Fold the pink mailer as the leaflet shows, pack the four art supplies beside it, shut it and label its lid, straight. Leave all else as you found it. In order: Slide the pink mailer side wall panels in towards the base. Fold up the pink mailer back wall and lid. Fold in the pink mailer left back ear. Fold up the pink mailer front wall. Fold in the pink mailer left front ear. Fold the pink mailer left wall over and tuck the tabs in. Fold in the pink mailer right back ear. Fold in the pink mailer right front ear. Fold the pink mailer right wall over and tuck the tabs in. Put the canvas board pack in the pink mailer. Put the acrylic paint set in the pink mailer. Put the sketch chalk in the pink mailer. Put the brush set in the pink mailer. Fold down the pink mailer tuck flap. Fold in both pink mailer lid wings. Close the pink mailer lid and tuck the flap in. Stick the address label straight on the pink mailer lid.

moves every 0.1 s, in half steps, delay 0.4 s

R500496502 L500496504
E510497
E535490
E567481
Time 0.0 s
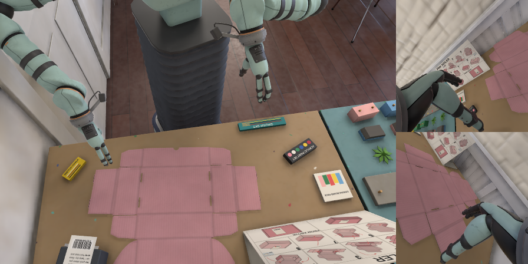C560 R420689344500600500546500411080t513490603i518589604m503590605e363604405 L531634363500600500455500589080t513510603i518411604m503411605e578614428

E596473
L502498502 E611469
E607470
E586477
E552486
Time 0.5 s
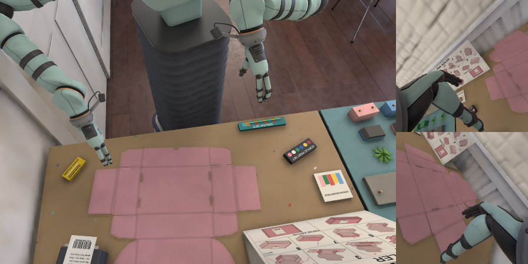C560 R420689344500600500546500411080t513490603i518589604m503590605e363604405 L531634364500600500455500589080t513510603i518411604m503411605e578614428

hold
hold
hold
hold
hold
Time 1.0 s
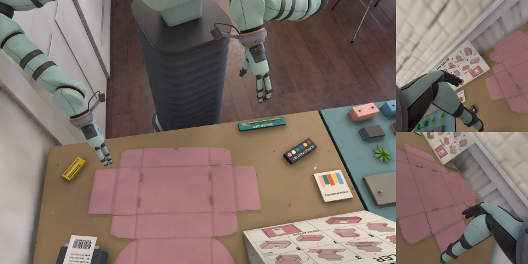C560 R420689344500600500546500411080t513490603i518589604m503590605e363604405 L531635363500600500455500589080t513510603i518411604m503411605e578614428

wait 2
R502496504e495530520
Re492558540
Re497572547
Re504582551
Re514592553
Re526596553
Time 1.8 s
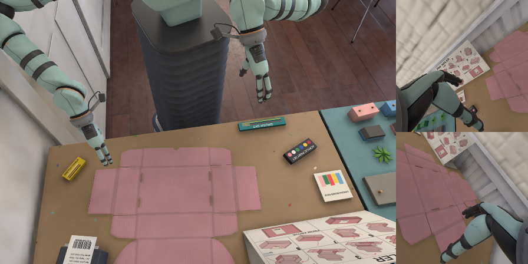C560 R420689344500600500546500411080t513490603i518589604m503590605e363606407 L531635363500600500455500589080t513510603i518411604m503411605e578614428

Re540600553
Re555602548
Re568598542
Re581594533
Re569568521
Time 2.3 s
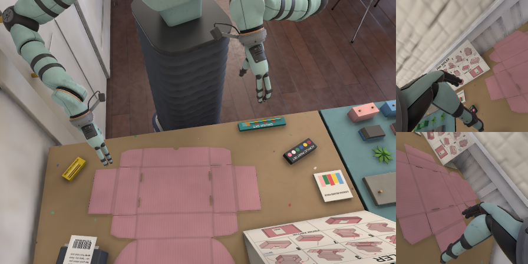C560 R420689344500600500546500411080t513490603i518589604m503590605e365629421 L531634363500600500455500589080t513510603i518411604m503411605e578614428

hold
hold
hold
hold
R534478474502500501500t500502501i500498501m500498500 L531508495502500501500t500498501i500502501m500502500
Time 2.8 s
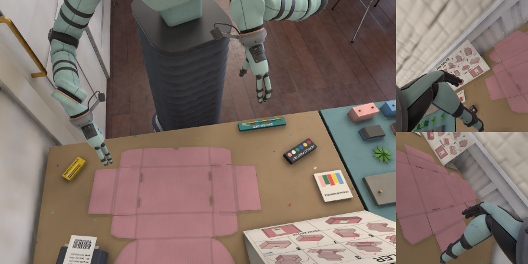C560 R420689344501600500546500411080t513490603i518589604m503590605e383653432 L531635363500600500455500589080t513510603i518411604m503411605e578614427

R571460445503500502500t500506502i500496501e531506414 L562522484503500502500t500494501i500504501
R585454434505500503500t500502501i500498501m500498500e544504401 L576526479503500502500t500498501i500502501
R582454435t500506501i500495501m500496500 L575526480503500502500t500495501i500506501m500504500
R581454437503500502500t500514502i500489502m500493500 L571526480503500502500t500487503i500511502m500507501
R580454438503500502500t500503500i500496500m500496500 L567524482503500502500t500497500i500504500m500504500
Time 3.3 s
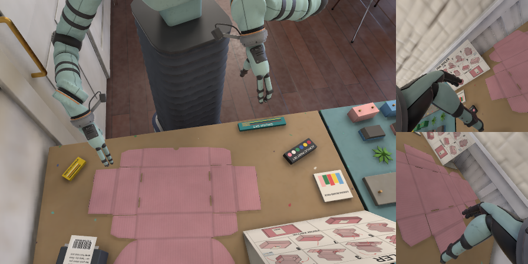C560 R423687342500600501546501411080t513490603i518589604m503589605e384654428 L534635363500600501455499589080t513510603i518411604m503411605e579615429

R577454439503500502500t500503500i500499500 L569522483503500502500t500497500i500499500m500501500
R577454439503500502500t500509500i500495500m500496500 L570524482503500502500t500491500i500503500m500502500
R581454437503500502500t500498499i500501499m500499500e581470421 L571526483503498502500t500501499i500500499m500503500
R582454438503500502500t500506500i500496500m500496500 L570526482503498502500t500496500i500503500
R582454438502500501500t500496499i500503499m500498500 L571524480503500502500t500505499i500497499
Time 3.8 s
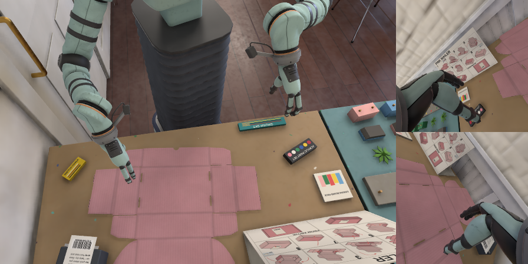C560 R446676323497600506546506411066t513502606i518578607m503583605e398652400 L554644356498600506455494589067t513499606i518422607m504417606e585619435

R580454438502500501500t500502500i500499500 L570524482503500502500t500500499i500502499m500505499
R580454438503500502500t500513499i500491500m500495500 L570524482502500501500t500495500i500504500m500503500
R574456444t500499500i500500499m500499500 L564520483502500501500t500501500i500501500m500501500
R545472469t500510499i500493500m500494500 L537510492t500496500i500504500m500503500
R514488492t500493500i500503500m500499500 L512502500t500502500i500500499m500501500
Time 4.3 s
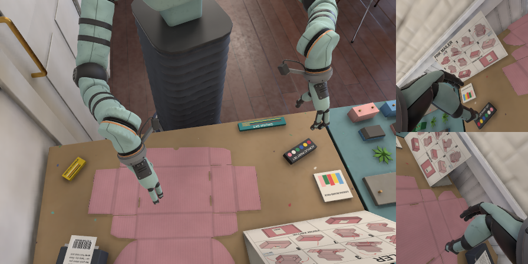C560 R468664305495599510545512412061t513505605i518577606m504579605e420641378 L573651350495599510455488588063t513497605i518422606m504420606e587619437

Ri500502500 L498496503t500501499m500501500
R495498504500500500500 Li500498500
R498498503m500501500
hold
hold
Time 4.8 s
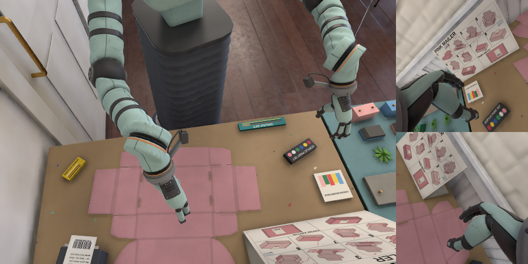C560 R483656293494599513545514412050t513511605i518572606m504574605e436628368 L587657347493599513455486588057t513495605i518426605m504424605e587618436

hold
L498494503
R500494504 L497492505
hold
hold
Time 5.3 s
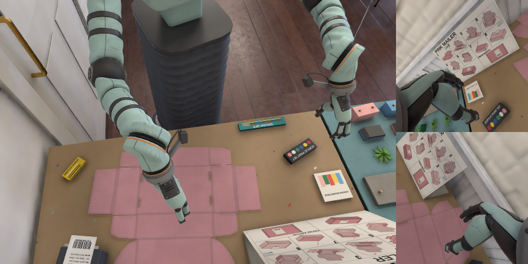C560 R482656293494599513545514412059t513504605i518576605m504575605e436628368 L586657347494599512455486588060t513497604i518424605m504424605e587618436

L501498503
hold
B501501496
B502502485
B505504471
B508507457
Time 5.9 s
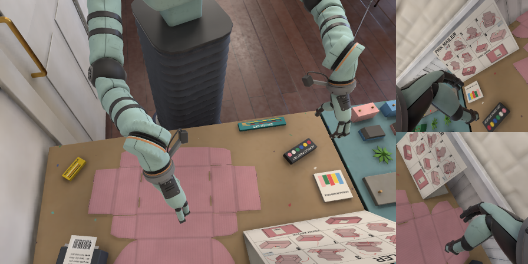C560 R483656293494599513545514412059t513504605i518576605m504575605e436628368 L586656347494599512455486588060t513497604i518424605m504424605e587618436

B509508445
B510509436
B512510432
B512510431
R499496504 B511510434
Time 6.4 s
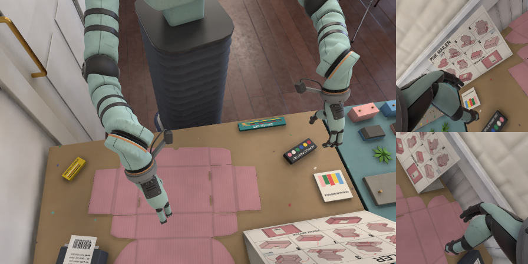C560 R470656293495599513537514408059t513504605i518576605m504575605e431628371 L578656338495599513462486592060t513497604i518424605m504424605e586618426

B510509442
B508507452
B506505465
B504503480
hold
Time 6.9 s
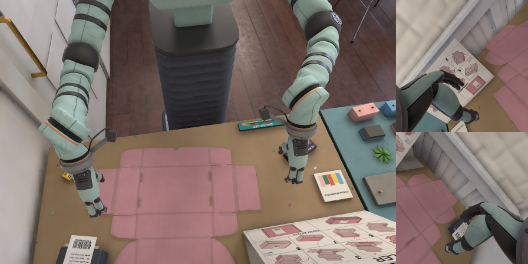C560 R433656298498599514513514402059t513504605i518576605m504575605e415628384 L549656314498599514487486598060t513497604i518424605m504424605e579618398

hold
hold
hold
hold
hold
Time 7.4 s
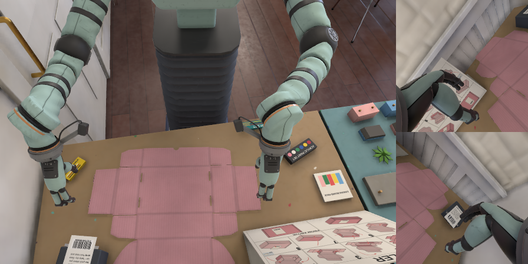C560 R418656303500599514502514401059t513504605i518576605m504575605e409628391 L534656306500599514498486599060t513497604i518424605m504424605e574618386

R502500502 L502500502
R502508504e502510496 L502508504e494516499
R500520504e502526496 L500522504e492534497
R500534502e503540494 L500536502e494548495
R502544502e501546494 L502544500e494554495
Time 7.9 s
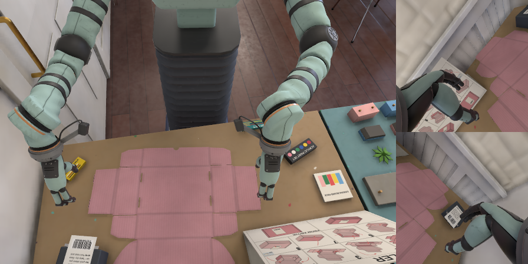C560 R418656303500599514502514401059t513504605i518576605m504575605e409628391 L534656306500599514498486599060t513497604i518424605m504424605e574618386

R502546502e500546496 L502544500e496554496
R500538502500500500500e501544494 L500538502e498548496
R500534504e501544492 L500536504500500500500e499546494
R502534504e499544494 L502536504e501546494
R502534502e499542492 L502534504e501546492
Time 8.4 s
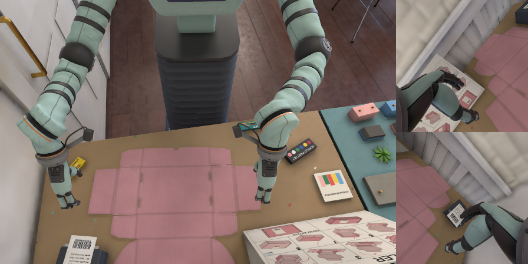C560 R418665303500599514502514401059t513504605i518576605m504575605e409637391 L534665306500599514498486599060t513497604i518424605m504424605e574628386

R500534502e499544492 L502534502e501548492
R502536502e499546492 L502536502e501548492
R502536502e497544492 L500536502e501548492
R500534502e497544492 L500534502e499548492
R500534504e497546492 L502534504e501548492
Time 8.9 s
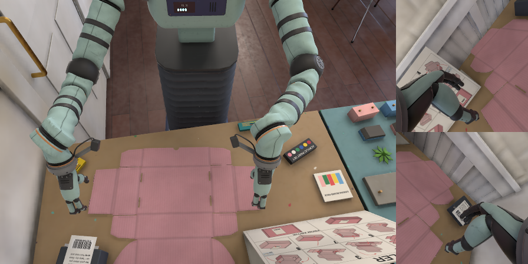C560 R418676303500599515502515401059t513504605i518576605m504575605e408650390 L534676306500599514498486599060t513497604i518424605m504424605e575641385

R502534504e497544492 L502534504e501548490
R502530504e495542491 L500532504e501546490
R500528502e495542489 L500530502e501546490
R500524502e493542489 L502524502e501546488
R502514502e491536487 L502514502e503540486
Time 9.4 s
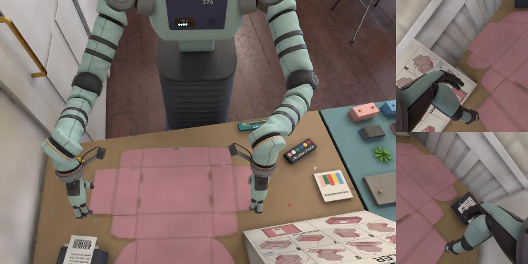C560 R418687303500599514502514401059t513504605i518576605m504575605e407664389 L534687306500599514498486599060t513497604i518424605m504424605e576655384

L500502504e501520492
R502494504 L500494504
hold
hold
hold
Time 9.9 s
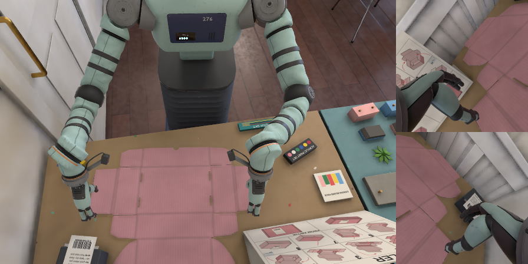C560 R418695303500599514502514401059t513504605i518576605m504575605e404676387 L534696306500599514498486599060t513497604i518424605m504424605e577668381

R502536500i500498500m500498500 L500536500t500498500i500503500m500502500
R506568503t500501500m500499500 L500568500t500493500i500504500
R508576505t501513500i500491500m500495500 L502576502t500496500i500502500m500502500
R506572505498500500500t500502500i500496500m500496500 L500570504t500494500i500504500m500502500
R504560504t500501499m500497500 L500560504t501484499i500512500m500507500
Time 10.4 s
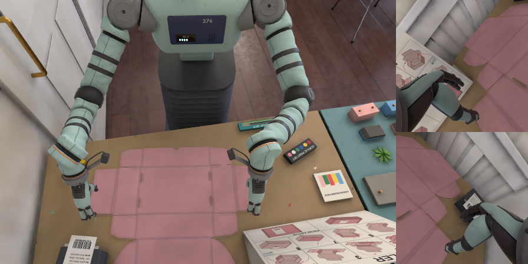C560 R418695303500599514502514401059t513504605i518576605m504575605e404676387 L534695306500599514498486599060t513497604i518424605m504424605e577669381

R504546504t500506499i500495500m500496500 L500548502t500498500i500502500m500501500
R502524502t500500499i500501500m499500500 L500524502t499504500m500501500
R500506502m500501500
hold
L502498502t500502500
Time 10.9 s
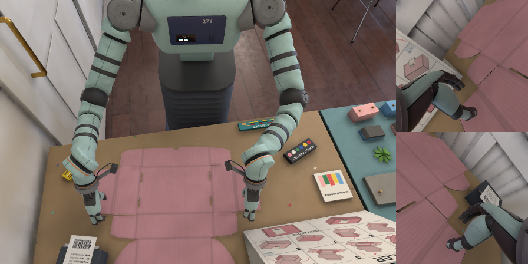C560 R419714303500599514502514401049t513508605i518570605m504571605e406683392 L534714306500599514498486599045t513488604i518431605m504428605e576676385

hold
hold
hold
hold
hold
R500500504 L500500504
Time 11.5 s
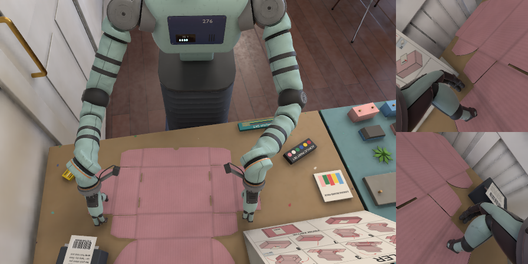C560 R419718304500599514502514401049t513508604i518570605m504571605e406683392 L534718306500599514498486599049t512492604i518430605m504429605e575677385

R500504504 L500504502
R500506502 L500508502
R502508502 L500508502
R502508502 L502508502
R500496502 L502496502
L500496502
hold
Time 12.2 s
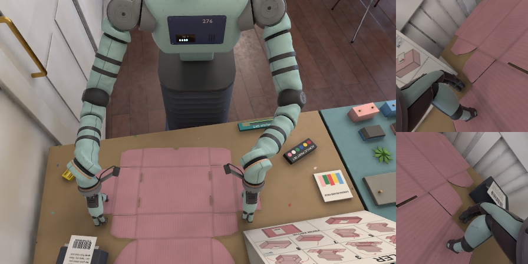C560 R419719304500599514502514401049t513508604i518570605m504571605e406684393 L534719306500599514498486599049t512492604i518430605m504429605e575677385

hold
R502496504
hold
R504496504 L500498504
R507498511 L493498511
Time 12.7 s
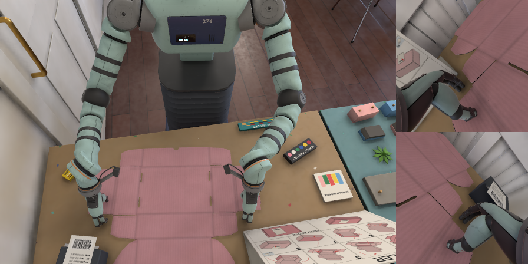C560 R419719303500599514502514401049t513508604i518570605m504571605e406684392 L534719306500599514498486599049t512492604i518430605m504429605e575677385

R512498517 L488498517
R514498519 L486500519
R510500521 L486500523
R504500524500498500500 L487500535500498500500
R495500530502496500500 L490500543502496500500
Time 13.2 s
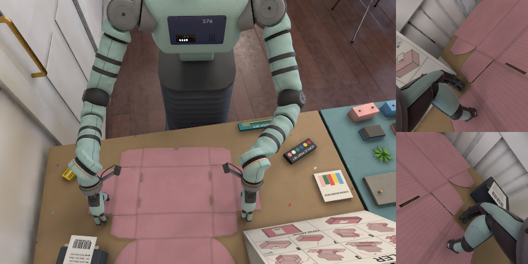C560 R420719305500599514502514401050t513508604i518571605m504571605e406684393 L533719307500599514498486599050t512492604i518429605m504429605e575678386

R493500531502494500500 L491500547502496500500
R491500531m500499500 L491500547502496500500
R489500531502496500500i500498500 L491500547502496500500
R491500529502494500500 L491500547502496500500
R491500529 L491500547502496500500
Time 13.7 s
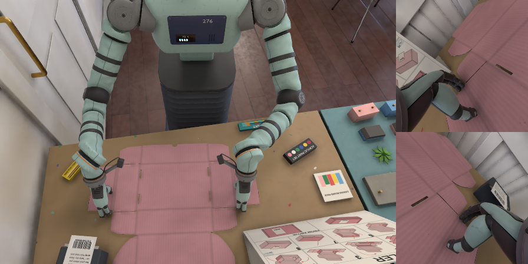C560 R421719311500599513504513401050t513508604i518572605m504571605e404688398 L529719316499599513496487599050t512492604i518429605m504429605e576682389

R491500531502496500500i500498500 L491500547502494500500i500502500
R491500531502494500500 L489500549m499501500
R489500531 L489500549502496500500
R489500531500496500500 L489500547502496500500
R491500529500494500500 L489500547500496498500
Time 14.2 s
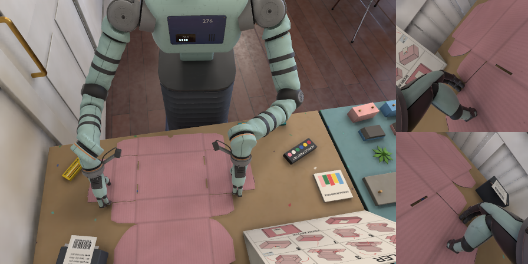C560 R419719319499599513508513401050t513508604i518571605m504571605e400690405 L527719328499599513492487599050t512492604i518429605m504429605e578687395

R493500529502494500500 L491500547500494498500e500514518
R495498532 L493500548502494500500m501501500
R495500532502496500500 L493500548502496500500
R495500530502494500500 L493500550502496500500i500501501
R497500532 L495500550502496500500
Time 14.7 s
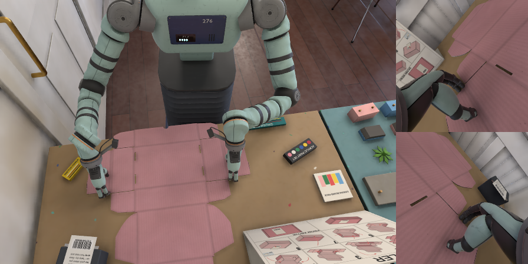C560 R416719327498599513513513402049t513508604i518571605m504571605e396692412 L523719341498599513487487598050t512492604i518430605m503429605e578693402

R497500532502496500500 L495500548502496500500
R499500532502494500500 L495500548502494500500
R499500530 L496500546m500500501
R497500528500496500500 L496500540502498498500
R498500524 L497500534502498498500i500502499e492510517
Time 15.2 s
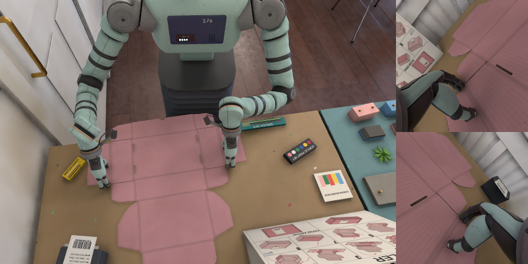C560 R415719335498599513517513402049t513508604i518571605m504571605e392693419 L522719353497599513483487598050t512492604i518428606m504430605e578698409

R498500524502498500500m499500500 L495500532502498500500m500500499
R496498524 L495500530502498500500
R496500524502498500500i499498500 L497500530
R498500520e501504514 L498500526500498500500
R499500514 L498500516
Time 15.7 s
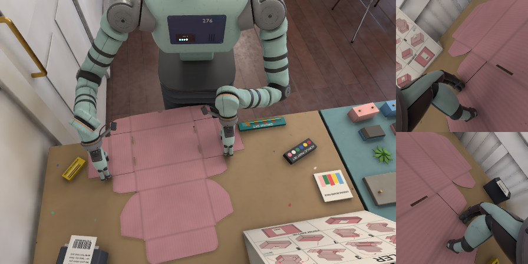C560 R414719342497599513520513403049t513508604i518571605m504571605e390694425 L520719364497599513480487597049t512492604i518430606m504429606e575702417

R500494502t500501500i500499500m501500500 L502492502i501500500
R497480488t500507500i501496500m501498500 L513472489502500502500
R498468482498500500500t500509500i501495500m501497500 L522456480501498506500i500499500
R511466487492498499500t500509500i500495500m500496500 L527458472500496518500e517490486
R530468497484494496500t500501500i500498500 L531462469499496526500
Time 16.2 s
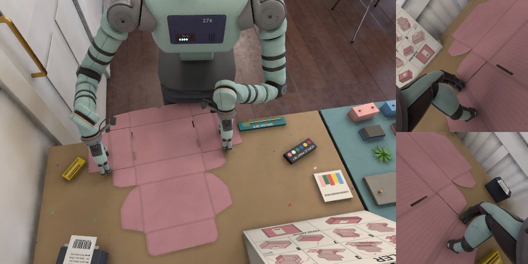C560 R413719346497599513521513403049t513508604i517570605m503571605e389694430 L519719370497599513479487597049t512492604i518430605m504429605e573705422

R546472506478492494500t500499500i500498500m500495500 L533462467499494532500
R553474511475492494500t500506499i500495499m500498499 L531464467499494534500
R555476511473492493500t500499500i500499500m500499500e530530527 L531466467499494534500
R547480511476492494500t500501500i500498500m500496500e530526525 L532466465499492532500
R525488506t500509498i500493499 L530466465499492532500
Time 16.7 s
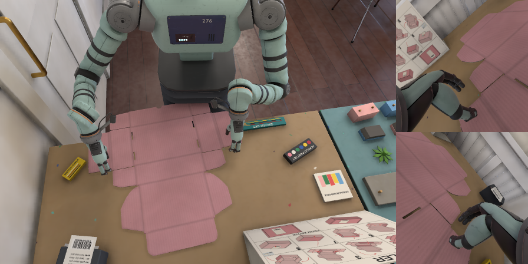C560 R417712343499600505524505403037t513516604i518565605m503567605e388693427 L525709362481597514478482596050t512492604i518429605m504430605e576703420

R508496503496498498500t500498500i500500501m500500501 L525470470497494530500
Rt500501500i500499500m500499500 L513482485
Rt500496501i500502500 L504492496500498504500
hold
Ri500501500
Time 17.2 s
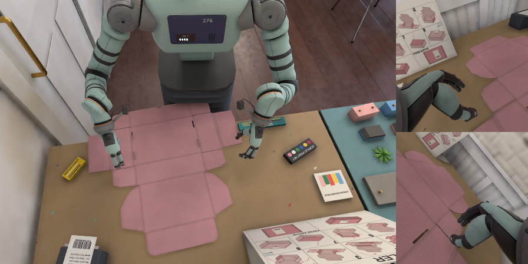C560 R428708344504599487530487405026t513522603i518558605m504561605e394698433 L533700352451586511479476595050t512492604i518429605m504430605e583701420

B498500500
B489499499
B474499497
B460499496
L501490516 B451498495
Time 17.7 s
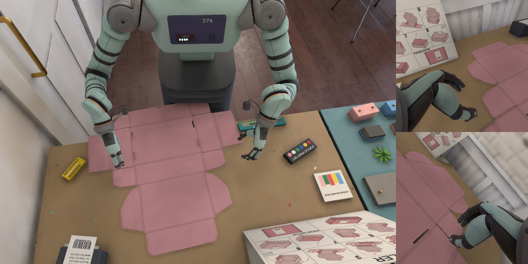C560 R428708344504599487530486406030t513518604i518560605m504561605e394699433 L534699351447584510479475595050t512492604i518429605m504430605e584700420

B446497495
B448497495
B455498496
B468499497
B483499498
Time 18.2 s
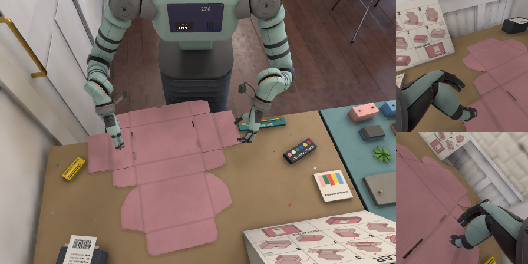C560 R425707365504599486529486405030t513518604i518561605m504561605e392699452 L531698370447584510480476595050t512492604i518429605m504430605e583700436

hold
hold
hold
hold
hold
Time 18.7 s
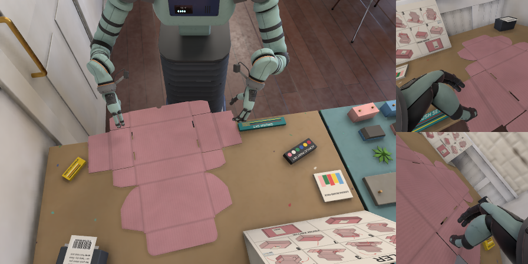C560 R423707384504599486528486405030t513518604i518561605m504561605e391699473 L529698388447584511481476595050t512492604i518429605m504430605e581700455

hold
hold
hold
hold
R508498503498498500500 L502498496500498502500
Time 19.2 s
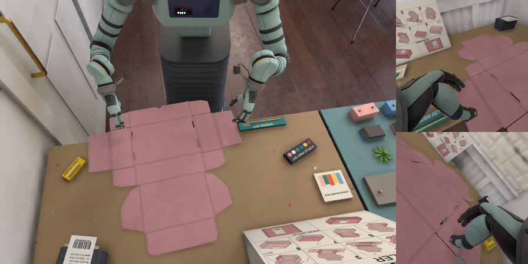C560 R423708383504599487528486405030t513518604i518561605m504561605e391699473 L529698387447584511481476595050t512492604i518429605m504430605e581700455

R546502507486492495500 L509502465501494516500
R586508510473484490500t500502500i500498500m500498500 L513506431502490532500
R602510509469482488500t500506500i500497500 L516508417501486540500
R602512509467482488500t500501500i500499500 L516510413499484540500e463504481
R589516510469484486500t500507499i500496499m500497499 L516510413499484538500e462502473
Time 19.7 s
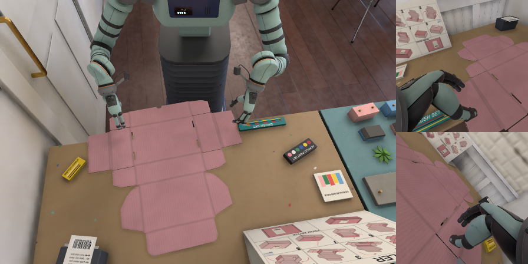C560 R425708383505599485529484406030t513518604i518561605m504561605e391699473 L529699385445583511481475595050t512492604i518429605m504430605e581700455

R571522513471486486500t501514496i500490498m500494499 L514510417499484538500e464496469
R543528513475492488500t500499500i500499500m500499500 L507514424501482538500
R519530513481498491500t501507498i500496499m500497499 L497516434503482538500
R507526511486500493500t499494502i500503501m500500501 L488522449505480538500
R501520508490500495500t500504500i500497500m500498500 L479526462507480537500e471502492
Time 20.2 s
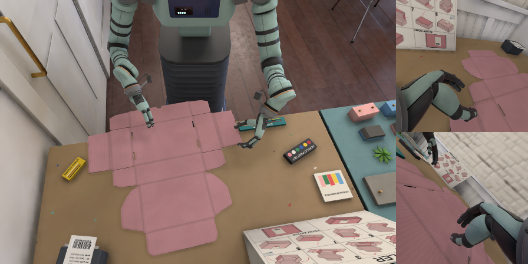C560 R451712385520589460539455420021t513524604i518557605m504558605e405707483 L532701361418557504481465592050t512492604i518429605m504430605e573701449

R498516506492500495500t501512496i500492498m500496499 L474526468507480537500e486500495
R498514504494500496500t499494502i500502501m500501501 L470526470508482535500e492498493
R500508502496500498500t499488503m500502501 L454516475505488520500e487496489
Rt498483504 L437504482e489494485
R498502502t499481504 L429500487e495490482
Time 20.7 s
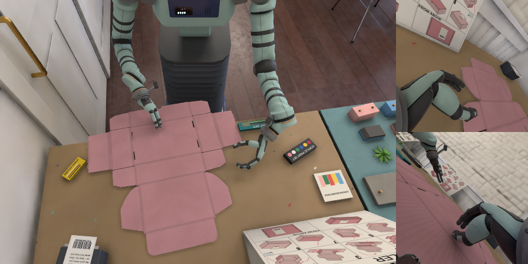C560 R456719387527581447537441429010t513530603i518553604m504555605e408707493 L529706346403524492481453586050t512492604i518429605m504430605e565699443

Rt499482503 L429500487e489488479
Rt499484502 L429498487e486484475
L435498487e488482473
L462498493e493488483
Rt498491501 L488498499e498496494
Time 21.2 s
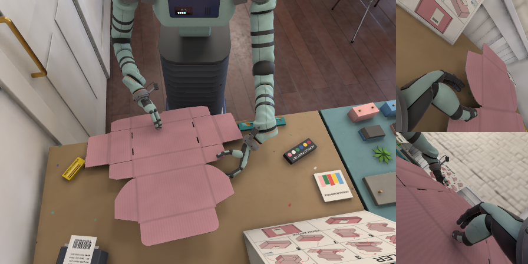C560 R456720387528579445536438430018t513525604i518555605m504556605e407707494 L514710339402512486481448584050t512492604i518429605m504430605e563698439

Rt498492501
hold
R500500500t498493501
R500490496496500498500t498494501 L500496500498500500500
R503476492492500495500
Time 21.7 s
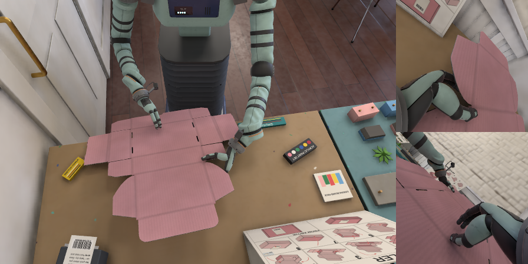C560 R456720387528579445536438430022t513521604i518555605m504556605e407707494 L503710337402512486481448584050t513492604i518429605m504430605e560695435

R505470488492498495500t498498501 L500498502498500500500
R507472484492498497500t500505500i500497500m500497500
R516480475492500497500t501510498i500497499m500498499 L500496504498500500500
R524490466t502519495i500491497m500495498 L500496504496502500500
R529496460496500498500t501509499i500496500m500496500
R529498460494500498500t500502501 L502496502498500500500
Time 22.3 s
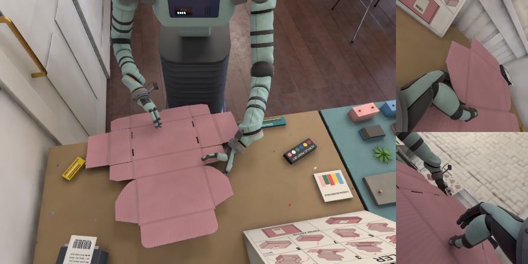C560 R456716385531576442535435433028t511515606i518555605m504556605e406707493 L503710337402512485481449584050t513492604i518429605m504430605e560695435

R522504466t500499501i500500501m500498501
R516510477498500498500t501504499i500497499m500498500 L500496502498500498500
R509516489498500498500t502517494i499489496m500494498
R504522498t500502500i500499500m500499500 L500496502496500500500
R500526502t500507498i500496499m500497499 Li499500501
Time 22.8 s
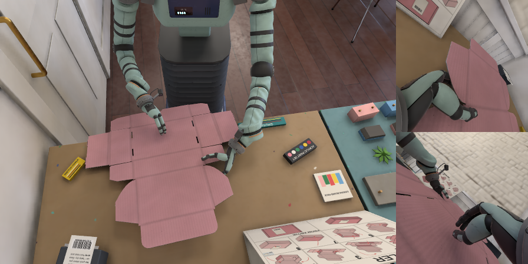C560 R463714375532572438533430436008t513529604i518549605m504550605e412709483 L503710337402512486482451585050t513492604i518429605m504430605e560695435

R500528502t499492503i500503501m500502501 L500498502498502500500
R500520502t499488504i500502501m500502501
R500512500t500483506 Li500502500
Rt500480506 Li501502500
Rt500477506
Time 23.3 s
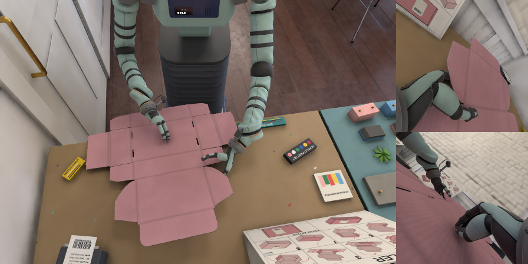C560 R465719372533570437533429438000t513540601i518547605m504547604e412709480 L503710337402512486481453586050t513492604i518429605m504430605e560695435

Rt500475506 L500492504498500498500
Rt500472507 L499472516494506496500
Rt500470507 L496454530492512493500i501502499
Rt500468506 L495454538490518493500
Rt500467505 L495462538491522491500i501504499
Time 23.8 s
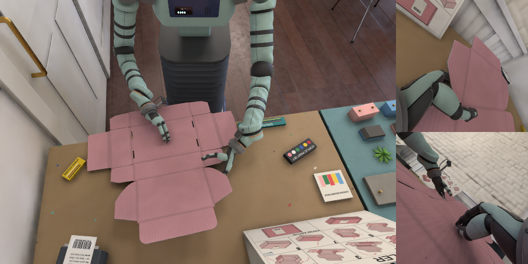C560 R465721372533570437532429438000t513542600i518550606m504549605e412709480 L503710337402512486482453587050t513492604i517429606m504430605e560695435

Rt500466504 L496476532491526487500i501505500
Rt500465504 L496486528491530487500i500506500
Rt501464504 L496490526491532487500
Rt501462503 L496494526491532485500i499507500
Rt501461503 L494496524491532485500
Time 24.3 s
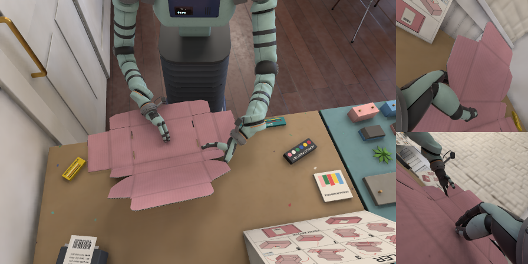C560 R465720372533570437532429438000t513539602i518549606m504549605e412709479 L502702345402517497490460591051t513492604i518427605m504430605e566696437

Rt501460503 L494496524489530487500
L494502524487530489500i499507500
Rt501460502 L494506526485530489500
L494508524483528491500
L494512524480526493500i499506500
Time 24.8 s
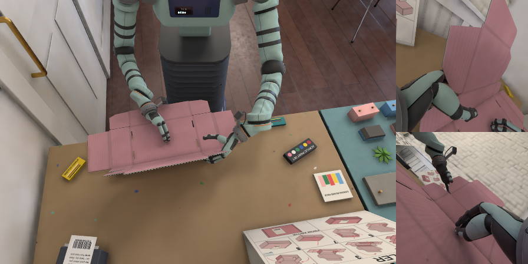C560 R465720372533570437532429438000t513537603i518549606m504549605e412709479 L501700352408531522512468594051t513492604i518428605m504429605e570691433

Rt501462502 L494516526480524495500i499505501
L492516529478522496500
Rt501461503 L485508539476516504500
L480502551473510510500i500505500
Rt500460503 L484512557473504514500
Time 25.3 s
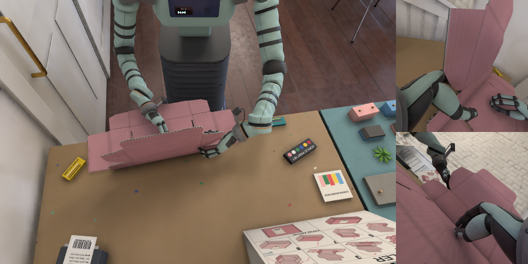C560 R465720372533570437532429438001t514535602i518549606m504549605e412709479 L501703359419544539535482592050t513492604i518430605m504429605e570690432

L486524553475502514500i501502500e481546569
L492518531485500507500e483528543
L495506512i501501500m500501501
Rt501461501 Li501500499
Rt501462501 Li501499499
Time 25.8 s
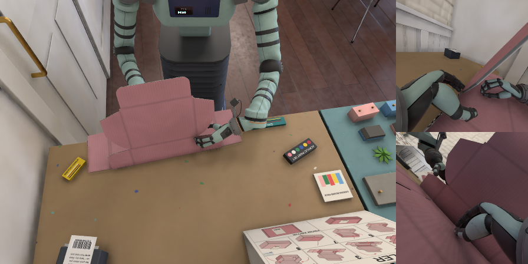C560 R465720372534570437532429438001t514535603i518549606m504549605e412709479 L498706370422550537546506589049t513492604i516432606m504429605e570698442

Rt501463502 L498500500i500497499m500503500
Rt501463502 Li500497500
hold
Lm499503500
Rt500462503 Li500499500
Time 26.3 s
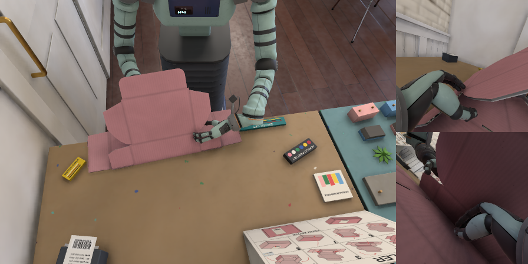C560 R465720372534570437532428438001t514535603i518549606m504549605e412709479 L497709374420550533545513588049t513492604i518433605m504428605e567701448

Lm499503500
Rt500461503 Lm499504500
hold
Rt500460502
hold
Rt500459502 L498500500500500500500
hold
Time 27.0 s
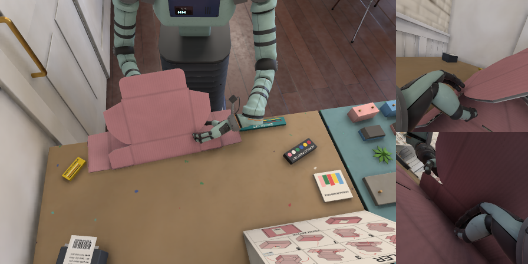C560 R465720372533570437532429438001t514535602i518549606m504549605e412709479 L497709374420550534545513588050t513492604i518429605m503428605e567701447

hold
Lm500503499
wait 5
Rt499460502
hold
hold
hold
Rt499459501
hold
hold
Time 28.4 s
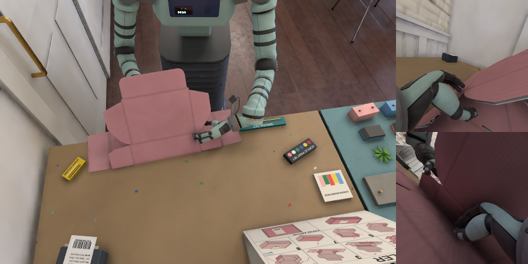C560 R465719372534570437532428438002t514534603i518549606m504549605e412709479 L497709374420550533545514588050t513492604i518429605m503429605e567701447

Lm500503500
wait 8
Lm499502500
hold
hold
hold
Rt498459501
hold
hold
Rt498460501
hold
hold
Lm500502500
Rt500460503
Rt499461503
Rt500461503
Rt499462502
hold
hold
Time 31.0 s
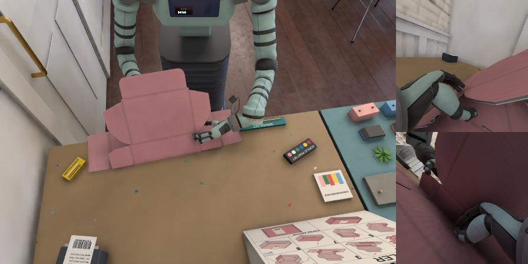C560 R465720371533570437532429438002t513534602i518549606m504549605e412709479 L497709374420550533545514588050t513492604i518429605m503429605e567701448

hold
hold
Rt499462503
hold
Rt500463503
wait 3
Rt500464503 L506486472515500493500
L512472443531500486500
L515474435535492484500m500499500
L516482443535484486500
Rt500465503 L513482459530478496500
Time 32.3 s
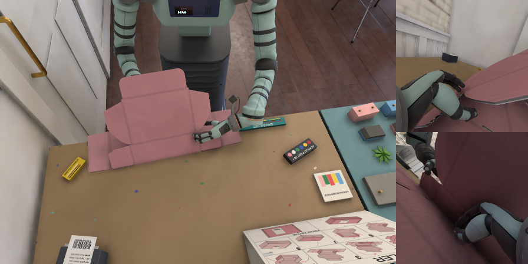C560 R465720372534570437532429438002t513534602i518549606m504549605e412709479 L497709374420550534545512588050t513492604i518429605m503430605e567701448

L512484475520472501500t500499500i500501500m500501500
L529500490498470496500t500494500i500504500m500502500
L550516502481472485500t501488499i499508500m500504499
Rt500465504 L550528508480476476500t500498500i500502500m500502500
L539538509484480471500t500495500i500504500m500503500
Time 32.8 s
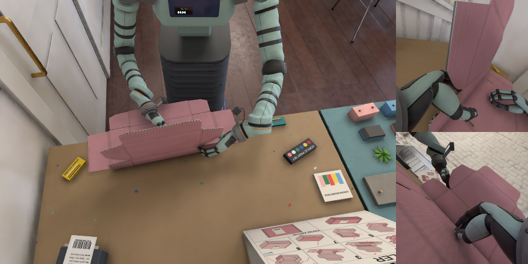C560 R465720372533570437532429438002t514535602i518549606m504549605e412709479 L501703359419544539534480592050t513492604i518429605m503430605e570690431

Rt500466504 L527546510490484465500t500486498i500510499m500506499e508516527
L517546509495488464500t502475494i499517497m500510498
L508528505498494476500t500502500i500500501m500500501
Rt500465503 Lt499512502i500493501m500498501
L500500500500500498500
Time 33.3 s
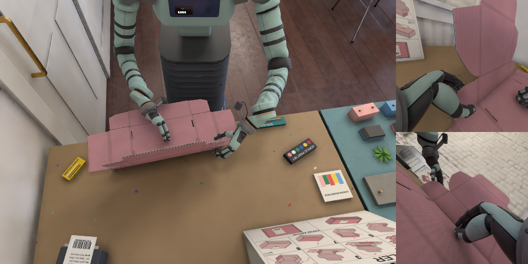C560 R465720372533570437532429438001t514535602i518549606m504549605e412709479 L513711359424563514508489599037t513484604i518435605m503434605e578694441

Rt500464503
L500498504t500501500i500501500m500502500
L499494518498502498500t500499500
L498492534498502496500t500497500m500502500
Rt499463503 L491488543496506494500t500496500i500502500
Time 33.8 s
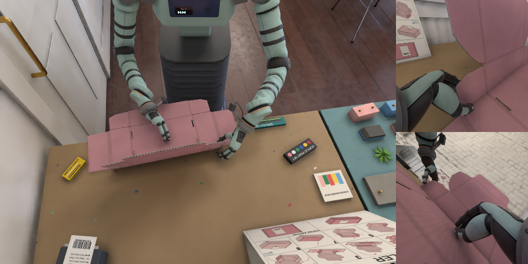C560 R465720372533570437532429438001t514535602i518549606m504549605e412709479 L515716360433574509503490599033t513483604i517437605m503437605e578696444

L481482545495510492500t501487498i500508499m500504499
L467476540493510489500t502479494i500514497m500507498
L458476533491512487500
Rt499463502 L446478522491514487500t502481492i500514495m500506498
L439482512489512487500t501488495i500509497m500502499
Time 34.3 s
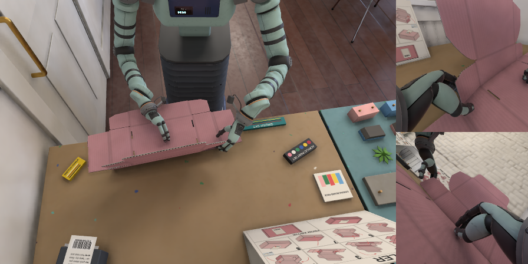C560 R465720372533570437532429438001t514535602i518549606m504549605e412709479 L514714367436577509505492600029t513480604i517438605m503439605e580697448

Rt499462502 L438494500485510487500t501492498i500507498m500506499
Rt499463503 L438506492479510486500t498518507i500492504m500497503
L445512482475510486500i500492503
Rt499464504 L450514474475508486500i500491502
Rt499465504 L452514473477506486500i500494501
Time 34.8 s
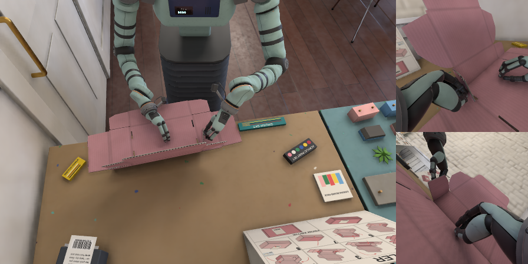C560 R465720372533570437532429438001t514535601i518549606m504549605e412709479 L501710374447585507515501599000t514459598i518452602m503447602e577698446

L452512473477506486500t500502500i500498500
L466516472479504486500i500501500
Rt499465503 L484516473483504489500
L495510484490502493500
L502500496500500500500
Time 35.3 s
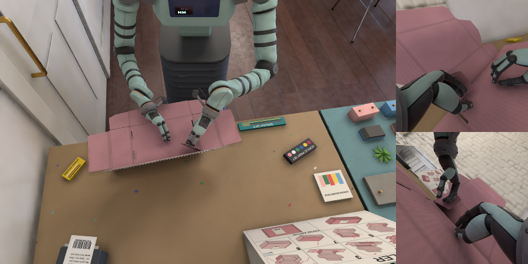C560 R465720372533570437532429438001t513535602i518549606m504549605e412709479 L487714367459591492524520595020t512477605i518443606m503445605e565698441

L511482515511496509500
L526466528523494518500
L548464529529492518500m500499500
L564472525533492516500t500503500i500498500m501496500
L571486519533494518500
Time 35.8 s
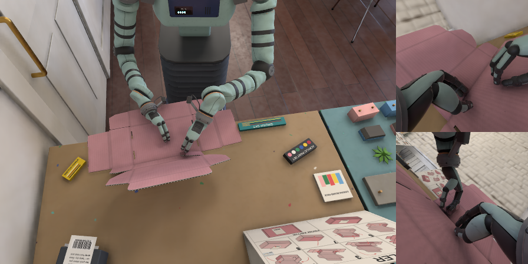C560 R465720372534570437532429438001t514535602i518549606m504549605e412709479 L484716363464592485527526593019t512477604i518444605m503445605e561697438

Rt498465504 L569496515531496518500i500498500m500498500
L563498513529498516500t500503500i500497500m499498500
L557496514523502514500
L547484517511512509500t500504500i500496500m500496500
Rt498465503 L535472521502520502500t500502500i500498500m500498500
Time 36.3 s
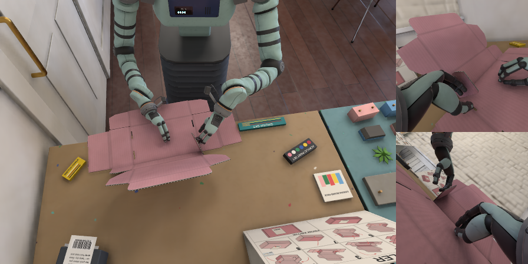C560 R465720372534570437532429438001t514535602i518549606m504549605e412709479 L499709370449586506518504598024t512479604i518443605m504441605e572697442

Rt498465502 L529466522496524500500t500506500i500495500m500495500
Rt498464502 L525466522494524500500
L513478513496514500500
L502492504498506500500
hold
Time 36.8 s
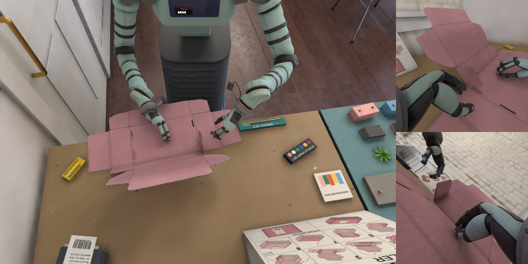C560 R465720372534570437532429438001t513535603i518549606m504549605e412709479 L512705375444580521528494596032t512483604i518438605m503438605e585693445

hold
hold
Rt498465504
Rt498466504
L496500500
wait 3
L498512472510492507500
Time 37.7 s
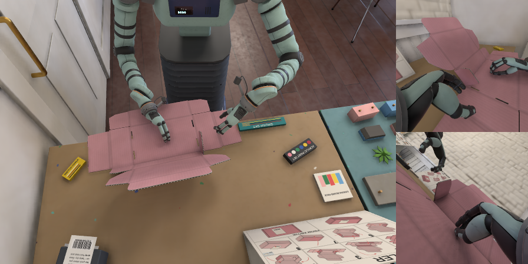C560 R465720372533570437532429438001t513535602i518549606m504549605e412709479 L515702378446581524537497593040t512487604i518435605m503434605e589690445

L498526444519484513500t501497500i500502500m500503500
Rt498466504 L499530436523482516500t501493499i500504499m500502499
L499528436523482518500t500498500i500502500m500502500e460502471
L496526440523484516500t500494500i500504500m500502500
L492524443523490514500t500501500i500499500m500501500
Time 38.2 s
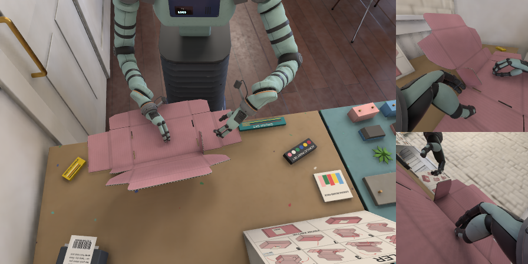C560 R465720372533570437532429438001t513535602i518549606m504549605e412709479 L515704374442577526533493594040t512487604i518435605m503434605e588690444

Rt498465503 L485518451523502514500i500499500
Rt498464502 L479510458525510512500t500505500i500497500m500498500
L474506464523514510500t500504500i500497500m500497500
Rt498463502 L468502472519514509500
L457494485512510505500
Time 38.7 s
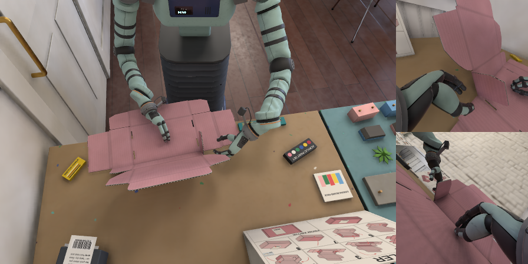C560 R465720372533570437532429438001t513536603i518549606m504549605e412709479 L513711357428560535525476594031t513482604i518438605m503437605e578689434

Rt498463503 L452488501500508502500
L464480522486504505500
L481470541475500510500
L490474555471500514500
L496484556473500512500
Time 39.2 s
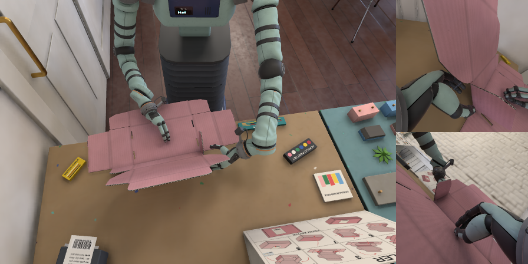C560 R465720372533570437532429438001t513535602i518549606m504549605e412709479 L504712351429546553539463584039t513486604i518435605m503435605e563678419

L522494528484494503500
Rt498464503 L550502502497488492500
L562502508495486484500
L558498528485488479500
L535486545480498476500
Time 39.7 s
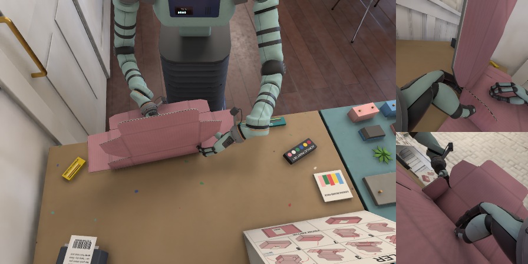C560 R465720372533570437532429438001t513535602i518549606m504549605e412709479 L501707362425551542541486590040t513486604i518433605m503435605e569690431

L510476555480508475500e534502528
L496472556482512473500e527498518
Rt498465503 L488472549482512473500
L474472532482512471500
L459470515482512471500
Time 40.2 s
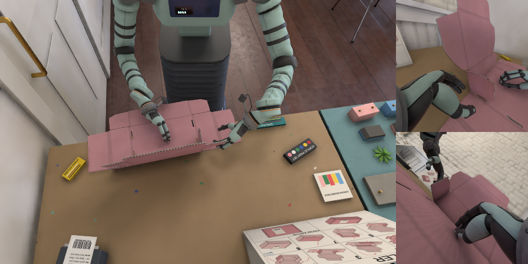C560 R465720372533570437532429438001t513535602i518549606m504549605e412709479 L514706368433568528531491595039t513486604i518434605m503435605e582692441

L450468502482512469500
L444468496484510469500
Rt498466504 L438472492484510471500
L433476489482512471500e438472441
L419482480482512469500e420470442
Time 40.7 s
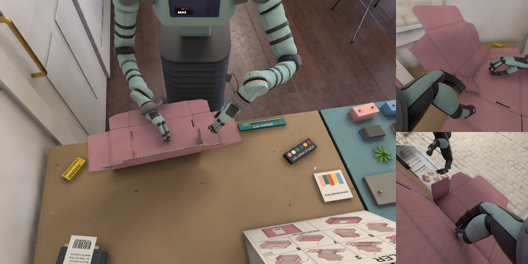C560 R465720372533570437532429438001t513535602i518549606m504549605e412709479 L509699377457588520539498592039t513486604i518434605m503435605e586689440

L410492472484512471500
L414510472486510475500
L429530477487508479500
Rt498466503 L457558485491506489500
L482584495496502498500
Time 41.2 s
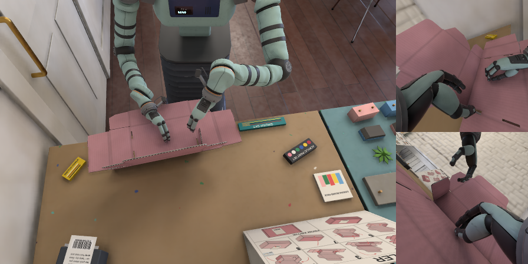C560 R465720372533570437532429438001t513535602i518549606m504549605e412709479 L491693373487599507549500587039t513486604i518434605m503435605e571681423

L498592500498500500500
L502586500
L500566500
L500542502
L500518502
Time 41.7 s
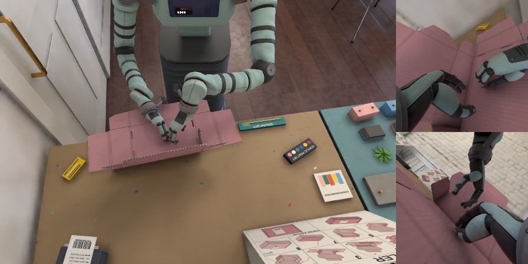C560 R465720372534570437532429438001t514536602i518549606m504549605e412709479 L478708368500600500553500585039t513486604i518434605m503435605e555679419

L502514502
hold
Lt500501501
R498512502t498463503i500503500m500503500
R498490502t498462503 Lt501501501
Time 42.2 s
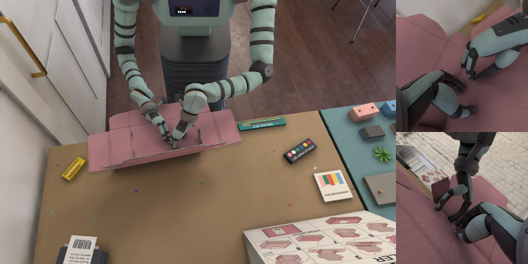C560 R465720372533570437532429438001t513535602i518549606m504549605e412709479 L478720368500600499553501585039t512486604i517434605m503434605e555684423

R496466506t498460502i500504500m500504500e515506509 Lt501502501i501500501m501500501
R488464521500502502500t498464500i500504500m500504500e514506527
R483474541498504504500m500504500e505502546
R476482556496506504500t500484497i500504500m500505500
R473488564494506504500t501489498i500504500m500505500 Li500498500m500498500
R473490566494506504500t502511501i500496498m500500499
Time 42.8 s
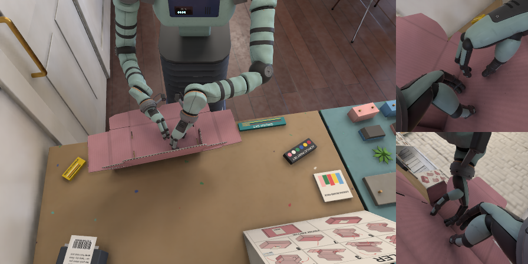C560 R465715373533571437533429437027t512513606i518553606m504552605e414709480 L478719368500600500553500585039t513487605i518435605m504435605e555684423

R473492566496506504500t502525501i500493497m500499498
R471492566496506504500t501503500i500507500m500506500
R473492566494506504500t500499499i500514501m500510501 Li501498500
R473492566494506504500t499500499 Lm499499501
R473494564496506504500i500509501m500507501
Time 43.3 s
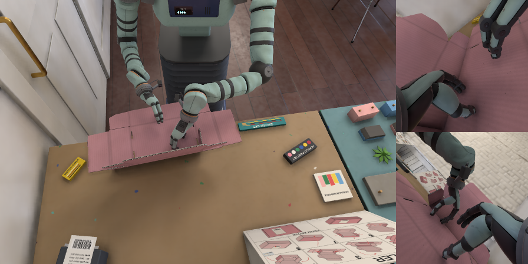C560 R458711389527569433532428439043t512499605i518554605m504557605e413708497 L478719368500600500553500585039t512487605i518435605m504434605e555684423

R478510557496504504500t500505500m500504500 Lt501502500
R483530547498504502500t500501500i500504500m500504500
R490550525498502502500t500499500
R500562502 Li500499500
R508544471
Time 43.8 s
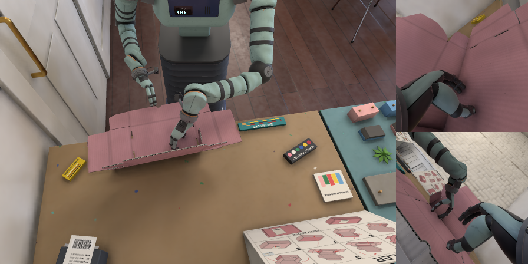C560 R450709407520567428531426440047t512508604i518568605m503567605e410700519 L478719368500600500553500585040t512487605i518434605m503434605e555684423

R512514451 Lt502502500
R509498465
R503496488
Li499499501m500498501
R500498500 Lt503501501
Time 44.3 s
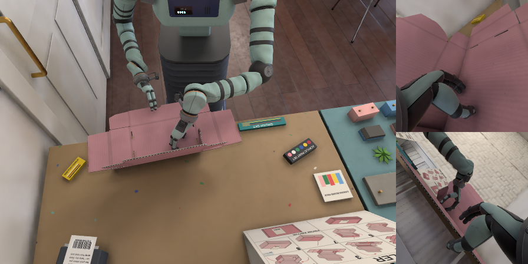C560 R449721407519565427531425441050t512508604i518570605m503570605e407698521 L478719368500600499553501585040t512487604i518434605m503435605e555684423

R500494498502500500500
R502470494506498500500 Li499499500
R503446488510496499500
R506438476514492499500
R507440464516490499500t500503500
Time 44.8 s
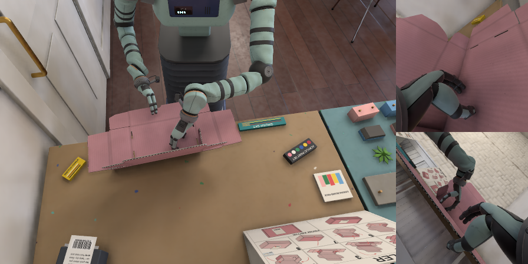C560 R450721404519566427531426441050t512508604i518570605m503570605e409700517 L478719368500600499554501584040t512487604i518434606m503435605e555684423

R509446455518492497500e501526426 Lt503502501m501498501
R514456447520492497500t500508501e504526410
R516468439520492499500t500509501 Lm501499500
R515482433518494501500t500511501 Lt503503500i500501499
R517498431516496503500t500512500 Lt503504500
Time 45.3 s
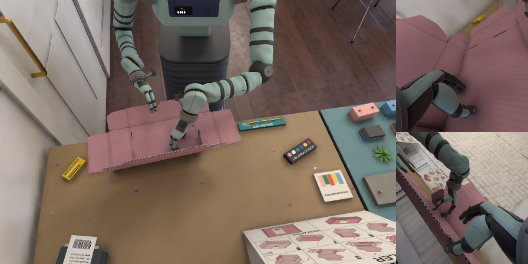C560 R451708399523574437535433434055t513502604i518571605m503570605e408703510 L478719368500600499553501584040t512486604i517433606m503434605e555684423

R517512433514498505500t500512500 Li501502500
R516528441512500507500
R514538449512500507500t499509500 Lt503504501
R511540459510500507500
R508544469508500505500t500509499 Lm500500501
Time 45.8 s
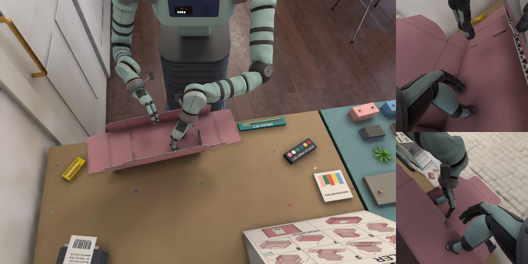C560 R455704383526584452539446426051t513506605i518571605m503570605e408708484 L478720368500600500553500585040t513486604i517434605m504434605e555684423

R506544476t501509500 Lt505506501
R503532486 Lt505507500
R498504504492500495500t502504501e504506526 Lm500501500
R494476524485500491500t503502501 Lt505508501i500499500m500502500
R491460547481500489500t503499501 Lt505506501
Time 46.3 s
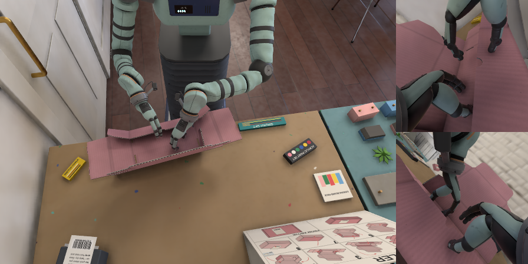C560 R457710374520590461542456421046t511511604i518571605m503570605e411707470 L478719369500600499553501585038t511484604i518435605m504433605e555684423

R485464563485500491500t503498501 Lt505504501
R489480547498502498500t502494501i500503500m500503500 Li499496501m500498501
R494498522516506505500t501496500i500501500m500501500 Lt504503501m500498501
R498506506525508510500t501492500i500505500m500505500 Lt504503500i499496500
R498508500527508512500t500494500i500502500m500502500 Lm500498500
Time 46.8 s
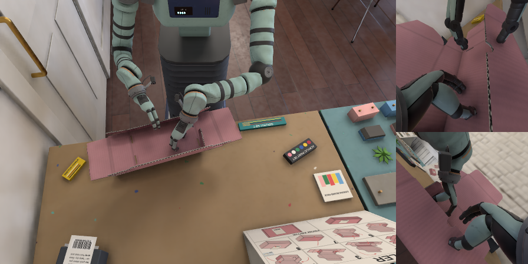C560 R455704381524585453539448424044t513513605i518571605m503570605e410708479 L478720367500600500554500584040t513489605i518437605m504436605e555684423

R498506498527508512500t500490499i500506500m500506500
R498506500529508512500t499496499i500503500m500503500 Li500496500
R498506500529508512500t499495500i500506500m500506500e525500452 Lt503502501
R498508500529508512500t499498500i500503500m500503500
R498510498531508512500t499496500i500505500m500505500 Lt503502501
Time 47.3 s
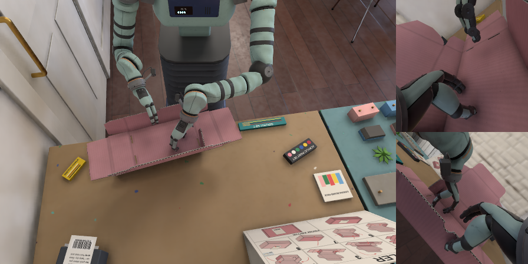C560 R453705386515593467537464414058t514504605i518575605m503574605e411708479 L478720368500600500554500584041t513488604i517435605m504435605e555684423

R500510498533508512500i500503500 Lt502501501i500499501
R500510498533508510500t500495500i500504500m500505500e516488445 Lt500495499i500503500m500501500
R498510498533508510500t500497500m500503500e500482444 Lt500490499i500507500m500503500
R498510498533508510500t500496500i500503500m500504500e496480446 Lt500488498i500508499m500504499
R498510498533508510500e498478448
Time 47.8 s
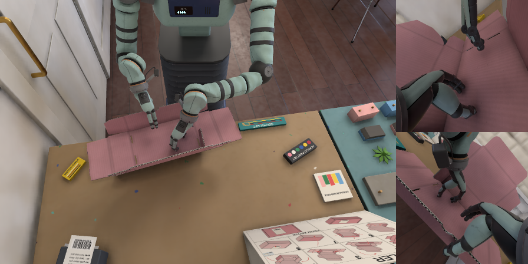C560 R452708387503600495533494406072t513497605i518582605m503581605e417708466 L478719368500600500554500584041t513488605i517433605m504435605e555684423

R498512498533508510500t500496499i500503499m500504500e505480452 Lt501490499i500507499m500501500
R500514498531506510500m500503500e501480458 Lt501493500i500502500m500499501
R500520500522504508500t500498499e484484475 Lt501496500m500498501
R498524502510502503500e474490492 Lt501497500i500499500
R498516502t501503501e482496501 Lt501498500i500498500
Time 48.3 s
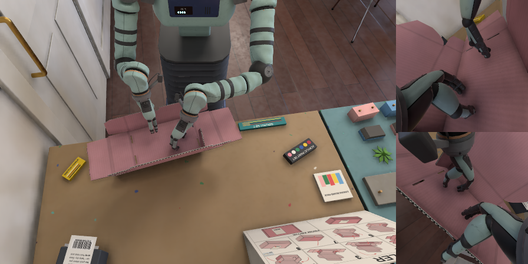C560 R452711388494596527524527407080t513491604i518587605m503587606e419704452 L478720368500600500553500585036t512486604i517438605m504438604e555684423

R498508502t501504502 Lm500497500
Rt501504502m500501500 Lt501499500i500497500
Li500497501
Rt500507502
Rt500507502 Lt500500501
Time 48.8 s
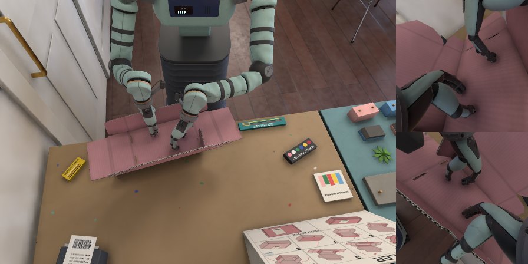C560 R451715388491592539520540411080t513486602i518589604m503589605e415700446 L478720368500600500553500585035t512486604i517438605m504437605e555684423

R500496500e488494495 L502516500
R500480500498498498500t500508503i500498501m500498501e471484488 L502520500
R498472500486494495500m500498500e476494504
R500476500473490490500i500496501m500499500e488512529
R502482498465488487500t499501501i500498501
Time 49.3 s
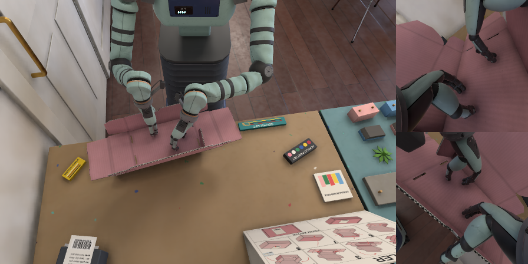C560 R451715388491592539520540411080t513489603i518589604m503589605e415700446 L478720368500600500553500585037t512486604i517438605m504435605e555684423

R500482498461486487500t500505501i500496501m500499500
R498484498461486487500t500501499i500497500m500497500
R498484496463486485500t500497499i500496500m500495500
R498484498461486485500i500497499m500495500
R500486500461486485500i500497500m500495500
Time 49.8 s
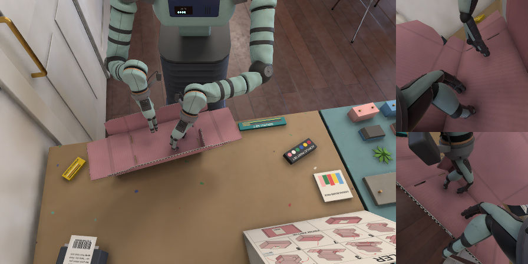C560 R452709387496598517530517406078t513496605i518585605m503588605e410700450 L478720368500600500553500585037t512487604i517439605m504435605e555684423

R500488502461488483500i500497500m500495500
R500488504461488481500t500503501m500499500
R500488506461488481500t500514502i500491500m500497500
R500488504463490479500t500502500i500498500m500497500e495504568
R502490494471492482500i500499500m500495500
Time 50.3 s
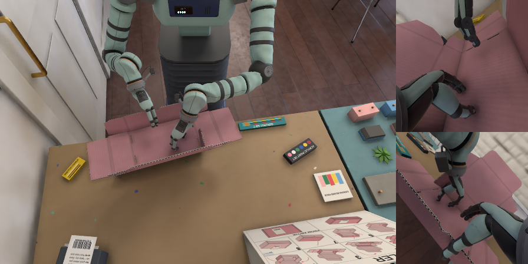C560 R452705386510598481542478412074t513494604i518579605m504581605e404704466 L478720368500600500553500585037t512487604i517439605m504435605e555684423

R507492480479494488500t500505501i500496500m500497500
R513498465492496495500t500523501i499486499m500494499
R516508449506498502500t501537498i499478497m500490499
R518518443510498505500t501527498i500486498m500493499
R518526445510500505500t500490498i501514501m500504501
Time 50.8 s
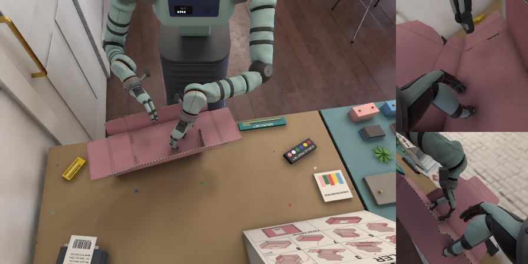C560 R453701385528584453543446428066t513497605i518574606m504576605e401705482 L478720368500600500553500585037t512487604i517439605m504435605e555684423

R515538453510500507500t499477498
R513546461510500507500t499474498
R508556470510500507500t498478497
R506574474t498480498
R499506488i500499500m500499500 L499506488502500500500
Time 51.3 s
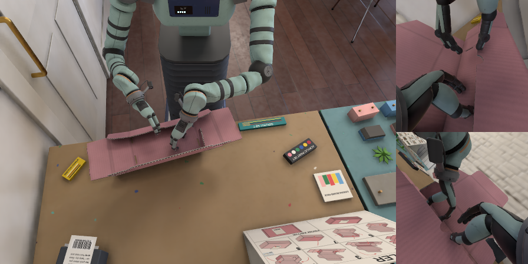C560 R457706372527587458546450427037t514519605i518565606m504571605e403704469 L478720368500600500553500585037t512487604i517439605m504435605e555684423

R499502486t500479502
Rt500485500
Rt499496501
Rt498501501 Li500497500
Rt498506501
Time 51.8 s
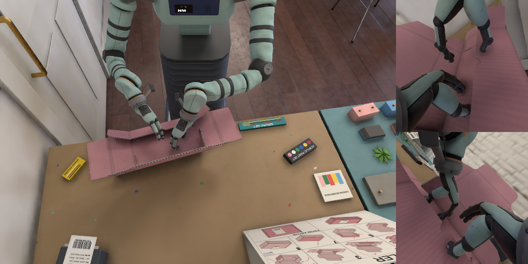C560 R458707369522590463548457424062t513500602i518574606m504574606e405703462 L478719368500600500553500585037t512486605i517437605m504435605e555684423

Rt498509500
Rt498509500
hold
Rt499506500
R499498510494500496500t499502501i500503500m500503500 L502508502
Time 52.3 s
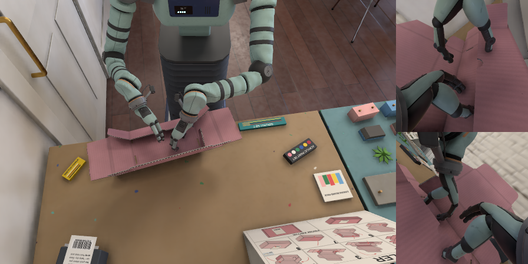C560 R458708369523590464548457424066t513495603i518574606m504574606e405703462 L478719368500600500553500585039t513487605i517436605m504435605e555684423

R489482537487498491500t500502501 L502512502
R482472561483498489500 L502516502
R479474567487500491500t501501500
R482484553498502498500t501499500i500502500m500502500
R490500527517506509500e504500506
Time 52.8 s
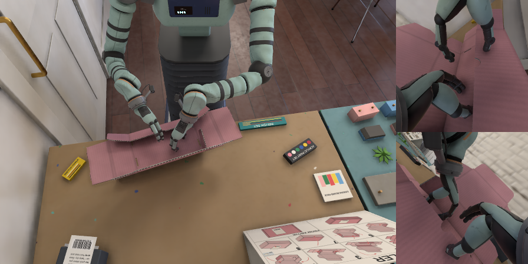C560 R458707370524589461547454425060t511502603i518575606m504575606e404703463 L478719367500600500553500585039t511487605i517435605m504435605e555684423

R495510508531510516500t501498501
R498512500537512519500
R496510498539512521500t501496501i500504500m500503500
R496510498539510521500m500504499
R498512498539510519500t500496500i500504500m500504500
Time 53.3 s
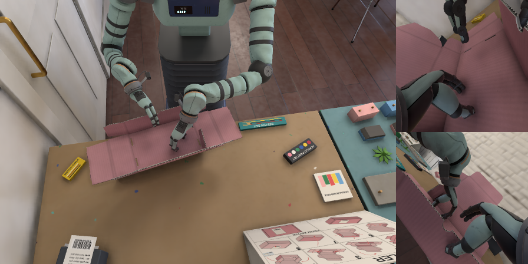C560 R453704383523590462545456423064t512502604i518578606m503578606e400704476 L478719367500600500553500585039t511487604i517435605m504435605e555684423

R500512498539510517500t500496500i500503500m500504500
R498512498539510517500t500495499i500504499m500505500e522486437
R498512496539510517500
R500514496539508517500t500496499i499504499m500505500
R500514496539508517500
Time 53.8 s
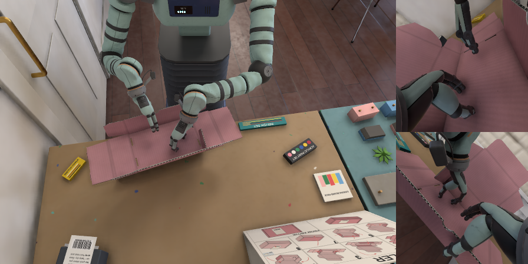C560 R452708383504600496541495409074t513496605i518583606m503582605e403701460 L478720367500600500553499585039t511487604i517435605m504435605e555684423

R498516498533508514500
R498522502519506509500t500499500i500501500
R498522504508502505500
R498514502
R500508502502500500500t501503501
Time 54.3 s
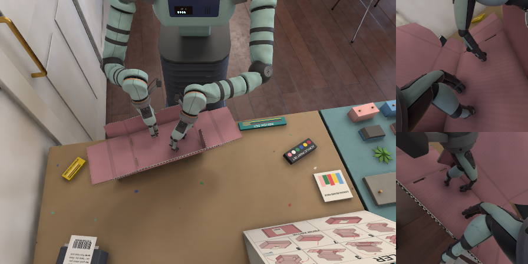C560 R451712384490594532531534411080t512489603i518589604m503589605e408696444 L478720367500600500553499585039t511487604i517435605m504435605e555684423

Rm500501500
Rt501505502
hold
Rt501506502 L504492500500498500500
L510448499500492500500
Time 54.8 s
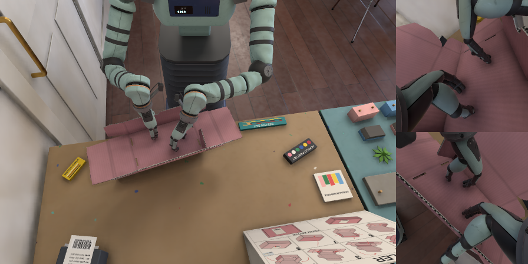C560 R451715384488592538528540413080t512486602i518588604m503589605e409695441 L478720367500600500553500585039t511486604i517435605m504435605e555684423

L512404497498488502500t501501500
Rm500503501 L514392499498486502500
Rt500503501m500504501 L521408518498486506500
L529436544497486514500
Rt499502501m500504500 L537464571494484522500
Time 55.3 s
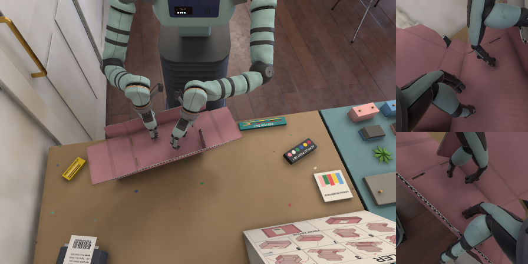C560 R451715384488592538528540413080t513490603i518588604m504587605e409695441 L479712367500600500550500587039t512486605i517435605m504435605e555683422

Rm500504500 L544484589492484528500
Rt499501501m500505500 L547494598492484529500e567556577
L547496602494484532500
L542504593494484530500
Rm500505499 L535518575494488524500
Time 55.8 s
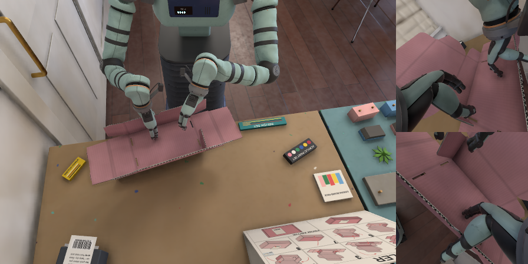C560 R451715384488592538528540413080t513490603i518588604m503588606e409695441 L486694378487599495537510593039t512487605i517435605m504435605e561684424

L523538550497492514500
Rt501505502 L510560523e537508551
Rm501505499 L506564498
Rt501505502 L509550481502502500500
Rt501504501m500505498 L513532465504504500500
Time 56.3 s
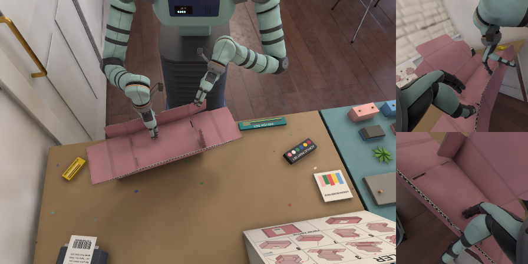C560 R451714384488592538528540413080t512488602i518588604m503589606e409694441 L496696401463592484519524595039t512487605i517435605m504435605e578698449

L514514447508508499500
L506502438510510499500
L493498435510510497500
Rt500499500m501507500 L476496440510510497500i500499500
L460496447510510497500
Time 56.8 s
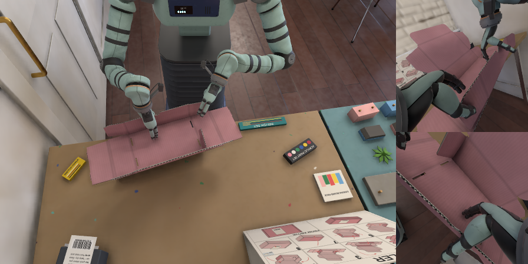C560 R451715384488591538528540413080t513492604i518588604m503589605e409694441 L499710397462592487520522595040t513487605i517435605m504435605e586698455

Rt500499500 L449496460510506497500t499498499e452478438
L440498476512500497500m499499501
Rt501500500 L434498491512494497500t500498500m500499501
L433500507512490497500t501497500
L442502520512490497500
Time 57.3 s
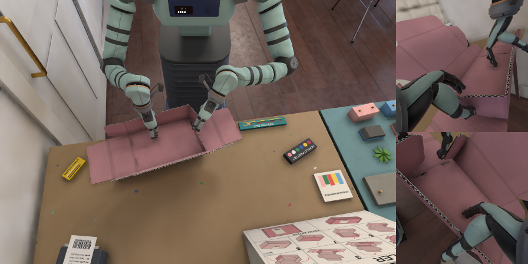C560 R451715384487592538527540413080t513491604i518588604m503590605e409695441 L493710381464593500530512595041t512488605i517434605m504435605e582690438

Rt499500500 L454502527510492497500t502498500
L468500524506494498500t502499500
Rm501507500 Lt502500500
L502478498t502501500
L515438483498502500500
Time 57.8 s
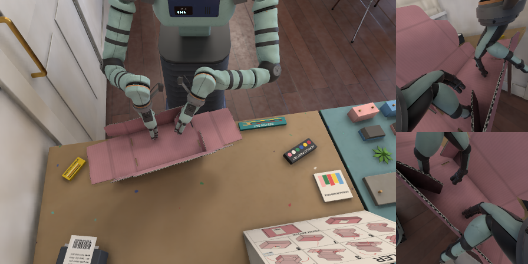C560 R451715384488592538528540412080t514490603i518588604m503589605e409695441 L477711382467594509524499597039t511486604i517434605m504434606e565689429

L529422486496500504500
Rt500502501 L546438503495494512500t501502501
L565460523495486518500t500505500i500497500m500496499
L581482540496478524500
L591496549496474528500t499505500i500495500m500495500
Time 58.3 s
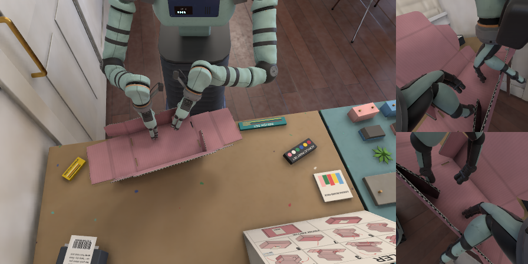C560 R451715384488592537528539412080t513489603i518588604m504590605e409695441 L476702382467594509523498597039t513485604i517434605m504434606e561688427

Rt499503501 L591504551496474530500t499504500e589534609
L583522552492474530500t499505500i500495500m500496500e581530630
Rm501506499 L570544555488476529500t500504500m500496500
L560560558486476529500t500504500i500496500m500496500
L554566560486476527500t500504500i500496500m500496500
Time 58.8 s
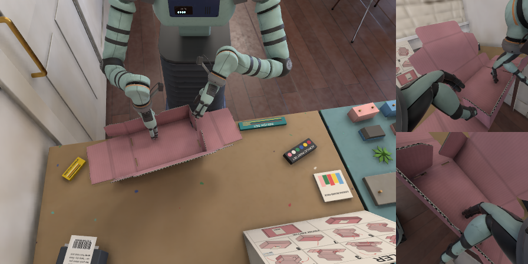C560 R451715384488592538527540412080t513489603i518588604m503590606e409695441 L496695391447585497505506600049t513491604i518430605m504430605e578693440

Rt500501500 L543564569486476523500t500504500i500496500m500496500
L529560578487478519500t500504500i500497500
Rt501501500m501506499 L514556587487480515500t500504500i500496500m500496500
Rt501500500 L501552592489482513500
L497538574493486508500
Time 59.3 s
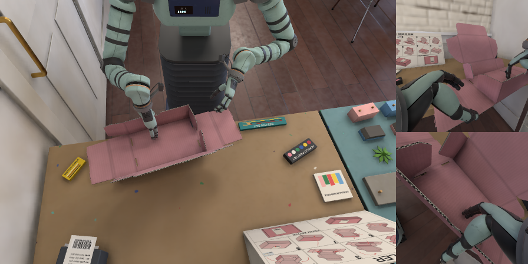C560 R451715384488592538527540412080t512490603i518588604m503590605e409695441 L513708406430566474479516596061t513497604i518424605m504424605e594699482

Rt500499500 L497518536
hold
L500500500500500502500
hold
Rt501502500
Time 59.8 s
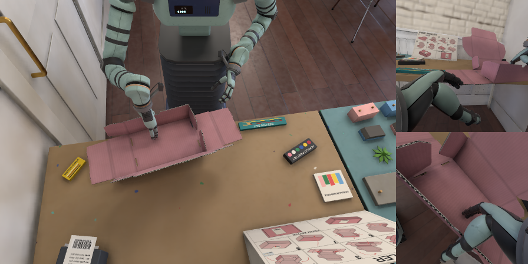C560 R451715384488592537527539412080t513491603i518588604m503591605e409695441 L516720426429555457462521590069t513502604i518419605m504419605e577694526

L502510498
L512546497500502500500
L521568489
Rt499499500 L522546469500502500500
L519516453
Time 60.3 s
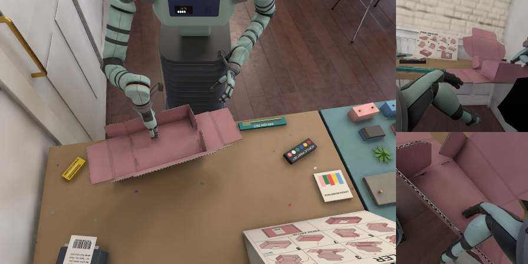C560 R451715384488592538527540412080t513490603i518588604m503590605e409695441 L516721426428554457461521590070t513502604i518419605m504419605e576693528

L518498449502502498500e544516441
L517482455500506498500e559506438
L516460475500514496500e580484440
L509442493502520494500e599466435
Rm501506500 L502440494503528492500
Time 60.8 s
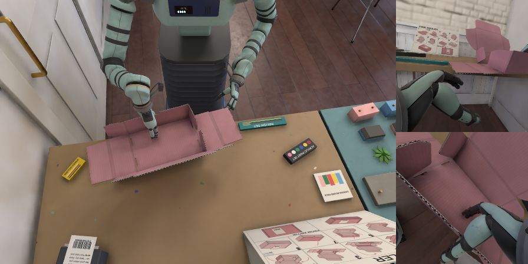C560 R451715384488592537527539412080t513490603i518588604m503590605e409695441 L521732418427554458463521591070t513502604i518419605m504419605e577697522

L497444488501532488500
L493446483501532484500
L489450483501532482500
L487452481499532482500
Rt501500500 L484452477499532482500
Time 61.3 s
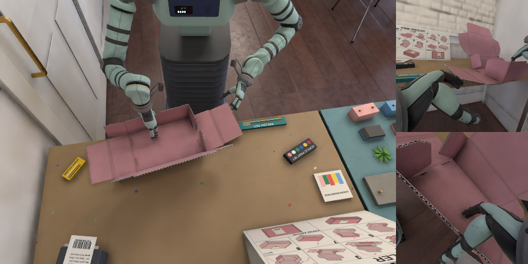C560 R451715384488592537527539412080t513489603i518588604m503590605e409695441 L523720413424559473482521596070t513502604i517420605m504419605e600691503

L482454475497532480500i501499500
Rt501501500 L480458473495530480500
L478462470494528477500
Rt500502500 L476466470490526477500
Rt499500500 L472468470488526477500
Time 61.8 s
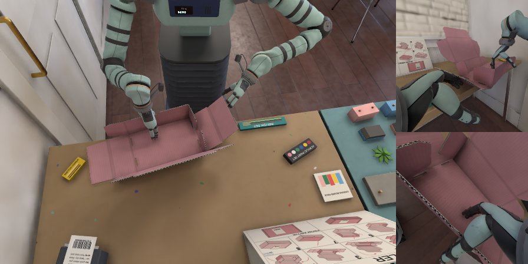C560 R451715384487592537527539412080t513489603i518588604m503589605e409695441 L521708408431572494514522597070t513502604i517420605m504419605e617673472

Rt499499500 L472470468488524475500
Rm502507499 L470472468486520475500
L468476468482518475500
L466478468480518476500e464470441
L465480463478516476500
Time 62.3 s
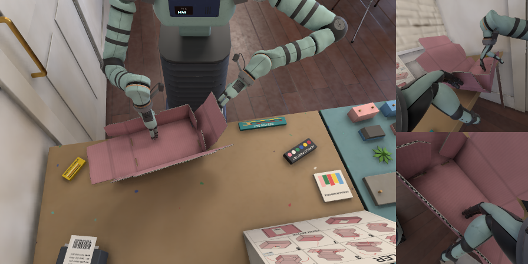C560 R451715384487592537527539412080t513490603i518588604m503589605e409695441 L515699401448585503543523587069t513502604i518420605m504419605e616655447

L465482461477514478500i500498500
Rm501507499 L465486461475514480500
L465496461471512482500i500498500
L466504464469510484500
L470510468469510484500
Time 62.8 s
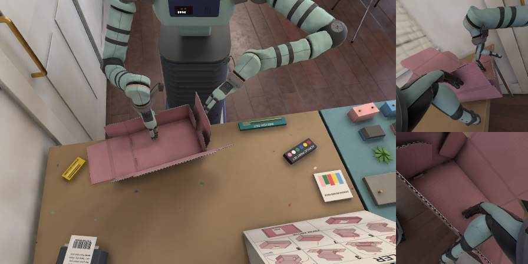C560 R451715384487592537527539412080t513489603i518588604m504589605e409695441 L507694390469595493562526574069t513502604i518420605m504419605e607646430

L472516470469510484500
Rt501501500 L474526474469510484500i500496499
L481532479471508482500t500497500i500500499m500504500
Rt501501500 L495532486475508478500t500494501i500501500m500502500
Rt500499500 L505528492479506478500t501482500i500510501m500506500
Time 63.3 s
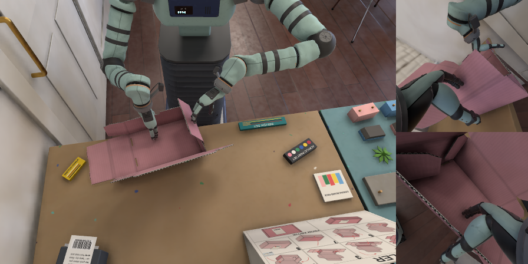C560 R451715384487592537527539412080t513489603i518588604m503590605e409695442 L499695380483594469575532558069t513502604i518422606m504419605e596649421

L506516494489502487500t501471498i499520501m500510500
Lt501475496i500522500m500510499
L504508498502498496500t499513500i501503500m500497500
hold
Li502499500
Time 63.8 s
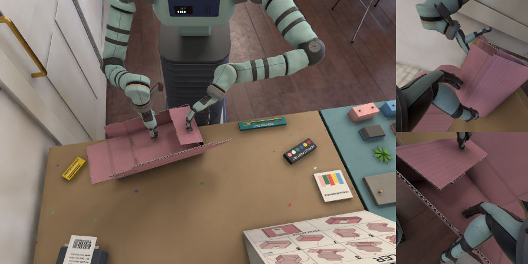C560 R451715384488592537527539412080t513490603i518588604m504590605e409695442 L497701375495586448584531544056t513490605i517419605m504424605e590655418

Rm501506500 Lt500509499
Li503502500
Li503503500
Rt499501501 Li503504501
hold
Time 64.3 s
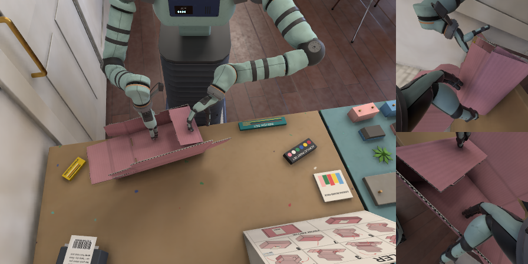C560 R451715384487592537527539412080t513489603i518588604m503590605e409695441 L497701375496585448584531544061t512496605i516421605m504423605e590656418

Li503505501
Rt500503501
R498506502m501505499 Li503506501
R498488504t501503501
R494464506t501501501i500497501m500499500e477478482 Li502506501
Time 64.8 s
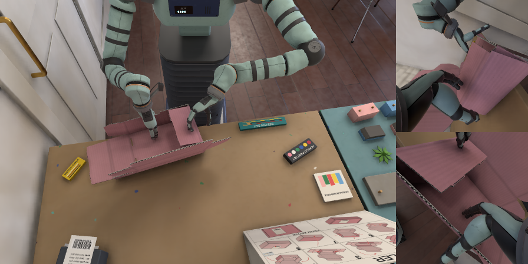C560 R451715384488592537527539412080t512487602i518588604m503590605e409695442 L497701374496585448584531544064t513498604i517421605m504423605e590656418

R492442503t500510503i500496502m500494501e454452465 L500506502i502507501
R492432501t500520503i500490502m499490501e449438458
R490430499t500503501i500497500m500494500e455434461 Li502507501
R488430495500500498500t500499498i500498499m500496499e456430465 Li502507501
R481438483497504490500t500495498m500496500e468450478 Li502507501
R472446464493506481500t500499500i500499500m500499500e484480493 Li502508501
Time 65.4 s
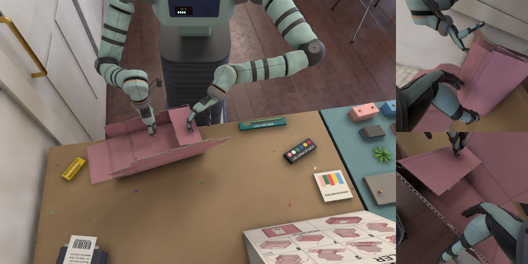C560 R450708385487591538528540413080t513492604i517586605m504591605e404689437 L497701374496585448584531544063t513498604i518421605m504423605e590656418

R462456443490510473500t500514501i500490501m500494500e506510504
R451466426484514467500t500503500i500496500
R446472420483514463500t500499499m500495500 Li502508500
R444474420481514463500t500496498i500500499m500495500 Li502508500
R446476420481516463500t500500499e529514492 Li502509500
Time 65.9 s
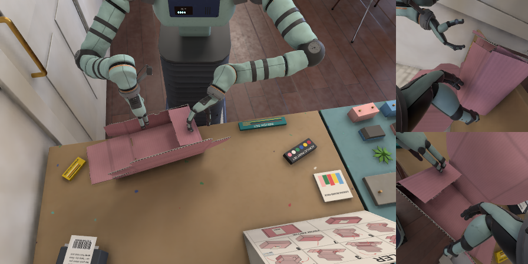C560 R446691380495593536528536411071t513498605i518580605m504583605e394675430 L497701374496585448584531544063t513498604i518421605m504423605e590656418

R448476420481516463500t500503500i500496500m500495500e529504484
R450476418480516465500t500505500i500496500m500496500e524492478
R452478418482516465500t500503500i500499500m500499500e522482471
R466480417484514471500t500511500i500493500m500497500
R486484413487512479500t500501500i500499500m500499500
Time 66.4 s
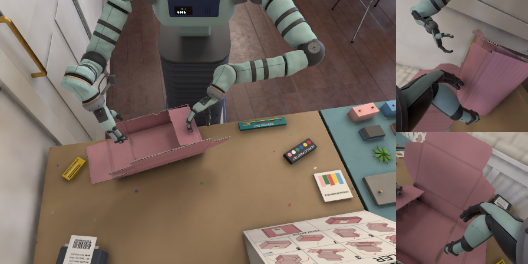C560 R432682358532592521525513404060t513502604i518575605m504575605e399680430 L497701374496585448584531544063t513498604i518422605m504423605e590656418

R509488408491508487500t500506500i500495500m500497500
R526494412t500498500i500502500m499500500 Li502509501
R537510436t500498500
R540526467m500501500
R541538487 Li501509501
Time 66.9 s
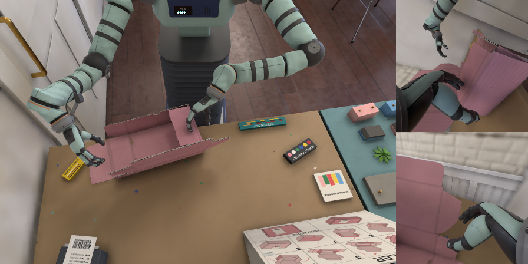C560 R423676333561579503514494401046t513510605i517568605m504571605e405672421 L497701374496585448584531544063t513498604i518423605m504423605e590656418

R536540501
R521528514
R506512525
R496502532
R492496533
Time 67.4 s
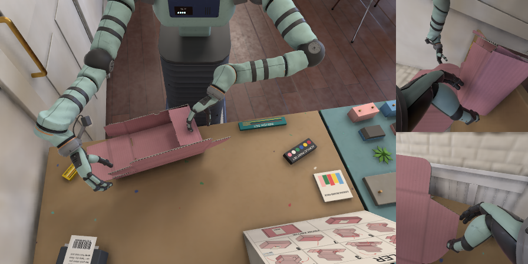C560 R432681319562578501512492401049t513508605i517570605m503571605e413660412 L497701374496585448584531544063t513498604i518423605m504423605e590656418

R490494533
R489494535
R491494535 Li502509501
R492494533
R492492533
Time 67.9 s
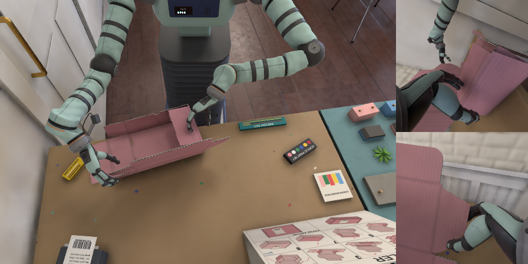C560 R433685325562579500512491401049t513508605i517570605m504571605e413671418 L497701374496585448584531544063t513498604i517423605m504423605e590656418

R489492535 Li501506500
R489494535 Li501505500
R492494533
R492492533i501500500e495516518 Li501504500
R490494533 Li501503500
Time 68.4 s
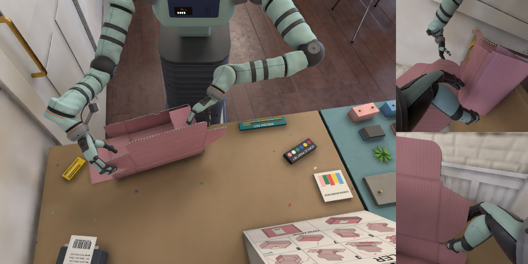C560 R430684334562579500512491401050t513508605i517571605m504571605e409679424 L497702374497585448584530544061t513498604i518426606m504423605e590656418

R495496520 Li501502500
Rm500499500 Li501501500
Ri499500500
Li500501500
Lt500498500i500502500m500501500
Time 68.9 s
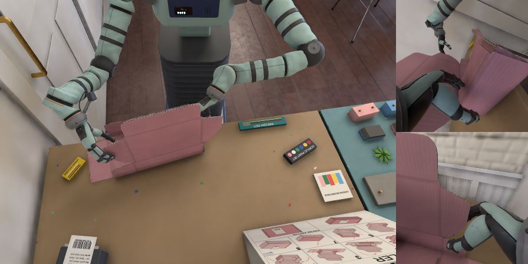C560 R427683343562579500512491401050t513508605i518571605m504571605e405684430 L497702374497585448584530544061t513498604i518426606m504423605e590656418

L500506500499502492500t500496500i499501500
L498514496493506481500t500489500i499506500m500504500e481486485
R500498502 L499520492492508477500t501480499i499512500m500507500
L499520492494506477500t502471496i500520498m500511499
L499516492495504480500t502478495i500518497m500510498
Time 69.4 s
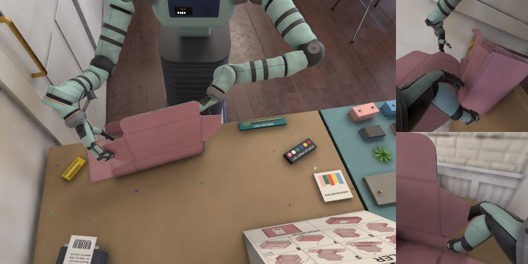C560 R427683343562579501512491401050t513508605i517571605m504571605e405684430 L497702374498585448585529544060t513497604i518426606m504423605e590656418

L498516494495502480500t499508501i501501500m500504500
L498516494497502482500t499516502i501496501
L500516494499502486500i501497501m500502501
L500514494501500488500t500504501
L500514496503500490500t500498500i501500500m500501500
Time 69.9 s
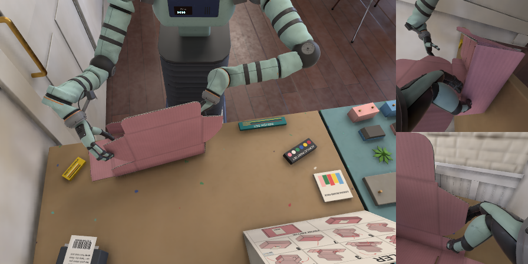C560 R427683343562578501512491401050t513508605i517571605m504571605e405684431 L496706372510581442592515537023t513473602i517439604m504435604e584653414

L500514496505500492500i500501500m500501500
L500514496505498492500t501492499i500505500m500502500
L500512498502498494500m500502500
L502508500502500496500t500494499i500506499m500502500
Lt500494499i500505499m500502500
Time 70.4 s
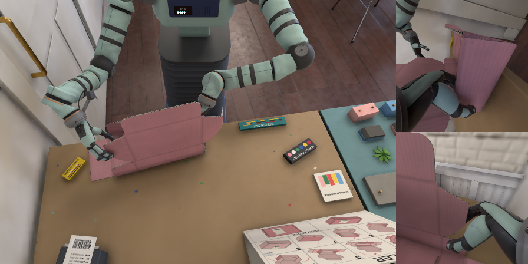C560 R427683343562578501512491401050t513508605i517571605m504571605e405684431 L495710370519578441593504536038t513486605i518433605m504437605e579653412

L504504502t501494499
L504506502t502493499i500504500
L504506502t502491498i500506499m500503499
Li500506499m500503499
Lt502490498i500507499m500504499
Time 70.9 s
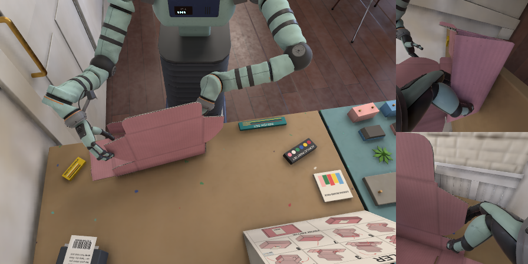C560 R427683343562579501512491401050t513508605i517571605m504571605e405684431 L496712369522579443593500536030t512481604i517437605m504439605e577652411

Lt502490498i500507499m500504499
Lt502489498i500507499m500504499
L502500502t502489498i500508499m500504500
Lt503488497i500508498m500505499
Lt503487497i500510498m500506499
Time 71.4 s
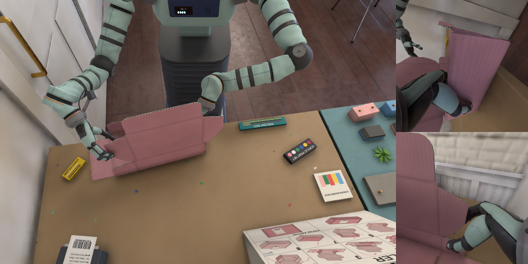C560 R427683343562579501512491401050t513508605i517571605m504571605e405684431 L496713369522579443593500536022t512476603i517441605m504442604e577653411

Lt503485496i500511497m500507498
Lt503484495i500512497
Lt503482494i500513496m500508497
hold
Lt504480493i499514496
hold
Lt504478492m500508497
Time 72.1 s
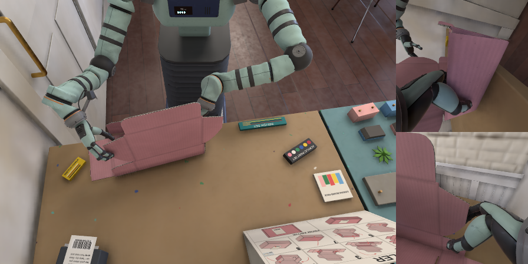C560 R427683343562578501512491401050t513508605i517571605m504571605e405684431 L496713369522579442593500536019t512475604i518442605m503444605e577653411

Li500514495
L502504502t504477491i500515495m501509497
L504510500500500500500t505476490i500516495
L506516498500502500500
L510520497t505474489i500517494m500510496
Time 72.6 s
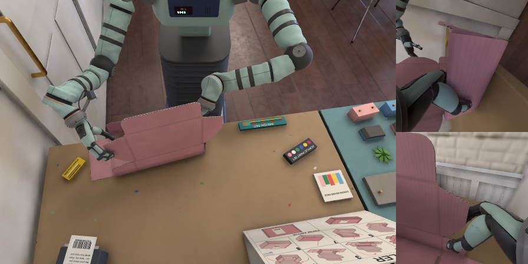C560 R427683343562579501512491401050t513508605i517571605m504571605e405684431 L496713369522579442593500536018t512474603i517444605m503445604e577653411

R502498500 L510524495502502500500t504473488i500518493
hold
Lt505472487i500519493
hold
hold
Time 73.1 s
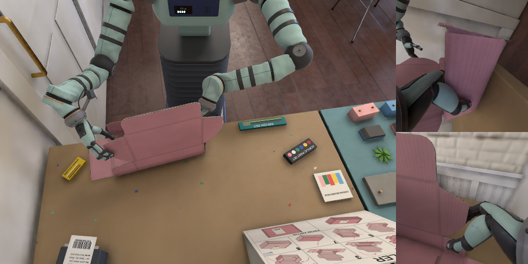C560 R427682344562578500512491401050t513508605i517571605m504571605e405684431 L496714369520578441594501534017t511474603i517443605m503444604e578654412

L508514497502498500500
L508510497502498504500
L506504496500500506500e508500503
L506498498500500506500
L502494500500500506500
L500490502498500506500
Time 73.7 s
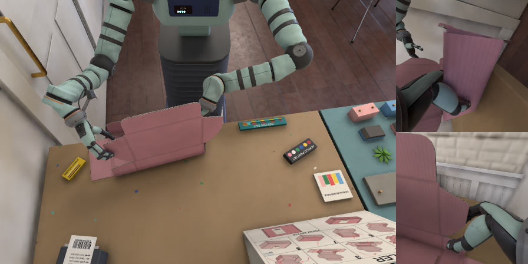C560 R427683344562578500512491401050t513508605i517571605m504571605e405684430 L496714369519578441594502534017t510473603i516443604m502444604e579654412

L500490504498500506500
Lt504477490i501516494
Lt504476488i501517493m501510496
Lt504478489
Ri501500500 Lt503483493i499513496m501509498
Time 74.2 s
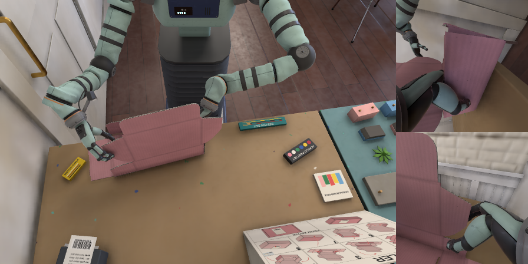C560 R427683343562578501512491401050t513508605i517571605m504571605e405684431 L497713369515578440594508534012t511470602i516445604m503445604e581654413

Lt502488495i499509497
L502496504
Lt502485494i499510497m500509497
hold
L502498502
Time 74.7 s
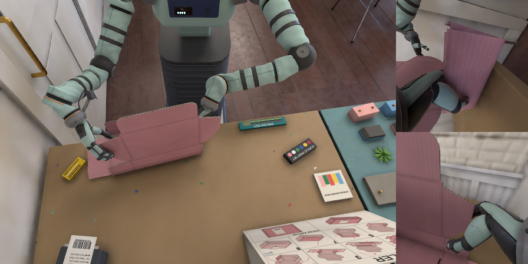C560 R427683343562578501512491401050t513508605i518571605m504571605e405684431 L497713369514578440594509534004t512466601i518450603m504448604e581655413

Lt503483493i500511496m500509496
hold
L502500502500500496500
L500506502503500492500
L500512502503500490500
L500516502503500490500
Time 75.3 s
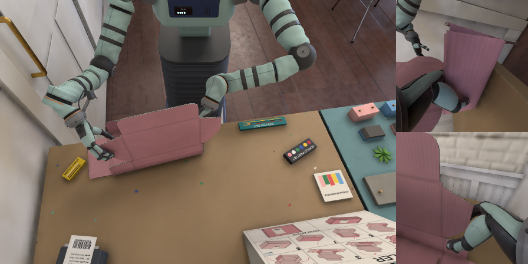C560 R427683343562578501512491401050t513508605i518571605m504571605e405684431 L497713369514578440594509534004t512467602i517451604m504449605e581655413

Ri499500500 L500516502503498492500t504479491i499512495m500510496
L502514502t505476488i499514493m500511495
L502514500502500498500t507473486i499516492m501512495
Li499517492m501510496
hold
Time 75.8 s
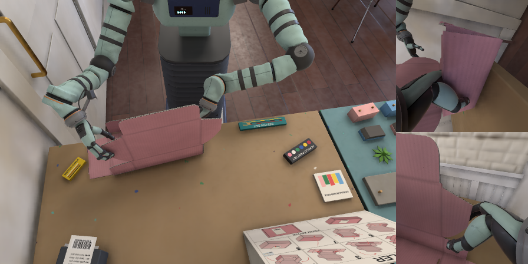C560 R427682344562578500512491401050t513508605i518571605m504571605e405684431 L497714369519578440594502534004t511467602i518451604m503450604e579654412

R492486495
R477464488 L502510500
R467448484 L502508500
R463444483 L504506500
R475460488 L516506501502502500500
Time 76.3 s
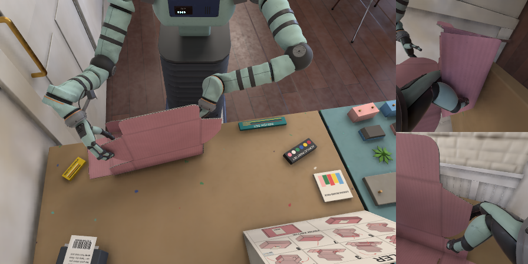C560 R427683344562578500512491401050t513508605i517571605m504571605e405684431 L496715369521578441594501534003t509467602i516452603m503450604e578654411

R496490500502498500500 L540506503502504500500
R512508507502496500500 L560506506500506498500
R517514509502496500500 L566508507500508498500
R518514507504496500500 L566506507502508500500e550478524
R516514507504496500500 L564506509502508500500e548474523
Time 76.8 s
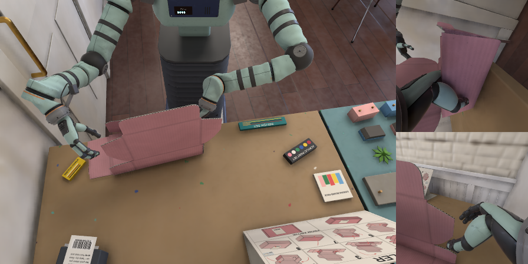C560 R419672340562578501512492401050t513508605i517571605m504571605e401675425 L497715370520578441594501533003t509467602i515451604m502450605e579653412

R516516507504496500500t500502500i500498500m500499500 L564506507500508500500
R515516509t500509499i500494500m500497499 L564506507500508500500
R515514509502496500500t500503500i500498500m500499500 L564508507502508498500
R516514507504496500500t500499500 L564508509502508498500
R516516507504496498500 L552506506t503486495i501509497m501506498
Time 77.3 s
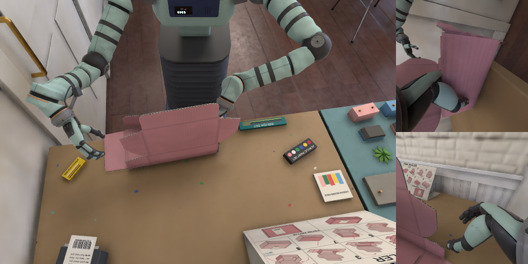C560 R423676341562578506516494401050t513508605i517571605m504571605e402676426 L513714371516578440596500526003t509467602i515451604m502450605e593647418

R516516507504496498500e514508499 L526506504t500499500i500501500m500500501
R514516507504496500500 Lt500501500i500499500m500499500
R514516507502496500500 L504506500t501501500i500499500m500499500
R513514509502496500500t500502500i500499500m500499500 L501492510t501499499i500501499m500501499
R513514509504496500500t500508500i500495500m500497500 L500470528t501500500i500500499m500500499
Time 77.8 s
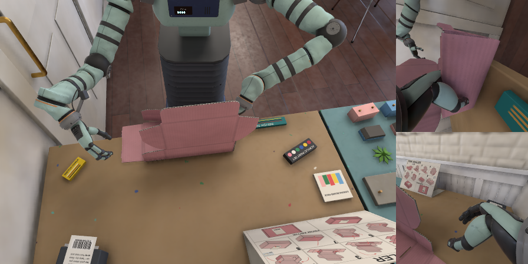C560 R427681344562578510519498402045t513511605i517568605m504569605e403679427 L528714373512578439598500520004t509467602i515451604m502450605e604642426

R515514509504496500500t500503500i500498500m500499500 L495452540t501506500i499494500m500495499
R515514511502496500500t500499500i501500500m500499500 L491446541t502514501i501486501m500490500
R513514509502496498500 L489448537502498502500t502510501i501492501m501494500
R512514507504496498500i500501500 L486454529504494504500t502510501i502491501m501493501
R512516507 L481466513510488507500i502497501e489478487
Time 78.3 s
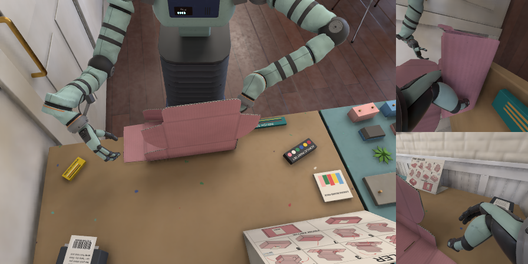C560 R430686345562577515523501403043t513512605i517567605m504568605e405681428 L528712375513579440598500520008t509469603i515449604m502448605e606640427

R513516509502496500500 L476476494517478511500
R513516509504496500500t500502500i500499500m500499500 L471482482521472514500
R513516509504496500500t501508499i500495499m500497499 L469486478523470516500
R513516509504496500500t500503500i500498500m500499500 L469486478523468516500
R513514509t500499500i500500501m500499500 L469486478523468516500
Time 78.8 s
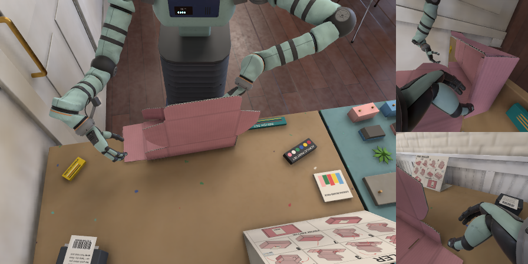C560 R434691347562576519526503404043t512512605i518567605m504568605e407683429 L525700383513581443597502525033t512483604i517436605m503438605e607633428

R513514509502496498500 L469486480523470516500
R513514509504496498500t500498500i500501500 L469486478523470516500
R513514509504496500500 L469488478523468516500t501503501i500499500m500498500
R513514509502496500500 L469486478523468516500
R513516509502496500500t500502500i500498500 L471486478523470516500t501502500e467492480
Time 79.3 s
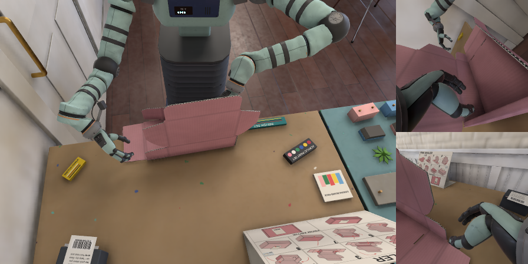C560 R438696349561576524530507405037t513515604i518565605m504566605e409685430 L517697378514593467585507553035t512484604i518436606m503437606e599632420

R513516509504496500500t500508499i500494499m500498499 L473486478523470516500e469492482
R510510507t500503500i500498500m500499500 L479490484517476513500e475498486
R506502504t500499500m500499500 L488494493
L498496500500498502500
Rt500498500i500501500
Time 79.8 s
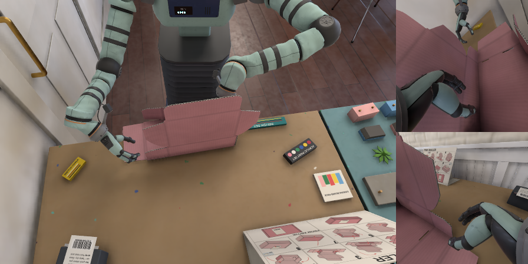C560 R441701351560574529534509406039t513514604i518565605m504566605e410686431 L508694372505600492564503577039t513487605i518435606m503435606e590631414

hold
R502500498500496500500 L500516502500498500500
R509504491500492500500 L494552504
R519510489500494500500 L490576503500496500500
R527518494 L490584503
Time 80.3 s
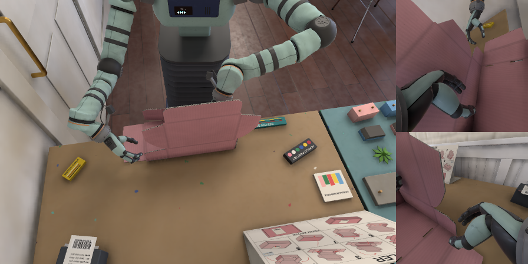C560 R443703352560574530534510407036t513515604i518563605m504564605e411687431 L505693370500600500555500583039t513487604i518435606m503435606e587630412

R530522498t500501500 L492576503498496500500
R530522500t501508499i500495499m500498500 L496562504
R532522500t500502500i500498500 L498546504
R532522500t500505500i500497500 L498534504
R515520511498498502500t500498501i500501501 L500520502
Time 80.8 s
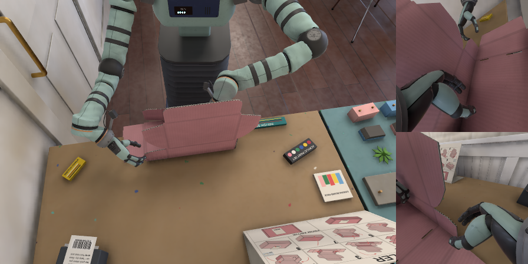C560 R446706350559574533538511408036t513515604i518563605m504564605e414685428 L503709370500600501553499585039t513487604i518435606m503435606e583641411

R488518531496496502500m500499500e498524524 L502514504i500498500m500499500
R481514549494494504500t500499500i501500500e491536539 Lm500499500e494504496
R494502558489490507500t500506499i500495499m500499500e491538547
R516494557487486509500t501514497i500490498m500497499 Lt500501501
R534492553485486509500t501519495i499486497m500495499 Li501498500
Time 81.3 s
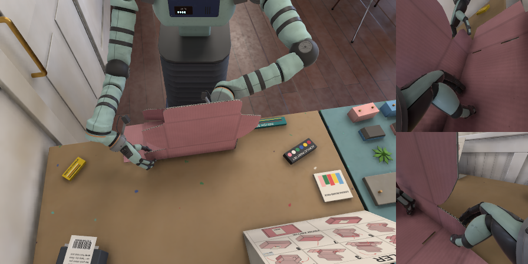C560 R454713350558574533539510408029t513520604i518560605m504562605e418687429 L502719370499600499552501585039t513487604i517436605m503435605e581650412

R547492541483486509500t501510497i500491498
R556494528481488507500t500507498i500494499m500496500 Lm500499500
R561500514478488504500t500504499i500496499m500496499e515514515
R562508500474490504500t500505499i500496499m500496499e511510511 Li500498500
R563510492472492504500t499487504i500509503m500500502e510506507 Lm501499501
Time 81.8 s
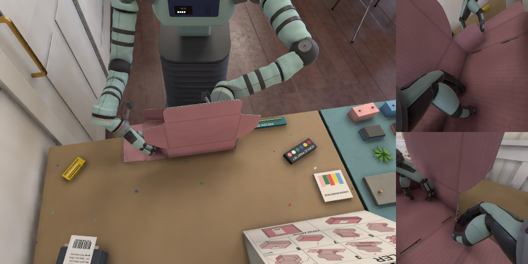C560 R455714365550582529546503412014t514529602i518554604m504559604e417698442 L502720370500600500552500585039t513487604i517435605m503435605e581649411

R565506491472492504500m500502502e502500502
R557506486474492504500i500507502e502498496
R542506477476494504500m500503501e507496490 Li500499501
R526504478482496505500e505496488 Lt500502500
R513500489e503496492
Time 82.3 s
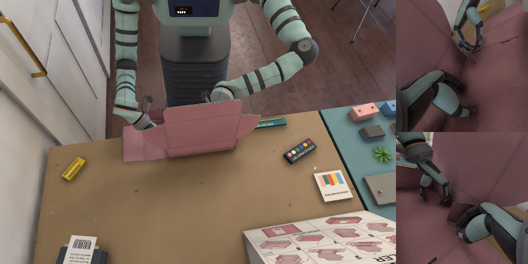C560 R471716367543590513555486418003t514535601i518549603m504553604e421701447 L502720370500600500552500585039t512487605i518434605m503435605e580649411

R500480504502500498500m500505501e484492493 Lt502504500i501501500
R491446519512502497500e467486488
R484422527514502497500t500496500i500503500m500507500e465484483 Lt502504501i501502500m500499501
R484414523510502497500m499506500e471480478 Lt502505501m499499501
R482420521t500495500i500504500m499507499e473480480
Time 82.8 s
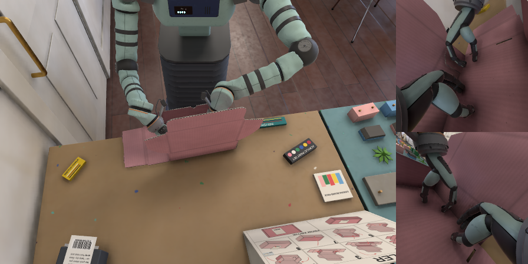C560 R480718363539592498560473424018t513523604i518556605m504553605e422701445 L502719370500600499552501585039t511485604i517432606m504434605e581649411

R476434528504500498500i500503500m500503500 Lt503506501i501502500
R463454543m500499500 Li501502500
R446478558500496500500 Lt504506501
R435494566t500495500i500505500m500502500 Li500502500
R433498567498496500500e447508566 Lt504507501
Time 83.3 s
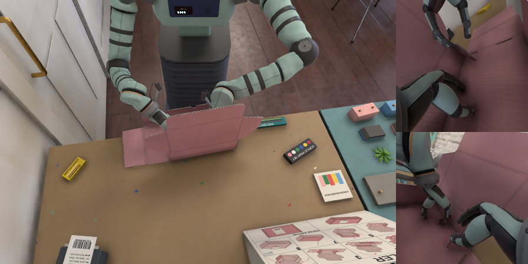C560 R477699369541591504557478421029t513519605i518559605m503563606e414697442 L502719370500600499552501585039t511485604i518433606m504435605e581649411

R433498569498496500500e451506571 Lt505507500m499498500
R433498569498496500500e451500575 Li500502499
R450498555500496500500e462496557 Lt505508500
R476498526 Lt505507501i499503500
Lt506508501m500498501
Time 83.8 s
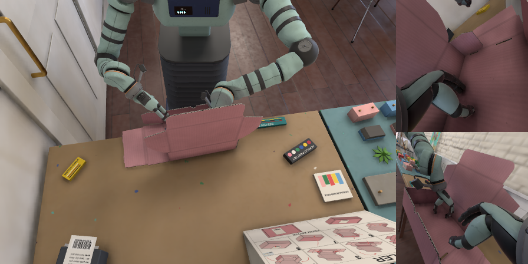C560 R463693384541591504559476423037t513515605i518564606m503564606e399697454 L502719370500600499552501585038t511485604i518434606m503435605e581649411

hold
hold
Lm501498501
R500502500 Li499500500
R500530500 Lt506507501
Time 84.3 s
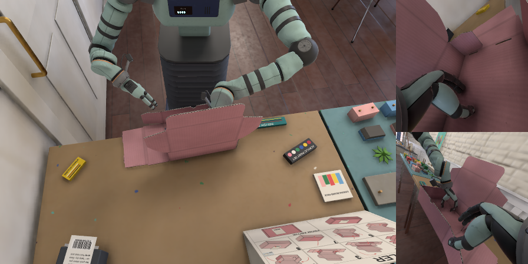C560 R452693395541591503560475424040t513513604i518565606m503565606e392697466 L502720370500600500552500585039t512486604i518435605m503434605e581649411

R502558500
R500568500e534526532 Lt505507501i500499500
R500564494e534522524
R498540472500498504500e521508487 L502514506500498500500
R498512448502496504500e508494448 Lm500499501
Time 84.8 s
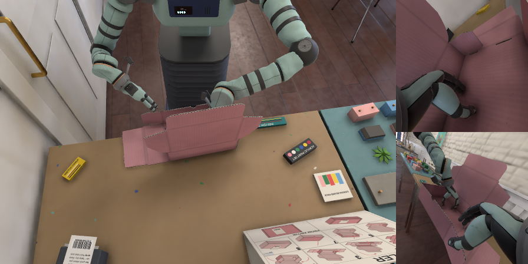C560 R452698395541591504561476424040t513513604i518565606m503565606e393698467 L502719370500600500552500585040t513487604i517436605m503434605e581649411

R506500438506494504500e505486428 Li500499500
R520498441506492506500e512482423 Lt504507500
R534496448505492508500e519480425
R547496457507490509500e527480430
R558498470507490509500t500502500
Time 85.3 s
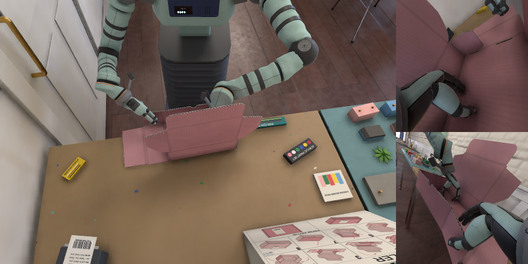C560 R452710387540591506563478425040t513513604i518566606m503565606e399702467 L502719370500600500552500585040t513487605i517435605m504434605e580649411

R563498484507494509500 Lm499498501
R564496501507500509500t501503500
R563496516507504509500 Lt503505501
R558498530507508509500t502504500 Li501499501
R549500540509510509500e524512504
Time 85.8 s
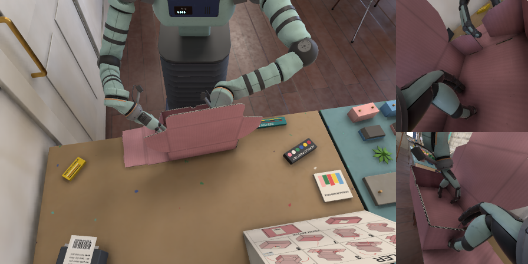C560 R463710375532593517571488430042t512511604i518566606m503565606e405696447 L502719370500600499552500586041t513488604i517435605m504435605e580649411

R537502545510508507500 Lt503505500i501500500
R523502542508508507500 Lt503505500
R510500525
R502492506 Lt503503500i500499500
R499460488498498498500t503497500
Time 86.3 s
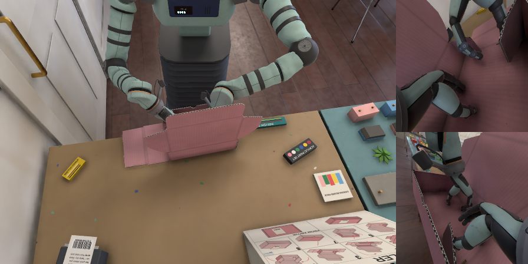C560 R478710382525594523567500426038t512515604i518566606m503565606e411697443 L502719370500600499552500585041t513488605i518434606m503434606e580649411

R492426475496498496500t503497500 Lt502502500i499499500
R469428478501504492500t502497500 Li499499500
R445446486505510484500t500496500i500502500m500502500e468488502 Lt502501501
R420470494508518478500t499495500i500504500m500504500e459506535
R402490499508524474500t498498500i500502500m500502500e452514559 Lt502500501i500499500
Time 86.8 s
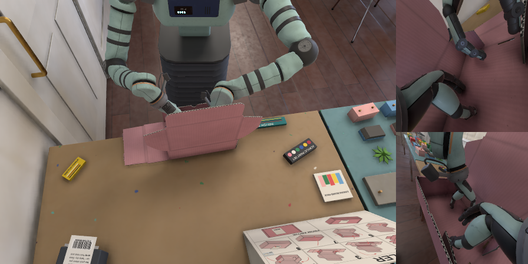C560 R480705385525594524566502425038t513515604i518566606m503565606e411696443 L502719370500600499552501585042t513489604i518435605m503435605e581649411

R398502501508526470500t499496500i500504500m500505500e455518571 Li500499500
R399510505508526470500t499498500i500502500m500502500e467520574 Lt502500500
R409532514506524470500t500494500i500506500m500506500e486530583 Li500501500m500497500
R418552520502524470500t500498500i500502500m500502500e507536593 Lt502499500
R424562525500524470500t500494500i500506500m500506500e522536592
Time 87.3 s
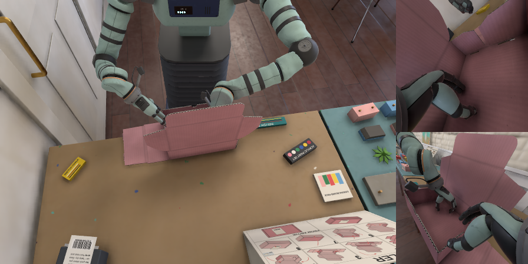C560 R461695382545586523553494416045t513510604i518568606m503568606e401694446 L502719370500600500552500585042t513489605i518434605m503434605e580649411

R427566533498524470500t500497500i500502500m500502500e528532588 Lt500497500i500502500m500501500
R436564548498522474500t500494500i500505500m500505500e530526588 Lt500491499i500505500m500504500
R448558560499520480500t500497500i500502500m500502500e532518588 Lt500486498i500509499m500505499
R455552573499518486500t500495500i500505500m500505500e534512591 Lt501485498m500505499
R463544576497516488500 Lt501487498
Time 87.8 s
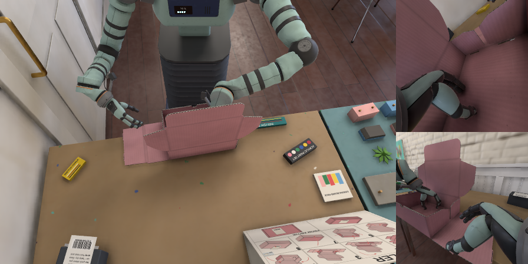C560 R437706386573568511529485406058t513504605i518575606m503575606e398702470 L502720370500600500552500586042t513489605i518434605m503433605e580649411

R479526547499510492500 Lt501493499i500504499m500500501
R495508514 Lt501496500i500499500m500498501
R500502500 Lt500499501
Lt500500501i500497501m500497501
Lt500500501
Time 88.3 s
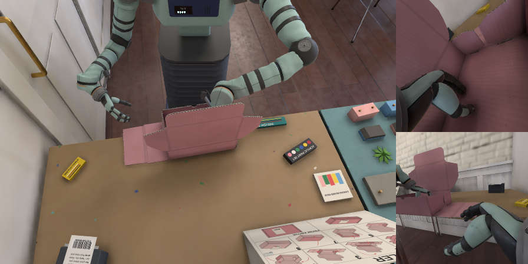C560 R424720404584555495508479403069t513498605i518580606m503580606e407707495 L502720370500600500552500586031t513483604i518440605m503439604e581649411

Lt500501501i500497501
Lt500501500
R502498498 Li500496500
Lt500502500
hold
Li500497501m500497501
hold
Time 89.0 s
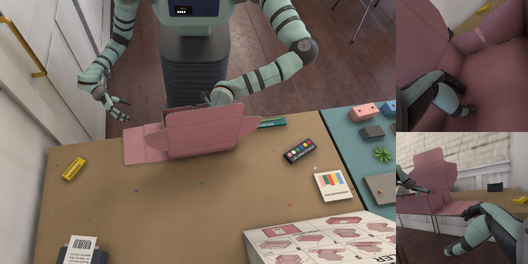C560 R424720404584554495508479403070t513498604i518581606m503581606e408706497 L502720370500600500552500586033t513484604i518439605m503437605e580649411

R494520494500498500500
R483558483500496500500
R484564469500494500500
R497536456
R506506450500498504500
R507488452500496504500e497498452
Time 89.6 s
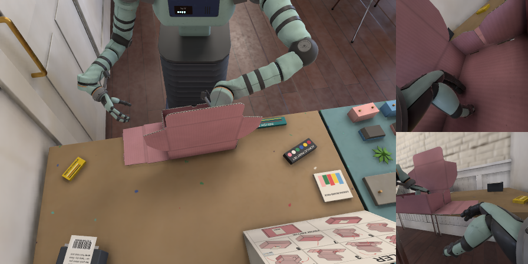C560 R423722403584554496509479403070t513498604i518581606m503581606e408707495 L502720370500600500552500586034t513484604i518438605m503437605e580649411

R505470464500490504500
R497452480500484504500
R497442490497476508500
R505442492497470512500
R511446491495468514500
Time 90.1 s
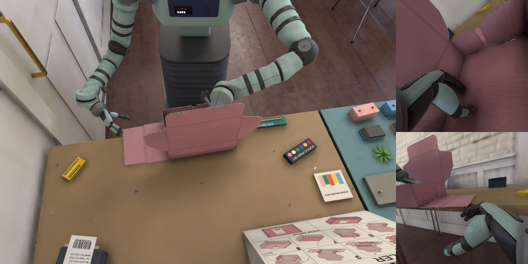C560 R422731392584555500513479403070t513498604i518581606m503581606e407707481 L502720370500600499552501586035t513485604i518438605m503437605e581649411

R515448489493468514500i500500499
R521452487493470516500
R525454486491470515500
R527454486489470515500i501501500e490476449
R529458484487472515500
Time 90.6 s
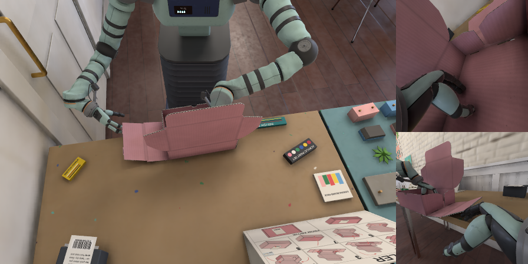C560 R423717389577562517538479410070t513498604i517581606m503581606e395701472 L502720370500600499552501586035t512485604i518438605m503437605e581649411

R531462482483472515500i501501500
R535466480481474515500
R540468479481476515500
R539470481479476515500
R541472483477478514500i500502500
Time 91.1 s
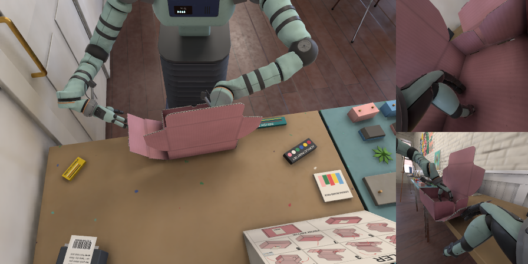C560 R429705385559574530564478427070t513498604i518580605m503581606e391694458 L502720370500600499552501586035t512485604i518438605m503437605e581649411

R543474483473482514500
R545478483471484512500i500503500e530504472
R545480485471484510500e534506474
R547484483469484510500e536506476
R549486481469486508500e539508481
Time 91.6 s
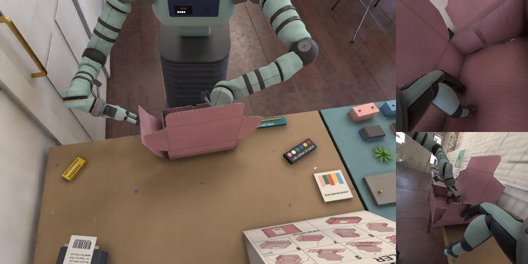C560 R438698380541588526583477449070t513498604i518579605m503581606e393689446 L502720370500600499552501586035t512485604i518438605m503437605e581649411

R551490482468488504500
R549498483466488502500
R545506485466490500500
R543512485466490500500i500502499
R539520487466490500500
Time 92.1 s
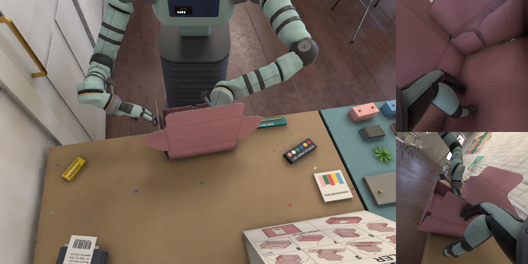C560 R450693375529596505592474469070t513498604i518581606m503581606e402690440 L502720370500600499552501586035t512485604i518438605m503437605e581649411

R535530490466492500500i500504499e554532524
R529532492468492504500t500502500i500501500e544528525
R519530491469492510500t500510501i500494501m501497500e517516521
R509524493475496510500t501522501i500484501m501493500e501508516
R502512496t502534496i500476499m500488499e497504510
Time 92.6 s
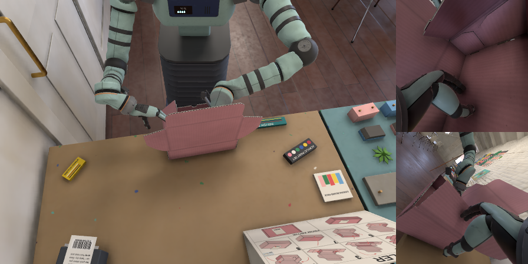C560 R462696369530592477594467489069t513498604i518579605m503581606e414696441 L502720370500600499552501586035t512485604i518438605m503437605e581649411

R500502498498500502500t502528495i500478498m500489499
Rt499483499i501510499m500503500
R500500500500500500500t498470500i501518499
Ri501521499
Rt500490499i500512498
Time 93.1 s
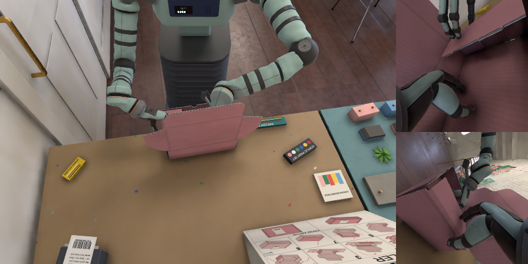C560 R467702367527586457595470502041t514518605i517568606m504574605e419701446 L502720370500600499552501586035t513484604i518438605m503436605e580649411

R500500500t501500500
Rt500503501i500502500
Ri501499501
R502502498496498504500t500504500i500491502m500498500
R506510496487496511500t500508500i500490502
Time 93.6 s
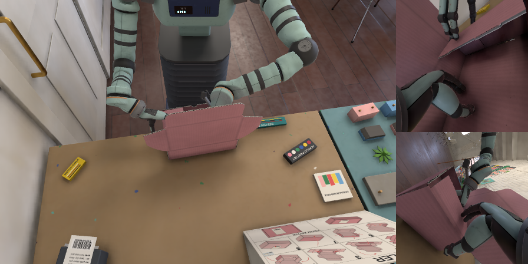C560 R467702367528586457595470502068t512499604i518583604m504576605e419701446 L502720370500600499552501586035t513485604i518438605m503437605e581649411

R510518495483496515500t501517499i500484501m500494499
R508518495483496515500t501528496i500478499m500490498e496502506
R506516494483498515500t501526495i500479498m500488498e486500503
R505516492485498515500t502522493i500478496m500487498
R505514492487496513500t501509498i500489499m500494500
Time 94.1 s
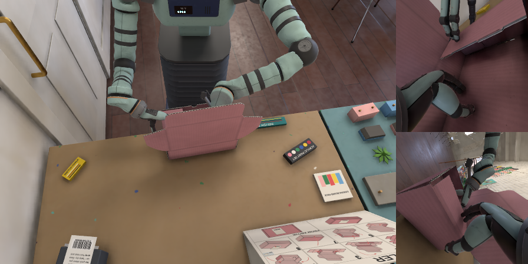C560 R467703367525585453596474505060t513504605i517580605m504575605e420701447 L502720370500600499552501586035t513485604i518438605m503436605e581649411

R507514492491498511500t501504500i500493499m500496501
R507518490495498512500t500501500i500498500m500500501
R505518490497500510500t500501499i500502500m500502499
R503516492499500510500t500494501i500500501m500501501
R502516494499500510500t500496502i500501501m500502502
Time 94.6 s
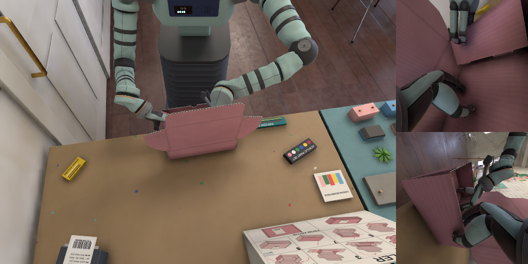C560 R468707365516579441599488511022t513526602i518561605m504560603e419702448 L502720370500600499552501586035t512484604i517438605m503436605e581649411

R500514496499500508500t501506500i500494500m500498501
R498510498t502520494i500486497m500494498
R496506498t502521493i500485496m500493497
R496504498t504529487i500481494m500492497
R498504500
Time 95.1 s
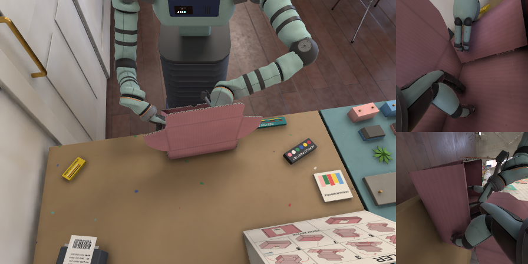C560 R469711363509579439599498512030t512520604i517563605m504561605e420702448 L502720370500600499552501586035t513484604i518438605m504436605e581649411

R498504500t504527488i500481494m500492498
R498506500t505527488m500491498
Ri499480493
R498506498t505527487
hold
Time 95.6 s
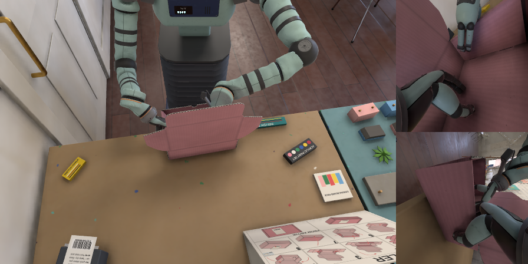C560 R468713363508579439599500512017t512527603i518558604m503557603e420702448 L502720370500600499552501586035t513485604i518438605m504436605e581649411

hold
hold
hold
R498506498
R498504498502500496500
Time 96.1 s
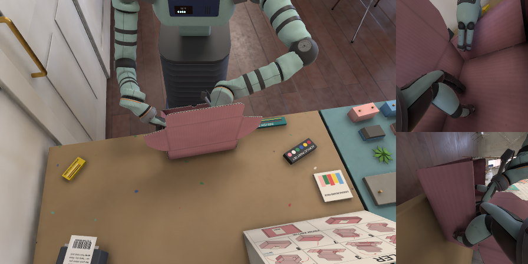C560 R468713363508579439599499512016t512528603i517557604m503556604e420702448 L502720370500600499552501586035t513484604i518438605m503436605e580649411

R498504498502500494500
R498504498500502494500
R498502498500502494500
R498502498503500492500t506526488m501490496
R498502498502500494500
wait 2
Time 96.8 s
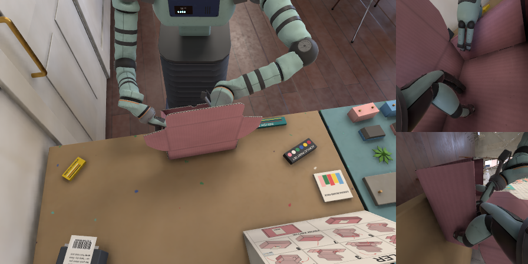C560 R468713363511578439599495512016t511528603i517557604m503556604e419702449 L502720370500600499552501586035t513484604i518438605m503436605e581649411

R500500500500500498500
R500500500500500496500
hold
R500500498502500496500
R500498498
R500498500500500496500
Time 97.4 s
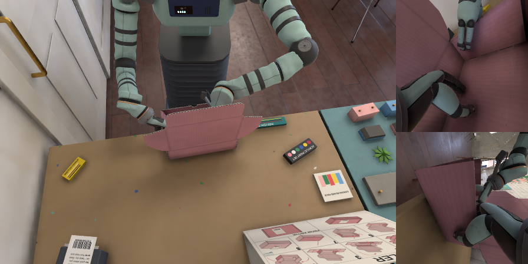C560 R468713363514578439599491512015t512529603i517557605m504556604e419702449 L502720370500600499552501586035t513484604i518438605m503436605e581649411

hold
hold
hold
hold
R502496500500500498500
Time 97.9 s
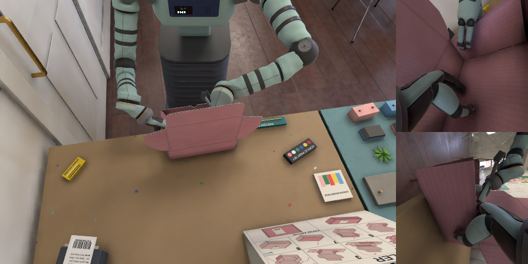C560 R468713363516578440599488512015t512529603i517556604m504556604e419702449 L502720370500600499552501586035t513484604i518438605m503436605e581649411

R502496500500500496500
R502494500500500496500t506524489i500486495m500492496
R504494502500500496500t506526488i500485494m500489496
R506494502500500496500
Rt505526487m500490496
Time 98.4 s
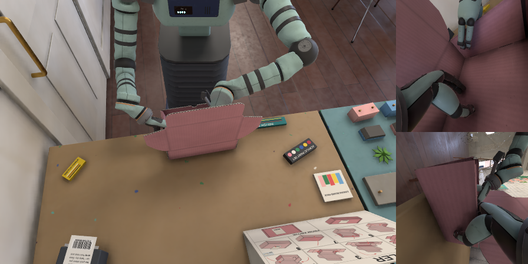C560 R467712362517578440599488512010t512530602i517553604m504554603e419702449 L502720370500600499552501586035t513485604i518438605m503437605e581649411

hold
hold
R506502502500500504500t506526486e510500499
R506508502499500510500e510500499
R506512500499500512500e506500496
R506518500499500514500
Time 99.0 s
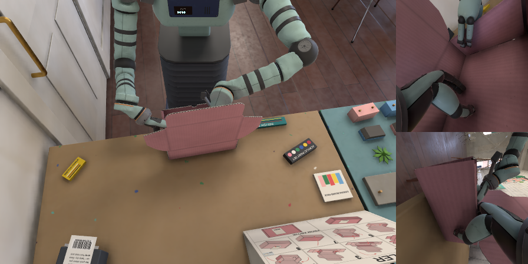C560 R467712362519578440598485511004t513532603i518548603m504550603e419702450 L502720370500600499552501586035t512485604i518438605m503437605e581649411

R506522500501500514500
R506526500501500514500t505526486i499487494m500494498
R506524498
hold
hold
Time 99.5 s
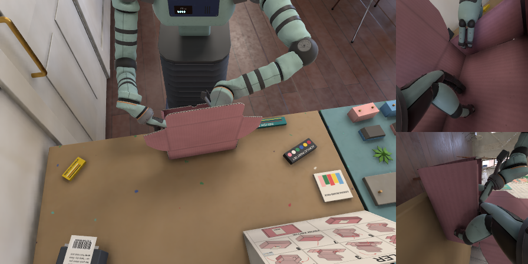C560 R467713362512578438599494511004t512533602i518548603m503550602e420702449 L502720370500600499552501586035t512484604i517438605m503436605e580649411

R504510496 L504504500500500500500
R504504494 L508494499498498502500
R504502494 L520492497490492505500i500498500m500499500
R504504498 L532494498481488511500t500502501i500498500
L536496499477488512500t500502500i500499500
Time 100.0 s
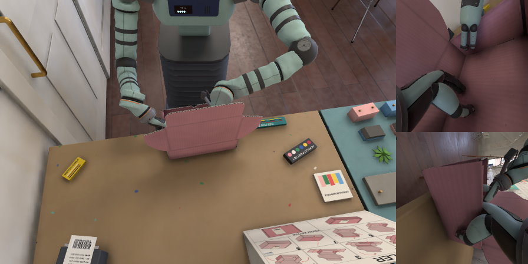C560 R467714363507578438599499511003t508533602i519548603m503549602e420702449 L502720370500600499552501586035t512484604i517437605m503436605e580649411

L534498500479488511500
L522500500487492507500
L510502499
L504502500498498500500t498503500
hold
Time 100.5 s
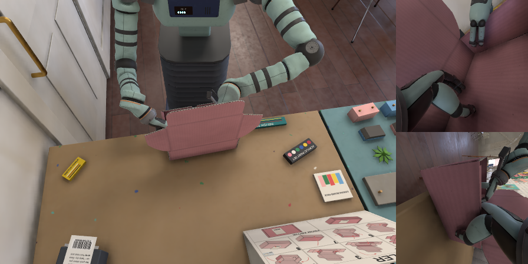C560 R467714362507578438599499511003t509533602i520548603m503550603e420702449 L508718369493599485543516589038t514485604i518435605m504435605e588654416

Lt497504501
Lt496504501m500499500 B501500500
Lt496505501 B509504506
B522510517
R507506492502500502500 B535515526
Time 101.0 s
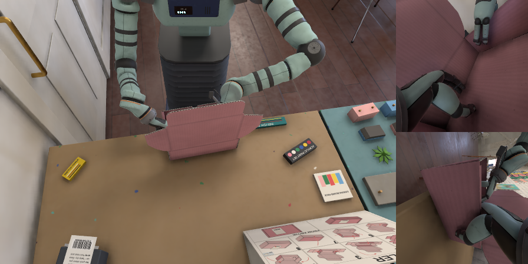C560 R468714362508578438599499511003t509533602i520548603m503550603e420702449 L510718369491598481540521589038t515485604i518435605m504435605e591657419

R509506489 L507506489m499499500 B541517530
Lt500500499 B539516528
B529512521
Lt501500500 B515506511
Lt501500500
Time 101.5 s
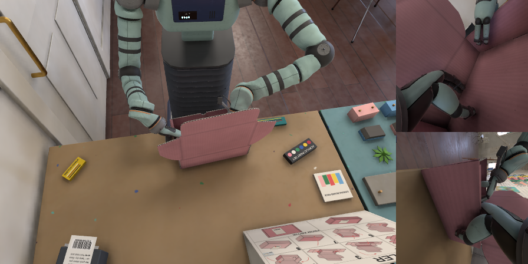C560 R480714350511578439599500517003t510533602i520548603m503550603e427702436 L522718359493598480535521591042t511489605i518435605m504434605e599657415

hold
Lt502500501
Lm500501500
Lt504500501m501501500
hold
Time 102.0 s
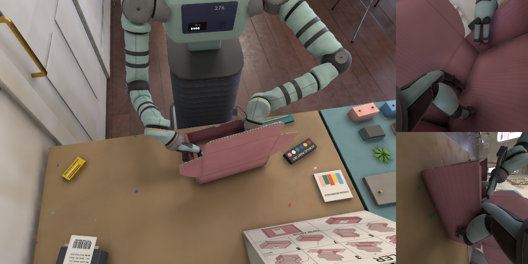C560 R492714339514578440598500522003t509533602i520548603m503550603e436702420 L534718350494598480531520593040t511487604i518435605m503434605e609656409

Lt504500500
hold
Lt505500500
R498498500500500500500 L498498500500500500500
R487498492500502500500 L488498488500502500500
R475500479500506500500 L475498471500506500500
R468500474500508500500 L468498464498508500500
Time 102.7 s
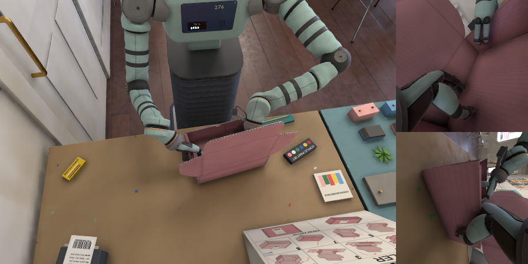C560 R492714339514579440598500522003t509533602i520548603m503550603e436702420 L534718350494598481531520593040t511487604i518435605m504434605e609656409

R464502473500508500500 L468500462498508502500
R464502475500508502500t506525487i497485494m501492497 L468500464500508502500t500500501m499499500
R466502475500508502500 L468500464500508500500t499500501
R465502471502508500500 L468500462500506500500t499500500
R465502471502508500500 L468502462498506502500t499500500
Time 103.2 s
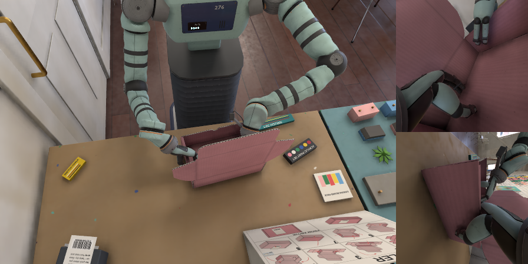C560 R487714334512578439598499518003t510534602i520549603m503551603e434701418 L529718344493598481535520591040t515487604i518435605m504435605e604656406

R465504471500508502500e500494490 L468502462498508502500m500499500
R464504473500508502500t506524487i498484492m500491496 L468502462498508500500
R464504473500510502500 L470504462500508500500e451488477
R463504471500510502500t505520490i498486494m500492497 L470502464500508500500
R473504479t502509497i499494498m500497499 L479480494t499500500m500499500
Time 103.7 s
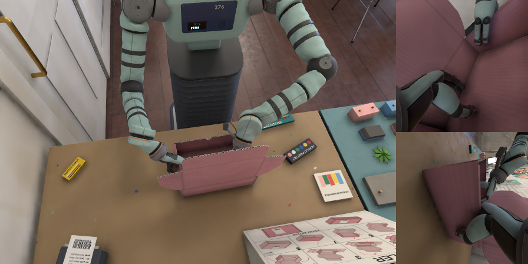C560 R478714327507579439599499511003t510534602i519550604m504551604e431698415 L521718333491598482541520589040t513487605i518435605m503435605e594654399

Rt500499500i500501500m500501500 L488450532
Rt501499500i500502500 L496436546502494500500
Rt501500500i500501500 L501440539509486498500t500502500i500498500m500499500
R497484514t501500500m501500500 L503446527515480495500t500503500i500497500m500498500e494450489
R497464530t501498500i500502500m500502500 L503450519518476493500t500501500i500499500m500499500
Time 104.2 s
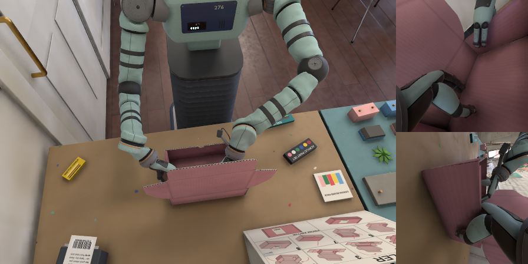C560 R471714321504579438600499505005t509533602i519550604m503551604e430697412 L513715327491598483547520586040t513487605i518435605m503434605e585650394

R497454536t501488501i500510501m500510501 L505450517520476491500t500504500i500496500m500497500
R499452536t502490501i499506501m500505501 L505450517520476491500i500497500m500497500
R498454534502504498500t502489501i499508501m500507501 L506466511513484494500
R495458530507508497500t502491501i499506500m500505500 L503486507
R491466519511514496500i500504500m500504500e494496497
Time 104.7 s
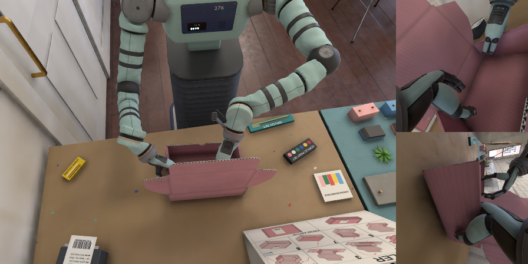C560 R470710324503579438600500504010t510531603i519553604m504554604e428697414 L514701335496600492533509594044t513489605i518433605m503432605e588639393

R486472510514520492500
R482474507516524491500
R480474507518524491500
R480476507518526491500i499500500
R479478504518526493500t500498500i499502500m500502500
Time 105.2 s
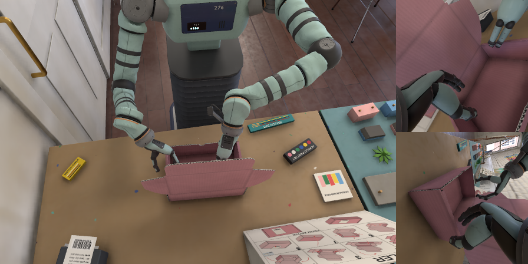C560 R468700332500582443600497495035t512516604i518564605m504564605e424697416 L515695337500600500524500597050t512492605i518430605m503429605e586633392

R479476504518526493500
R481476505518526491500
R487484504511518494500e499494492
R495492503e507500495
hold
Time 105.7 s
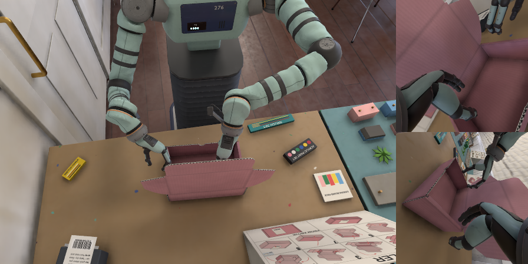C560 R462694333494591458595492470038t512514604i517565605m504565605e420694413 L514695337500600500524500597050t512492605i518430605m503429605e586633392

hold
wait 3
R503498505 L504498503
hold
R502496502 L502496502
hold
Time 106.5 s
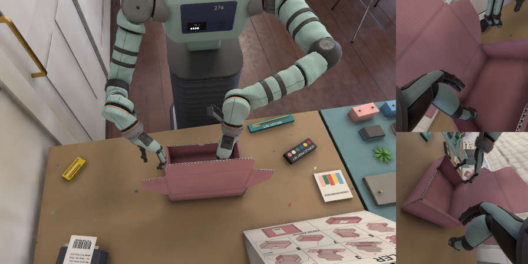C560 R460691334494594465591491460039t512513604i517565605m504566605e419693412 L515695337500600500524500597050t512492605i518430605m503429605e586633392

hold
Le500516500
L500498502e505556505
Le506590511
L502498502e499602518
Le488604522
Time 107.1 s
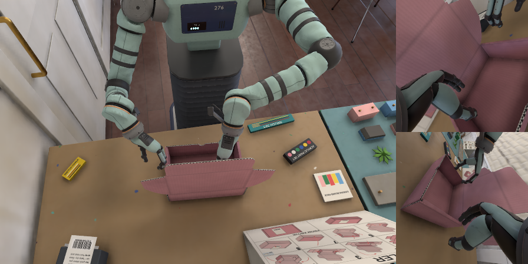C560 R460692334494594465591491460039t512513604i517565605m504566605e419693412 L515695337500600500524500597050t512492605i518430605m503429605e586633392

Le475604526
Le462602530
Le449598533
Le438590538
L502498502e428580540
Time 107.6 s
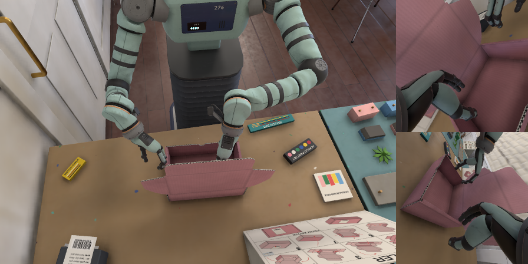C560 R460691334494594465591491460039t512513604i517565605m504566605e419693412 L515695337500600500524500597050t513492605i518430605m503429605e586654396

Le421566541
L502500502498498498500e444538526
Le478512510
hold
hold
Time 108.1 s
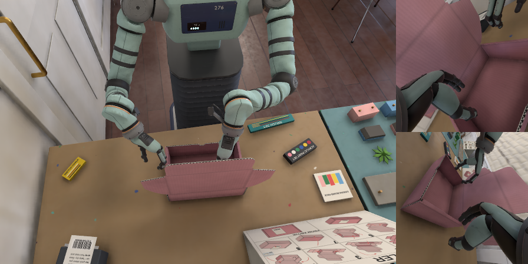C560 R460692334494594465591491460039t512513604i517565605m504566605e419693412 L515695337499600500524500597050t513492605i518430605m503429605e572679405

R483496515505512497500 L546500515500496500500t500502500i500498500m500498500e548502507
R464496530509526494500 L589504526500490500500t500503500i500497500m500497500e580514521
R459494535512530492500 L604504533500488500500t500504500i500496500m500496500e575522534
R457496533512530492500 L606504532500488500500
R458496531511530494500 L606504530500488500500t500504500i500496500m500496500
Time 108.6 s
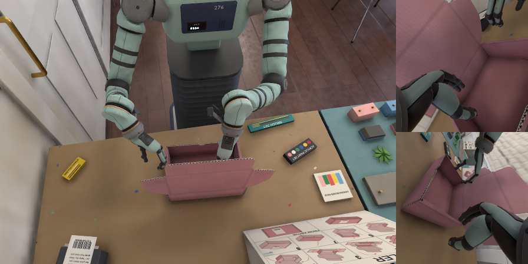C560 R459692334494594466591491459039t512513604i517565605m504566605e420693412 L516696338500600500523500597050t513492605i518430605m503429605e565685409

R458498531511530494500 L604506529502490500500
R457496533512530492500 L603506525502490498500t500504500i500496500m500496500
R457496533512530492500e479500525 L605506517500488498500t500503500i500497500
R456498531511530494500e479498525 L601506504500488500500t500504500i500496500m500496500
R458498531513530494500e477496524 L600506488500488500500t500503500i500497500
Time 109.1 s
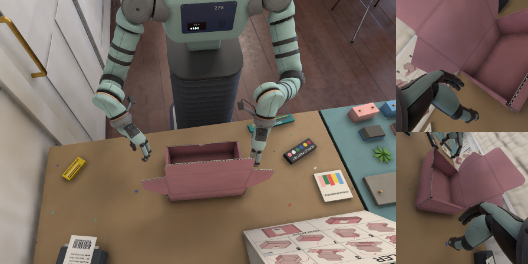C560 R447691343493597478574491434039t512513604i517565605m504566605e413695420 L544698346500600499512501599060t512497605i518424605m503424605e585690419

R455496533514528492500e475494524 L597506471500488498500t500504500i500496500m500496500
R455498533512528492500 L593506458500488498500t500503500i500497500m500497500
R456498531511530494500 L592506454500488500500t500504500i500497500m500496500
R460496529511528494500 L594504452498488500500i500497500m500496500
R476496520507518495500 L594504452498488500500t500504499i500497499m500496500
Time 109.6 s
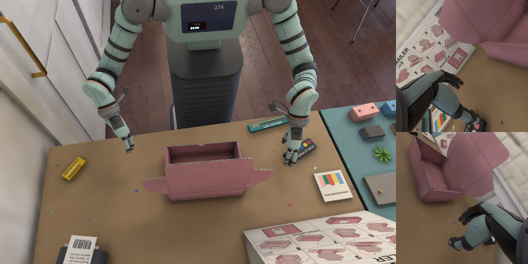C560 R435691352495599491552495414039t512513604i517565605m504566605e406695428 L572700346500600500501500600071t512502605i518419606m503419605e600690429

L594504452498488498500
L594506450498488498500t501504499i500497499m500497500
L586504455498490500500
L552500473498494500500
hold
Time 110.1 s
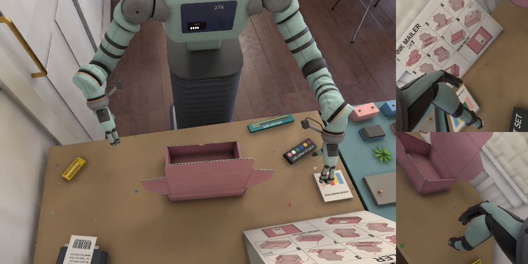C560 R426691359500600500531500405039t512513604i517565605m504566605e399692435 L599703333499600501490499600080t512508604i518414605m503413605e606682426

L502496502
hold
hold
hold
L498498500
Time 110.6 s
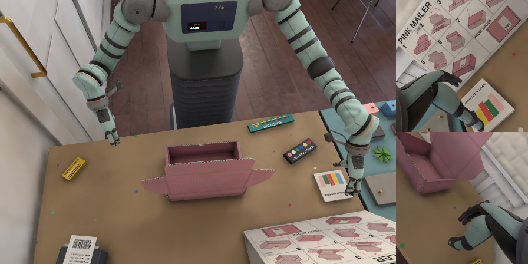C560 R426691359500600500531500405039t512513604i517565605m504566605e398692435 L613704325499600500484500599080t513511603i518411604m503411605e607675419

R498498502
L498496502
hold
hold
hold
Li500499500m501499500
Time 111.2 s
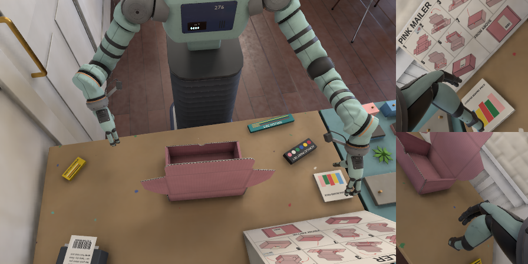C560 R426692359500600500531500405039t512513604i517565605m504566605e398692435 L613704324500600500484500599080t513511603i518411604m503411605e607675419

Lt500506498i500493497m501496498
Lt497513493i500486492m500488494
Lt499517489i500483489m500483489
Lt500515488i500485488m500484488
Li500493493
Lt500504495i500495493m500495495
Lt500502498i500497496
hold
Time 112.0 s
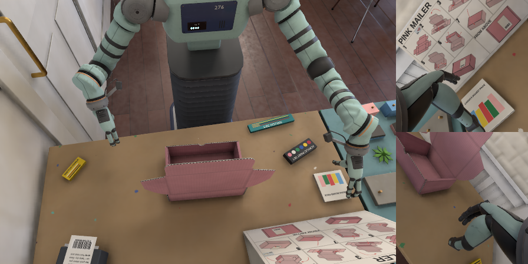C560 R426692359500600500531500405039t512513604i517565605m504566605e398692435 L613704324500600500484500599080t512522597i518400599m503400600e607675419

L500514502t500499501i500500501
L498544502t500496503i500503502m500501501
L498558502t500498502i500501501m500500501
L498554502t500496503i500503502m500502502
L498544502t500500501i500501501
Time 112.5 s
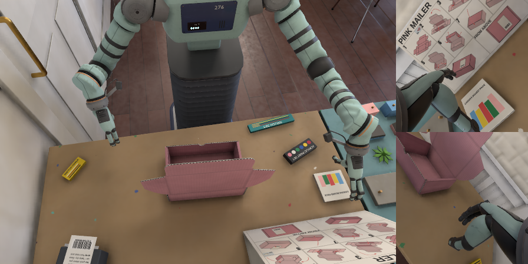C560 R426692359500600500531500405039t512513604i517565605m504566605e398692435 L613704324500600500484500599080t512531589i518390589m504390591e607675419

L500536502t500499501
R500496502 L500524502t500495503i500504502m500503501
L500508502t500500499i500500501m500501500
Lt500502499i500499500m500500501
hold
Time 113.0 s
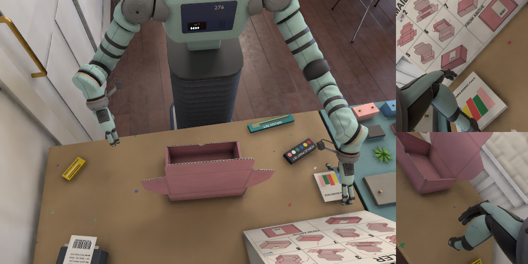C560 R426692359500600500531500405039t512513604i517565605m504566605e398692435 L613718324500600500484500599080t512528592i518393592m504391592e604679420

Lt500497503i500505504m500504504
Lt500491506i500511507m500510507
Lt500489507i500513509m500513509
Lt500491505i500511507m500512507
Lt500497502i500505503m500505503
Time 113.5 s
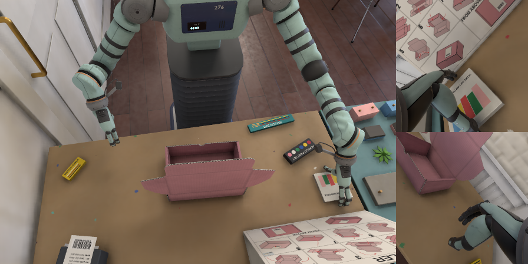C560 R426691359500600500531500405039t512513604i517565605m504566605e398692435 L613721324500600500484500599080t512528592i518393593m504392593e603680421

Lt500506497m500501500
L499500504t500502498i500507502m500502499
Lt500500499i500505502m500501500
Lt500496502i500507503m500505502
Lt500495502
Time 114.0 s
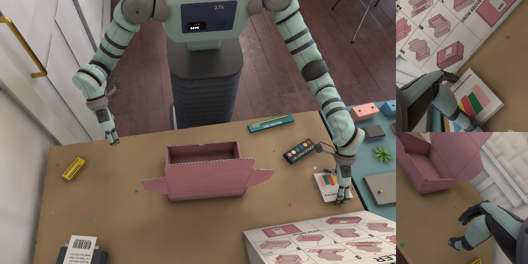C560 R426691359500600500531500405039t512513604i517565605m504566605e398692435 L613721324500600500484500599080t512519599i518404601m504405603e603680421

Lt500494502i500509503m500506502
Lt500493503i500511504m500507502
Lt500493502i499513504m500507502
L500484502t500493503i499515505
L500456502t500491503i499516505
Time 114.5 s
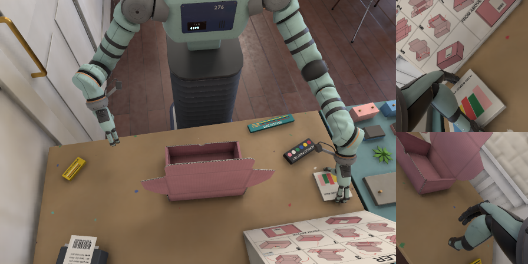C560 R426691359500600500531500405039t512513604i517565605m504566605e398692435 L613721324500600499484501599080t512520598i518408603m504406603e604680421

L497428506
L489416514t499488504
L470428529
L446458551
L429478564
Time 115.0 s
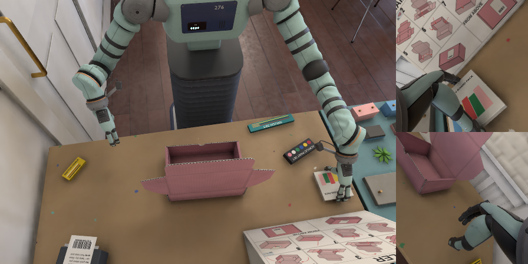C560 R426692359500600500531500405039t512513604i517565605m504566605e398692435 L613717324500600500484500599080t513519599i518408603m503409604e604679421

L424486571502502500500
L422490573t498489503m501505501
L422490573502502500500
L420490569
L419490563502502502500
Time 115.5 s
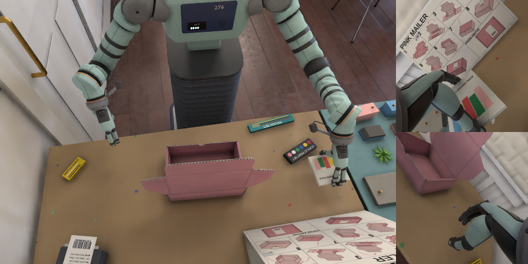C560 R426691359500600500531500405039t512513604i517565605m504566605e398692435 L602702334500600499484501599080t513519599i518408603m503409604e607682427

L416490548
L411490531502502500500e452522483
L405490507502502500500
L401490488
L400488478502502500500
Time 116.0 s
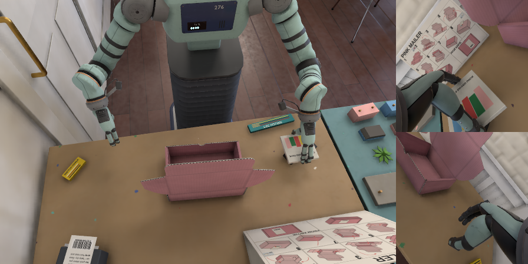C560 R426691359500600500531500405039t512513604i517565605m504566605e398692435 L580700353500600499486501599080t513518599i518408603m504408604e604691436

L401488474
L401488474500504502500
L401488474
L399488473t498490503i499516505e448470450
L399488473e461456444
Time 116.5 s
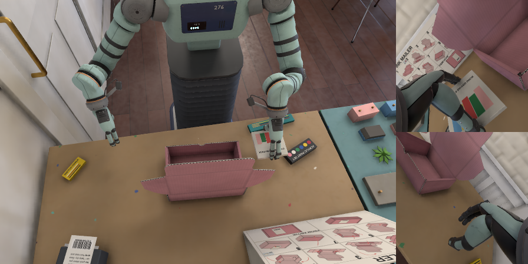C560 R425692359500600500531500405039t512513604i517565605m504566605e398692435 L554698353500600501487500599080t513518599i518408603m504408604e588694427

L401486474498502502500e468444441
L401488474e471432438
L403488474500502502500t499491502e467422437
L403488472500502502500e455420445
L409490473t500492502i499515504m500504500e440434463
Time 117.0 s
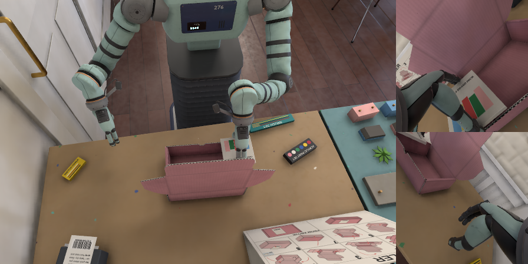C560 R425692359500600500531500405039t512513604i517565605m504566605e398692435 L525696345500600501489499599080t512519599i518408603m504408604e571687412

L419498477t500491503i499516505m500505501e432454482
L438518485499502504500t500490503i499517505
L469546494i499518505m500505501
L494566499498502502500i499517504
L502574500
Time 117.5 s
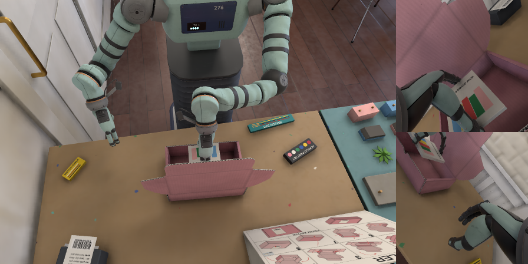C560 R425692359500600500531500405039t512513604i517565605m504566605e398692435 L498694337501600501490499600080t512519599i518408603m504409604e558668398

L504566503
L504554503t501504499i500489497m500497500
L502542502t501501501i501482495
L502528502
L502496502
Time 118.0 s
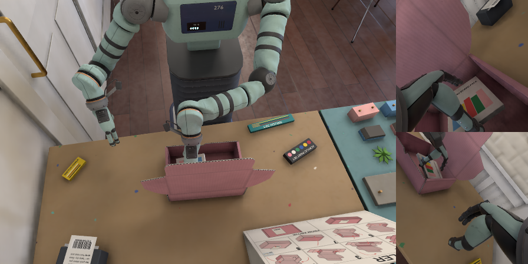C560 R425691359500600500531500405039t512513604i517565605m504566605e398692435 L489708334501600500491500600080t512513601i517422607m504412605e550668399

Lt500500501i500493497
Li500496498
L502496502
Li500498499
Lt500499500i500499499m500501500
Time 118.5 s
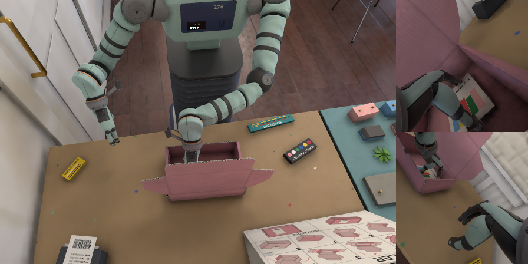C560 R425691359500600500531500405039t512513604i517565605m504566605e398692435 L489717334501600499491501600080t513511603i518413605m504408604e549671401

L502464502t500504498i500493496m500496497
L502420502t500509495i500486493m500490493
L506400503t500511494i500485491m500489493
L513402504500498498500t500506497i500494496m500497498e507470483
L537430511500494498500t500498501i500501500m500503502
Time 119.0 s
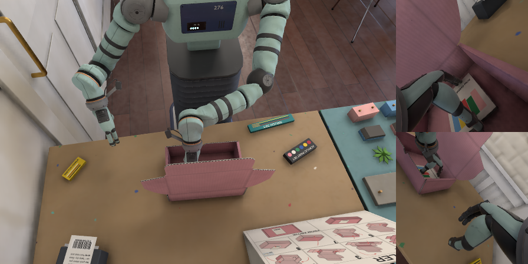C560 R425691359500600500531500405039t512513604i517565605m504566605e398692435 L489717334500600500491500600080t513512602i518413605m504408605e549671401

L568468518500492500500t500498500m500505503
L592492521500488500500t500498500i500501500m500502501e572528509
L604502523502486500500t500500499i500503501e581526513
L605508525502486498500t500497502e580528521
L605510527500486498500t500497501i500505502m500501500e574530528
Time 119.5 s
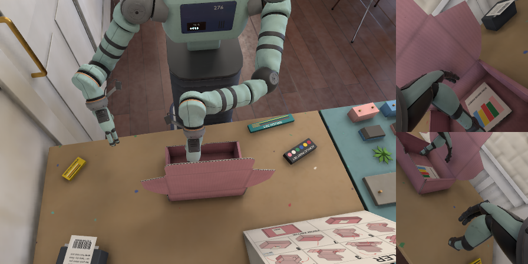C560 R425692359500600500531500405039t512513604i517565605m504566605e398692435 L493695335500600500489500599080t513521599i518402599m504401600e553667397

L605508527500486498500t500499501i500502501m500502502e573526534
L605508525502486498500t500497502i500503502m500503503e571522535
L605508525502484498500m500504503e570518537
L605510525502484500500t500496502i500503502m500505503
L605510525500486500500t500494502i500504502m500506502
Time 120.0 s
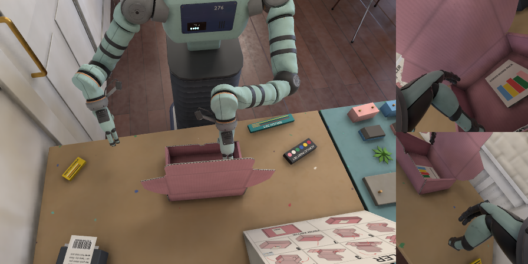C560 R425691359500600500531500405039t512513604i517565605m504566605e398692435 L519696341500600499478501598080t513517600i517406601m504403601e575676403

L605510527500486498500t500495502i500504502m500506501
L605508527502486498500i500504501m500505500
L605508525502486498500t500497501i500503501m500505500
L603508525500486500500i500505500m500505500
L603508525500486500500t500497501i500505500m500505500e561484554
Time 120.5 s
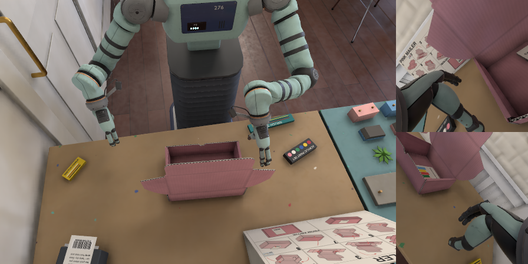C560 R425692359500600500531500405039t512513604i517565605m504566605e398692435 L548698348499600499465500594080t513513602i517410604m504409605e595681415

L603506525500486498500t500493501i500505500m500505500e557480553
L601506525500486498500i500501500m500501500e551480554
L570504519500490500500t500499500m500501500
L527500507t500499500i500501500m500501500
L504498501t500494501i500506501m500503500
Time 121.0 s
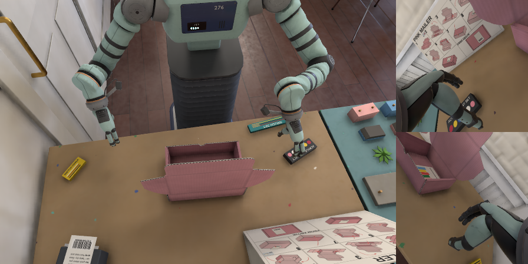C560 R426691359500600500531500405039t512513604i517565605m504566605e398692435 L576701355499600500453500588077t513508604i517418605m504418605e613679430

Lt500497500i500502500m500501500
Lt500495500i500504500m500502500
L502518502500498500500t500501499i501498499m500499500
L506550503i501498500
L508560503
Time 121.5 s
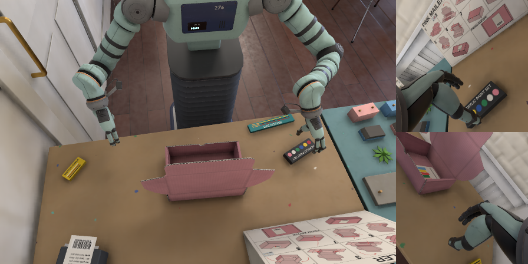C560 R426691359500600500531500405039t512513604i517565605m504566605e398692435 L591703358500600500447500585068t513501605i517421605m504421605e620676438

L506550503i500499500
L502542502500498500500
L500536502
L500522502
hold
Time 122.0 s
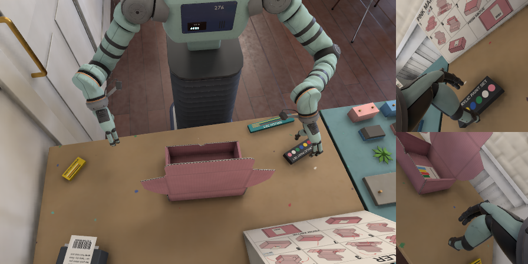C560 R426691359500600500531500405039t512513604i517565605m504566605e398692435 L592712358500600500446499584066t513500604i518421605m504421605e619679441

hold
L500498502t500498500i500502500m500502500
Lt500492500i500508500m500507500
Lt500487500i500513500m500512500
Lt500487500i500513500m500512500
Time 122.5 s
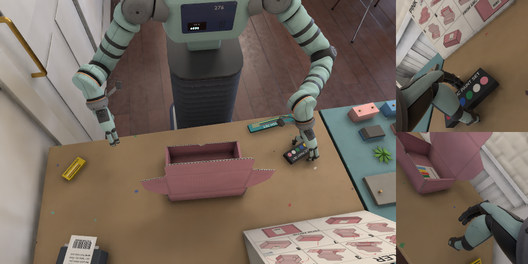C560 R426691359500600500531500405039t512513604i517565605m504566605e398692435 L592720358500600500445499584067t513500604i518421605m504420605e618682443

Lt500495500i500505500m500511500
Lt500502500i500505500m500505500
Lt500501500i500501500m500499500
Lt500492500i500504500m499500500
Lt501486499i500508499m500503500
Lt501483497i499511498m500505499
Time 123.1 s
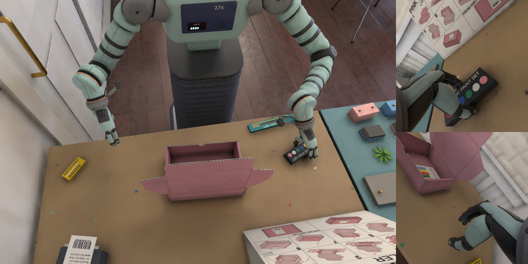C560 R426691359500600500531500405039t512513604i517565605m504566605e398692435 L592720358500600500445500584043t513489604i518433605m504433605e618682443

hold
Lt501484497i499513498m500507499
hold
Li500513498
hold
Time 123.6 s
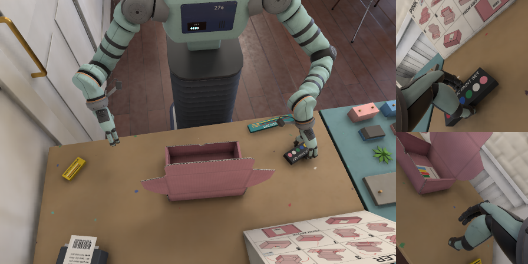C560 R426691359500600500531500405039t512513604i517565605m504566605e398692435 L592720358500600500445500584040t513487605i518435605m503433605e618682443

hold
L500476502
L500444502
L498422500498504500500
L492418499500508500500
L478438496500516498500
L463468491500528498500
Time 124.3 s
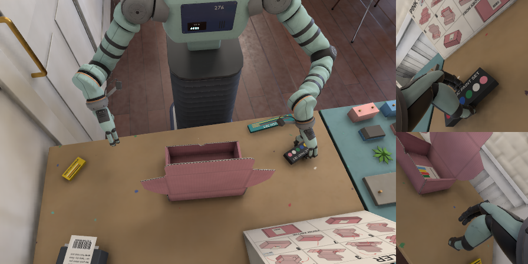C560 R426691359500600500531500405039t512513604i517565605m504566605e398692435 L592718358500600500445499584040t513488604i518435605m503435605e618682442

L455484488500534500500
L453488489500536502500
L453490489500538502500
L453490489500538500500
L453490489500538500500
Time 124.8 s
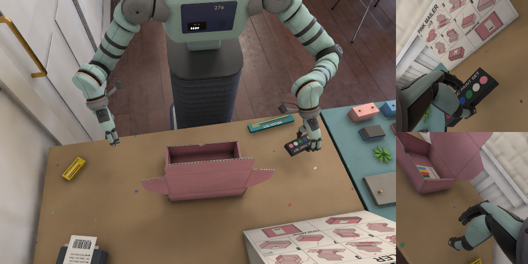C560 R426691359500600500531500405039t512513604i517565605m504566605e398692435 L588702357501600500457500590040t513488604i518436605m503435605e619677437

L451492489500538502500
L451490489500536502500
L454490487500536500500
L453492489500538500500
L453490489500538502500
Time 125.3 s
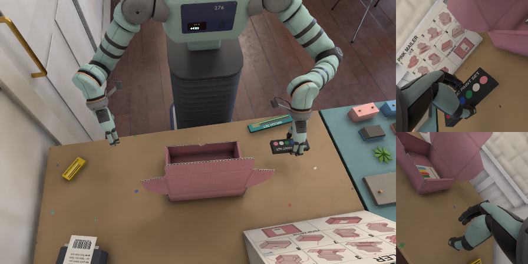C560 R426691359500600500531500405039t512513604i517565605m504566605e398692435 L574700353501600500492500600040t513488604i518436605m503435605e618676433

L455490488500536502500
L453490489500536502500
L453488489500536502500
L453490489500536500500
L453490489498536500500
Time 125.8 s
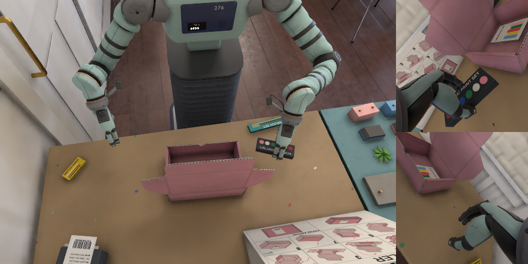C560 R426691359500600500531500405039t512513604i517565605m504566605e398692435 L561699349500600500528499596040t513488604i518436605m503435605e614675426

L454490487498538502500
L455490488500538502500
L455490490500536500500
L453490489500536500500
L453490489500536500500
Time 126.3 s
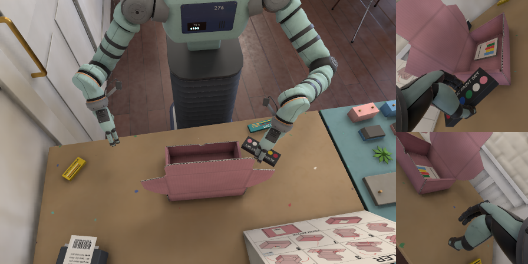C560 R426691359500600500531500405039t512513604i517565605m504566605e398692435 L548697345500600500559500581040t513488604i518436605m503435605e607673418

L453490489500536500500
L453488489500536502500
L455488490500536502500
L455490490498538500500
L455494490498536500500
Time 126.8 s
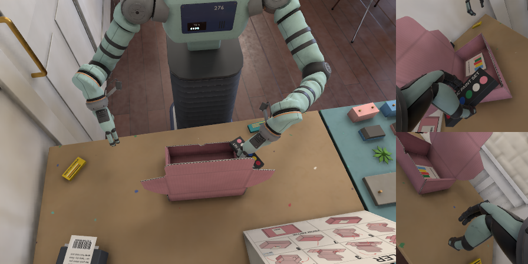C560 R425691359500600500531500405039t512513604i517565605m504566605e398692435 L535695342500600500584499554040t513488604i518436605m503435605e598670408

L459500490500532500500
L470518495500524500500
L484542499498514502500
L494560501
L500570502
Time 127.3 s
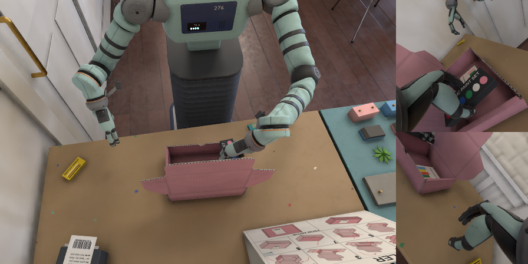C560 R425692359500600500531500405039t512513604i517565605m504566605e398692435 L522694338500600500598500521040t513488604i518436605m503435605e584665399

L502566502
L502552502
L501540504
L502534502t500485498i500511499
L502522502t500493499i500505499m500502499
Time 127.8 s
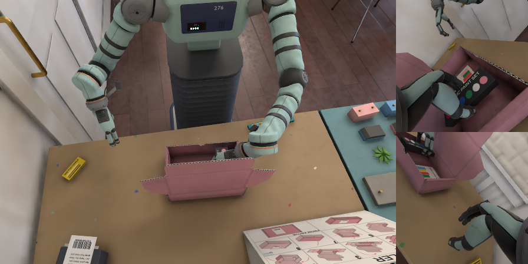C560 R425692359500600500531500405039t512513604i517565605m504566605e398692435 L517707336500600500600500509040t513488604i518435605m503435605e576669399

Lt500501500i500499500m500499500
hold
Lt500501500i500498500m500498500
Lt500502500i500498500m500498500
Lt500504500i500496500m500496500
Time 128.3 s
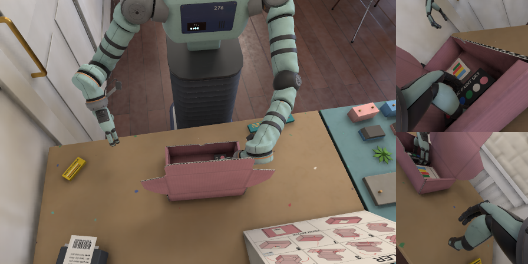C560 R425692359500600500531500405039t512513604i517565605m504566605e398692435 L517719336500600500600500509040t513488604i518436606m503435605e573673401

Lt500506500i500491500m500493500
Li500490500m500493500
Lt500502500i499492499m500494500
Li500499500
Li500502500
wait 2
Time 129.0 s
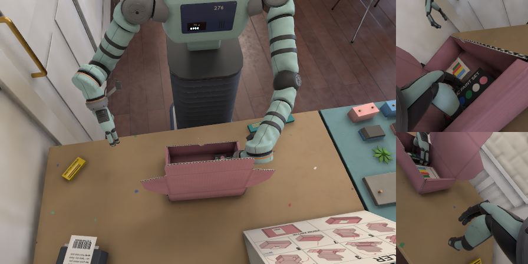C560 R425692359500600500531500405039t512513604i517565605m504566605e398692435 L517719336500600500600500509056t513495604i518426606m503428605e573673401

Li500501500
hold
L503496505
Lm501500500
Lm500501500
Lm500502500
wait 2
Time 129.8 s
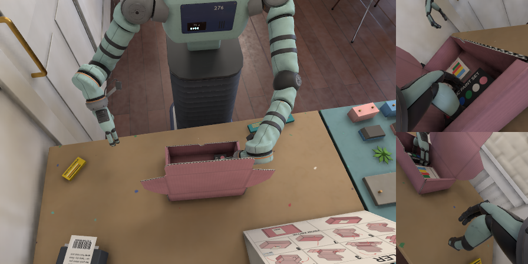C560 R425692359500600500531500405039t512513604i517565605m504566605e398692435 L517719337500600500600500509058t512495604i518426605m503424605e573674401

R483502495498490502500 L502464502
R457508482495478505500t500499500i500501500m500501500 L502420502
R443512477495472507500t500497500i500503500m500503500e503500492 L502398502
R441512477494470509500t500499500i500501500m500501500e504498489 L504394503
R442512475492468509500t501496500i500504500m500503500e501494484 L523416510502492500500
R440512475492470509500e498490479 L545446522502480500500
R442512475494470509500e496486475 L563472532502472500500
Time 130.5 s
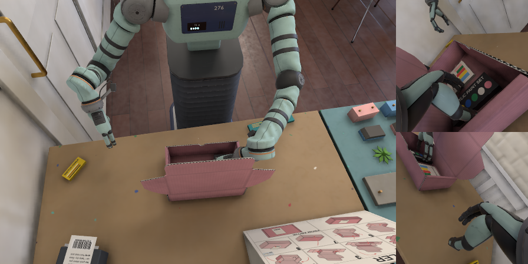C560 R421693357499600499539499408040t512513604i517566605m504566605e398692435 L517711337500600499600500509057t512495604i518426605m503426605e575671400

R443510475494470509500t500499500i500500501e495482471 L577490536502468500500
R441512477492470509500t500496500i500503500m500504500e496480469 L582496539502464500500
R439512477492470509500t500499500i501500500m500501500e496478465 L582498541502462500500e575518556
R439512477494470509500t500496500i500504500m500504500e495472460 L582498539500464500500e568514559
R441512477494470509500e496468457 L582498539500464500500
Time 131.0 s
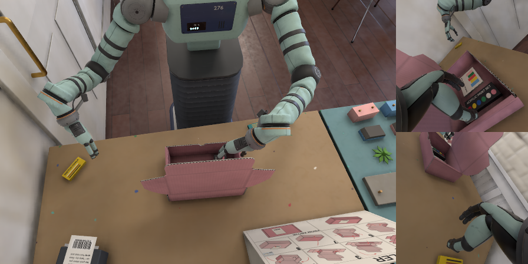C560 R403698349493599492565498424048t513509604i517570605m504569605e398690431 L525693341500600500598500522057t512495604i518426605m503426605e589666402

R460506485495480507500 L582498539502464500500
R487500496497492504500i500501500 L582498539502464500500
Rt500499500 L582498539502462500500
L582498539502462500500
L580498539500464500500e544490569
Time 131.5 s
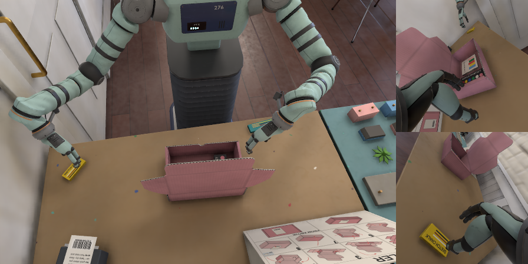C560 R386702341491598483584499446055t513506604i518574605m504573605e396683421 L547692351500600499584500554057t512495604i518426605m503426605e610670418

L580498539500464500500e538488568
L580498539502464498500e536480570
L580496539502464498500e532476569
R500496502 L580496539500464500500
L578498539500464500500
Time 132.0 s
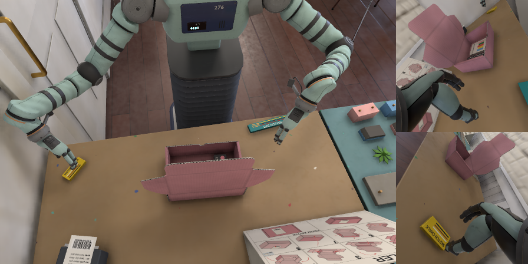C560 R384702341490598482586499450057t513504604i518574605m504574605e396682420 L570692362500600499560501580057t512495604i518426605m503426605e625667438

L579496537500464498500
L579498537502464498500e513476561
L556498528502474500500
L522498512
hold
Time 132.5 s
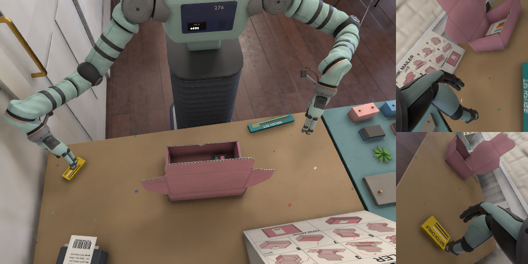C560 R384702340490598482586500449057t513504604i518574605m504574605e396682420 L592692372500600499528501596057t512495604i518426605m503426605e634660458

L500498500
R500498502
R499520504
R499550504500498500500
R499558504500496500500
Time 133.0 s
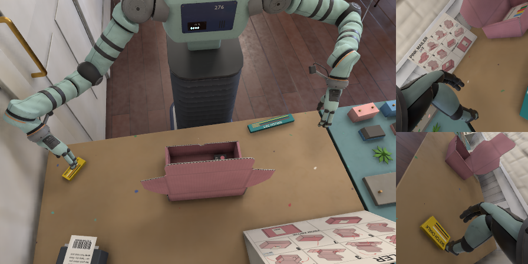C560 R384702340490598482586500449057t513504604i518574605m504574605e396682420 L603691378499600500510500599057t512495604i518426605m503426605e636656468

R500550502
R500542502
R500534502
R502520502
R502506502
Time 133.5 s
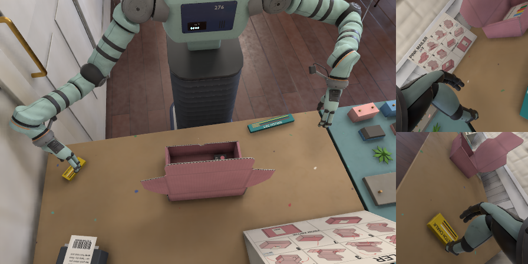C560 R384712341490598482587500451057t513504604i518574605m504574605e398684420 L603691378500600500510500599057t512495604i518426605m503426605e636656468

hold
Rt500502500i500499500m500499500
Rt500507500i500494500m500493500
Rt500513500i500489500m500488500
Rt500512500i500489500m500488500
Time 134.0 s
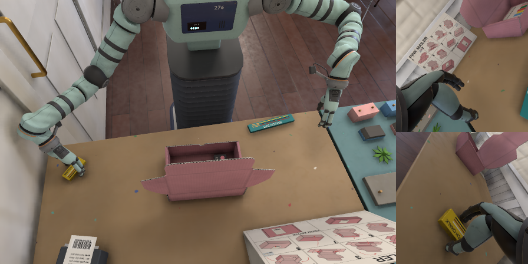C560 R384720341490598482587500451057t513504604i518574605m504574605e400687420 L603691378500600500510500599057t512495604i518426605m503426605e636656468

Rt500507500i500492500
Rt500504500i500497500m500499500
Rt500509498i500495499m500498499
Rt501516497i500492498m500496499
Rt501514497
Rt501515497i500489498m500493499
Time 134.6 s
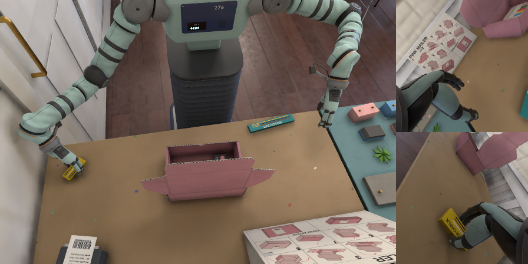C560 R384720341490598482587500451034t513516605i518563606m504562605e400687420 L603691378500600500510500599057t512495604i518426605m503426605e636656468

Rm500492498
hold
Rt501516496
hold
R500476502
R500448502
R506428503500502500500e489486496
R516420503500504500500
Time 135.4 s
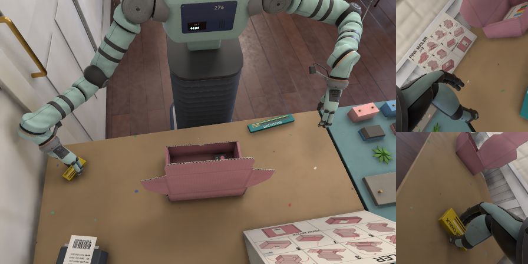C560 R384720341490598482587500451031t513518604i518561605m503561605e400687420 L603692378500600500510500599057t512495604i518426605m503426605e636656468

R542436502500510500500
R573462501500518500500
R591480502500524498500e530534514
R599486502500526498500e537536509
R602488500500526498500e538532505
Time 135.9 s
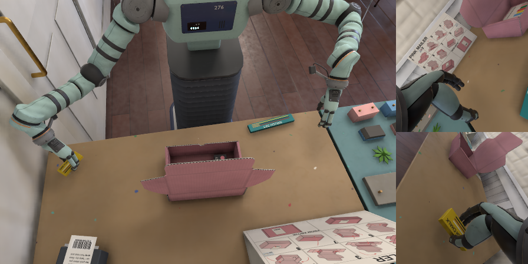C560 R385706341489598482586500449031t513518604i518561605m503561605e397684421 L603691378500600500510500599057t512495604i518426605m503426605e636656468

R602488500498526498500e539528499
R601488502498526498500e543524496
R599488502500526498500e547522488
R599488502500526500500e550518483
R599490502500526500500e555516479
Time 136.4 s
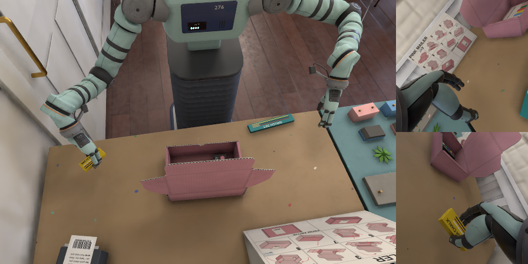C560 R410700341485598485573501432031t513518604i518561605m503561605e404692424 L603692378500600500510500599057t512495604i518426605m503426605e636656468

R601488502500526498500e562512475
R599488502500524498500e568510474
R599488502498524500500e576508473
R599488502498526500500e582504474
R599488502500526498500e567492469
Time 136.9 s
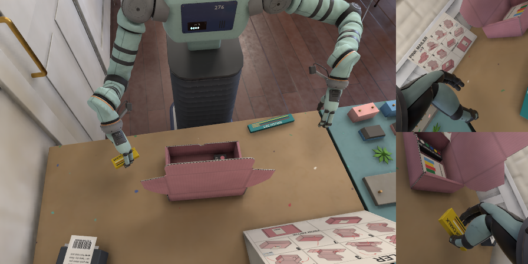C560 R438698341482598489553500415031t513518604i518561605m503561605e417697421 L603692378500600500510500599057t512495604i518426605m503426605e636656468

R599486502500526498500e544478461
R597488502500526500500e537472456
R593492503500526500500e538470456
R573510501500520498500e520474467
R544532502498512498500e501488486
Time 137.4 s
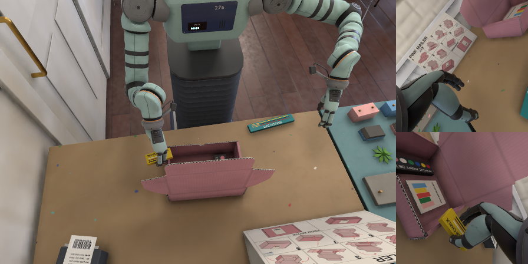C560 R466695341480598494530500405031t513518604i518561605m503561605e437699413 L604692378500600500510500599057t512495604i518426605m503426605e636656468

R518552503e486502501
R502566502e472508509
R498560502500500498500e474504509
R496546501e480502507
R498536502e485502503
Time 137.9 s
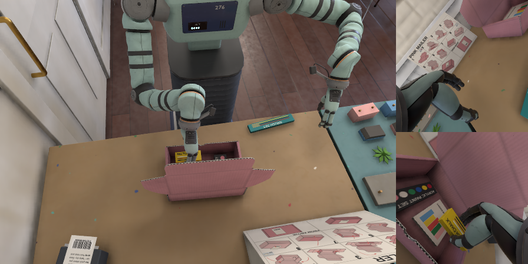C560 R488698341479598498510500400031t513518604i518561605m503561605e445693405 L604692377499600500510500599057t512495604i518426605m503426605e636656468

R498532502t501514496i499491498m500494498e487502504
R498520502t500507499i500496499m500497499e493502503
R497506504t500499500i500501500m500501500e498500500
hold
R498496502500500500500t500499500i500502500m500502500
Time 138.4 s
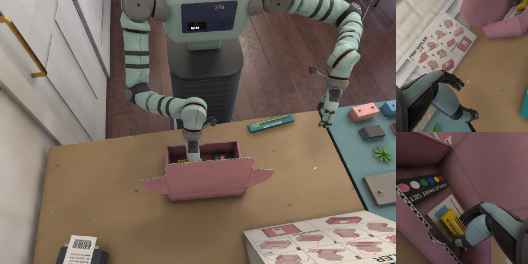C560 R489713341479598498509500400031t513518604i518561605m503561605e439694407 L604692378499600500510500599057t512495604i518426605m503426605e636656468

Rt500498500i500502500m500502500
Rt500496500i500504500m500504500
Rt500493500i500506500m500506500
Rt500495500
hold
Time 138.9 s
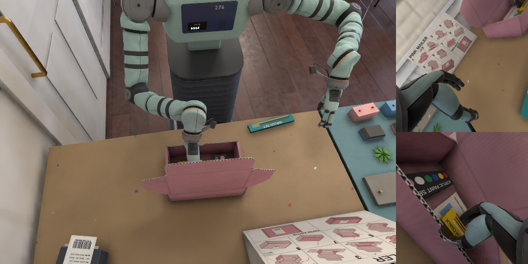C560 R489716342479598498509500400035t513516604i518563605m503563605e438695408 L604692378500600500510500599057t512495604i518426605m503426605e636656468

hold
hold
hold
hold
hold
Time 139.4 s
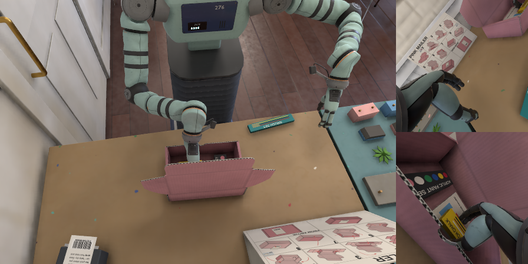C560 R489716342479598498509500400047t513509604i518569605m503570605e438695408 L604692378500600500510500599057t512495604i518426605m503426605e636656468

hold
R498454502 L465508512509488498500
R495412503 L431518524517478497500
R493402503 L420520526519476497500
R486408501498498498500e524486482 L420520526521474498500e486518430
R457428500495490495500 L422520526521474498500
R429450501491484492500t500504500i500497500m500497500 L420522526521474498500
R408466502488480488500i500498500m500499500 L420522526521474498500
R400474500488478486500t500510499i500495500m500497500 L426518525518476499500
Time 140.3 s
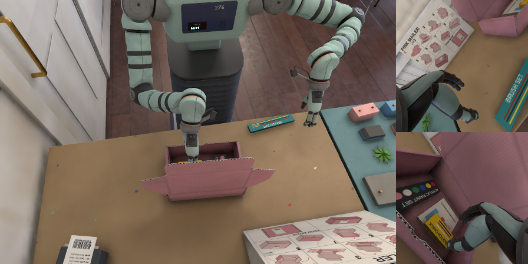C560 R488699342480598498510500400047t513509604i518570605m503570605e443694406 L590696382501599512494488599057t512495604i518426605m503426605e636655460

R400474500488476486500t500501500i500499500m500499500 L454508516510486500500
R408476502488478488500t500506500i500495500m500497500 L485500505504496499500
R444482504491488492500t500497500i500499500m500499500
R481492503i500501500m500499500
Ri500502500
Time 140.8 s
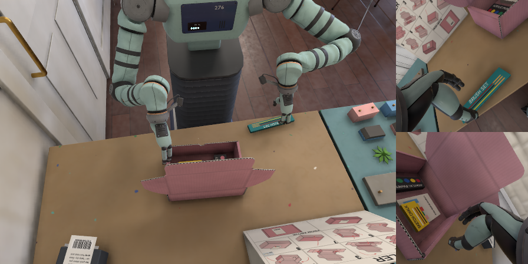C560 R467688341492599486526489404038t513516604i518566605m503567605e425692409 L570703389498595530472471591057t512495604i518426605m503426605e628661438

Ri500501500 L502498502
hold
hold
L498496502
L496498501
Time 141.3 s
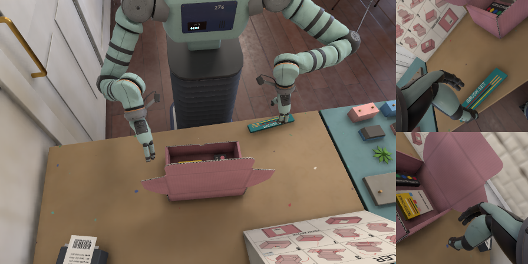C560 R457685341498598481533482407040t513514604i518566605m503566605e412691415 L569703389498595531471470591057t512495604i518426605m503426605e627661436

L498498502
hold
L500496502500500502500
hold
L499506504492500499500
L499522504478500498500
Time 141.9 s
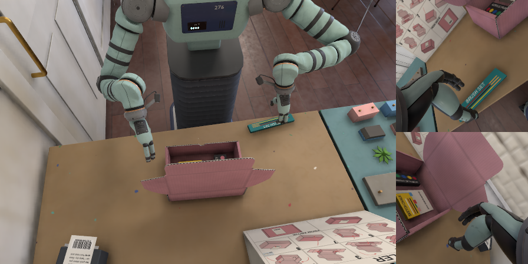C560 R457685341498598481533482407040t513513604i518566605m503566605e412691415 L569703389498595531471470591057t512495604i518426605m503426605e627661436

L499532506470500499500e495554548
L499536508468500498500e492554553
L497536506470500497500
L497536506476500498500
L499538504486500499500
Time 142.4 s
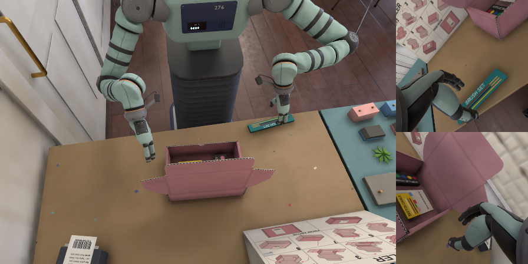C560 R457685341498598481533482407040t513513604i518566605m503566605e412691415 L569705389498597523471477593057t512495604i518426605m503426605e627664439

L500538502494500499500
L500528502
L500512502
hold
hold
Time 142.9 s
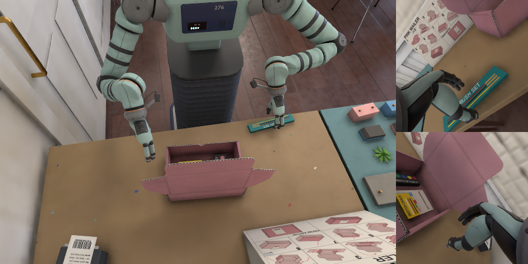C560 R457685341498598481533482407040t513513604i518566605m503566605e412691415 L568716390500600501471499596057t512495604i518426605m503426605e626675451

Lt500494500i500506500m500506500
Lt500489500i500511500m500511500
Lt500488500i500512500m500512500
Lt500489500i500511500m500512500
Lt500498500i500502500m500501500
Lt501492499i500505499m500502500
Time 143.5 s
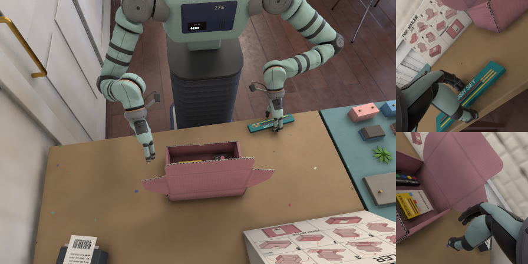C560 R457685341498598481533482407040t513513604i518566605m503566605e412691415 L568720390500600500471500596054t513494604i518427605m503427605e625676452

Lt501486497i500509498m500503499
Lt501485497m500505499
Lt501484496i499512497m500507498
hold
hold
hold
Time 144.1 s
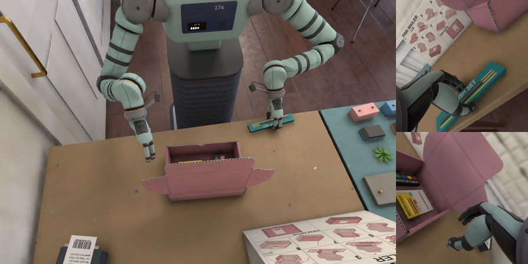C560 R457685341498598481533482407040t513513604i518566605m503566605e412691415 L568720390500600500471500596030t513482604i518440605m503439605e625676452

hold
L500498500
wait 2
L495470493500502500500
L487442483502502500500
L475428471506504499500e486488434
L463420457510506500500e476482410
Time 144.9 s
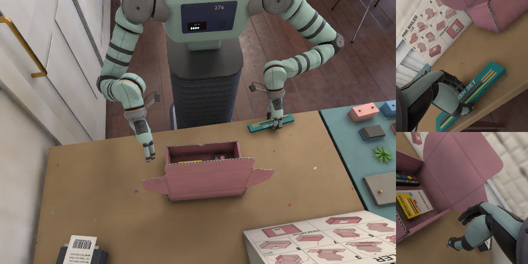C560 R457685341498598481533482407040t513513604i518566605m503566605e412691415 L569720389500600500471500596029t513482604i517441605m503440605e625676452

L458418450510508500500
L456422449508508499500
L448438450506508499500
L438456450502506500500
L428476446500506502500
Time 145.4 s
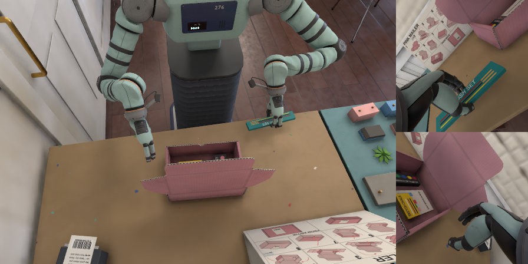C560 R457685341498598481533482407040t513513604i518566605m503566605e412691415 L563706383500600505474496596029t513482604i517441605m503440605e622674439

L421490443496506501500
L417496444494506501500e418516448
L417498444494506501500
L417500444493506503500
L417500444493506503500
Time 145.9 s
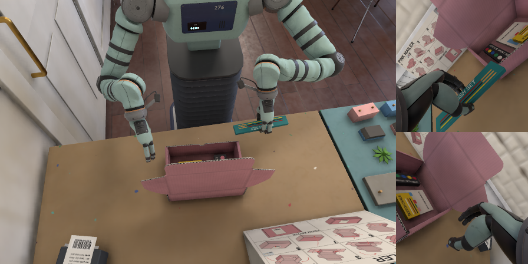C560 R457685341498598481533482407040t513513604i518566605m503566605e412691415 L548692368501600509480491598029t513482604i517441605m503440605e609667415

L419500444493504503500
L419500444493504503500
L419500444492506501500
R502496502 L421504445492506501500
L440520452493504503500
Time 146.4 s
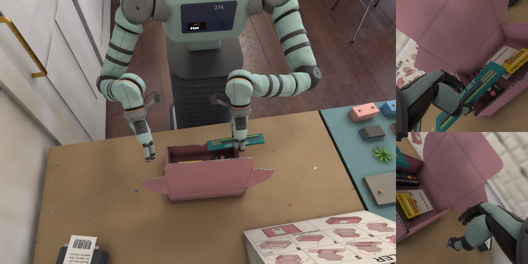C560 R457685341498598481533482407040t513513604i518566605m503566605e412691415 L525692351501600506486495599029t513482604i517441605m503440605e586668402

L464536463
L487554471495502503500
L500566478
L504558487
L505546495
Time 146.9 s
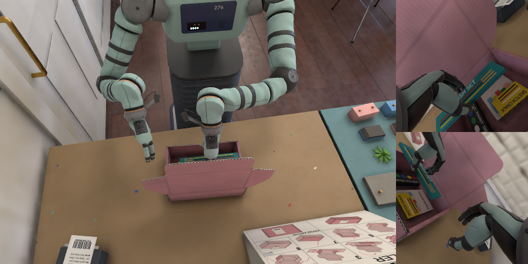C560 R456686341498598481533482407040t513513604i518566605m503566605e412691415 L503695335501600502490498599029t513482604i517441605m503440605e565663395

L504540501
L504532503t500488498i500508499m500504499
L504516503t500496500i500503500m500502500
Lt500501500i500499500m500499500
Lt500501500m500499500
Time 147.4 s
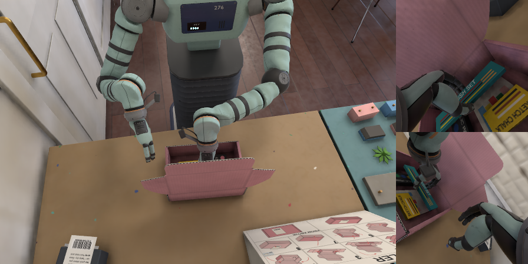C560 R457685341498598481533482407040t513513604i518566605m503566605e412691415 L501710329500600501491499600029t513482604i517441605m503440605e560667397

Lt500501500i500498500m500498500
Lt500502500i500498500m500497500
Lt500505500i500494500m500494500
Lt500506500i500494500m500494500
hold
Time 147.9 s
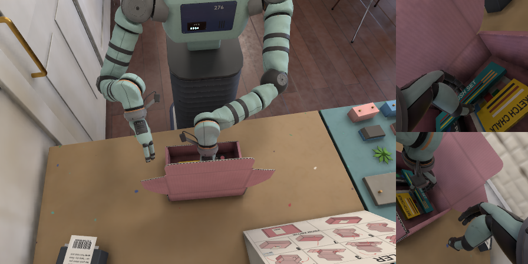C560 R457685341498598481533482407040t513513604i518566605m503566605e412691415 L501714329500600500491500600032t512484605i517439605m503439605e560669398

hold
Li500499500
hold
hold
hold
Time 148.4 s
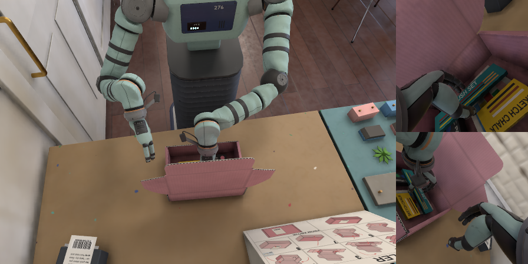C560 R457685341498598481533482407040t513513604i518566605m503566605e412691415 L501714329500600500491500600045t512490605i518432605m503432605e560669398

hold
hold
hold
L503496505
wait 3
R516462489496504497500 L500456510e508484491
R531426475495510495500t500502500i500498500m500498500 L501414518e515474486
R538414472493512495500t500506500i500496500 L508406522e519476487
R538416472491512494500t500502500i500498500 L516414521500500502500e522480490
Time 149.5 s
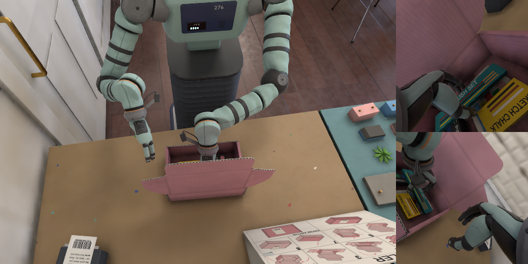C560 R457685341498598481533482407040t513513604i518566605m503566605e412691415 L502714330500600500491500600046t512490605i518432605m503432605e560669398

R538416472491512494500t500506500i500496500m500498500 L543436518499498506500
R538414472491510494500t500501500i500498500m500498500 L572462517498498510500t501497500i500502500m500503500
R538414472491510494500t500502500i500497500m500499500 L592480517498498512500t501493500i500504500m500502500
R538416472493512495500t501510498i500493498m500496499 L601486514497498514500t500498500i500502500
R540422473493510495500t500501500i500498500m500499500 L599486512497498516500t500493499i500505499m500503499
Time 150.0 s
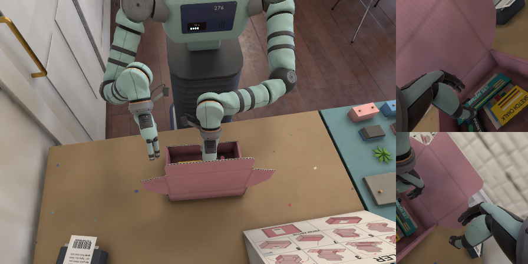C560 R465667333501597475523476406034t513517604i518563605m503564605e420684401 L504695334498600499491501600046t512490605i518432605m503431605e565664395

R544428471491510496500t500498500i500502500m500499500 L597484512495496515500t500498500i500502500m500503500
R554444471492508497500i500504501 L588478508495496517500t500497500i500502500m500501500
R567462469 L577470502494496519500t500492499i500505500m500503500
R575478467 L563458491494496523500t500501500i501500500m500501500
R573492469 L552450483491496527500t500499500i500501500m500502500
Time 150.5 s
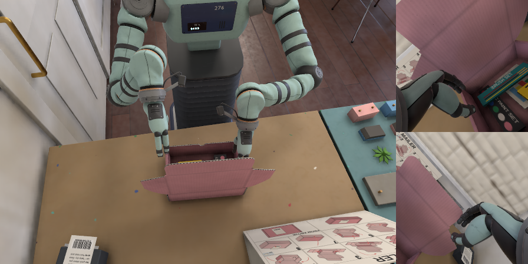C560 R475645324503595469512469406024t513522604i518557605m503561605e432669387 L529690337485599495489503599036t513484604i518436605m503435605e589668403

R549514478 L542444479489494528500t500499500i500501500
R521532487 L537440478488494530500t501491498i500506499m500503499
R503542492498500498500 L535438476488494530500t500499500i500501500m501500500
R499540496 L531442477491494529500t500492498i500505499m500503499
R498524500 L519462487492496519500t499504501i500498501m500501501
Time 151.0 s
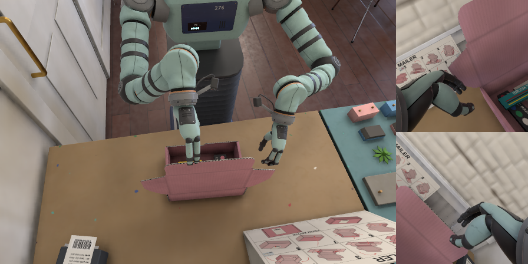C560 R494638315502594467509467406029t513519604i518561605m503561605e446657380 L547680335464592487484507598031t513482604i518439605m503437605e606668413

hold
Lt500506501
Rt500502500i500497500m500498500 Li500499500
Rt500504500i500495500m500496500
Ri500495500m500496500
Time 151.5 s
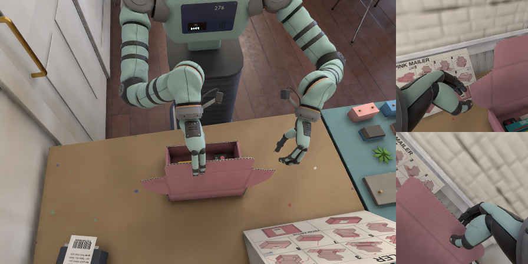C560 R496647313503594466509466406029t513519604i518561605m503561605e445662382 L554667329445580478477510597023t513477604i518442605m503440605e611667417

Rt500503500i500495500m500496500
Rt500503500i500495500m500496500
Ri500495500m500496501
Rt500503501i500495500m500496501
Ri500494500m500495500
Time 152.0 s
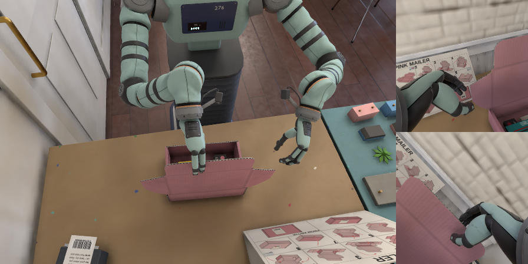C560 R496647313503594466509466406022t513522604i518556605m503557605e445662382 L554667329445580478477511597028t513481604i518440605m503440605e611667417

Rt500504501i500494500m500494500
Rt500506500i500494500m500494500
Rt500507500i500495500m500494500
Rt500507499m500494499
Rt500503499m500499499
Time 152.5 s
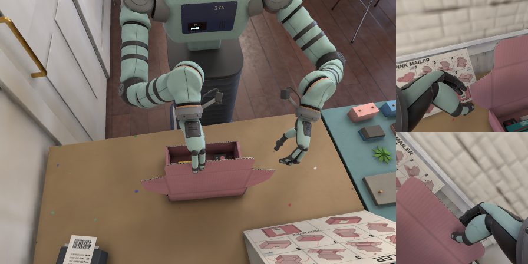C560 R496647313503594466509466406011t513525605i518548606m503551606e445662382 L554667329445580478477511597028t513481604i518440605m503440605e611667417

Rt501514494i499489495m500497497
Rt503526488i498481491m501493496
Rt504533482i497478488m501490495
Rt504531483
hold
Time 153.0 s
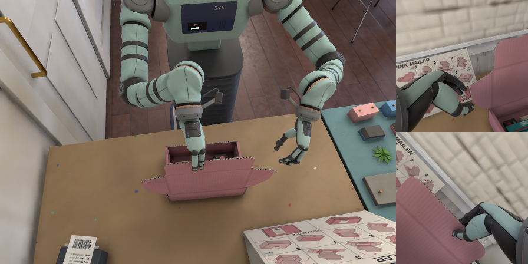C560 R496647313503594467509466406000t513530605i518543606m503544605e445662382 L554667329445580478477511597028t513481604i518440605m503440605e611667417

Rm499491494
L495496503
R497494504
hold
L498496502
hold
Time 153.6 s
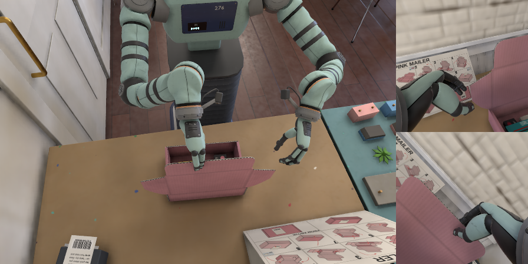C560 R496648313503594467509467406000t513533604i518542605m506543604e445662382 L554667329445580478477511597028t513481604i518440605m503440605e611667417

hold
R497498518480500498500
R496502532462500497500t504530483m497490494
R494506535458500496500e449544525
R494508535458500496500e448540527
R496516534458500496500e450540531
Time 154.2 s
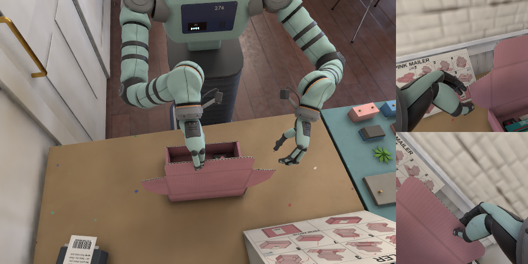C560 R496647313503594467509467406000t514533604i518542605m507543604e445662382 L553667329445580478477511597028t513481604i518440605m503440605e611667417

R496522532458500494500e451538536
R497530530458500496500e452538538
R498538524458500496500e456536539
R497546518458498496500t505529484m497488493
R497548514458498496500t503529484m497491495
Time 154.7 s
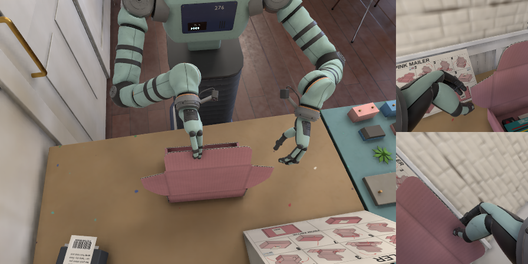C560 R495649321506575434507434425000t514533604i518542605m507543604e433673389 L553666329445580478477511597028t513481604i518440605m503440605e611667417

R499550508460500497500
R497550504460500497500e489522526
R498552500460500497500e497518518
R499550496466500498500t503523489i498483492m500493497e508516512
R499524496488500500500t501509497i499494498m500497499
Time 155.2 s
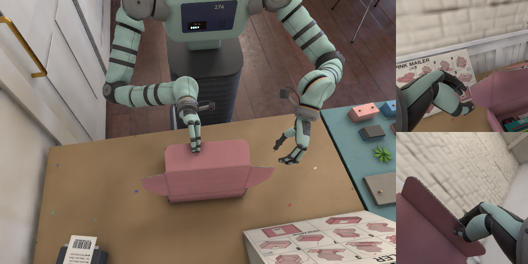C560 R494656328509542410504409458000t514534603i518543606m505544604e422683400 L553667329445580478477511597028t513481604i518440605m503440605e611667417

R498496498512500502500t500500499i500500499m500499500
R498480500522500502500t500499499i500500499m500500499
R498472502524500502500t500501499i500499499m500499499
R498470502524500502500t500501500i500499500m500500499
R498472500524500502500t500497500i500503500m500504500
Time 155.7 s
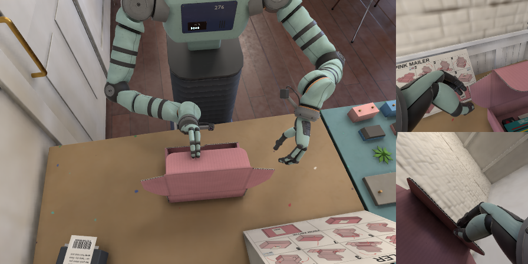C560 R494665328509513401501401487000t513533604i518544606m505545605e422688404 L553666329445580478477511597028t513481604i518440605m503440605e611667417

R499472496526500503500t500489501i500515500m500511501
R500470498524500502500t500495501i500508499m499507501
R497468514520500502500t500493500i499510498m499509500e509488485
R494466531514500501500t500494500i500506499m499509500e505494493
R483468538514498499500i500504500m500506500e500500502
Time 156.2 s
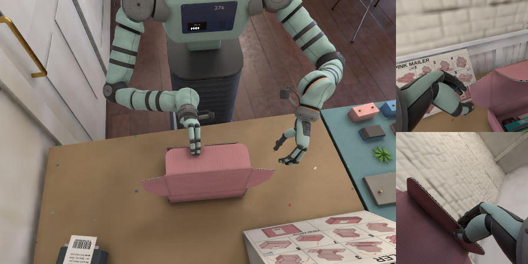C560 R494660328509534406503406466003t513531604i518546606m505546604e421686402 L553666329445580478477511597028t513481604i518440605m503440605e611667417

R469474535517496495500e486502508
R445484521525492488500m500499500e463496514
R422496502533488484500e438486519 L498498502
R413500496538486482500e425474523
R413500496540486483500e422466524
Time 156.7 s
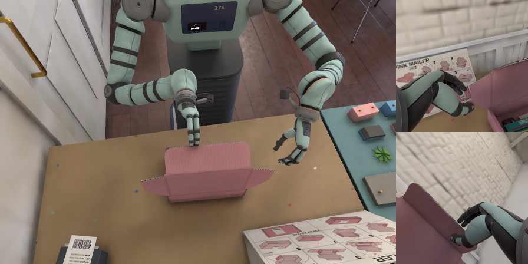C560 R493652332509551414505414449028t513520604i518560605m504561605e423684400 L553667329445580478477511597028t513481604i518440605m503440605e611667417

R418504495540486483500e424460527
R424508492538488481500e430458526
R434514482538490481500e448462519
R445522470538492479500
R454530461539496477500
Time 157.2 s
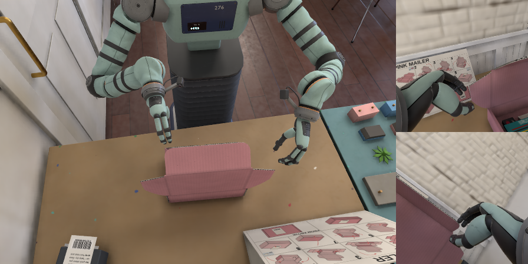C560 R473652334526572436501433426028t513519604i518560605m504560605e406679406 L553667329445580478477511597028t513481604i518440605m503440605e611667417

R462538454538500479500
R464542451538500479500
R467538455536500480500
R482522474523500488500
R495504495
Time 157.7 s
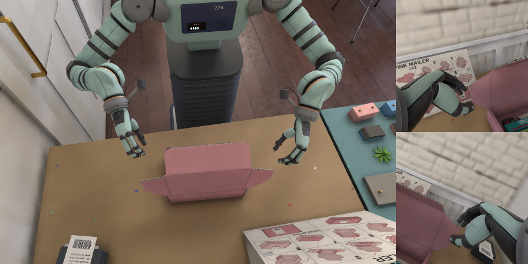C560 R457658328547582468498465406028t513519604i518560605m504560605e393670410 L553667329445580478477511597028t513481604i518440605m503440605e611667417

hold
hold
hold
hold
R502500500
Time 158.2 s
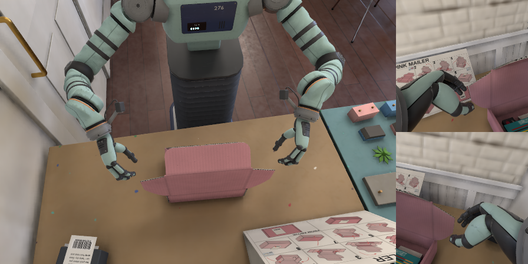C560 R450667319559580489496490401028t513519604i518560605m504560605e394667407 L553667329445580478477511597028t513481604i518440605m503440605e611667417

R504500501
hold
hold
hold
R503480472511504496500 L501480472509496506500
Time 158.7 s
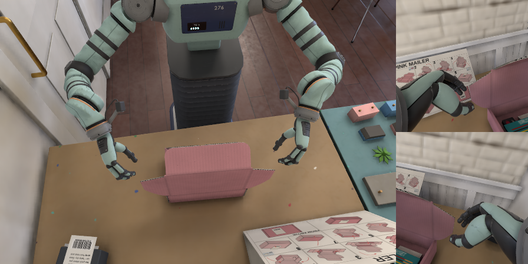C560 R450667319558581489495490401028t513519604i518560605m504560605e395667407 L553667329445580478477511597028t513481604i518440605m503440605e611667417

R508466447520508491500 L501466447518494511500
R516486456513506494500 L492486456515496509500
R522512480505502497500 L482514476506496503500
R525522494 L476524489
R527526499 L472528495
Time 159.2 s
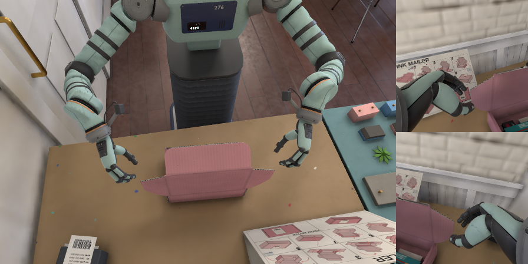C560 R451664315560580492493495400028t513519604i518560605m504560605e396665404 L553664325443580481475505597028t513481604i518440605m503440605e610665414

R529532499 L472532495
R527532497 L477530492
R517518497 L487518494
hold
R501496504
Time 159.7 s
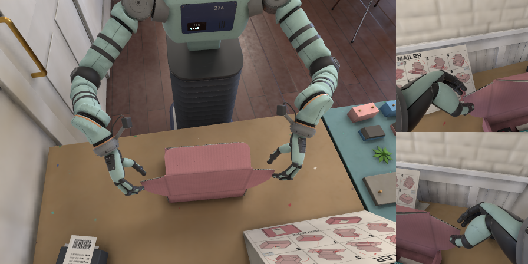C560 R458670310562579495492500400028t513519604i518560605m504560605e403665398 L547669319441579483473500596028t513481604i518440605m503440605e603664408

Rt500503500i500498500m500498500 Lt500497500i500503500m500503500
Rt500505500i500496500m500496500 Lt500495500i500505500m500506500
Rm500496500 Li500505500
Rt500504500i500496500m500496500 L500498502t500496500i500505500m500506500
Rt500504500i500496500m500496500 Lt500496500i500505500m500506500
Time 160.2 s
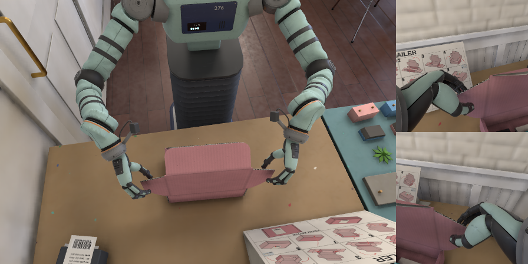C560 R461673309562579495492500400028t513519604i518560605m504560605e405667397 L545673317441579483473500596028t513481604i518440605m503440605e600666408

Ri500496500m500496500 Li500505500m500506500
Rt499504500i500496500m500496500 Lt500496500i500506500m500506500
Rt499504500i500496500m500496500 Lt500496500i500506500m500506500
Rt500504500i500496500m500496500 Lt500496500i500506500m500506500
Rt500504500i500496500m500496500 Lt500496500i500506499m500503499
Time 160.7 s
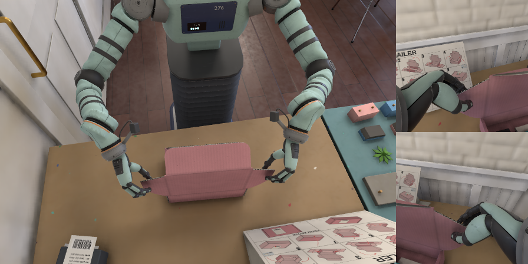C560 R461673309562579495492500400016t513525604i518554605m504554605e405667397 L545673317441579483473500596013t513475604i518448606m503449606e600666408

Rt500504500i500496500m500496500 Lt500496500m500500499
Rt500505500i500495500m500496500 Lt500495498i499504498m500504498
Rt500499500i500495500m500495500 Lt502483493i499511495m501509496
Rt500502499i500498500m500499500 Lt503473486i498518490m501513494
Rt501514495i499493497m500496498 Lt504470483i498519489m501512493
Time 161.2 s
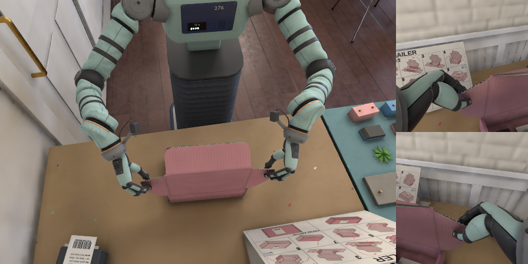C560 R461673309562579495492500400005t513530605i518548605m504548605e405667397 L545673317441579483473500596001t513470605i518457605m503455606e600666408

Rt503527488i499487493m500494496 Lt504471484i497519490m500512493
R501496504500502500500t504532482i498482489m501490494 L501496504500498500500
R502496511500514502500 L500496512500486500500i498519489
R503496519500528502500t505530483i497481489m500488493e498514510 L496498520500474500500
R502496523500532500500t505529484 L494496521500468500500
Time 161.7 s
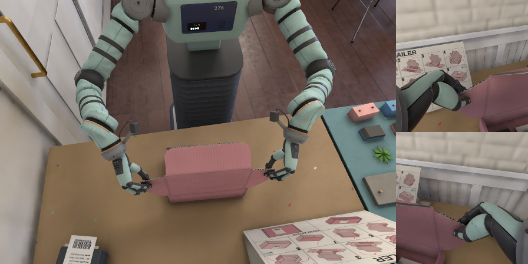C560 R461673309562579495492500400000t513533604i518543605m503545605e405667397 L545673317441579483473500596000t513467604i518459604m503457605e600666408

R504498523500534498500 L492496521500466500500
R506498521500534500500 L490498521500466502500
R508498524500532500500 L486498522500468500500
R515500529502532500500 L481498527502468500500t507472484i498518490m499514492
R523498533502532500500 L472498529500468502500
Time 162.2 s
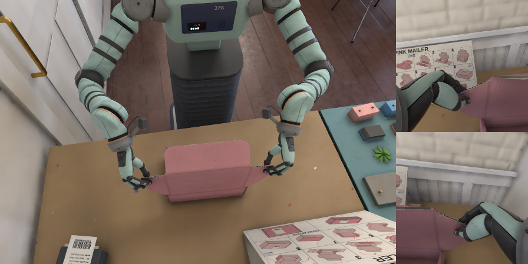C560 R461673313559579482472500404000t511535604i517543604m501546605e404669400 L544673321446579472454500589000t512467604i518459604m505456605e600668409

R531498532500526500500 L465498526500474500500
R535500529500520498500 L457498523500480500500t507473485i498520488e454510485
R538500523502516498500 L454498518500482500500
R540500517502514500500i499477487m503493496 L457498512500486500500i498522488m500510495
R528500511t502529483i499478489m502494497 L470498507502492500500m500508496
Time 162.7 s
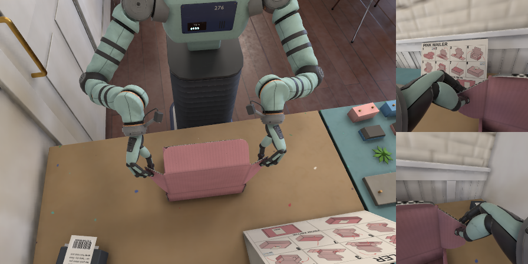C560 R463673319550579465443500418000t512535604i517544605m501545604e406673401 L541673327456579456429500571000t512466603i518457605m504456605e593673408

R519500508500500500500
Rt498528484 Lt499472485m499509495
hold
R513500504t497525487i499477489m502494497 L489500502t498475487i498522489m500506497
R527502509t496522489i499480490m502495497 L477502504t497478489i499519490m501502498
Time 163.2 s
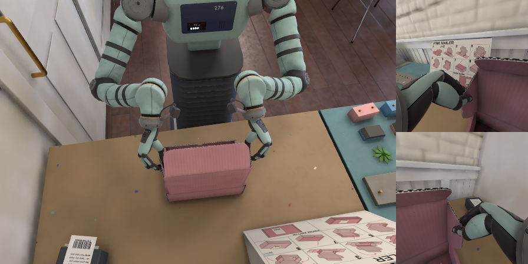C560 R469673323545579458432499426000t517536604i517548606m503543604e414677398 L533673329464579451420501560000t518467603i517456606m505459605e582676405

R538506515501494496500t495519491i499481492m501496498 L464506510499504504500t497481491i499518491m501501499
R534516526499494492500t498519491i499482492 L467516523497506506500t498482492i499518492m501504497
R524524537498492489500t497517492i499481492 L476524532496506509500t497485493i500520492
R518530538496490489500t496515493i499480492m500494497 L481530535494508511500t496486494i500520492m502506497
R514534535496490487500t496514494i499479493 L482534533494508511500t496487495i500521492
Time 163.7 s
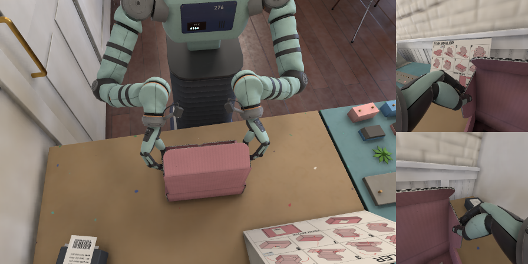C560 R471673324543579457431498427000t519536603i517550606m504544604e416677398 L531673330465579450419502559000t518466603i517452607m502459604e580676405

R512538533496490487500 L482536531494508513500i497522492e511538539
R510540532494490487500t495513495m501493497 L480536529491510515500t493487495i493521492e508542546
R507540530495490485500i502477493 L485538528490510512500e514538547
R504542525495492485500i502478493 L491538525490508510500i498518494e523528543
R504542523494494487500 L496540522492506511500e521526542
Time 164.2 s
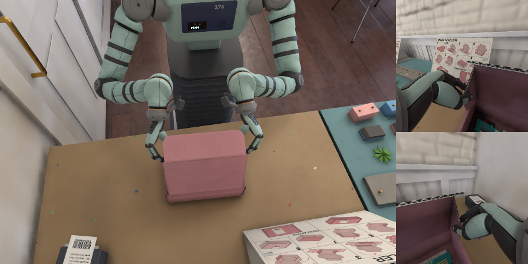C560 R473679333548573451431498428003t520536603i516557608m503547605e414684405 L529679339462573444418502558001t522467603i524448608m504458605e580684411

R504542521496492489500 L496542520494506511500e516526544
R503544519498492491500i501480493 L497542518494506509500e518520538
R501542516498494491500 L495540515495506507500e516518535
R502526509 L494526509497506506500i496517494e510510522
R504510503
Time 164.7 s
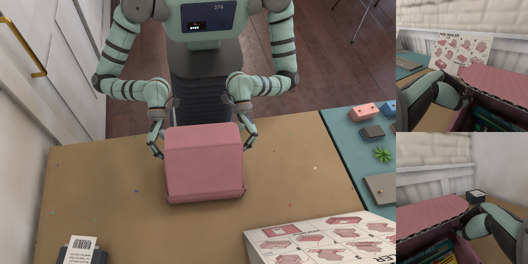C560 R472689340555564446431498427005t518534604i516556608m503548606e407690417 L528689345456564438419501559004t520469604i519449608m504457605e582694423

Rt499517493m500494497
hold
Rt499513495i498484496m500496498 Lt499487496i500511497m499505498
Rt500504499i499494499m501499500 Lt500496499i500504499m500502499
Rt500499500i500501500m500501500 Lt500501500i500499500m500499500
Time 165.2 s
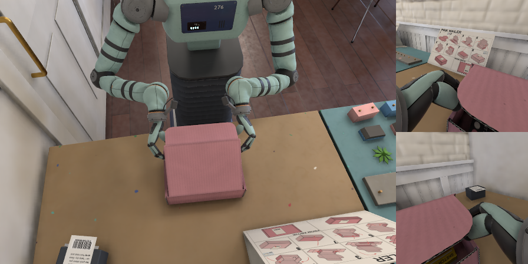C560 R472696342558560445432499427005t518533604i519556608m503546606e404692424 L528695347453560435420501559004t517470604i518450607m504456605e584699431

Rt500498500m500502500 Lt500501500m501498500
Rt499498500i500502500m500503500 Lt499502500i500499500m500498500
Rt499498500i500502499m500503500 Lt499502500i500499499m501497500
Rt498494500i500503499m500507500 Lt499506500i499495499m500493500
Rt497493500i499500498 Lt497507500i499492498m500491500
Rt496495500i499496498 Lt497504500i500496497m499493500
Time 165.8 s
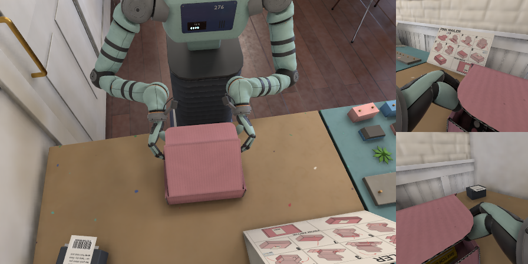C560 R472696342559560446433500426008t518532605i519558608m503547605e404692424 L527695348452560436420500560008t518472605i518448608m504456605e585698431

Ri499494498 Lt497500500i500500497
R501496506i499493498 L501496506t498497500i500503498
R500488522t499500500i499493498 L500488522i500504499
R495478538t499497500i500499500m500502500e489498514 L499480536t499500500i500501501m500498500
R479480535i500502501e474490518 L511480539
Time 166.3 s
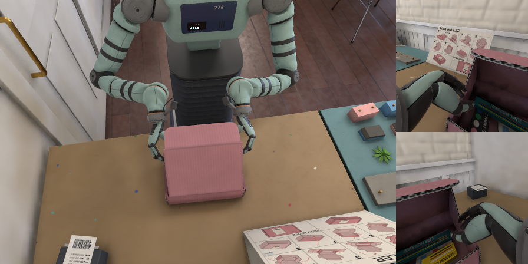C560 R472696342560560447434500425020t515525605i518560606m503554605e403691424 L527696347451560437421500561022t515479605i517441606m504447605e585698431

R465486524t499497500i500504501m500503500e463482522 L527484531t499504500i500498501m500496500
R455492510499496504500t499497500i500504501m500503500 L546486516500502498500
R455496502500492510500 L556486504502508498500t500503500i500498501m500497500e557480510
R479496506499484518500t500499500 L546470494503518492500t500503500i500497501m500497500e565464489
R506494511499476528500 L531452487506530489500i500498500e563450469
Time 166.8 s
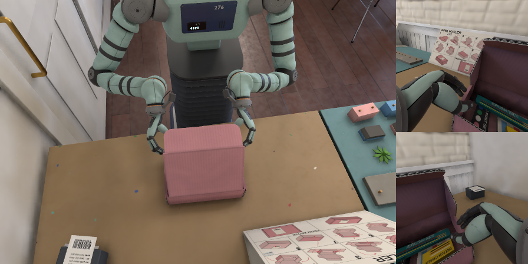C560 R470693348560560447434500425020t513522605i517555605m503556606e400691427 L528693354451560437421500561021t513477605i517443605m504444605e585700435

R518494513498472532500 L522442482508536487500t500504500i500496500m500496500e560438460
R519494516498472534500 L518440481507538485500t500502500i500498500m500499500e557430457
R519492516500472535500 L512438480507538483500t500505500i500495500m500496500
R521494516500470535500t500498500i500502500m500502500 L505436474507538483500t500502500i500498500m500499500
R522496514498470534500 L486432465508536479500t500505500i500496500m500495500
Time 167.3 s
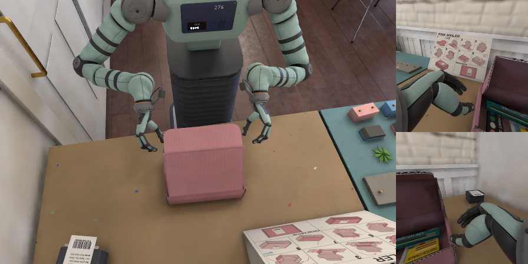C560 R463692351557568454444491418026t513520605i517559606m503559606e390681429 L539686354446565446430502572029t513482605i517440606m504439605e600693434

R524498513496472534500 L469430456507532475500t500502500i500499500m500498500
R533502510494474533500 L456432451505530472500t500504500i500496500m500496500
R542506506492476533500e528500456 L450432450505528470500t500502500i500498500m500499500
R551512499488476534500 L446438451505526472500t500504500i500496500m500496500
R556516494484478534500 L439448456502522476500
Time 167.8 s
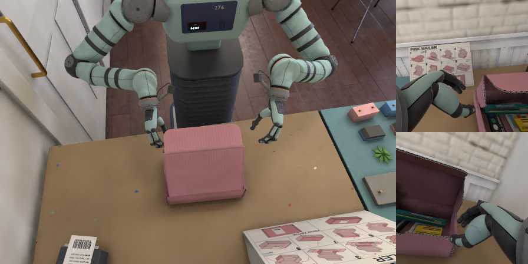C560 R468692355542584466474475407029t513519605i517560606m503560606e388673421 L540670348444577471460505592038t512486605i518435606m504435605e609673420

R560518493482480533500 L426470470501514484500
R558518494482480531500 L413490484499506492500
R535510498488488520500 L406504491498502498500
L410510494
L442506497
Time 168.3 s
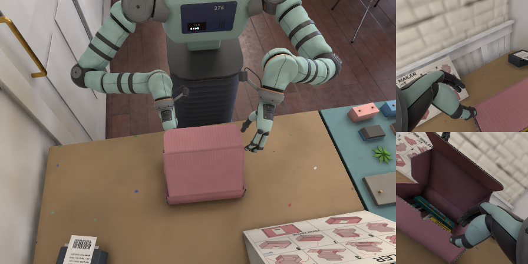C560 R479696355520591464506462408030t513518605i517561606m503561606e397675410 L527654334461591489487507599048t512491605i518431606m504430605e596652399

hold
R504496503 L499500504
hold
hold
hold
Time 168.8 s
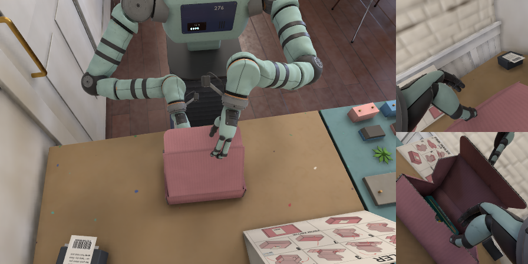C560 R487699353510590457521456413030t513518605i517561606m503561606e404678406 L505654331464593490491507599049t512492605i518430606m504430605e578648392

L500498502
L502498502
hold
hold
hold
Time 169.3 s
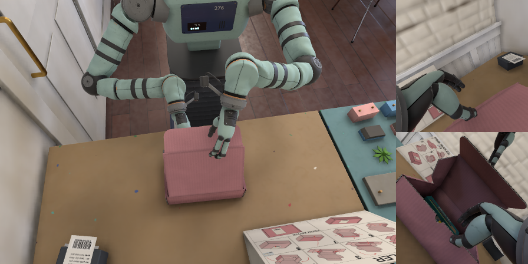C560 R487699353510590457521456413030t513518605i517561606m503561606e404678406 L505655331463593490490507599049t512492605i518430606m504430605e578648392

R500526502500498500500e495498503 L501502508
R500552502e494504509 L501506514
R499548508 L501506516
R499536514 L499508514
R500518512 L497520514
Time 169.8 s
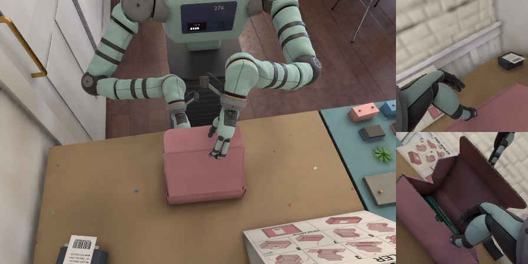C560 R487699353510590457521456413030t513518605i517561606m503561606e404678406 L505655331463593490490507599049t512492605i518430606m504430605e578649392

L494534513t501502500i500498500m500498500
R502498502 L492540513492498499500
L492542513484498497500
L488540512487500494500
L484540509494500489500t500497500i500502500m500502500
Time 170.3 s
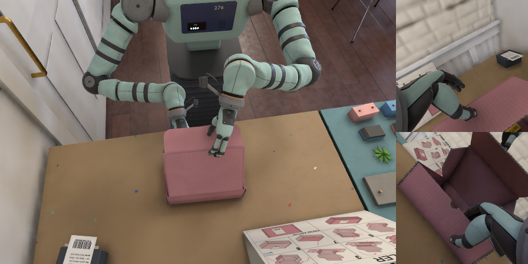C560 R487710355510590457521456413030t513518605i517561606m503561606e404681409 L504660334463593490490507599049t512492605i518430606m504429605e579651393

L483540505503498484500t500495500
L484536501508496481500t500489500i500505500m500503500
L490524498494496487500t501483499i500508499m500504499
L499512496475498493500t502486499i500505499
L503508496466500496500t502495500i500499500m500500499
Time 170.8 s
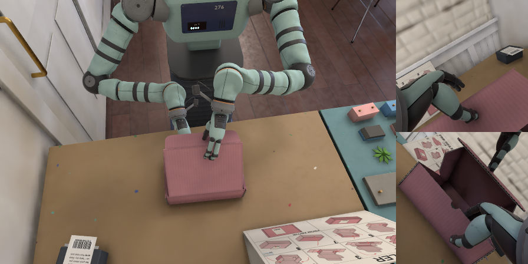C560 R487710355510590457521456413030t513518605i517561606m503561606e404681409 L501671337470594482490515598054t513496604i518429606m504429605e578659395

Ri501496499 L503508496464500495500t501498500m500499500
L501508494464500495500
Ri501495499 L501508494466500498500
L501508494466498498500
L503508492466498496500
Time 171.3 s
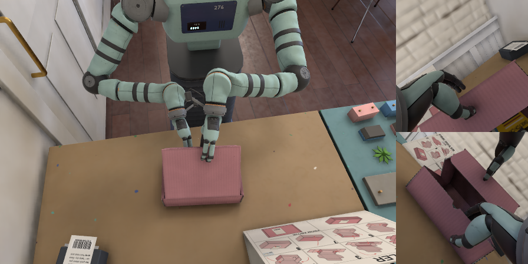C560 R487710355510590458521456413031t513518605i517563606m503561606e404681409 L500676336479592468490531595043t513488604i518434605m504432604e575662395

Ri500495500 L503506494464500496500e509506506
L503504494464500497500
L503502494464500497500t500494500i500504500m500504501
Ri499495499 L503502496466500496500
L502500498478500498500t499494500i500505500m500504500
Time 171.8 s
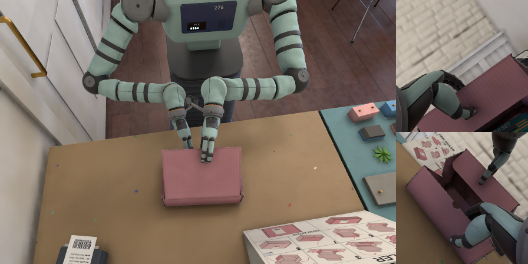C560 R487710355510590458521456413031t513518605i518562605m503561606e404681409 L500677334482578441492559580044t513488604i518433605m504431605e577667398

Lt499494499i500505499m500503499
Lt499494499i500506499m500503499
Lt499493499
R502492502 L502496500500500500500t500493499i500505500m500503500
R502470498500504500500 L502496500510502500500t500491499i500506500m500503500
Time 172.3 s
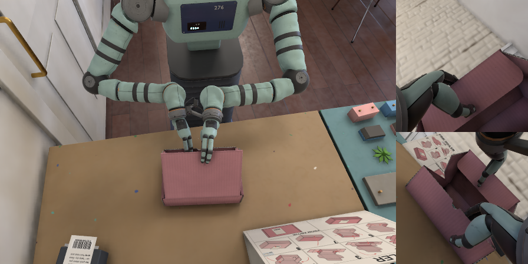C560 R487710355510590458521456413030t513518605i518560605m503561606e404681409 L500678332484561423493578563038t514485604i518435605m504435605e578669400

R499448494500512500500t500501500i500498500m500499500 L500496500520504502500e504482491
R480450496502520500500t500505499i500498500m500498499 L498494502524504502500t500490498i500508498m500505499
R455464500502526500500t501510498i500496499m501496499e494504509 L498496502524504502500t500490498i500509498m500506499
R436476505502528500500t501515496i500493498m501494498e484504519 L496496499524506502500t501490498i499510498m500506499
R424482506504532503500t500498500i500501500m500501500e479508529 L496496501526506501500t501489498m500505499
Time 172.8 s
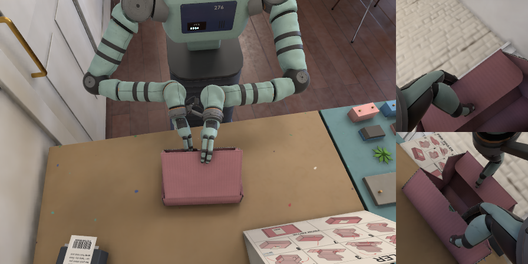C560 R487706354509590458519456412029t513518605i517558605m503561606e404681409 L500678332483565426494574567033t514482604i518437605m504436605e578669400

R413486500502532502500t500501500i500499500m500499500e474504532 L498496502524504500500t501493499i500506500
R408486493498532502500t499493502i500503501m500500501e466496532 L497496504522502502500t500496499i500503500m500502500
R406486491496532501500t500501500i500499500m500499500e464490530 L499500506520502502500t500499500i500501500m500500501
R407484485493530503500t501508498i500496499m500497499e464484528 L498504510516500501500t500501500i500499500m500499500
R417482465487522506500t500497501i500502501m500500501e465470514 L500516520496500499500t500501500i500499500m500499500
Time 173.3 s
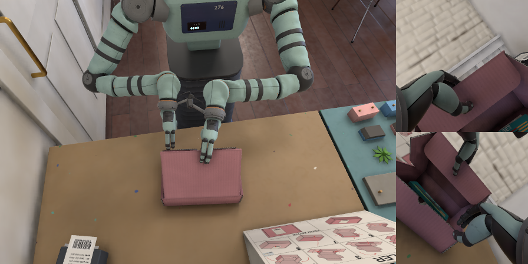C560 R471698354499591459496459409016t513527603i517554604m504557604e402682412 L499677332479581445496556583024t513477604i517441604m503441604e579664397

R429478442480512509500m500501501e465458500 L501530529476500498500t500501499i500498499m500498499
R437476434476508508500e470456495 L500538533468500498500
R439476432476506508500e477458494 L500540533468500498500
R439476434476506508500t500499500e481462494 L499536528476500500500t499505500i500496500m500497500
R442478439476506508500 L500534524484500501500t499507501i500495501m500496501
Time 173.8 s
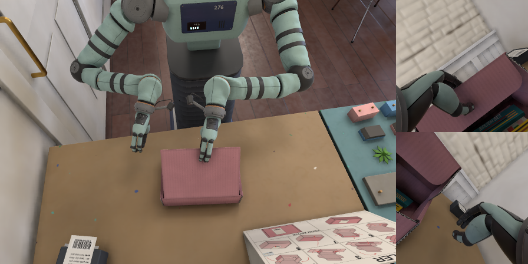C560 R446694347486588454475452416016t513527603i517554605m504556605e392677420 L499680336478584451497550587031t513482604i517438605m503438605e579663397

R464484463 L500530520488500500500t499507501
R490492490 L501528514488500500500t499505501i501497501m500498501
R500496500498500502500 L502526513486500499500t499503501
L500522510486500499500m501501500
L501514506t500497500i500501500
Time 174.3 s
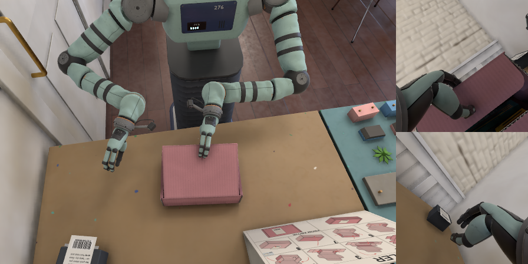C560 R429689329478575438475434429022t513522604i517557605m504557605e386667418 L498689343479571433497568573042t513487604i517432605m503432605e581674403

L501504504496500501500t501491499i499505499m500503499
R502496502 Lt501491499
Lm500504499
Li500504500
hold
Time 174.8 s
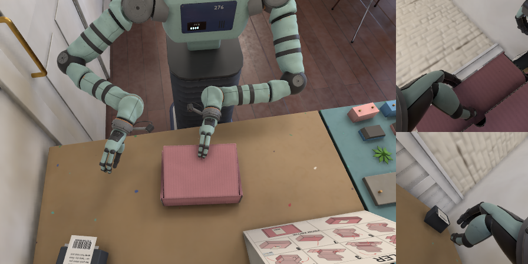C560 R429688328477574437475433430022t513522604i517557605m504557605e385666418 L498695345479565427497574567048t513491605i518430606m504429606e581678406

Lm500504500
R504494503 Lt500495500
hold
R502496502
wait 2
L499500514498502500500t500498500i500502500m500502500e502498500
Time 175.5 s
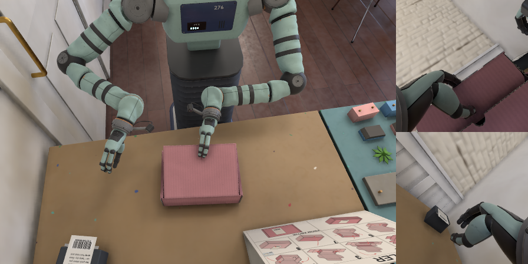C560 R429688328477574437475433430022t513522604i517557605m504557605e385666418 L498695345479564426497575566044t513487604i518431605m504430605e581679407

L499504526498504502500t500501500i500500501m500501500e505504505
L499502526506502503500i500499500m500499500e505506505
L501500518518500501500t500502500i500499500m500499500
L500498510526500501500
L501500508530500501500
L500508510534500502500e501494496
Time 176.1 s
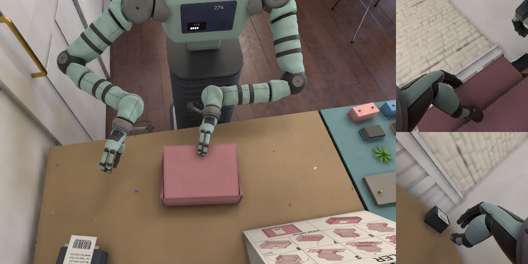C560 R429688328477574437475433430022t513522604i517557605m504557605e385666418 L498695348477564426498575566045t513487605i518431606m504429606e581679407

L500518510532500502500
L502520509522500500500m500504499
L503522507512500500500i500501500
L501520504m500505499
L501516504m500505500
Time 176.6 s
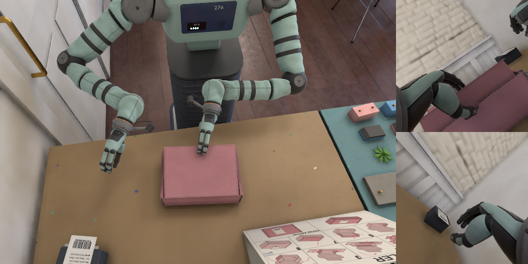C560 R429688328477574437475433430022t513522604i517557605m504557605e385666418 L498697351476580444497557582049t513489605i518429606m503426606e581679407

L501510504m500505500
L502500502502500500500
L502484502506500501500m500505500
L502470500508500501500e500484488
L502462500508500501500t500502500m500501500e501480484
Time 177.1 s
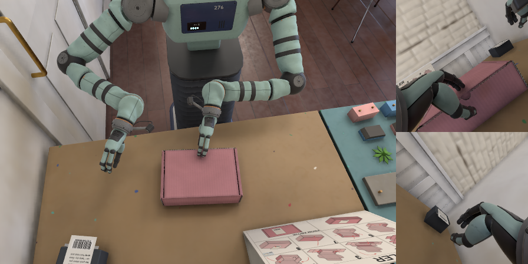C560 R429688328477574437475433430022t513522604i517557605m504557605e385666418 L498704353476585453497547588048t513489605i518430606m504427605e581681408

L502464502508500499500m500499500
L502476502
hold
hold
hold
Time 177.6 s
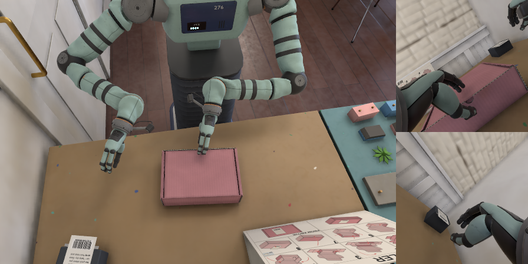C560 R429688328477574437475433430022t513522604i517557605m504557605e385666418 L498699353475587458496543590046t513489605i518430606m504432605e581678407

hold
hold
L504496501
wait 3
R490502468491498502500 L523484474504512501500t500498500m500501500
R476510433483496505500 L547470445508524503500t500493500i500504500m500502500
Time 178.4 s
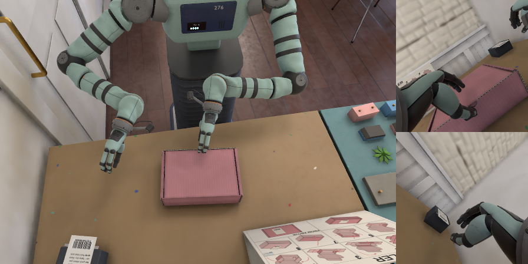C560 R429688328477574437475433430022t513522604i517557605m504557605e385666418 L498697353476588460497541591048t513491605i518430606m504431605e581678406

R474514420480496507500e520498471 L557464433508530503500t500497500m500503500
R474512420479496506500e524500468 L559462434508530503500t500496500
R472510422479496506500e528506467 L557462435509530504500t500499500m500502500
R471512426480494507500e535512464 L556462437509530504500t500498500i500502500m500501500
R473516426480494507500e542514461 L556462437508530503500t500493499i500506499m500503500
R476526433483496505500e552516459 L556462437508528503500t500496500i500505500m500505500
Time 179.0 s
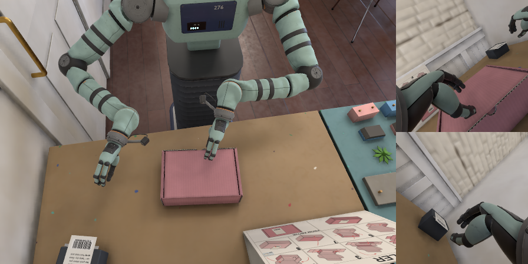C560 R425690316476567430479426436022t513522604i517557605m504557605e388666414 L505692343470590467510537592042t513487605i518433606m504432605e592666403

R483544446489498502500e558522462 L557460433508526503500i500502500m500501500e495426485
R488556463 L555458435505524505500i500501500m500501500e482478487
R495538481 L533472461503516505500t500497500i500502500m500501500
R501510496 Lt500501500i500501500m500502500
L501494504t500501500m500502500
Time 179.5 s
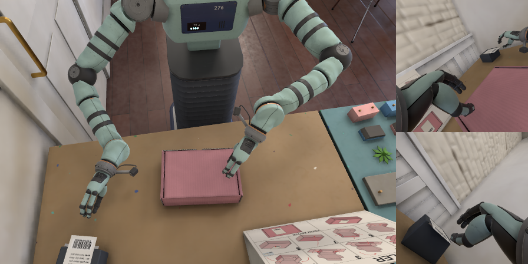C560 R417696294476552418485414450022t513522604i517557605m504557605e398669405 L520684326461591485535529589032t513482604i518438605m504436605e602642400

hold
hold
R502496502500500502500
hold
L499498504
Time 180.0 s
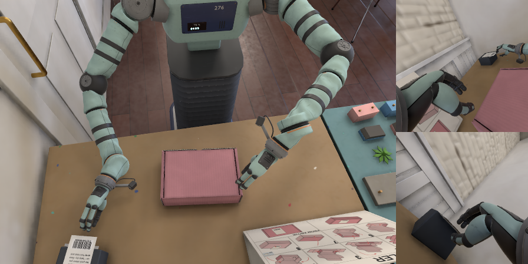C560 R415704288476550417486414452022t513522604i517557605m504557605e406673401 L527679317458590493544527585030t513482605i518440605m504439605e600640399

hold
hold
hold
R495496483
R490496464t500503500i500497500m500497500
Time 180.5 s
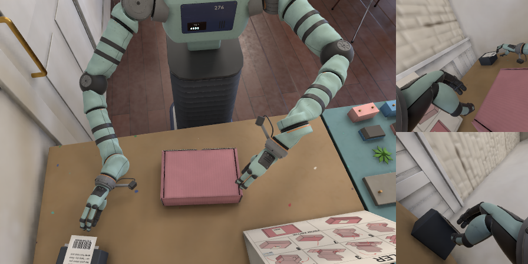C560 R415704288476550417486413452022t513522604i517557605m504557605e406673400 L527679317458590493544527585030t513482605i518440605m504439605e600640399

R491496462t500504499i500497499m500498499
R492494468t500502500i500498500m500498500
R494494479
R496494487t500504499i500497499m500498499
Rt500501500i500498500m500498500
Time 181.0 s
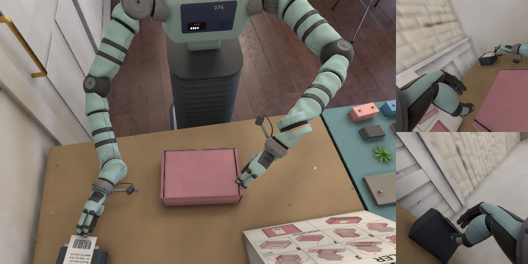C560 R414704283476550417486413452020t513523604i517555605m504556605e410672397 L527679317458590493544527585030t513482605i518440605m504439605e600640399

Rt500501500m500499500
Rt501506499i500496499m500498500
R501494504t500502500i500497500m500496500
Rt500502500i500496500m500496500
Rt499501501m500496500
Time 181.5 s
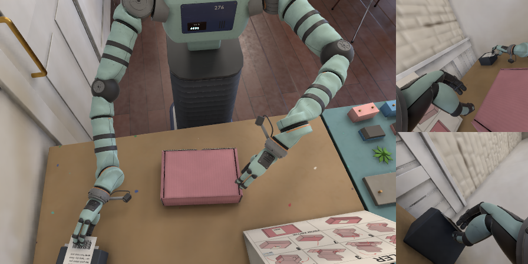C560 R412704278476550417486413452014t513526604i517552605m504553605e418670392 L527679317458590493544528585030t513482605i518440605m504439605e600640399

Ri500496500m500495500
Rt500503500i500496500
Rt500504500
Rt500504500i500501500m500501500
Rt500504500
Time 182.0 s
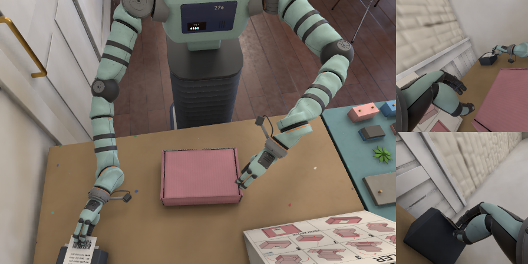C560 R412704278476550417486413452006t513529604i517548605m504548605e418670392 L527679317458590493544528585030t513482605i518440605m504439605e600640399

Rt500502499i500497499m500498499
Rt501507497i500491497m500494498
Rt501512495i499488496m500492497
Rt502514494i499488495
hold
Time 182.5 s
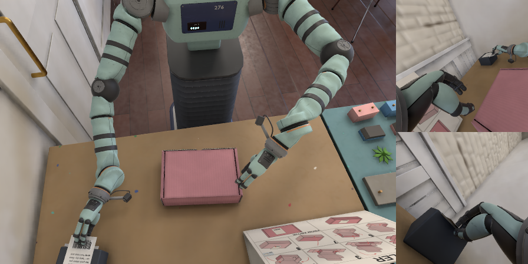C560 R412704278476550417486413452003t513533605i517548606m504548606e418670392 L527679317458590493544528585030t513482605i518440605m504439605e600640399

Rt502512495m501493496
hold
hold
R503482507m500493497 L493506505t500498500i500501500
R502464509 L484516507t501493499i500504500m500502500
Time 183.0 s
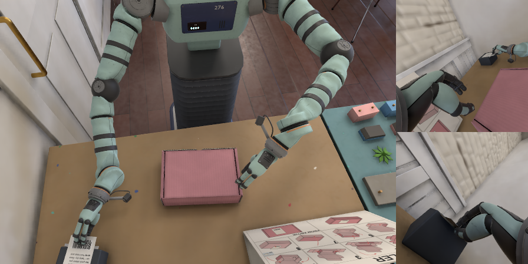C560 R412704278475550417486413452000t513535603i517545605m503547606e419670392 L527679317458590493544528585030t513482605i518440605m504439605e600640399

R504452511 L482518509t500495500i500505500m500505500
R503446515 L484516511t500495500i500505500
R506444523 L484518509t500497500i500504500m500505500
R509442530e454480518 L482518507t500499500i500502500m500501500
R516442535e454478520 L482518507t500494498i500505498m500502499
R525444539 L482518507t500497500i500505500m500505500
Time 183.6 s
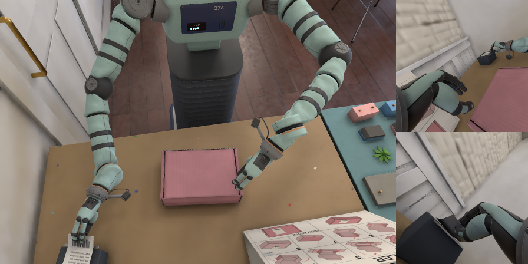C560 R413698278475550417486414452000t513535603i517543604m504544604e412669394 L524682317458590493544527585023t513478604i518443605m504441605e599641398

R541456544500498502500 L484518507t500497500
R559468545500496502500 L484516507i500502501
R575480548502496502500 L491510506t500497500i500502500m500504500
R587488548501494504500e510512500 Lt500499500m500501500
R591492547501494504500e517514495 Lt500494498i500505498m500502499
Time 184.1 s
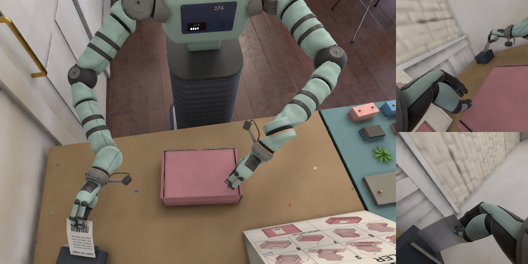C560 R416684286476550417486414452000t513535603i517543604m504544604e399664400 L519688319458590493544527585012t513472604i518449604m504447605e596644397

R591490547501494504500e523522494 Lt499500500i500501500m499500500
R589492549501494504500e528528493 Lt500496499i500503499m500502499
R589492549501496504500e532528490 Lt501492497i499505498m500504499
R589492549501496504500e537528488 Lt500501501i500498500m500501500
R589492547501494504500e541528489 Lt500501501i500499501
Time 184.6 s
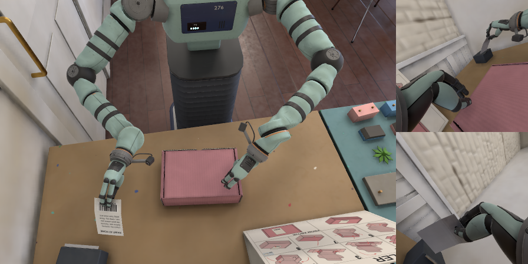C560 R437679299478551417491414450000t513535603i517543604m504544604e398666403 L517691319458590493544528585005t513470604i518453605m504451605e594645397

R589490547501494504500e547528488
R589490549501494504500e551528489 Lt500501500i500499500
R589492549501494504500e555526490 Lt500502501i500498501
R587492548502494502500e559526488
R583494546502496502500e561524491 Li500499500
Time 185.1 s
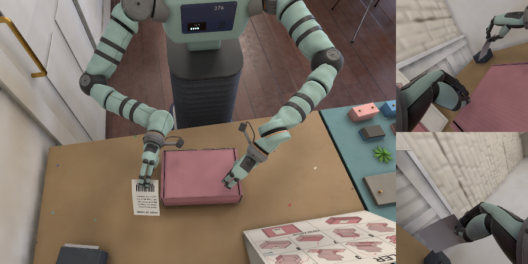C560 R461678312480551417497415448000t513535603i517543604m504544604e407674401 L517691319458590493544527585001t513467604i517454605m503453605e594645397

R576500540501496504500e558522494
R550516527t500511496m500496498e538516501
R520530514
R505520505500498500500
R500506502
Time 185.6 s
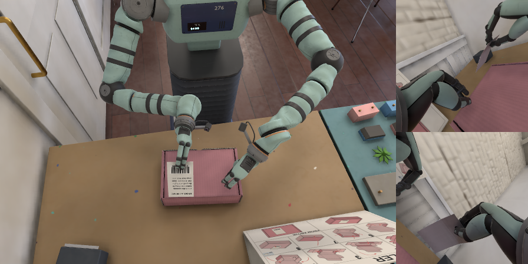C560 R485676325482552417502416447000t513535603i517543604m504544604e422682398 L517691319458590493544527585004t513469605i517452606m503453605e594645397

hold
hold
hold
hold
R498496502 L499496504
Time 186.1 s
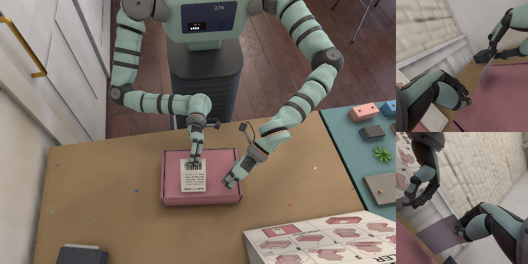C560 R493681329483552416505416446000t513535603i517543604m504544604e427685399 L517691319458590493544528585004t513469605i517452605m503453605e594645397

L499494504
R498498502
hold
hold
hold
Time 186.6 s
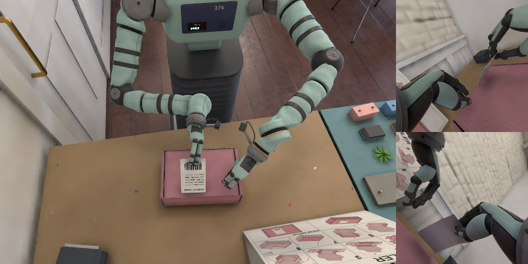C560 R492681329483552417505416446000t513535603i517543604m504544604e427685399 L517691319458590493544528585004t513469605i517452605m503453605e594645397

R501506516500498500500 L487500504
R503516529 L475504506500498500500
R501522531500498500500 L469504504
R499526528 L469504502
R500528524 L471504503e474500489
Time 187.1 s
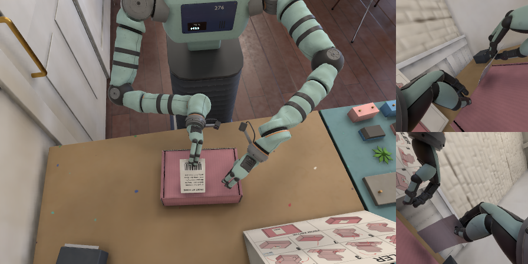C560 R492681329483552416505416446000t513535603i517543604m504544604e427685400 L517691319458590493544528585004t513469605i517452605m503453605e594645397

R500530522 L471504503
R498530520 L471504503
R499530518e498508510 L471504501
R499532516e499506508 L471504501
R498532512e501508508 L473504503
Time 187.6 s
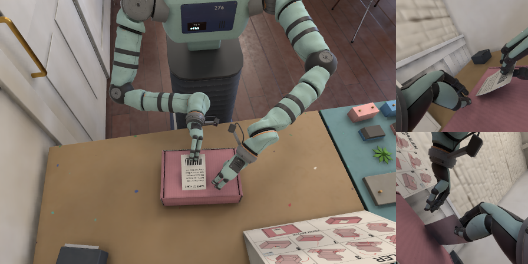C560 R493689337484552416506416446000t513535603i517543604m504544604e426689405 L509693319458590493544527586004t513469605i517452605m503453605e589645394

R501520506 L477514504
L481524503
L489522502
Rt501508497i500494497m500497498 L497518504
Rt500503499i500498499m500499499 L501510504
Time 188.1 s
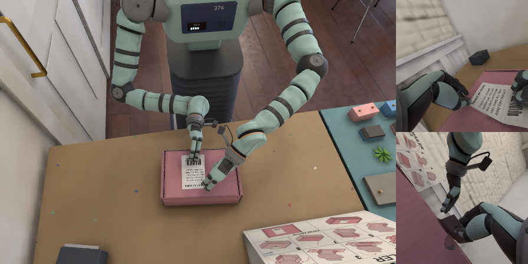C560 R492698340484552416505416446000t513535603i517543604m504544604e425692408 L501695319458590493544527586004t513469605i517452605m503453605e582647393

R500494502t500499500i500501500m500501500 Lt499501500
R500494502t500499500i500501500m500501500
Rt500498500i500502500m500502500 Lt498503501
Ri500502500m500502500 Lt497504501
Rm500502500
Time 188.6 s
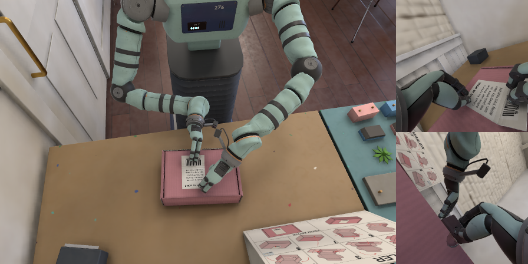C560 R492699340484552416506416446000t512535604i517544604m504544604e425692408 L499700319457590493544528586001t514467604i517452605m503453605e579650392

Rt500500499 Lt497505501m500499500
Rt500499499i500502500m500502500
R500496502t500498499i500502500m500502500 Lt496506501
R500494502 Lt496506502
hold
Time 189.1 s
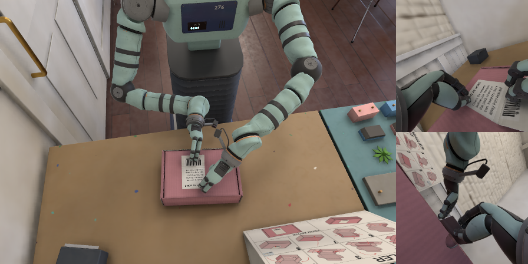C560 R492698340484552416505416446002t512532604i517546604m504547604e425692408 L499700319457590493544528586001t514467604i517452605m503453605e579650392

L500506502t496506502
Rt500502500
R500494502t500498500i500504500m500505500 Lt495507501
R500492502t500496501i500505501m500505501
Rt500495501i500505501
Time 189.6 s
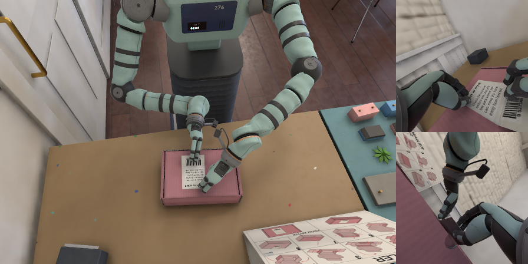C560 R492698340484552416505416446007t513528603i517548604m504549604e425692408 L499700319457590493544528586002t514467604i517452605m503452605e579650392

Rt499493501i500505501m500504501 Lt495507502
Rt499494500m500503500 Lt495508502
Rt499495500
R500496502i500501500
R499496514
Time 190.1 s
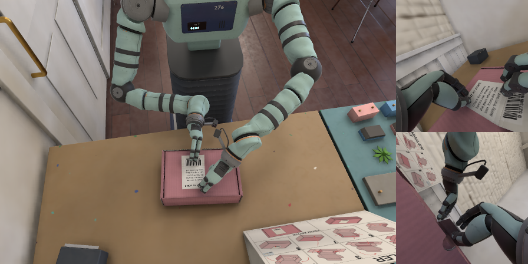C560 R492697341484552416505416446016t513524604i517553605m504554605e425692408 L499700319457590493544528586003t513468604i517452605m503452605e579650392

R497494526 Lt494509501
R498494532
R499496528t500503500
R499496526
R499496526
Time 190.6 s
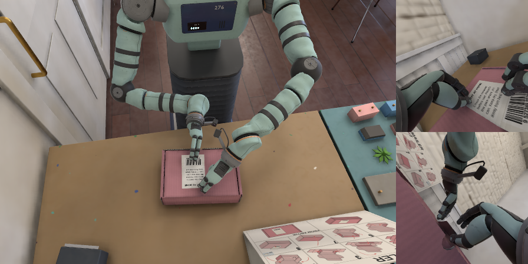C560 R492697342484552416505416446025t513519605i517556606m504556605e425693409 L499699319457590493543528586003t514468605i517452605m503452605e579650392

R499496516
Lt494509501
hold
hold
Lt494509502
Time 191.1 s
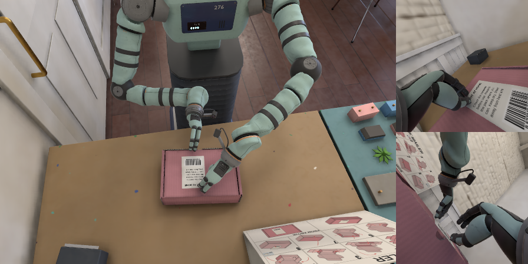C560 R492696350484552416505416446022t513521605i517556606m504556605e424695413 L499700319457590493544528586003t513468604i517452605m503452605e579650392

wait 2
R502500498
hold
R500498500
Lt493510501
R500498500502500498500e497494493
R495492495515494486500
R490486488527490476500t500498500i500503500m500503500
R486484485534488472500
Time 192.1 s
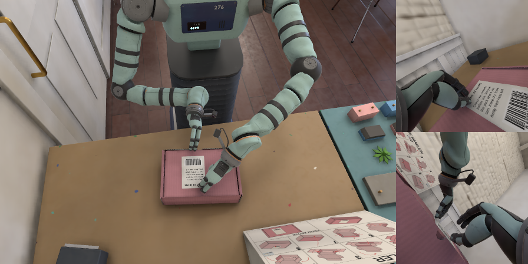C560 R492696350484552416505416446022t513522605i517556606m504556605e424696413 L499699319457590493543528586004t513469605i517452605m503452605e579650392

R486486485534488470500
R488486488534488470500e469482494
R488486486534488470500t500498500i500502500m500502500e467476490
R486486485534488470500t500497500i500503500m500503500
R487486483532488471500m500502500
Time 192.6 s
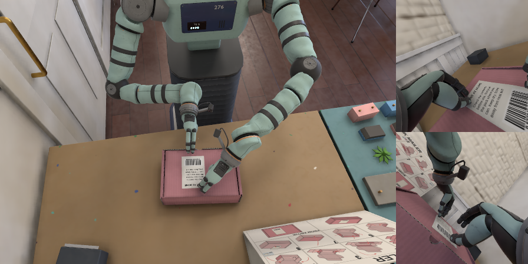C560 R490695348501570429496429430026t513520605i518559606m504559605e419694413 L499699319457590493544528586004t513469604i517452605m503452605e579650392

R491488474527488474500
R493492460524490480500t500498500i500502500m500502500
R499498437514494488500t500497500i500502500e496466467
R503502415m500502500e514468458
R505504405e524472456
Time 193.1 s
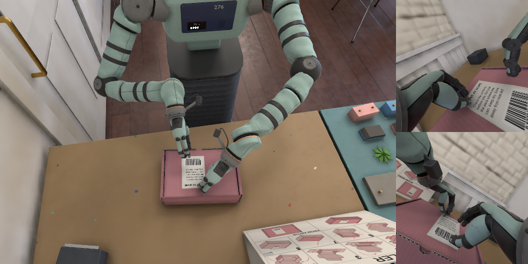C560 R487692344531584456489457410031t513517605i518562606m504562605e411688411 L499699319457590493544528586004t513469604i517452605m503452605e579650392

R507506408t500498500i500502500m500502500e530476457
R505512428e528484469
R502518454e521494484
R502524478e515502497
R501528496e507510505 Lt493509501
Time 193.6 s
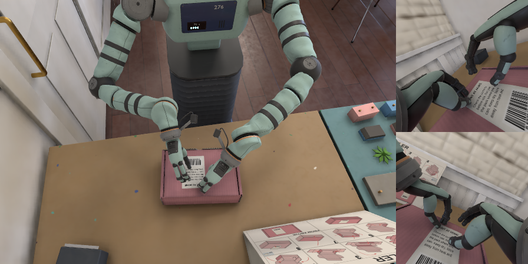C560 R488693323539585465489466406036t513515605i518564606m503564605e411679402 L499699319457590493543528586004t513469604i517452605m503452605e579650392

R499518518e498514512
R500510535e489516518 Lt493509501
R499506538t498494501
R499504540t498492501
R500504543t498490501
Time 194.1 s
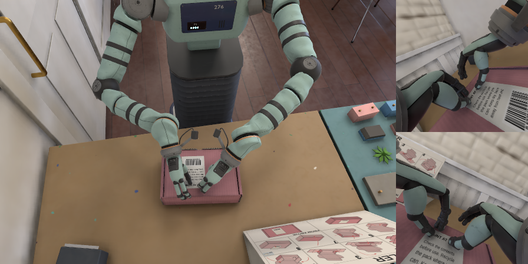C560 R488698315539585464489466407036t514516604i518565606m503565605e416678398 L499699319457590493544528586004t512469604i517452605m503452605e579650392

R500504543t497489501 Lt494508501
R500504543t497488501 Lt494508502
R500504543t496487501
R499504540t496488500e489510518
R499504538t496489500e489508516
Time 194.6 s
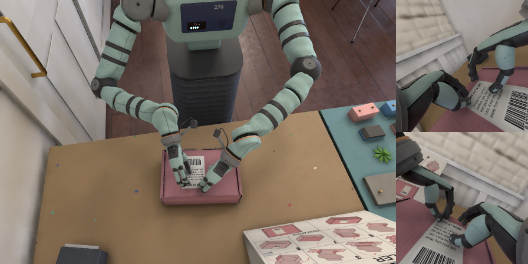C560 R487699326539585464489465407033t515519604i518565606m503565605e412682404 L499699319457590493544528586004t512469604i517452605m503452605e579650392

R502504525t496489499 Lt494509501
hold
R502504502
Rt496491500 Lt494509501
R500500502 L504504503
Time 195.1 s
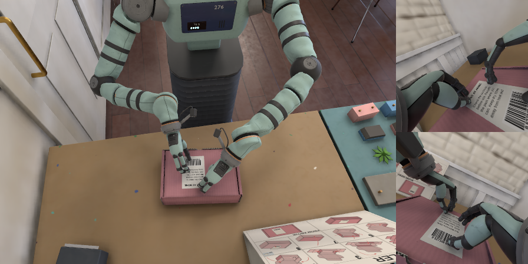C560 R487698336538585464489465407039t514513605i518565606m503565605e409685409 L499699319457590493544528586003t513468605i517452605m503452605e579650392

R500484502 L504486503
R496466501500502502500t496490500i500502500m500502500 L508468503t494512501i500498500m500498500
R472456497499508506500t500499500 L524460513496502499500t499505500
R447458492498512512500t502503500i500503500m500503500e477474494 L542464524492506499500t504498499i500497500m500497500
R429464487497516516500t503505500e470470497 L555470530490508498500t505496499i500496500m500497500
R420466483497518518500t502502500i500504500m500504500e469472501 L561474532490510498500t504498499m500497500
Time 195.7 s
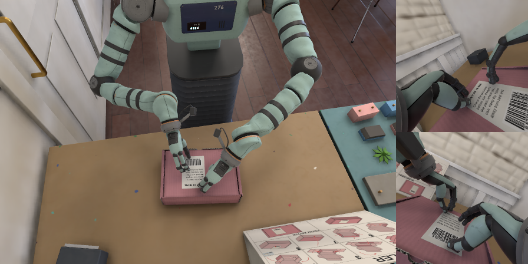C560 R487697336538585465489466407045t511507604i518565606m503565605e408685409 L499699319458590493544527586007t510472605i517452605m503452605e579649392

R418468483497518518500e471474503 L564476530492510499500t502501500i500496501m500496501
R418470483499518518500t500499500i500503500m500503500e473472501 L564478530492510499500t501502500i500497500
R418468481499520518500t500498500i500503500m500503500e475472502 L564478530490510498500t500504500i500495500m500495500
R424468484497518518500e477474502 L561476532490508498500t500502500i500498500m500498500
R453480491498512512500 L561476532492508499500t500505500i500495500m500495500
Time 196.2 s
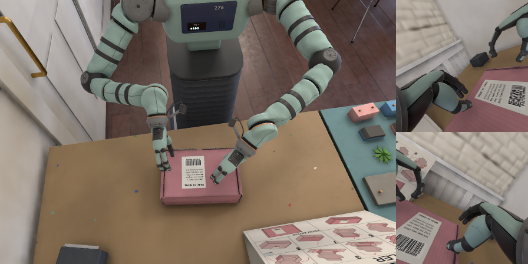C560 R471687333525588459482463409049t512508604i518569606m503569605e402678409 L511690324459590488548533581014t512475604i518448605m503448605e594644396

L563476532492510499500t500503500i500498500m500498500
L564476530490510498500t500506500i500494500m500494500
R502498502 L558478527490510498500
L535486519
hold
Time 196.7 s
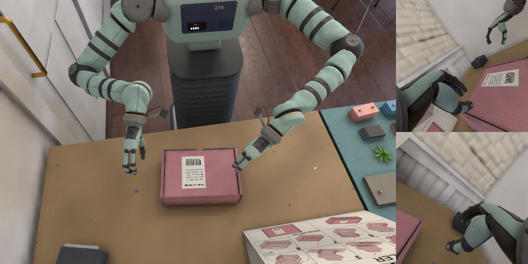C560 R450681328505589455474458413054t512506604i518573606m503573605e395672410 L529684331459590483555539574023t512478604i518443605m503443605e610639406

hold
hold
hold
hold
hold
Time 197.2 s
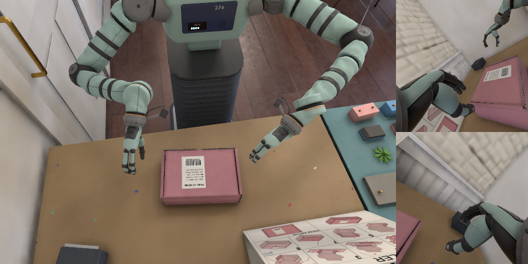C560 R450680328504589455474458413055t512506604i518573606m503573605e395672410 L540680336459589480560543568034t512484604i518437605m503437605e619640415

R499496504
R499496504
hold
hold
hold
hold
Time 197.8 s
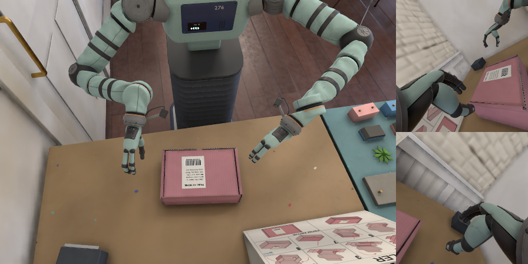C560 R450680328504589455474458413055t512506604i518573606m503573605e395672410 L540680336459589480560542568034t512484604i518437605m503437605e619640415

hold
hold
hold
hold
hold
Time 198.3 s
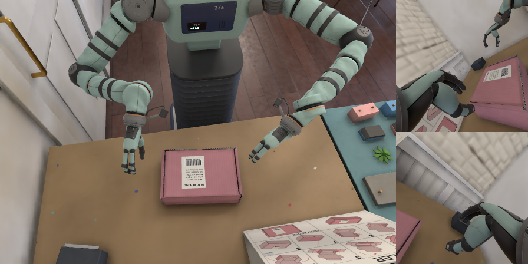C560 R450680328504589455474458413055t512506604i518573606m503573605e395672410 L540680336459589480560542568034t512484604i518437605m503437605e619640415

hold
hold
hold
hold
hold
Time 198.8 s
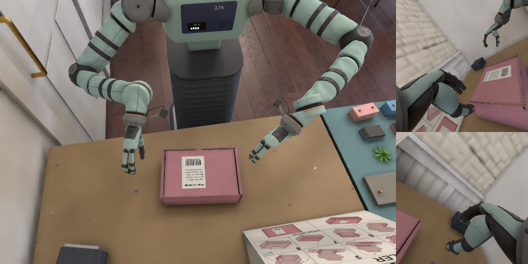C560 R450680328504589455474458413055t512506604i518573606m503573605e395672410 L540680336459589480560542568034t512484604i518437605m503437605e619640415

done
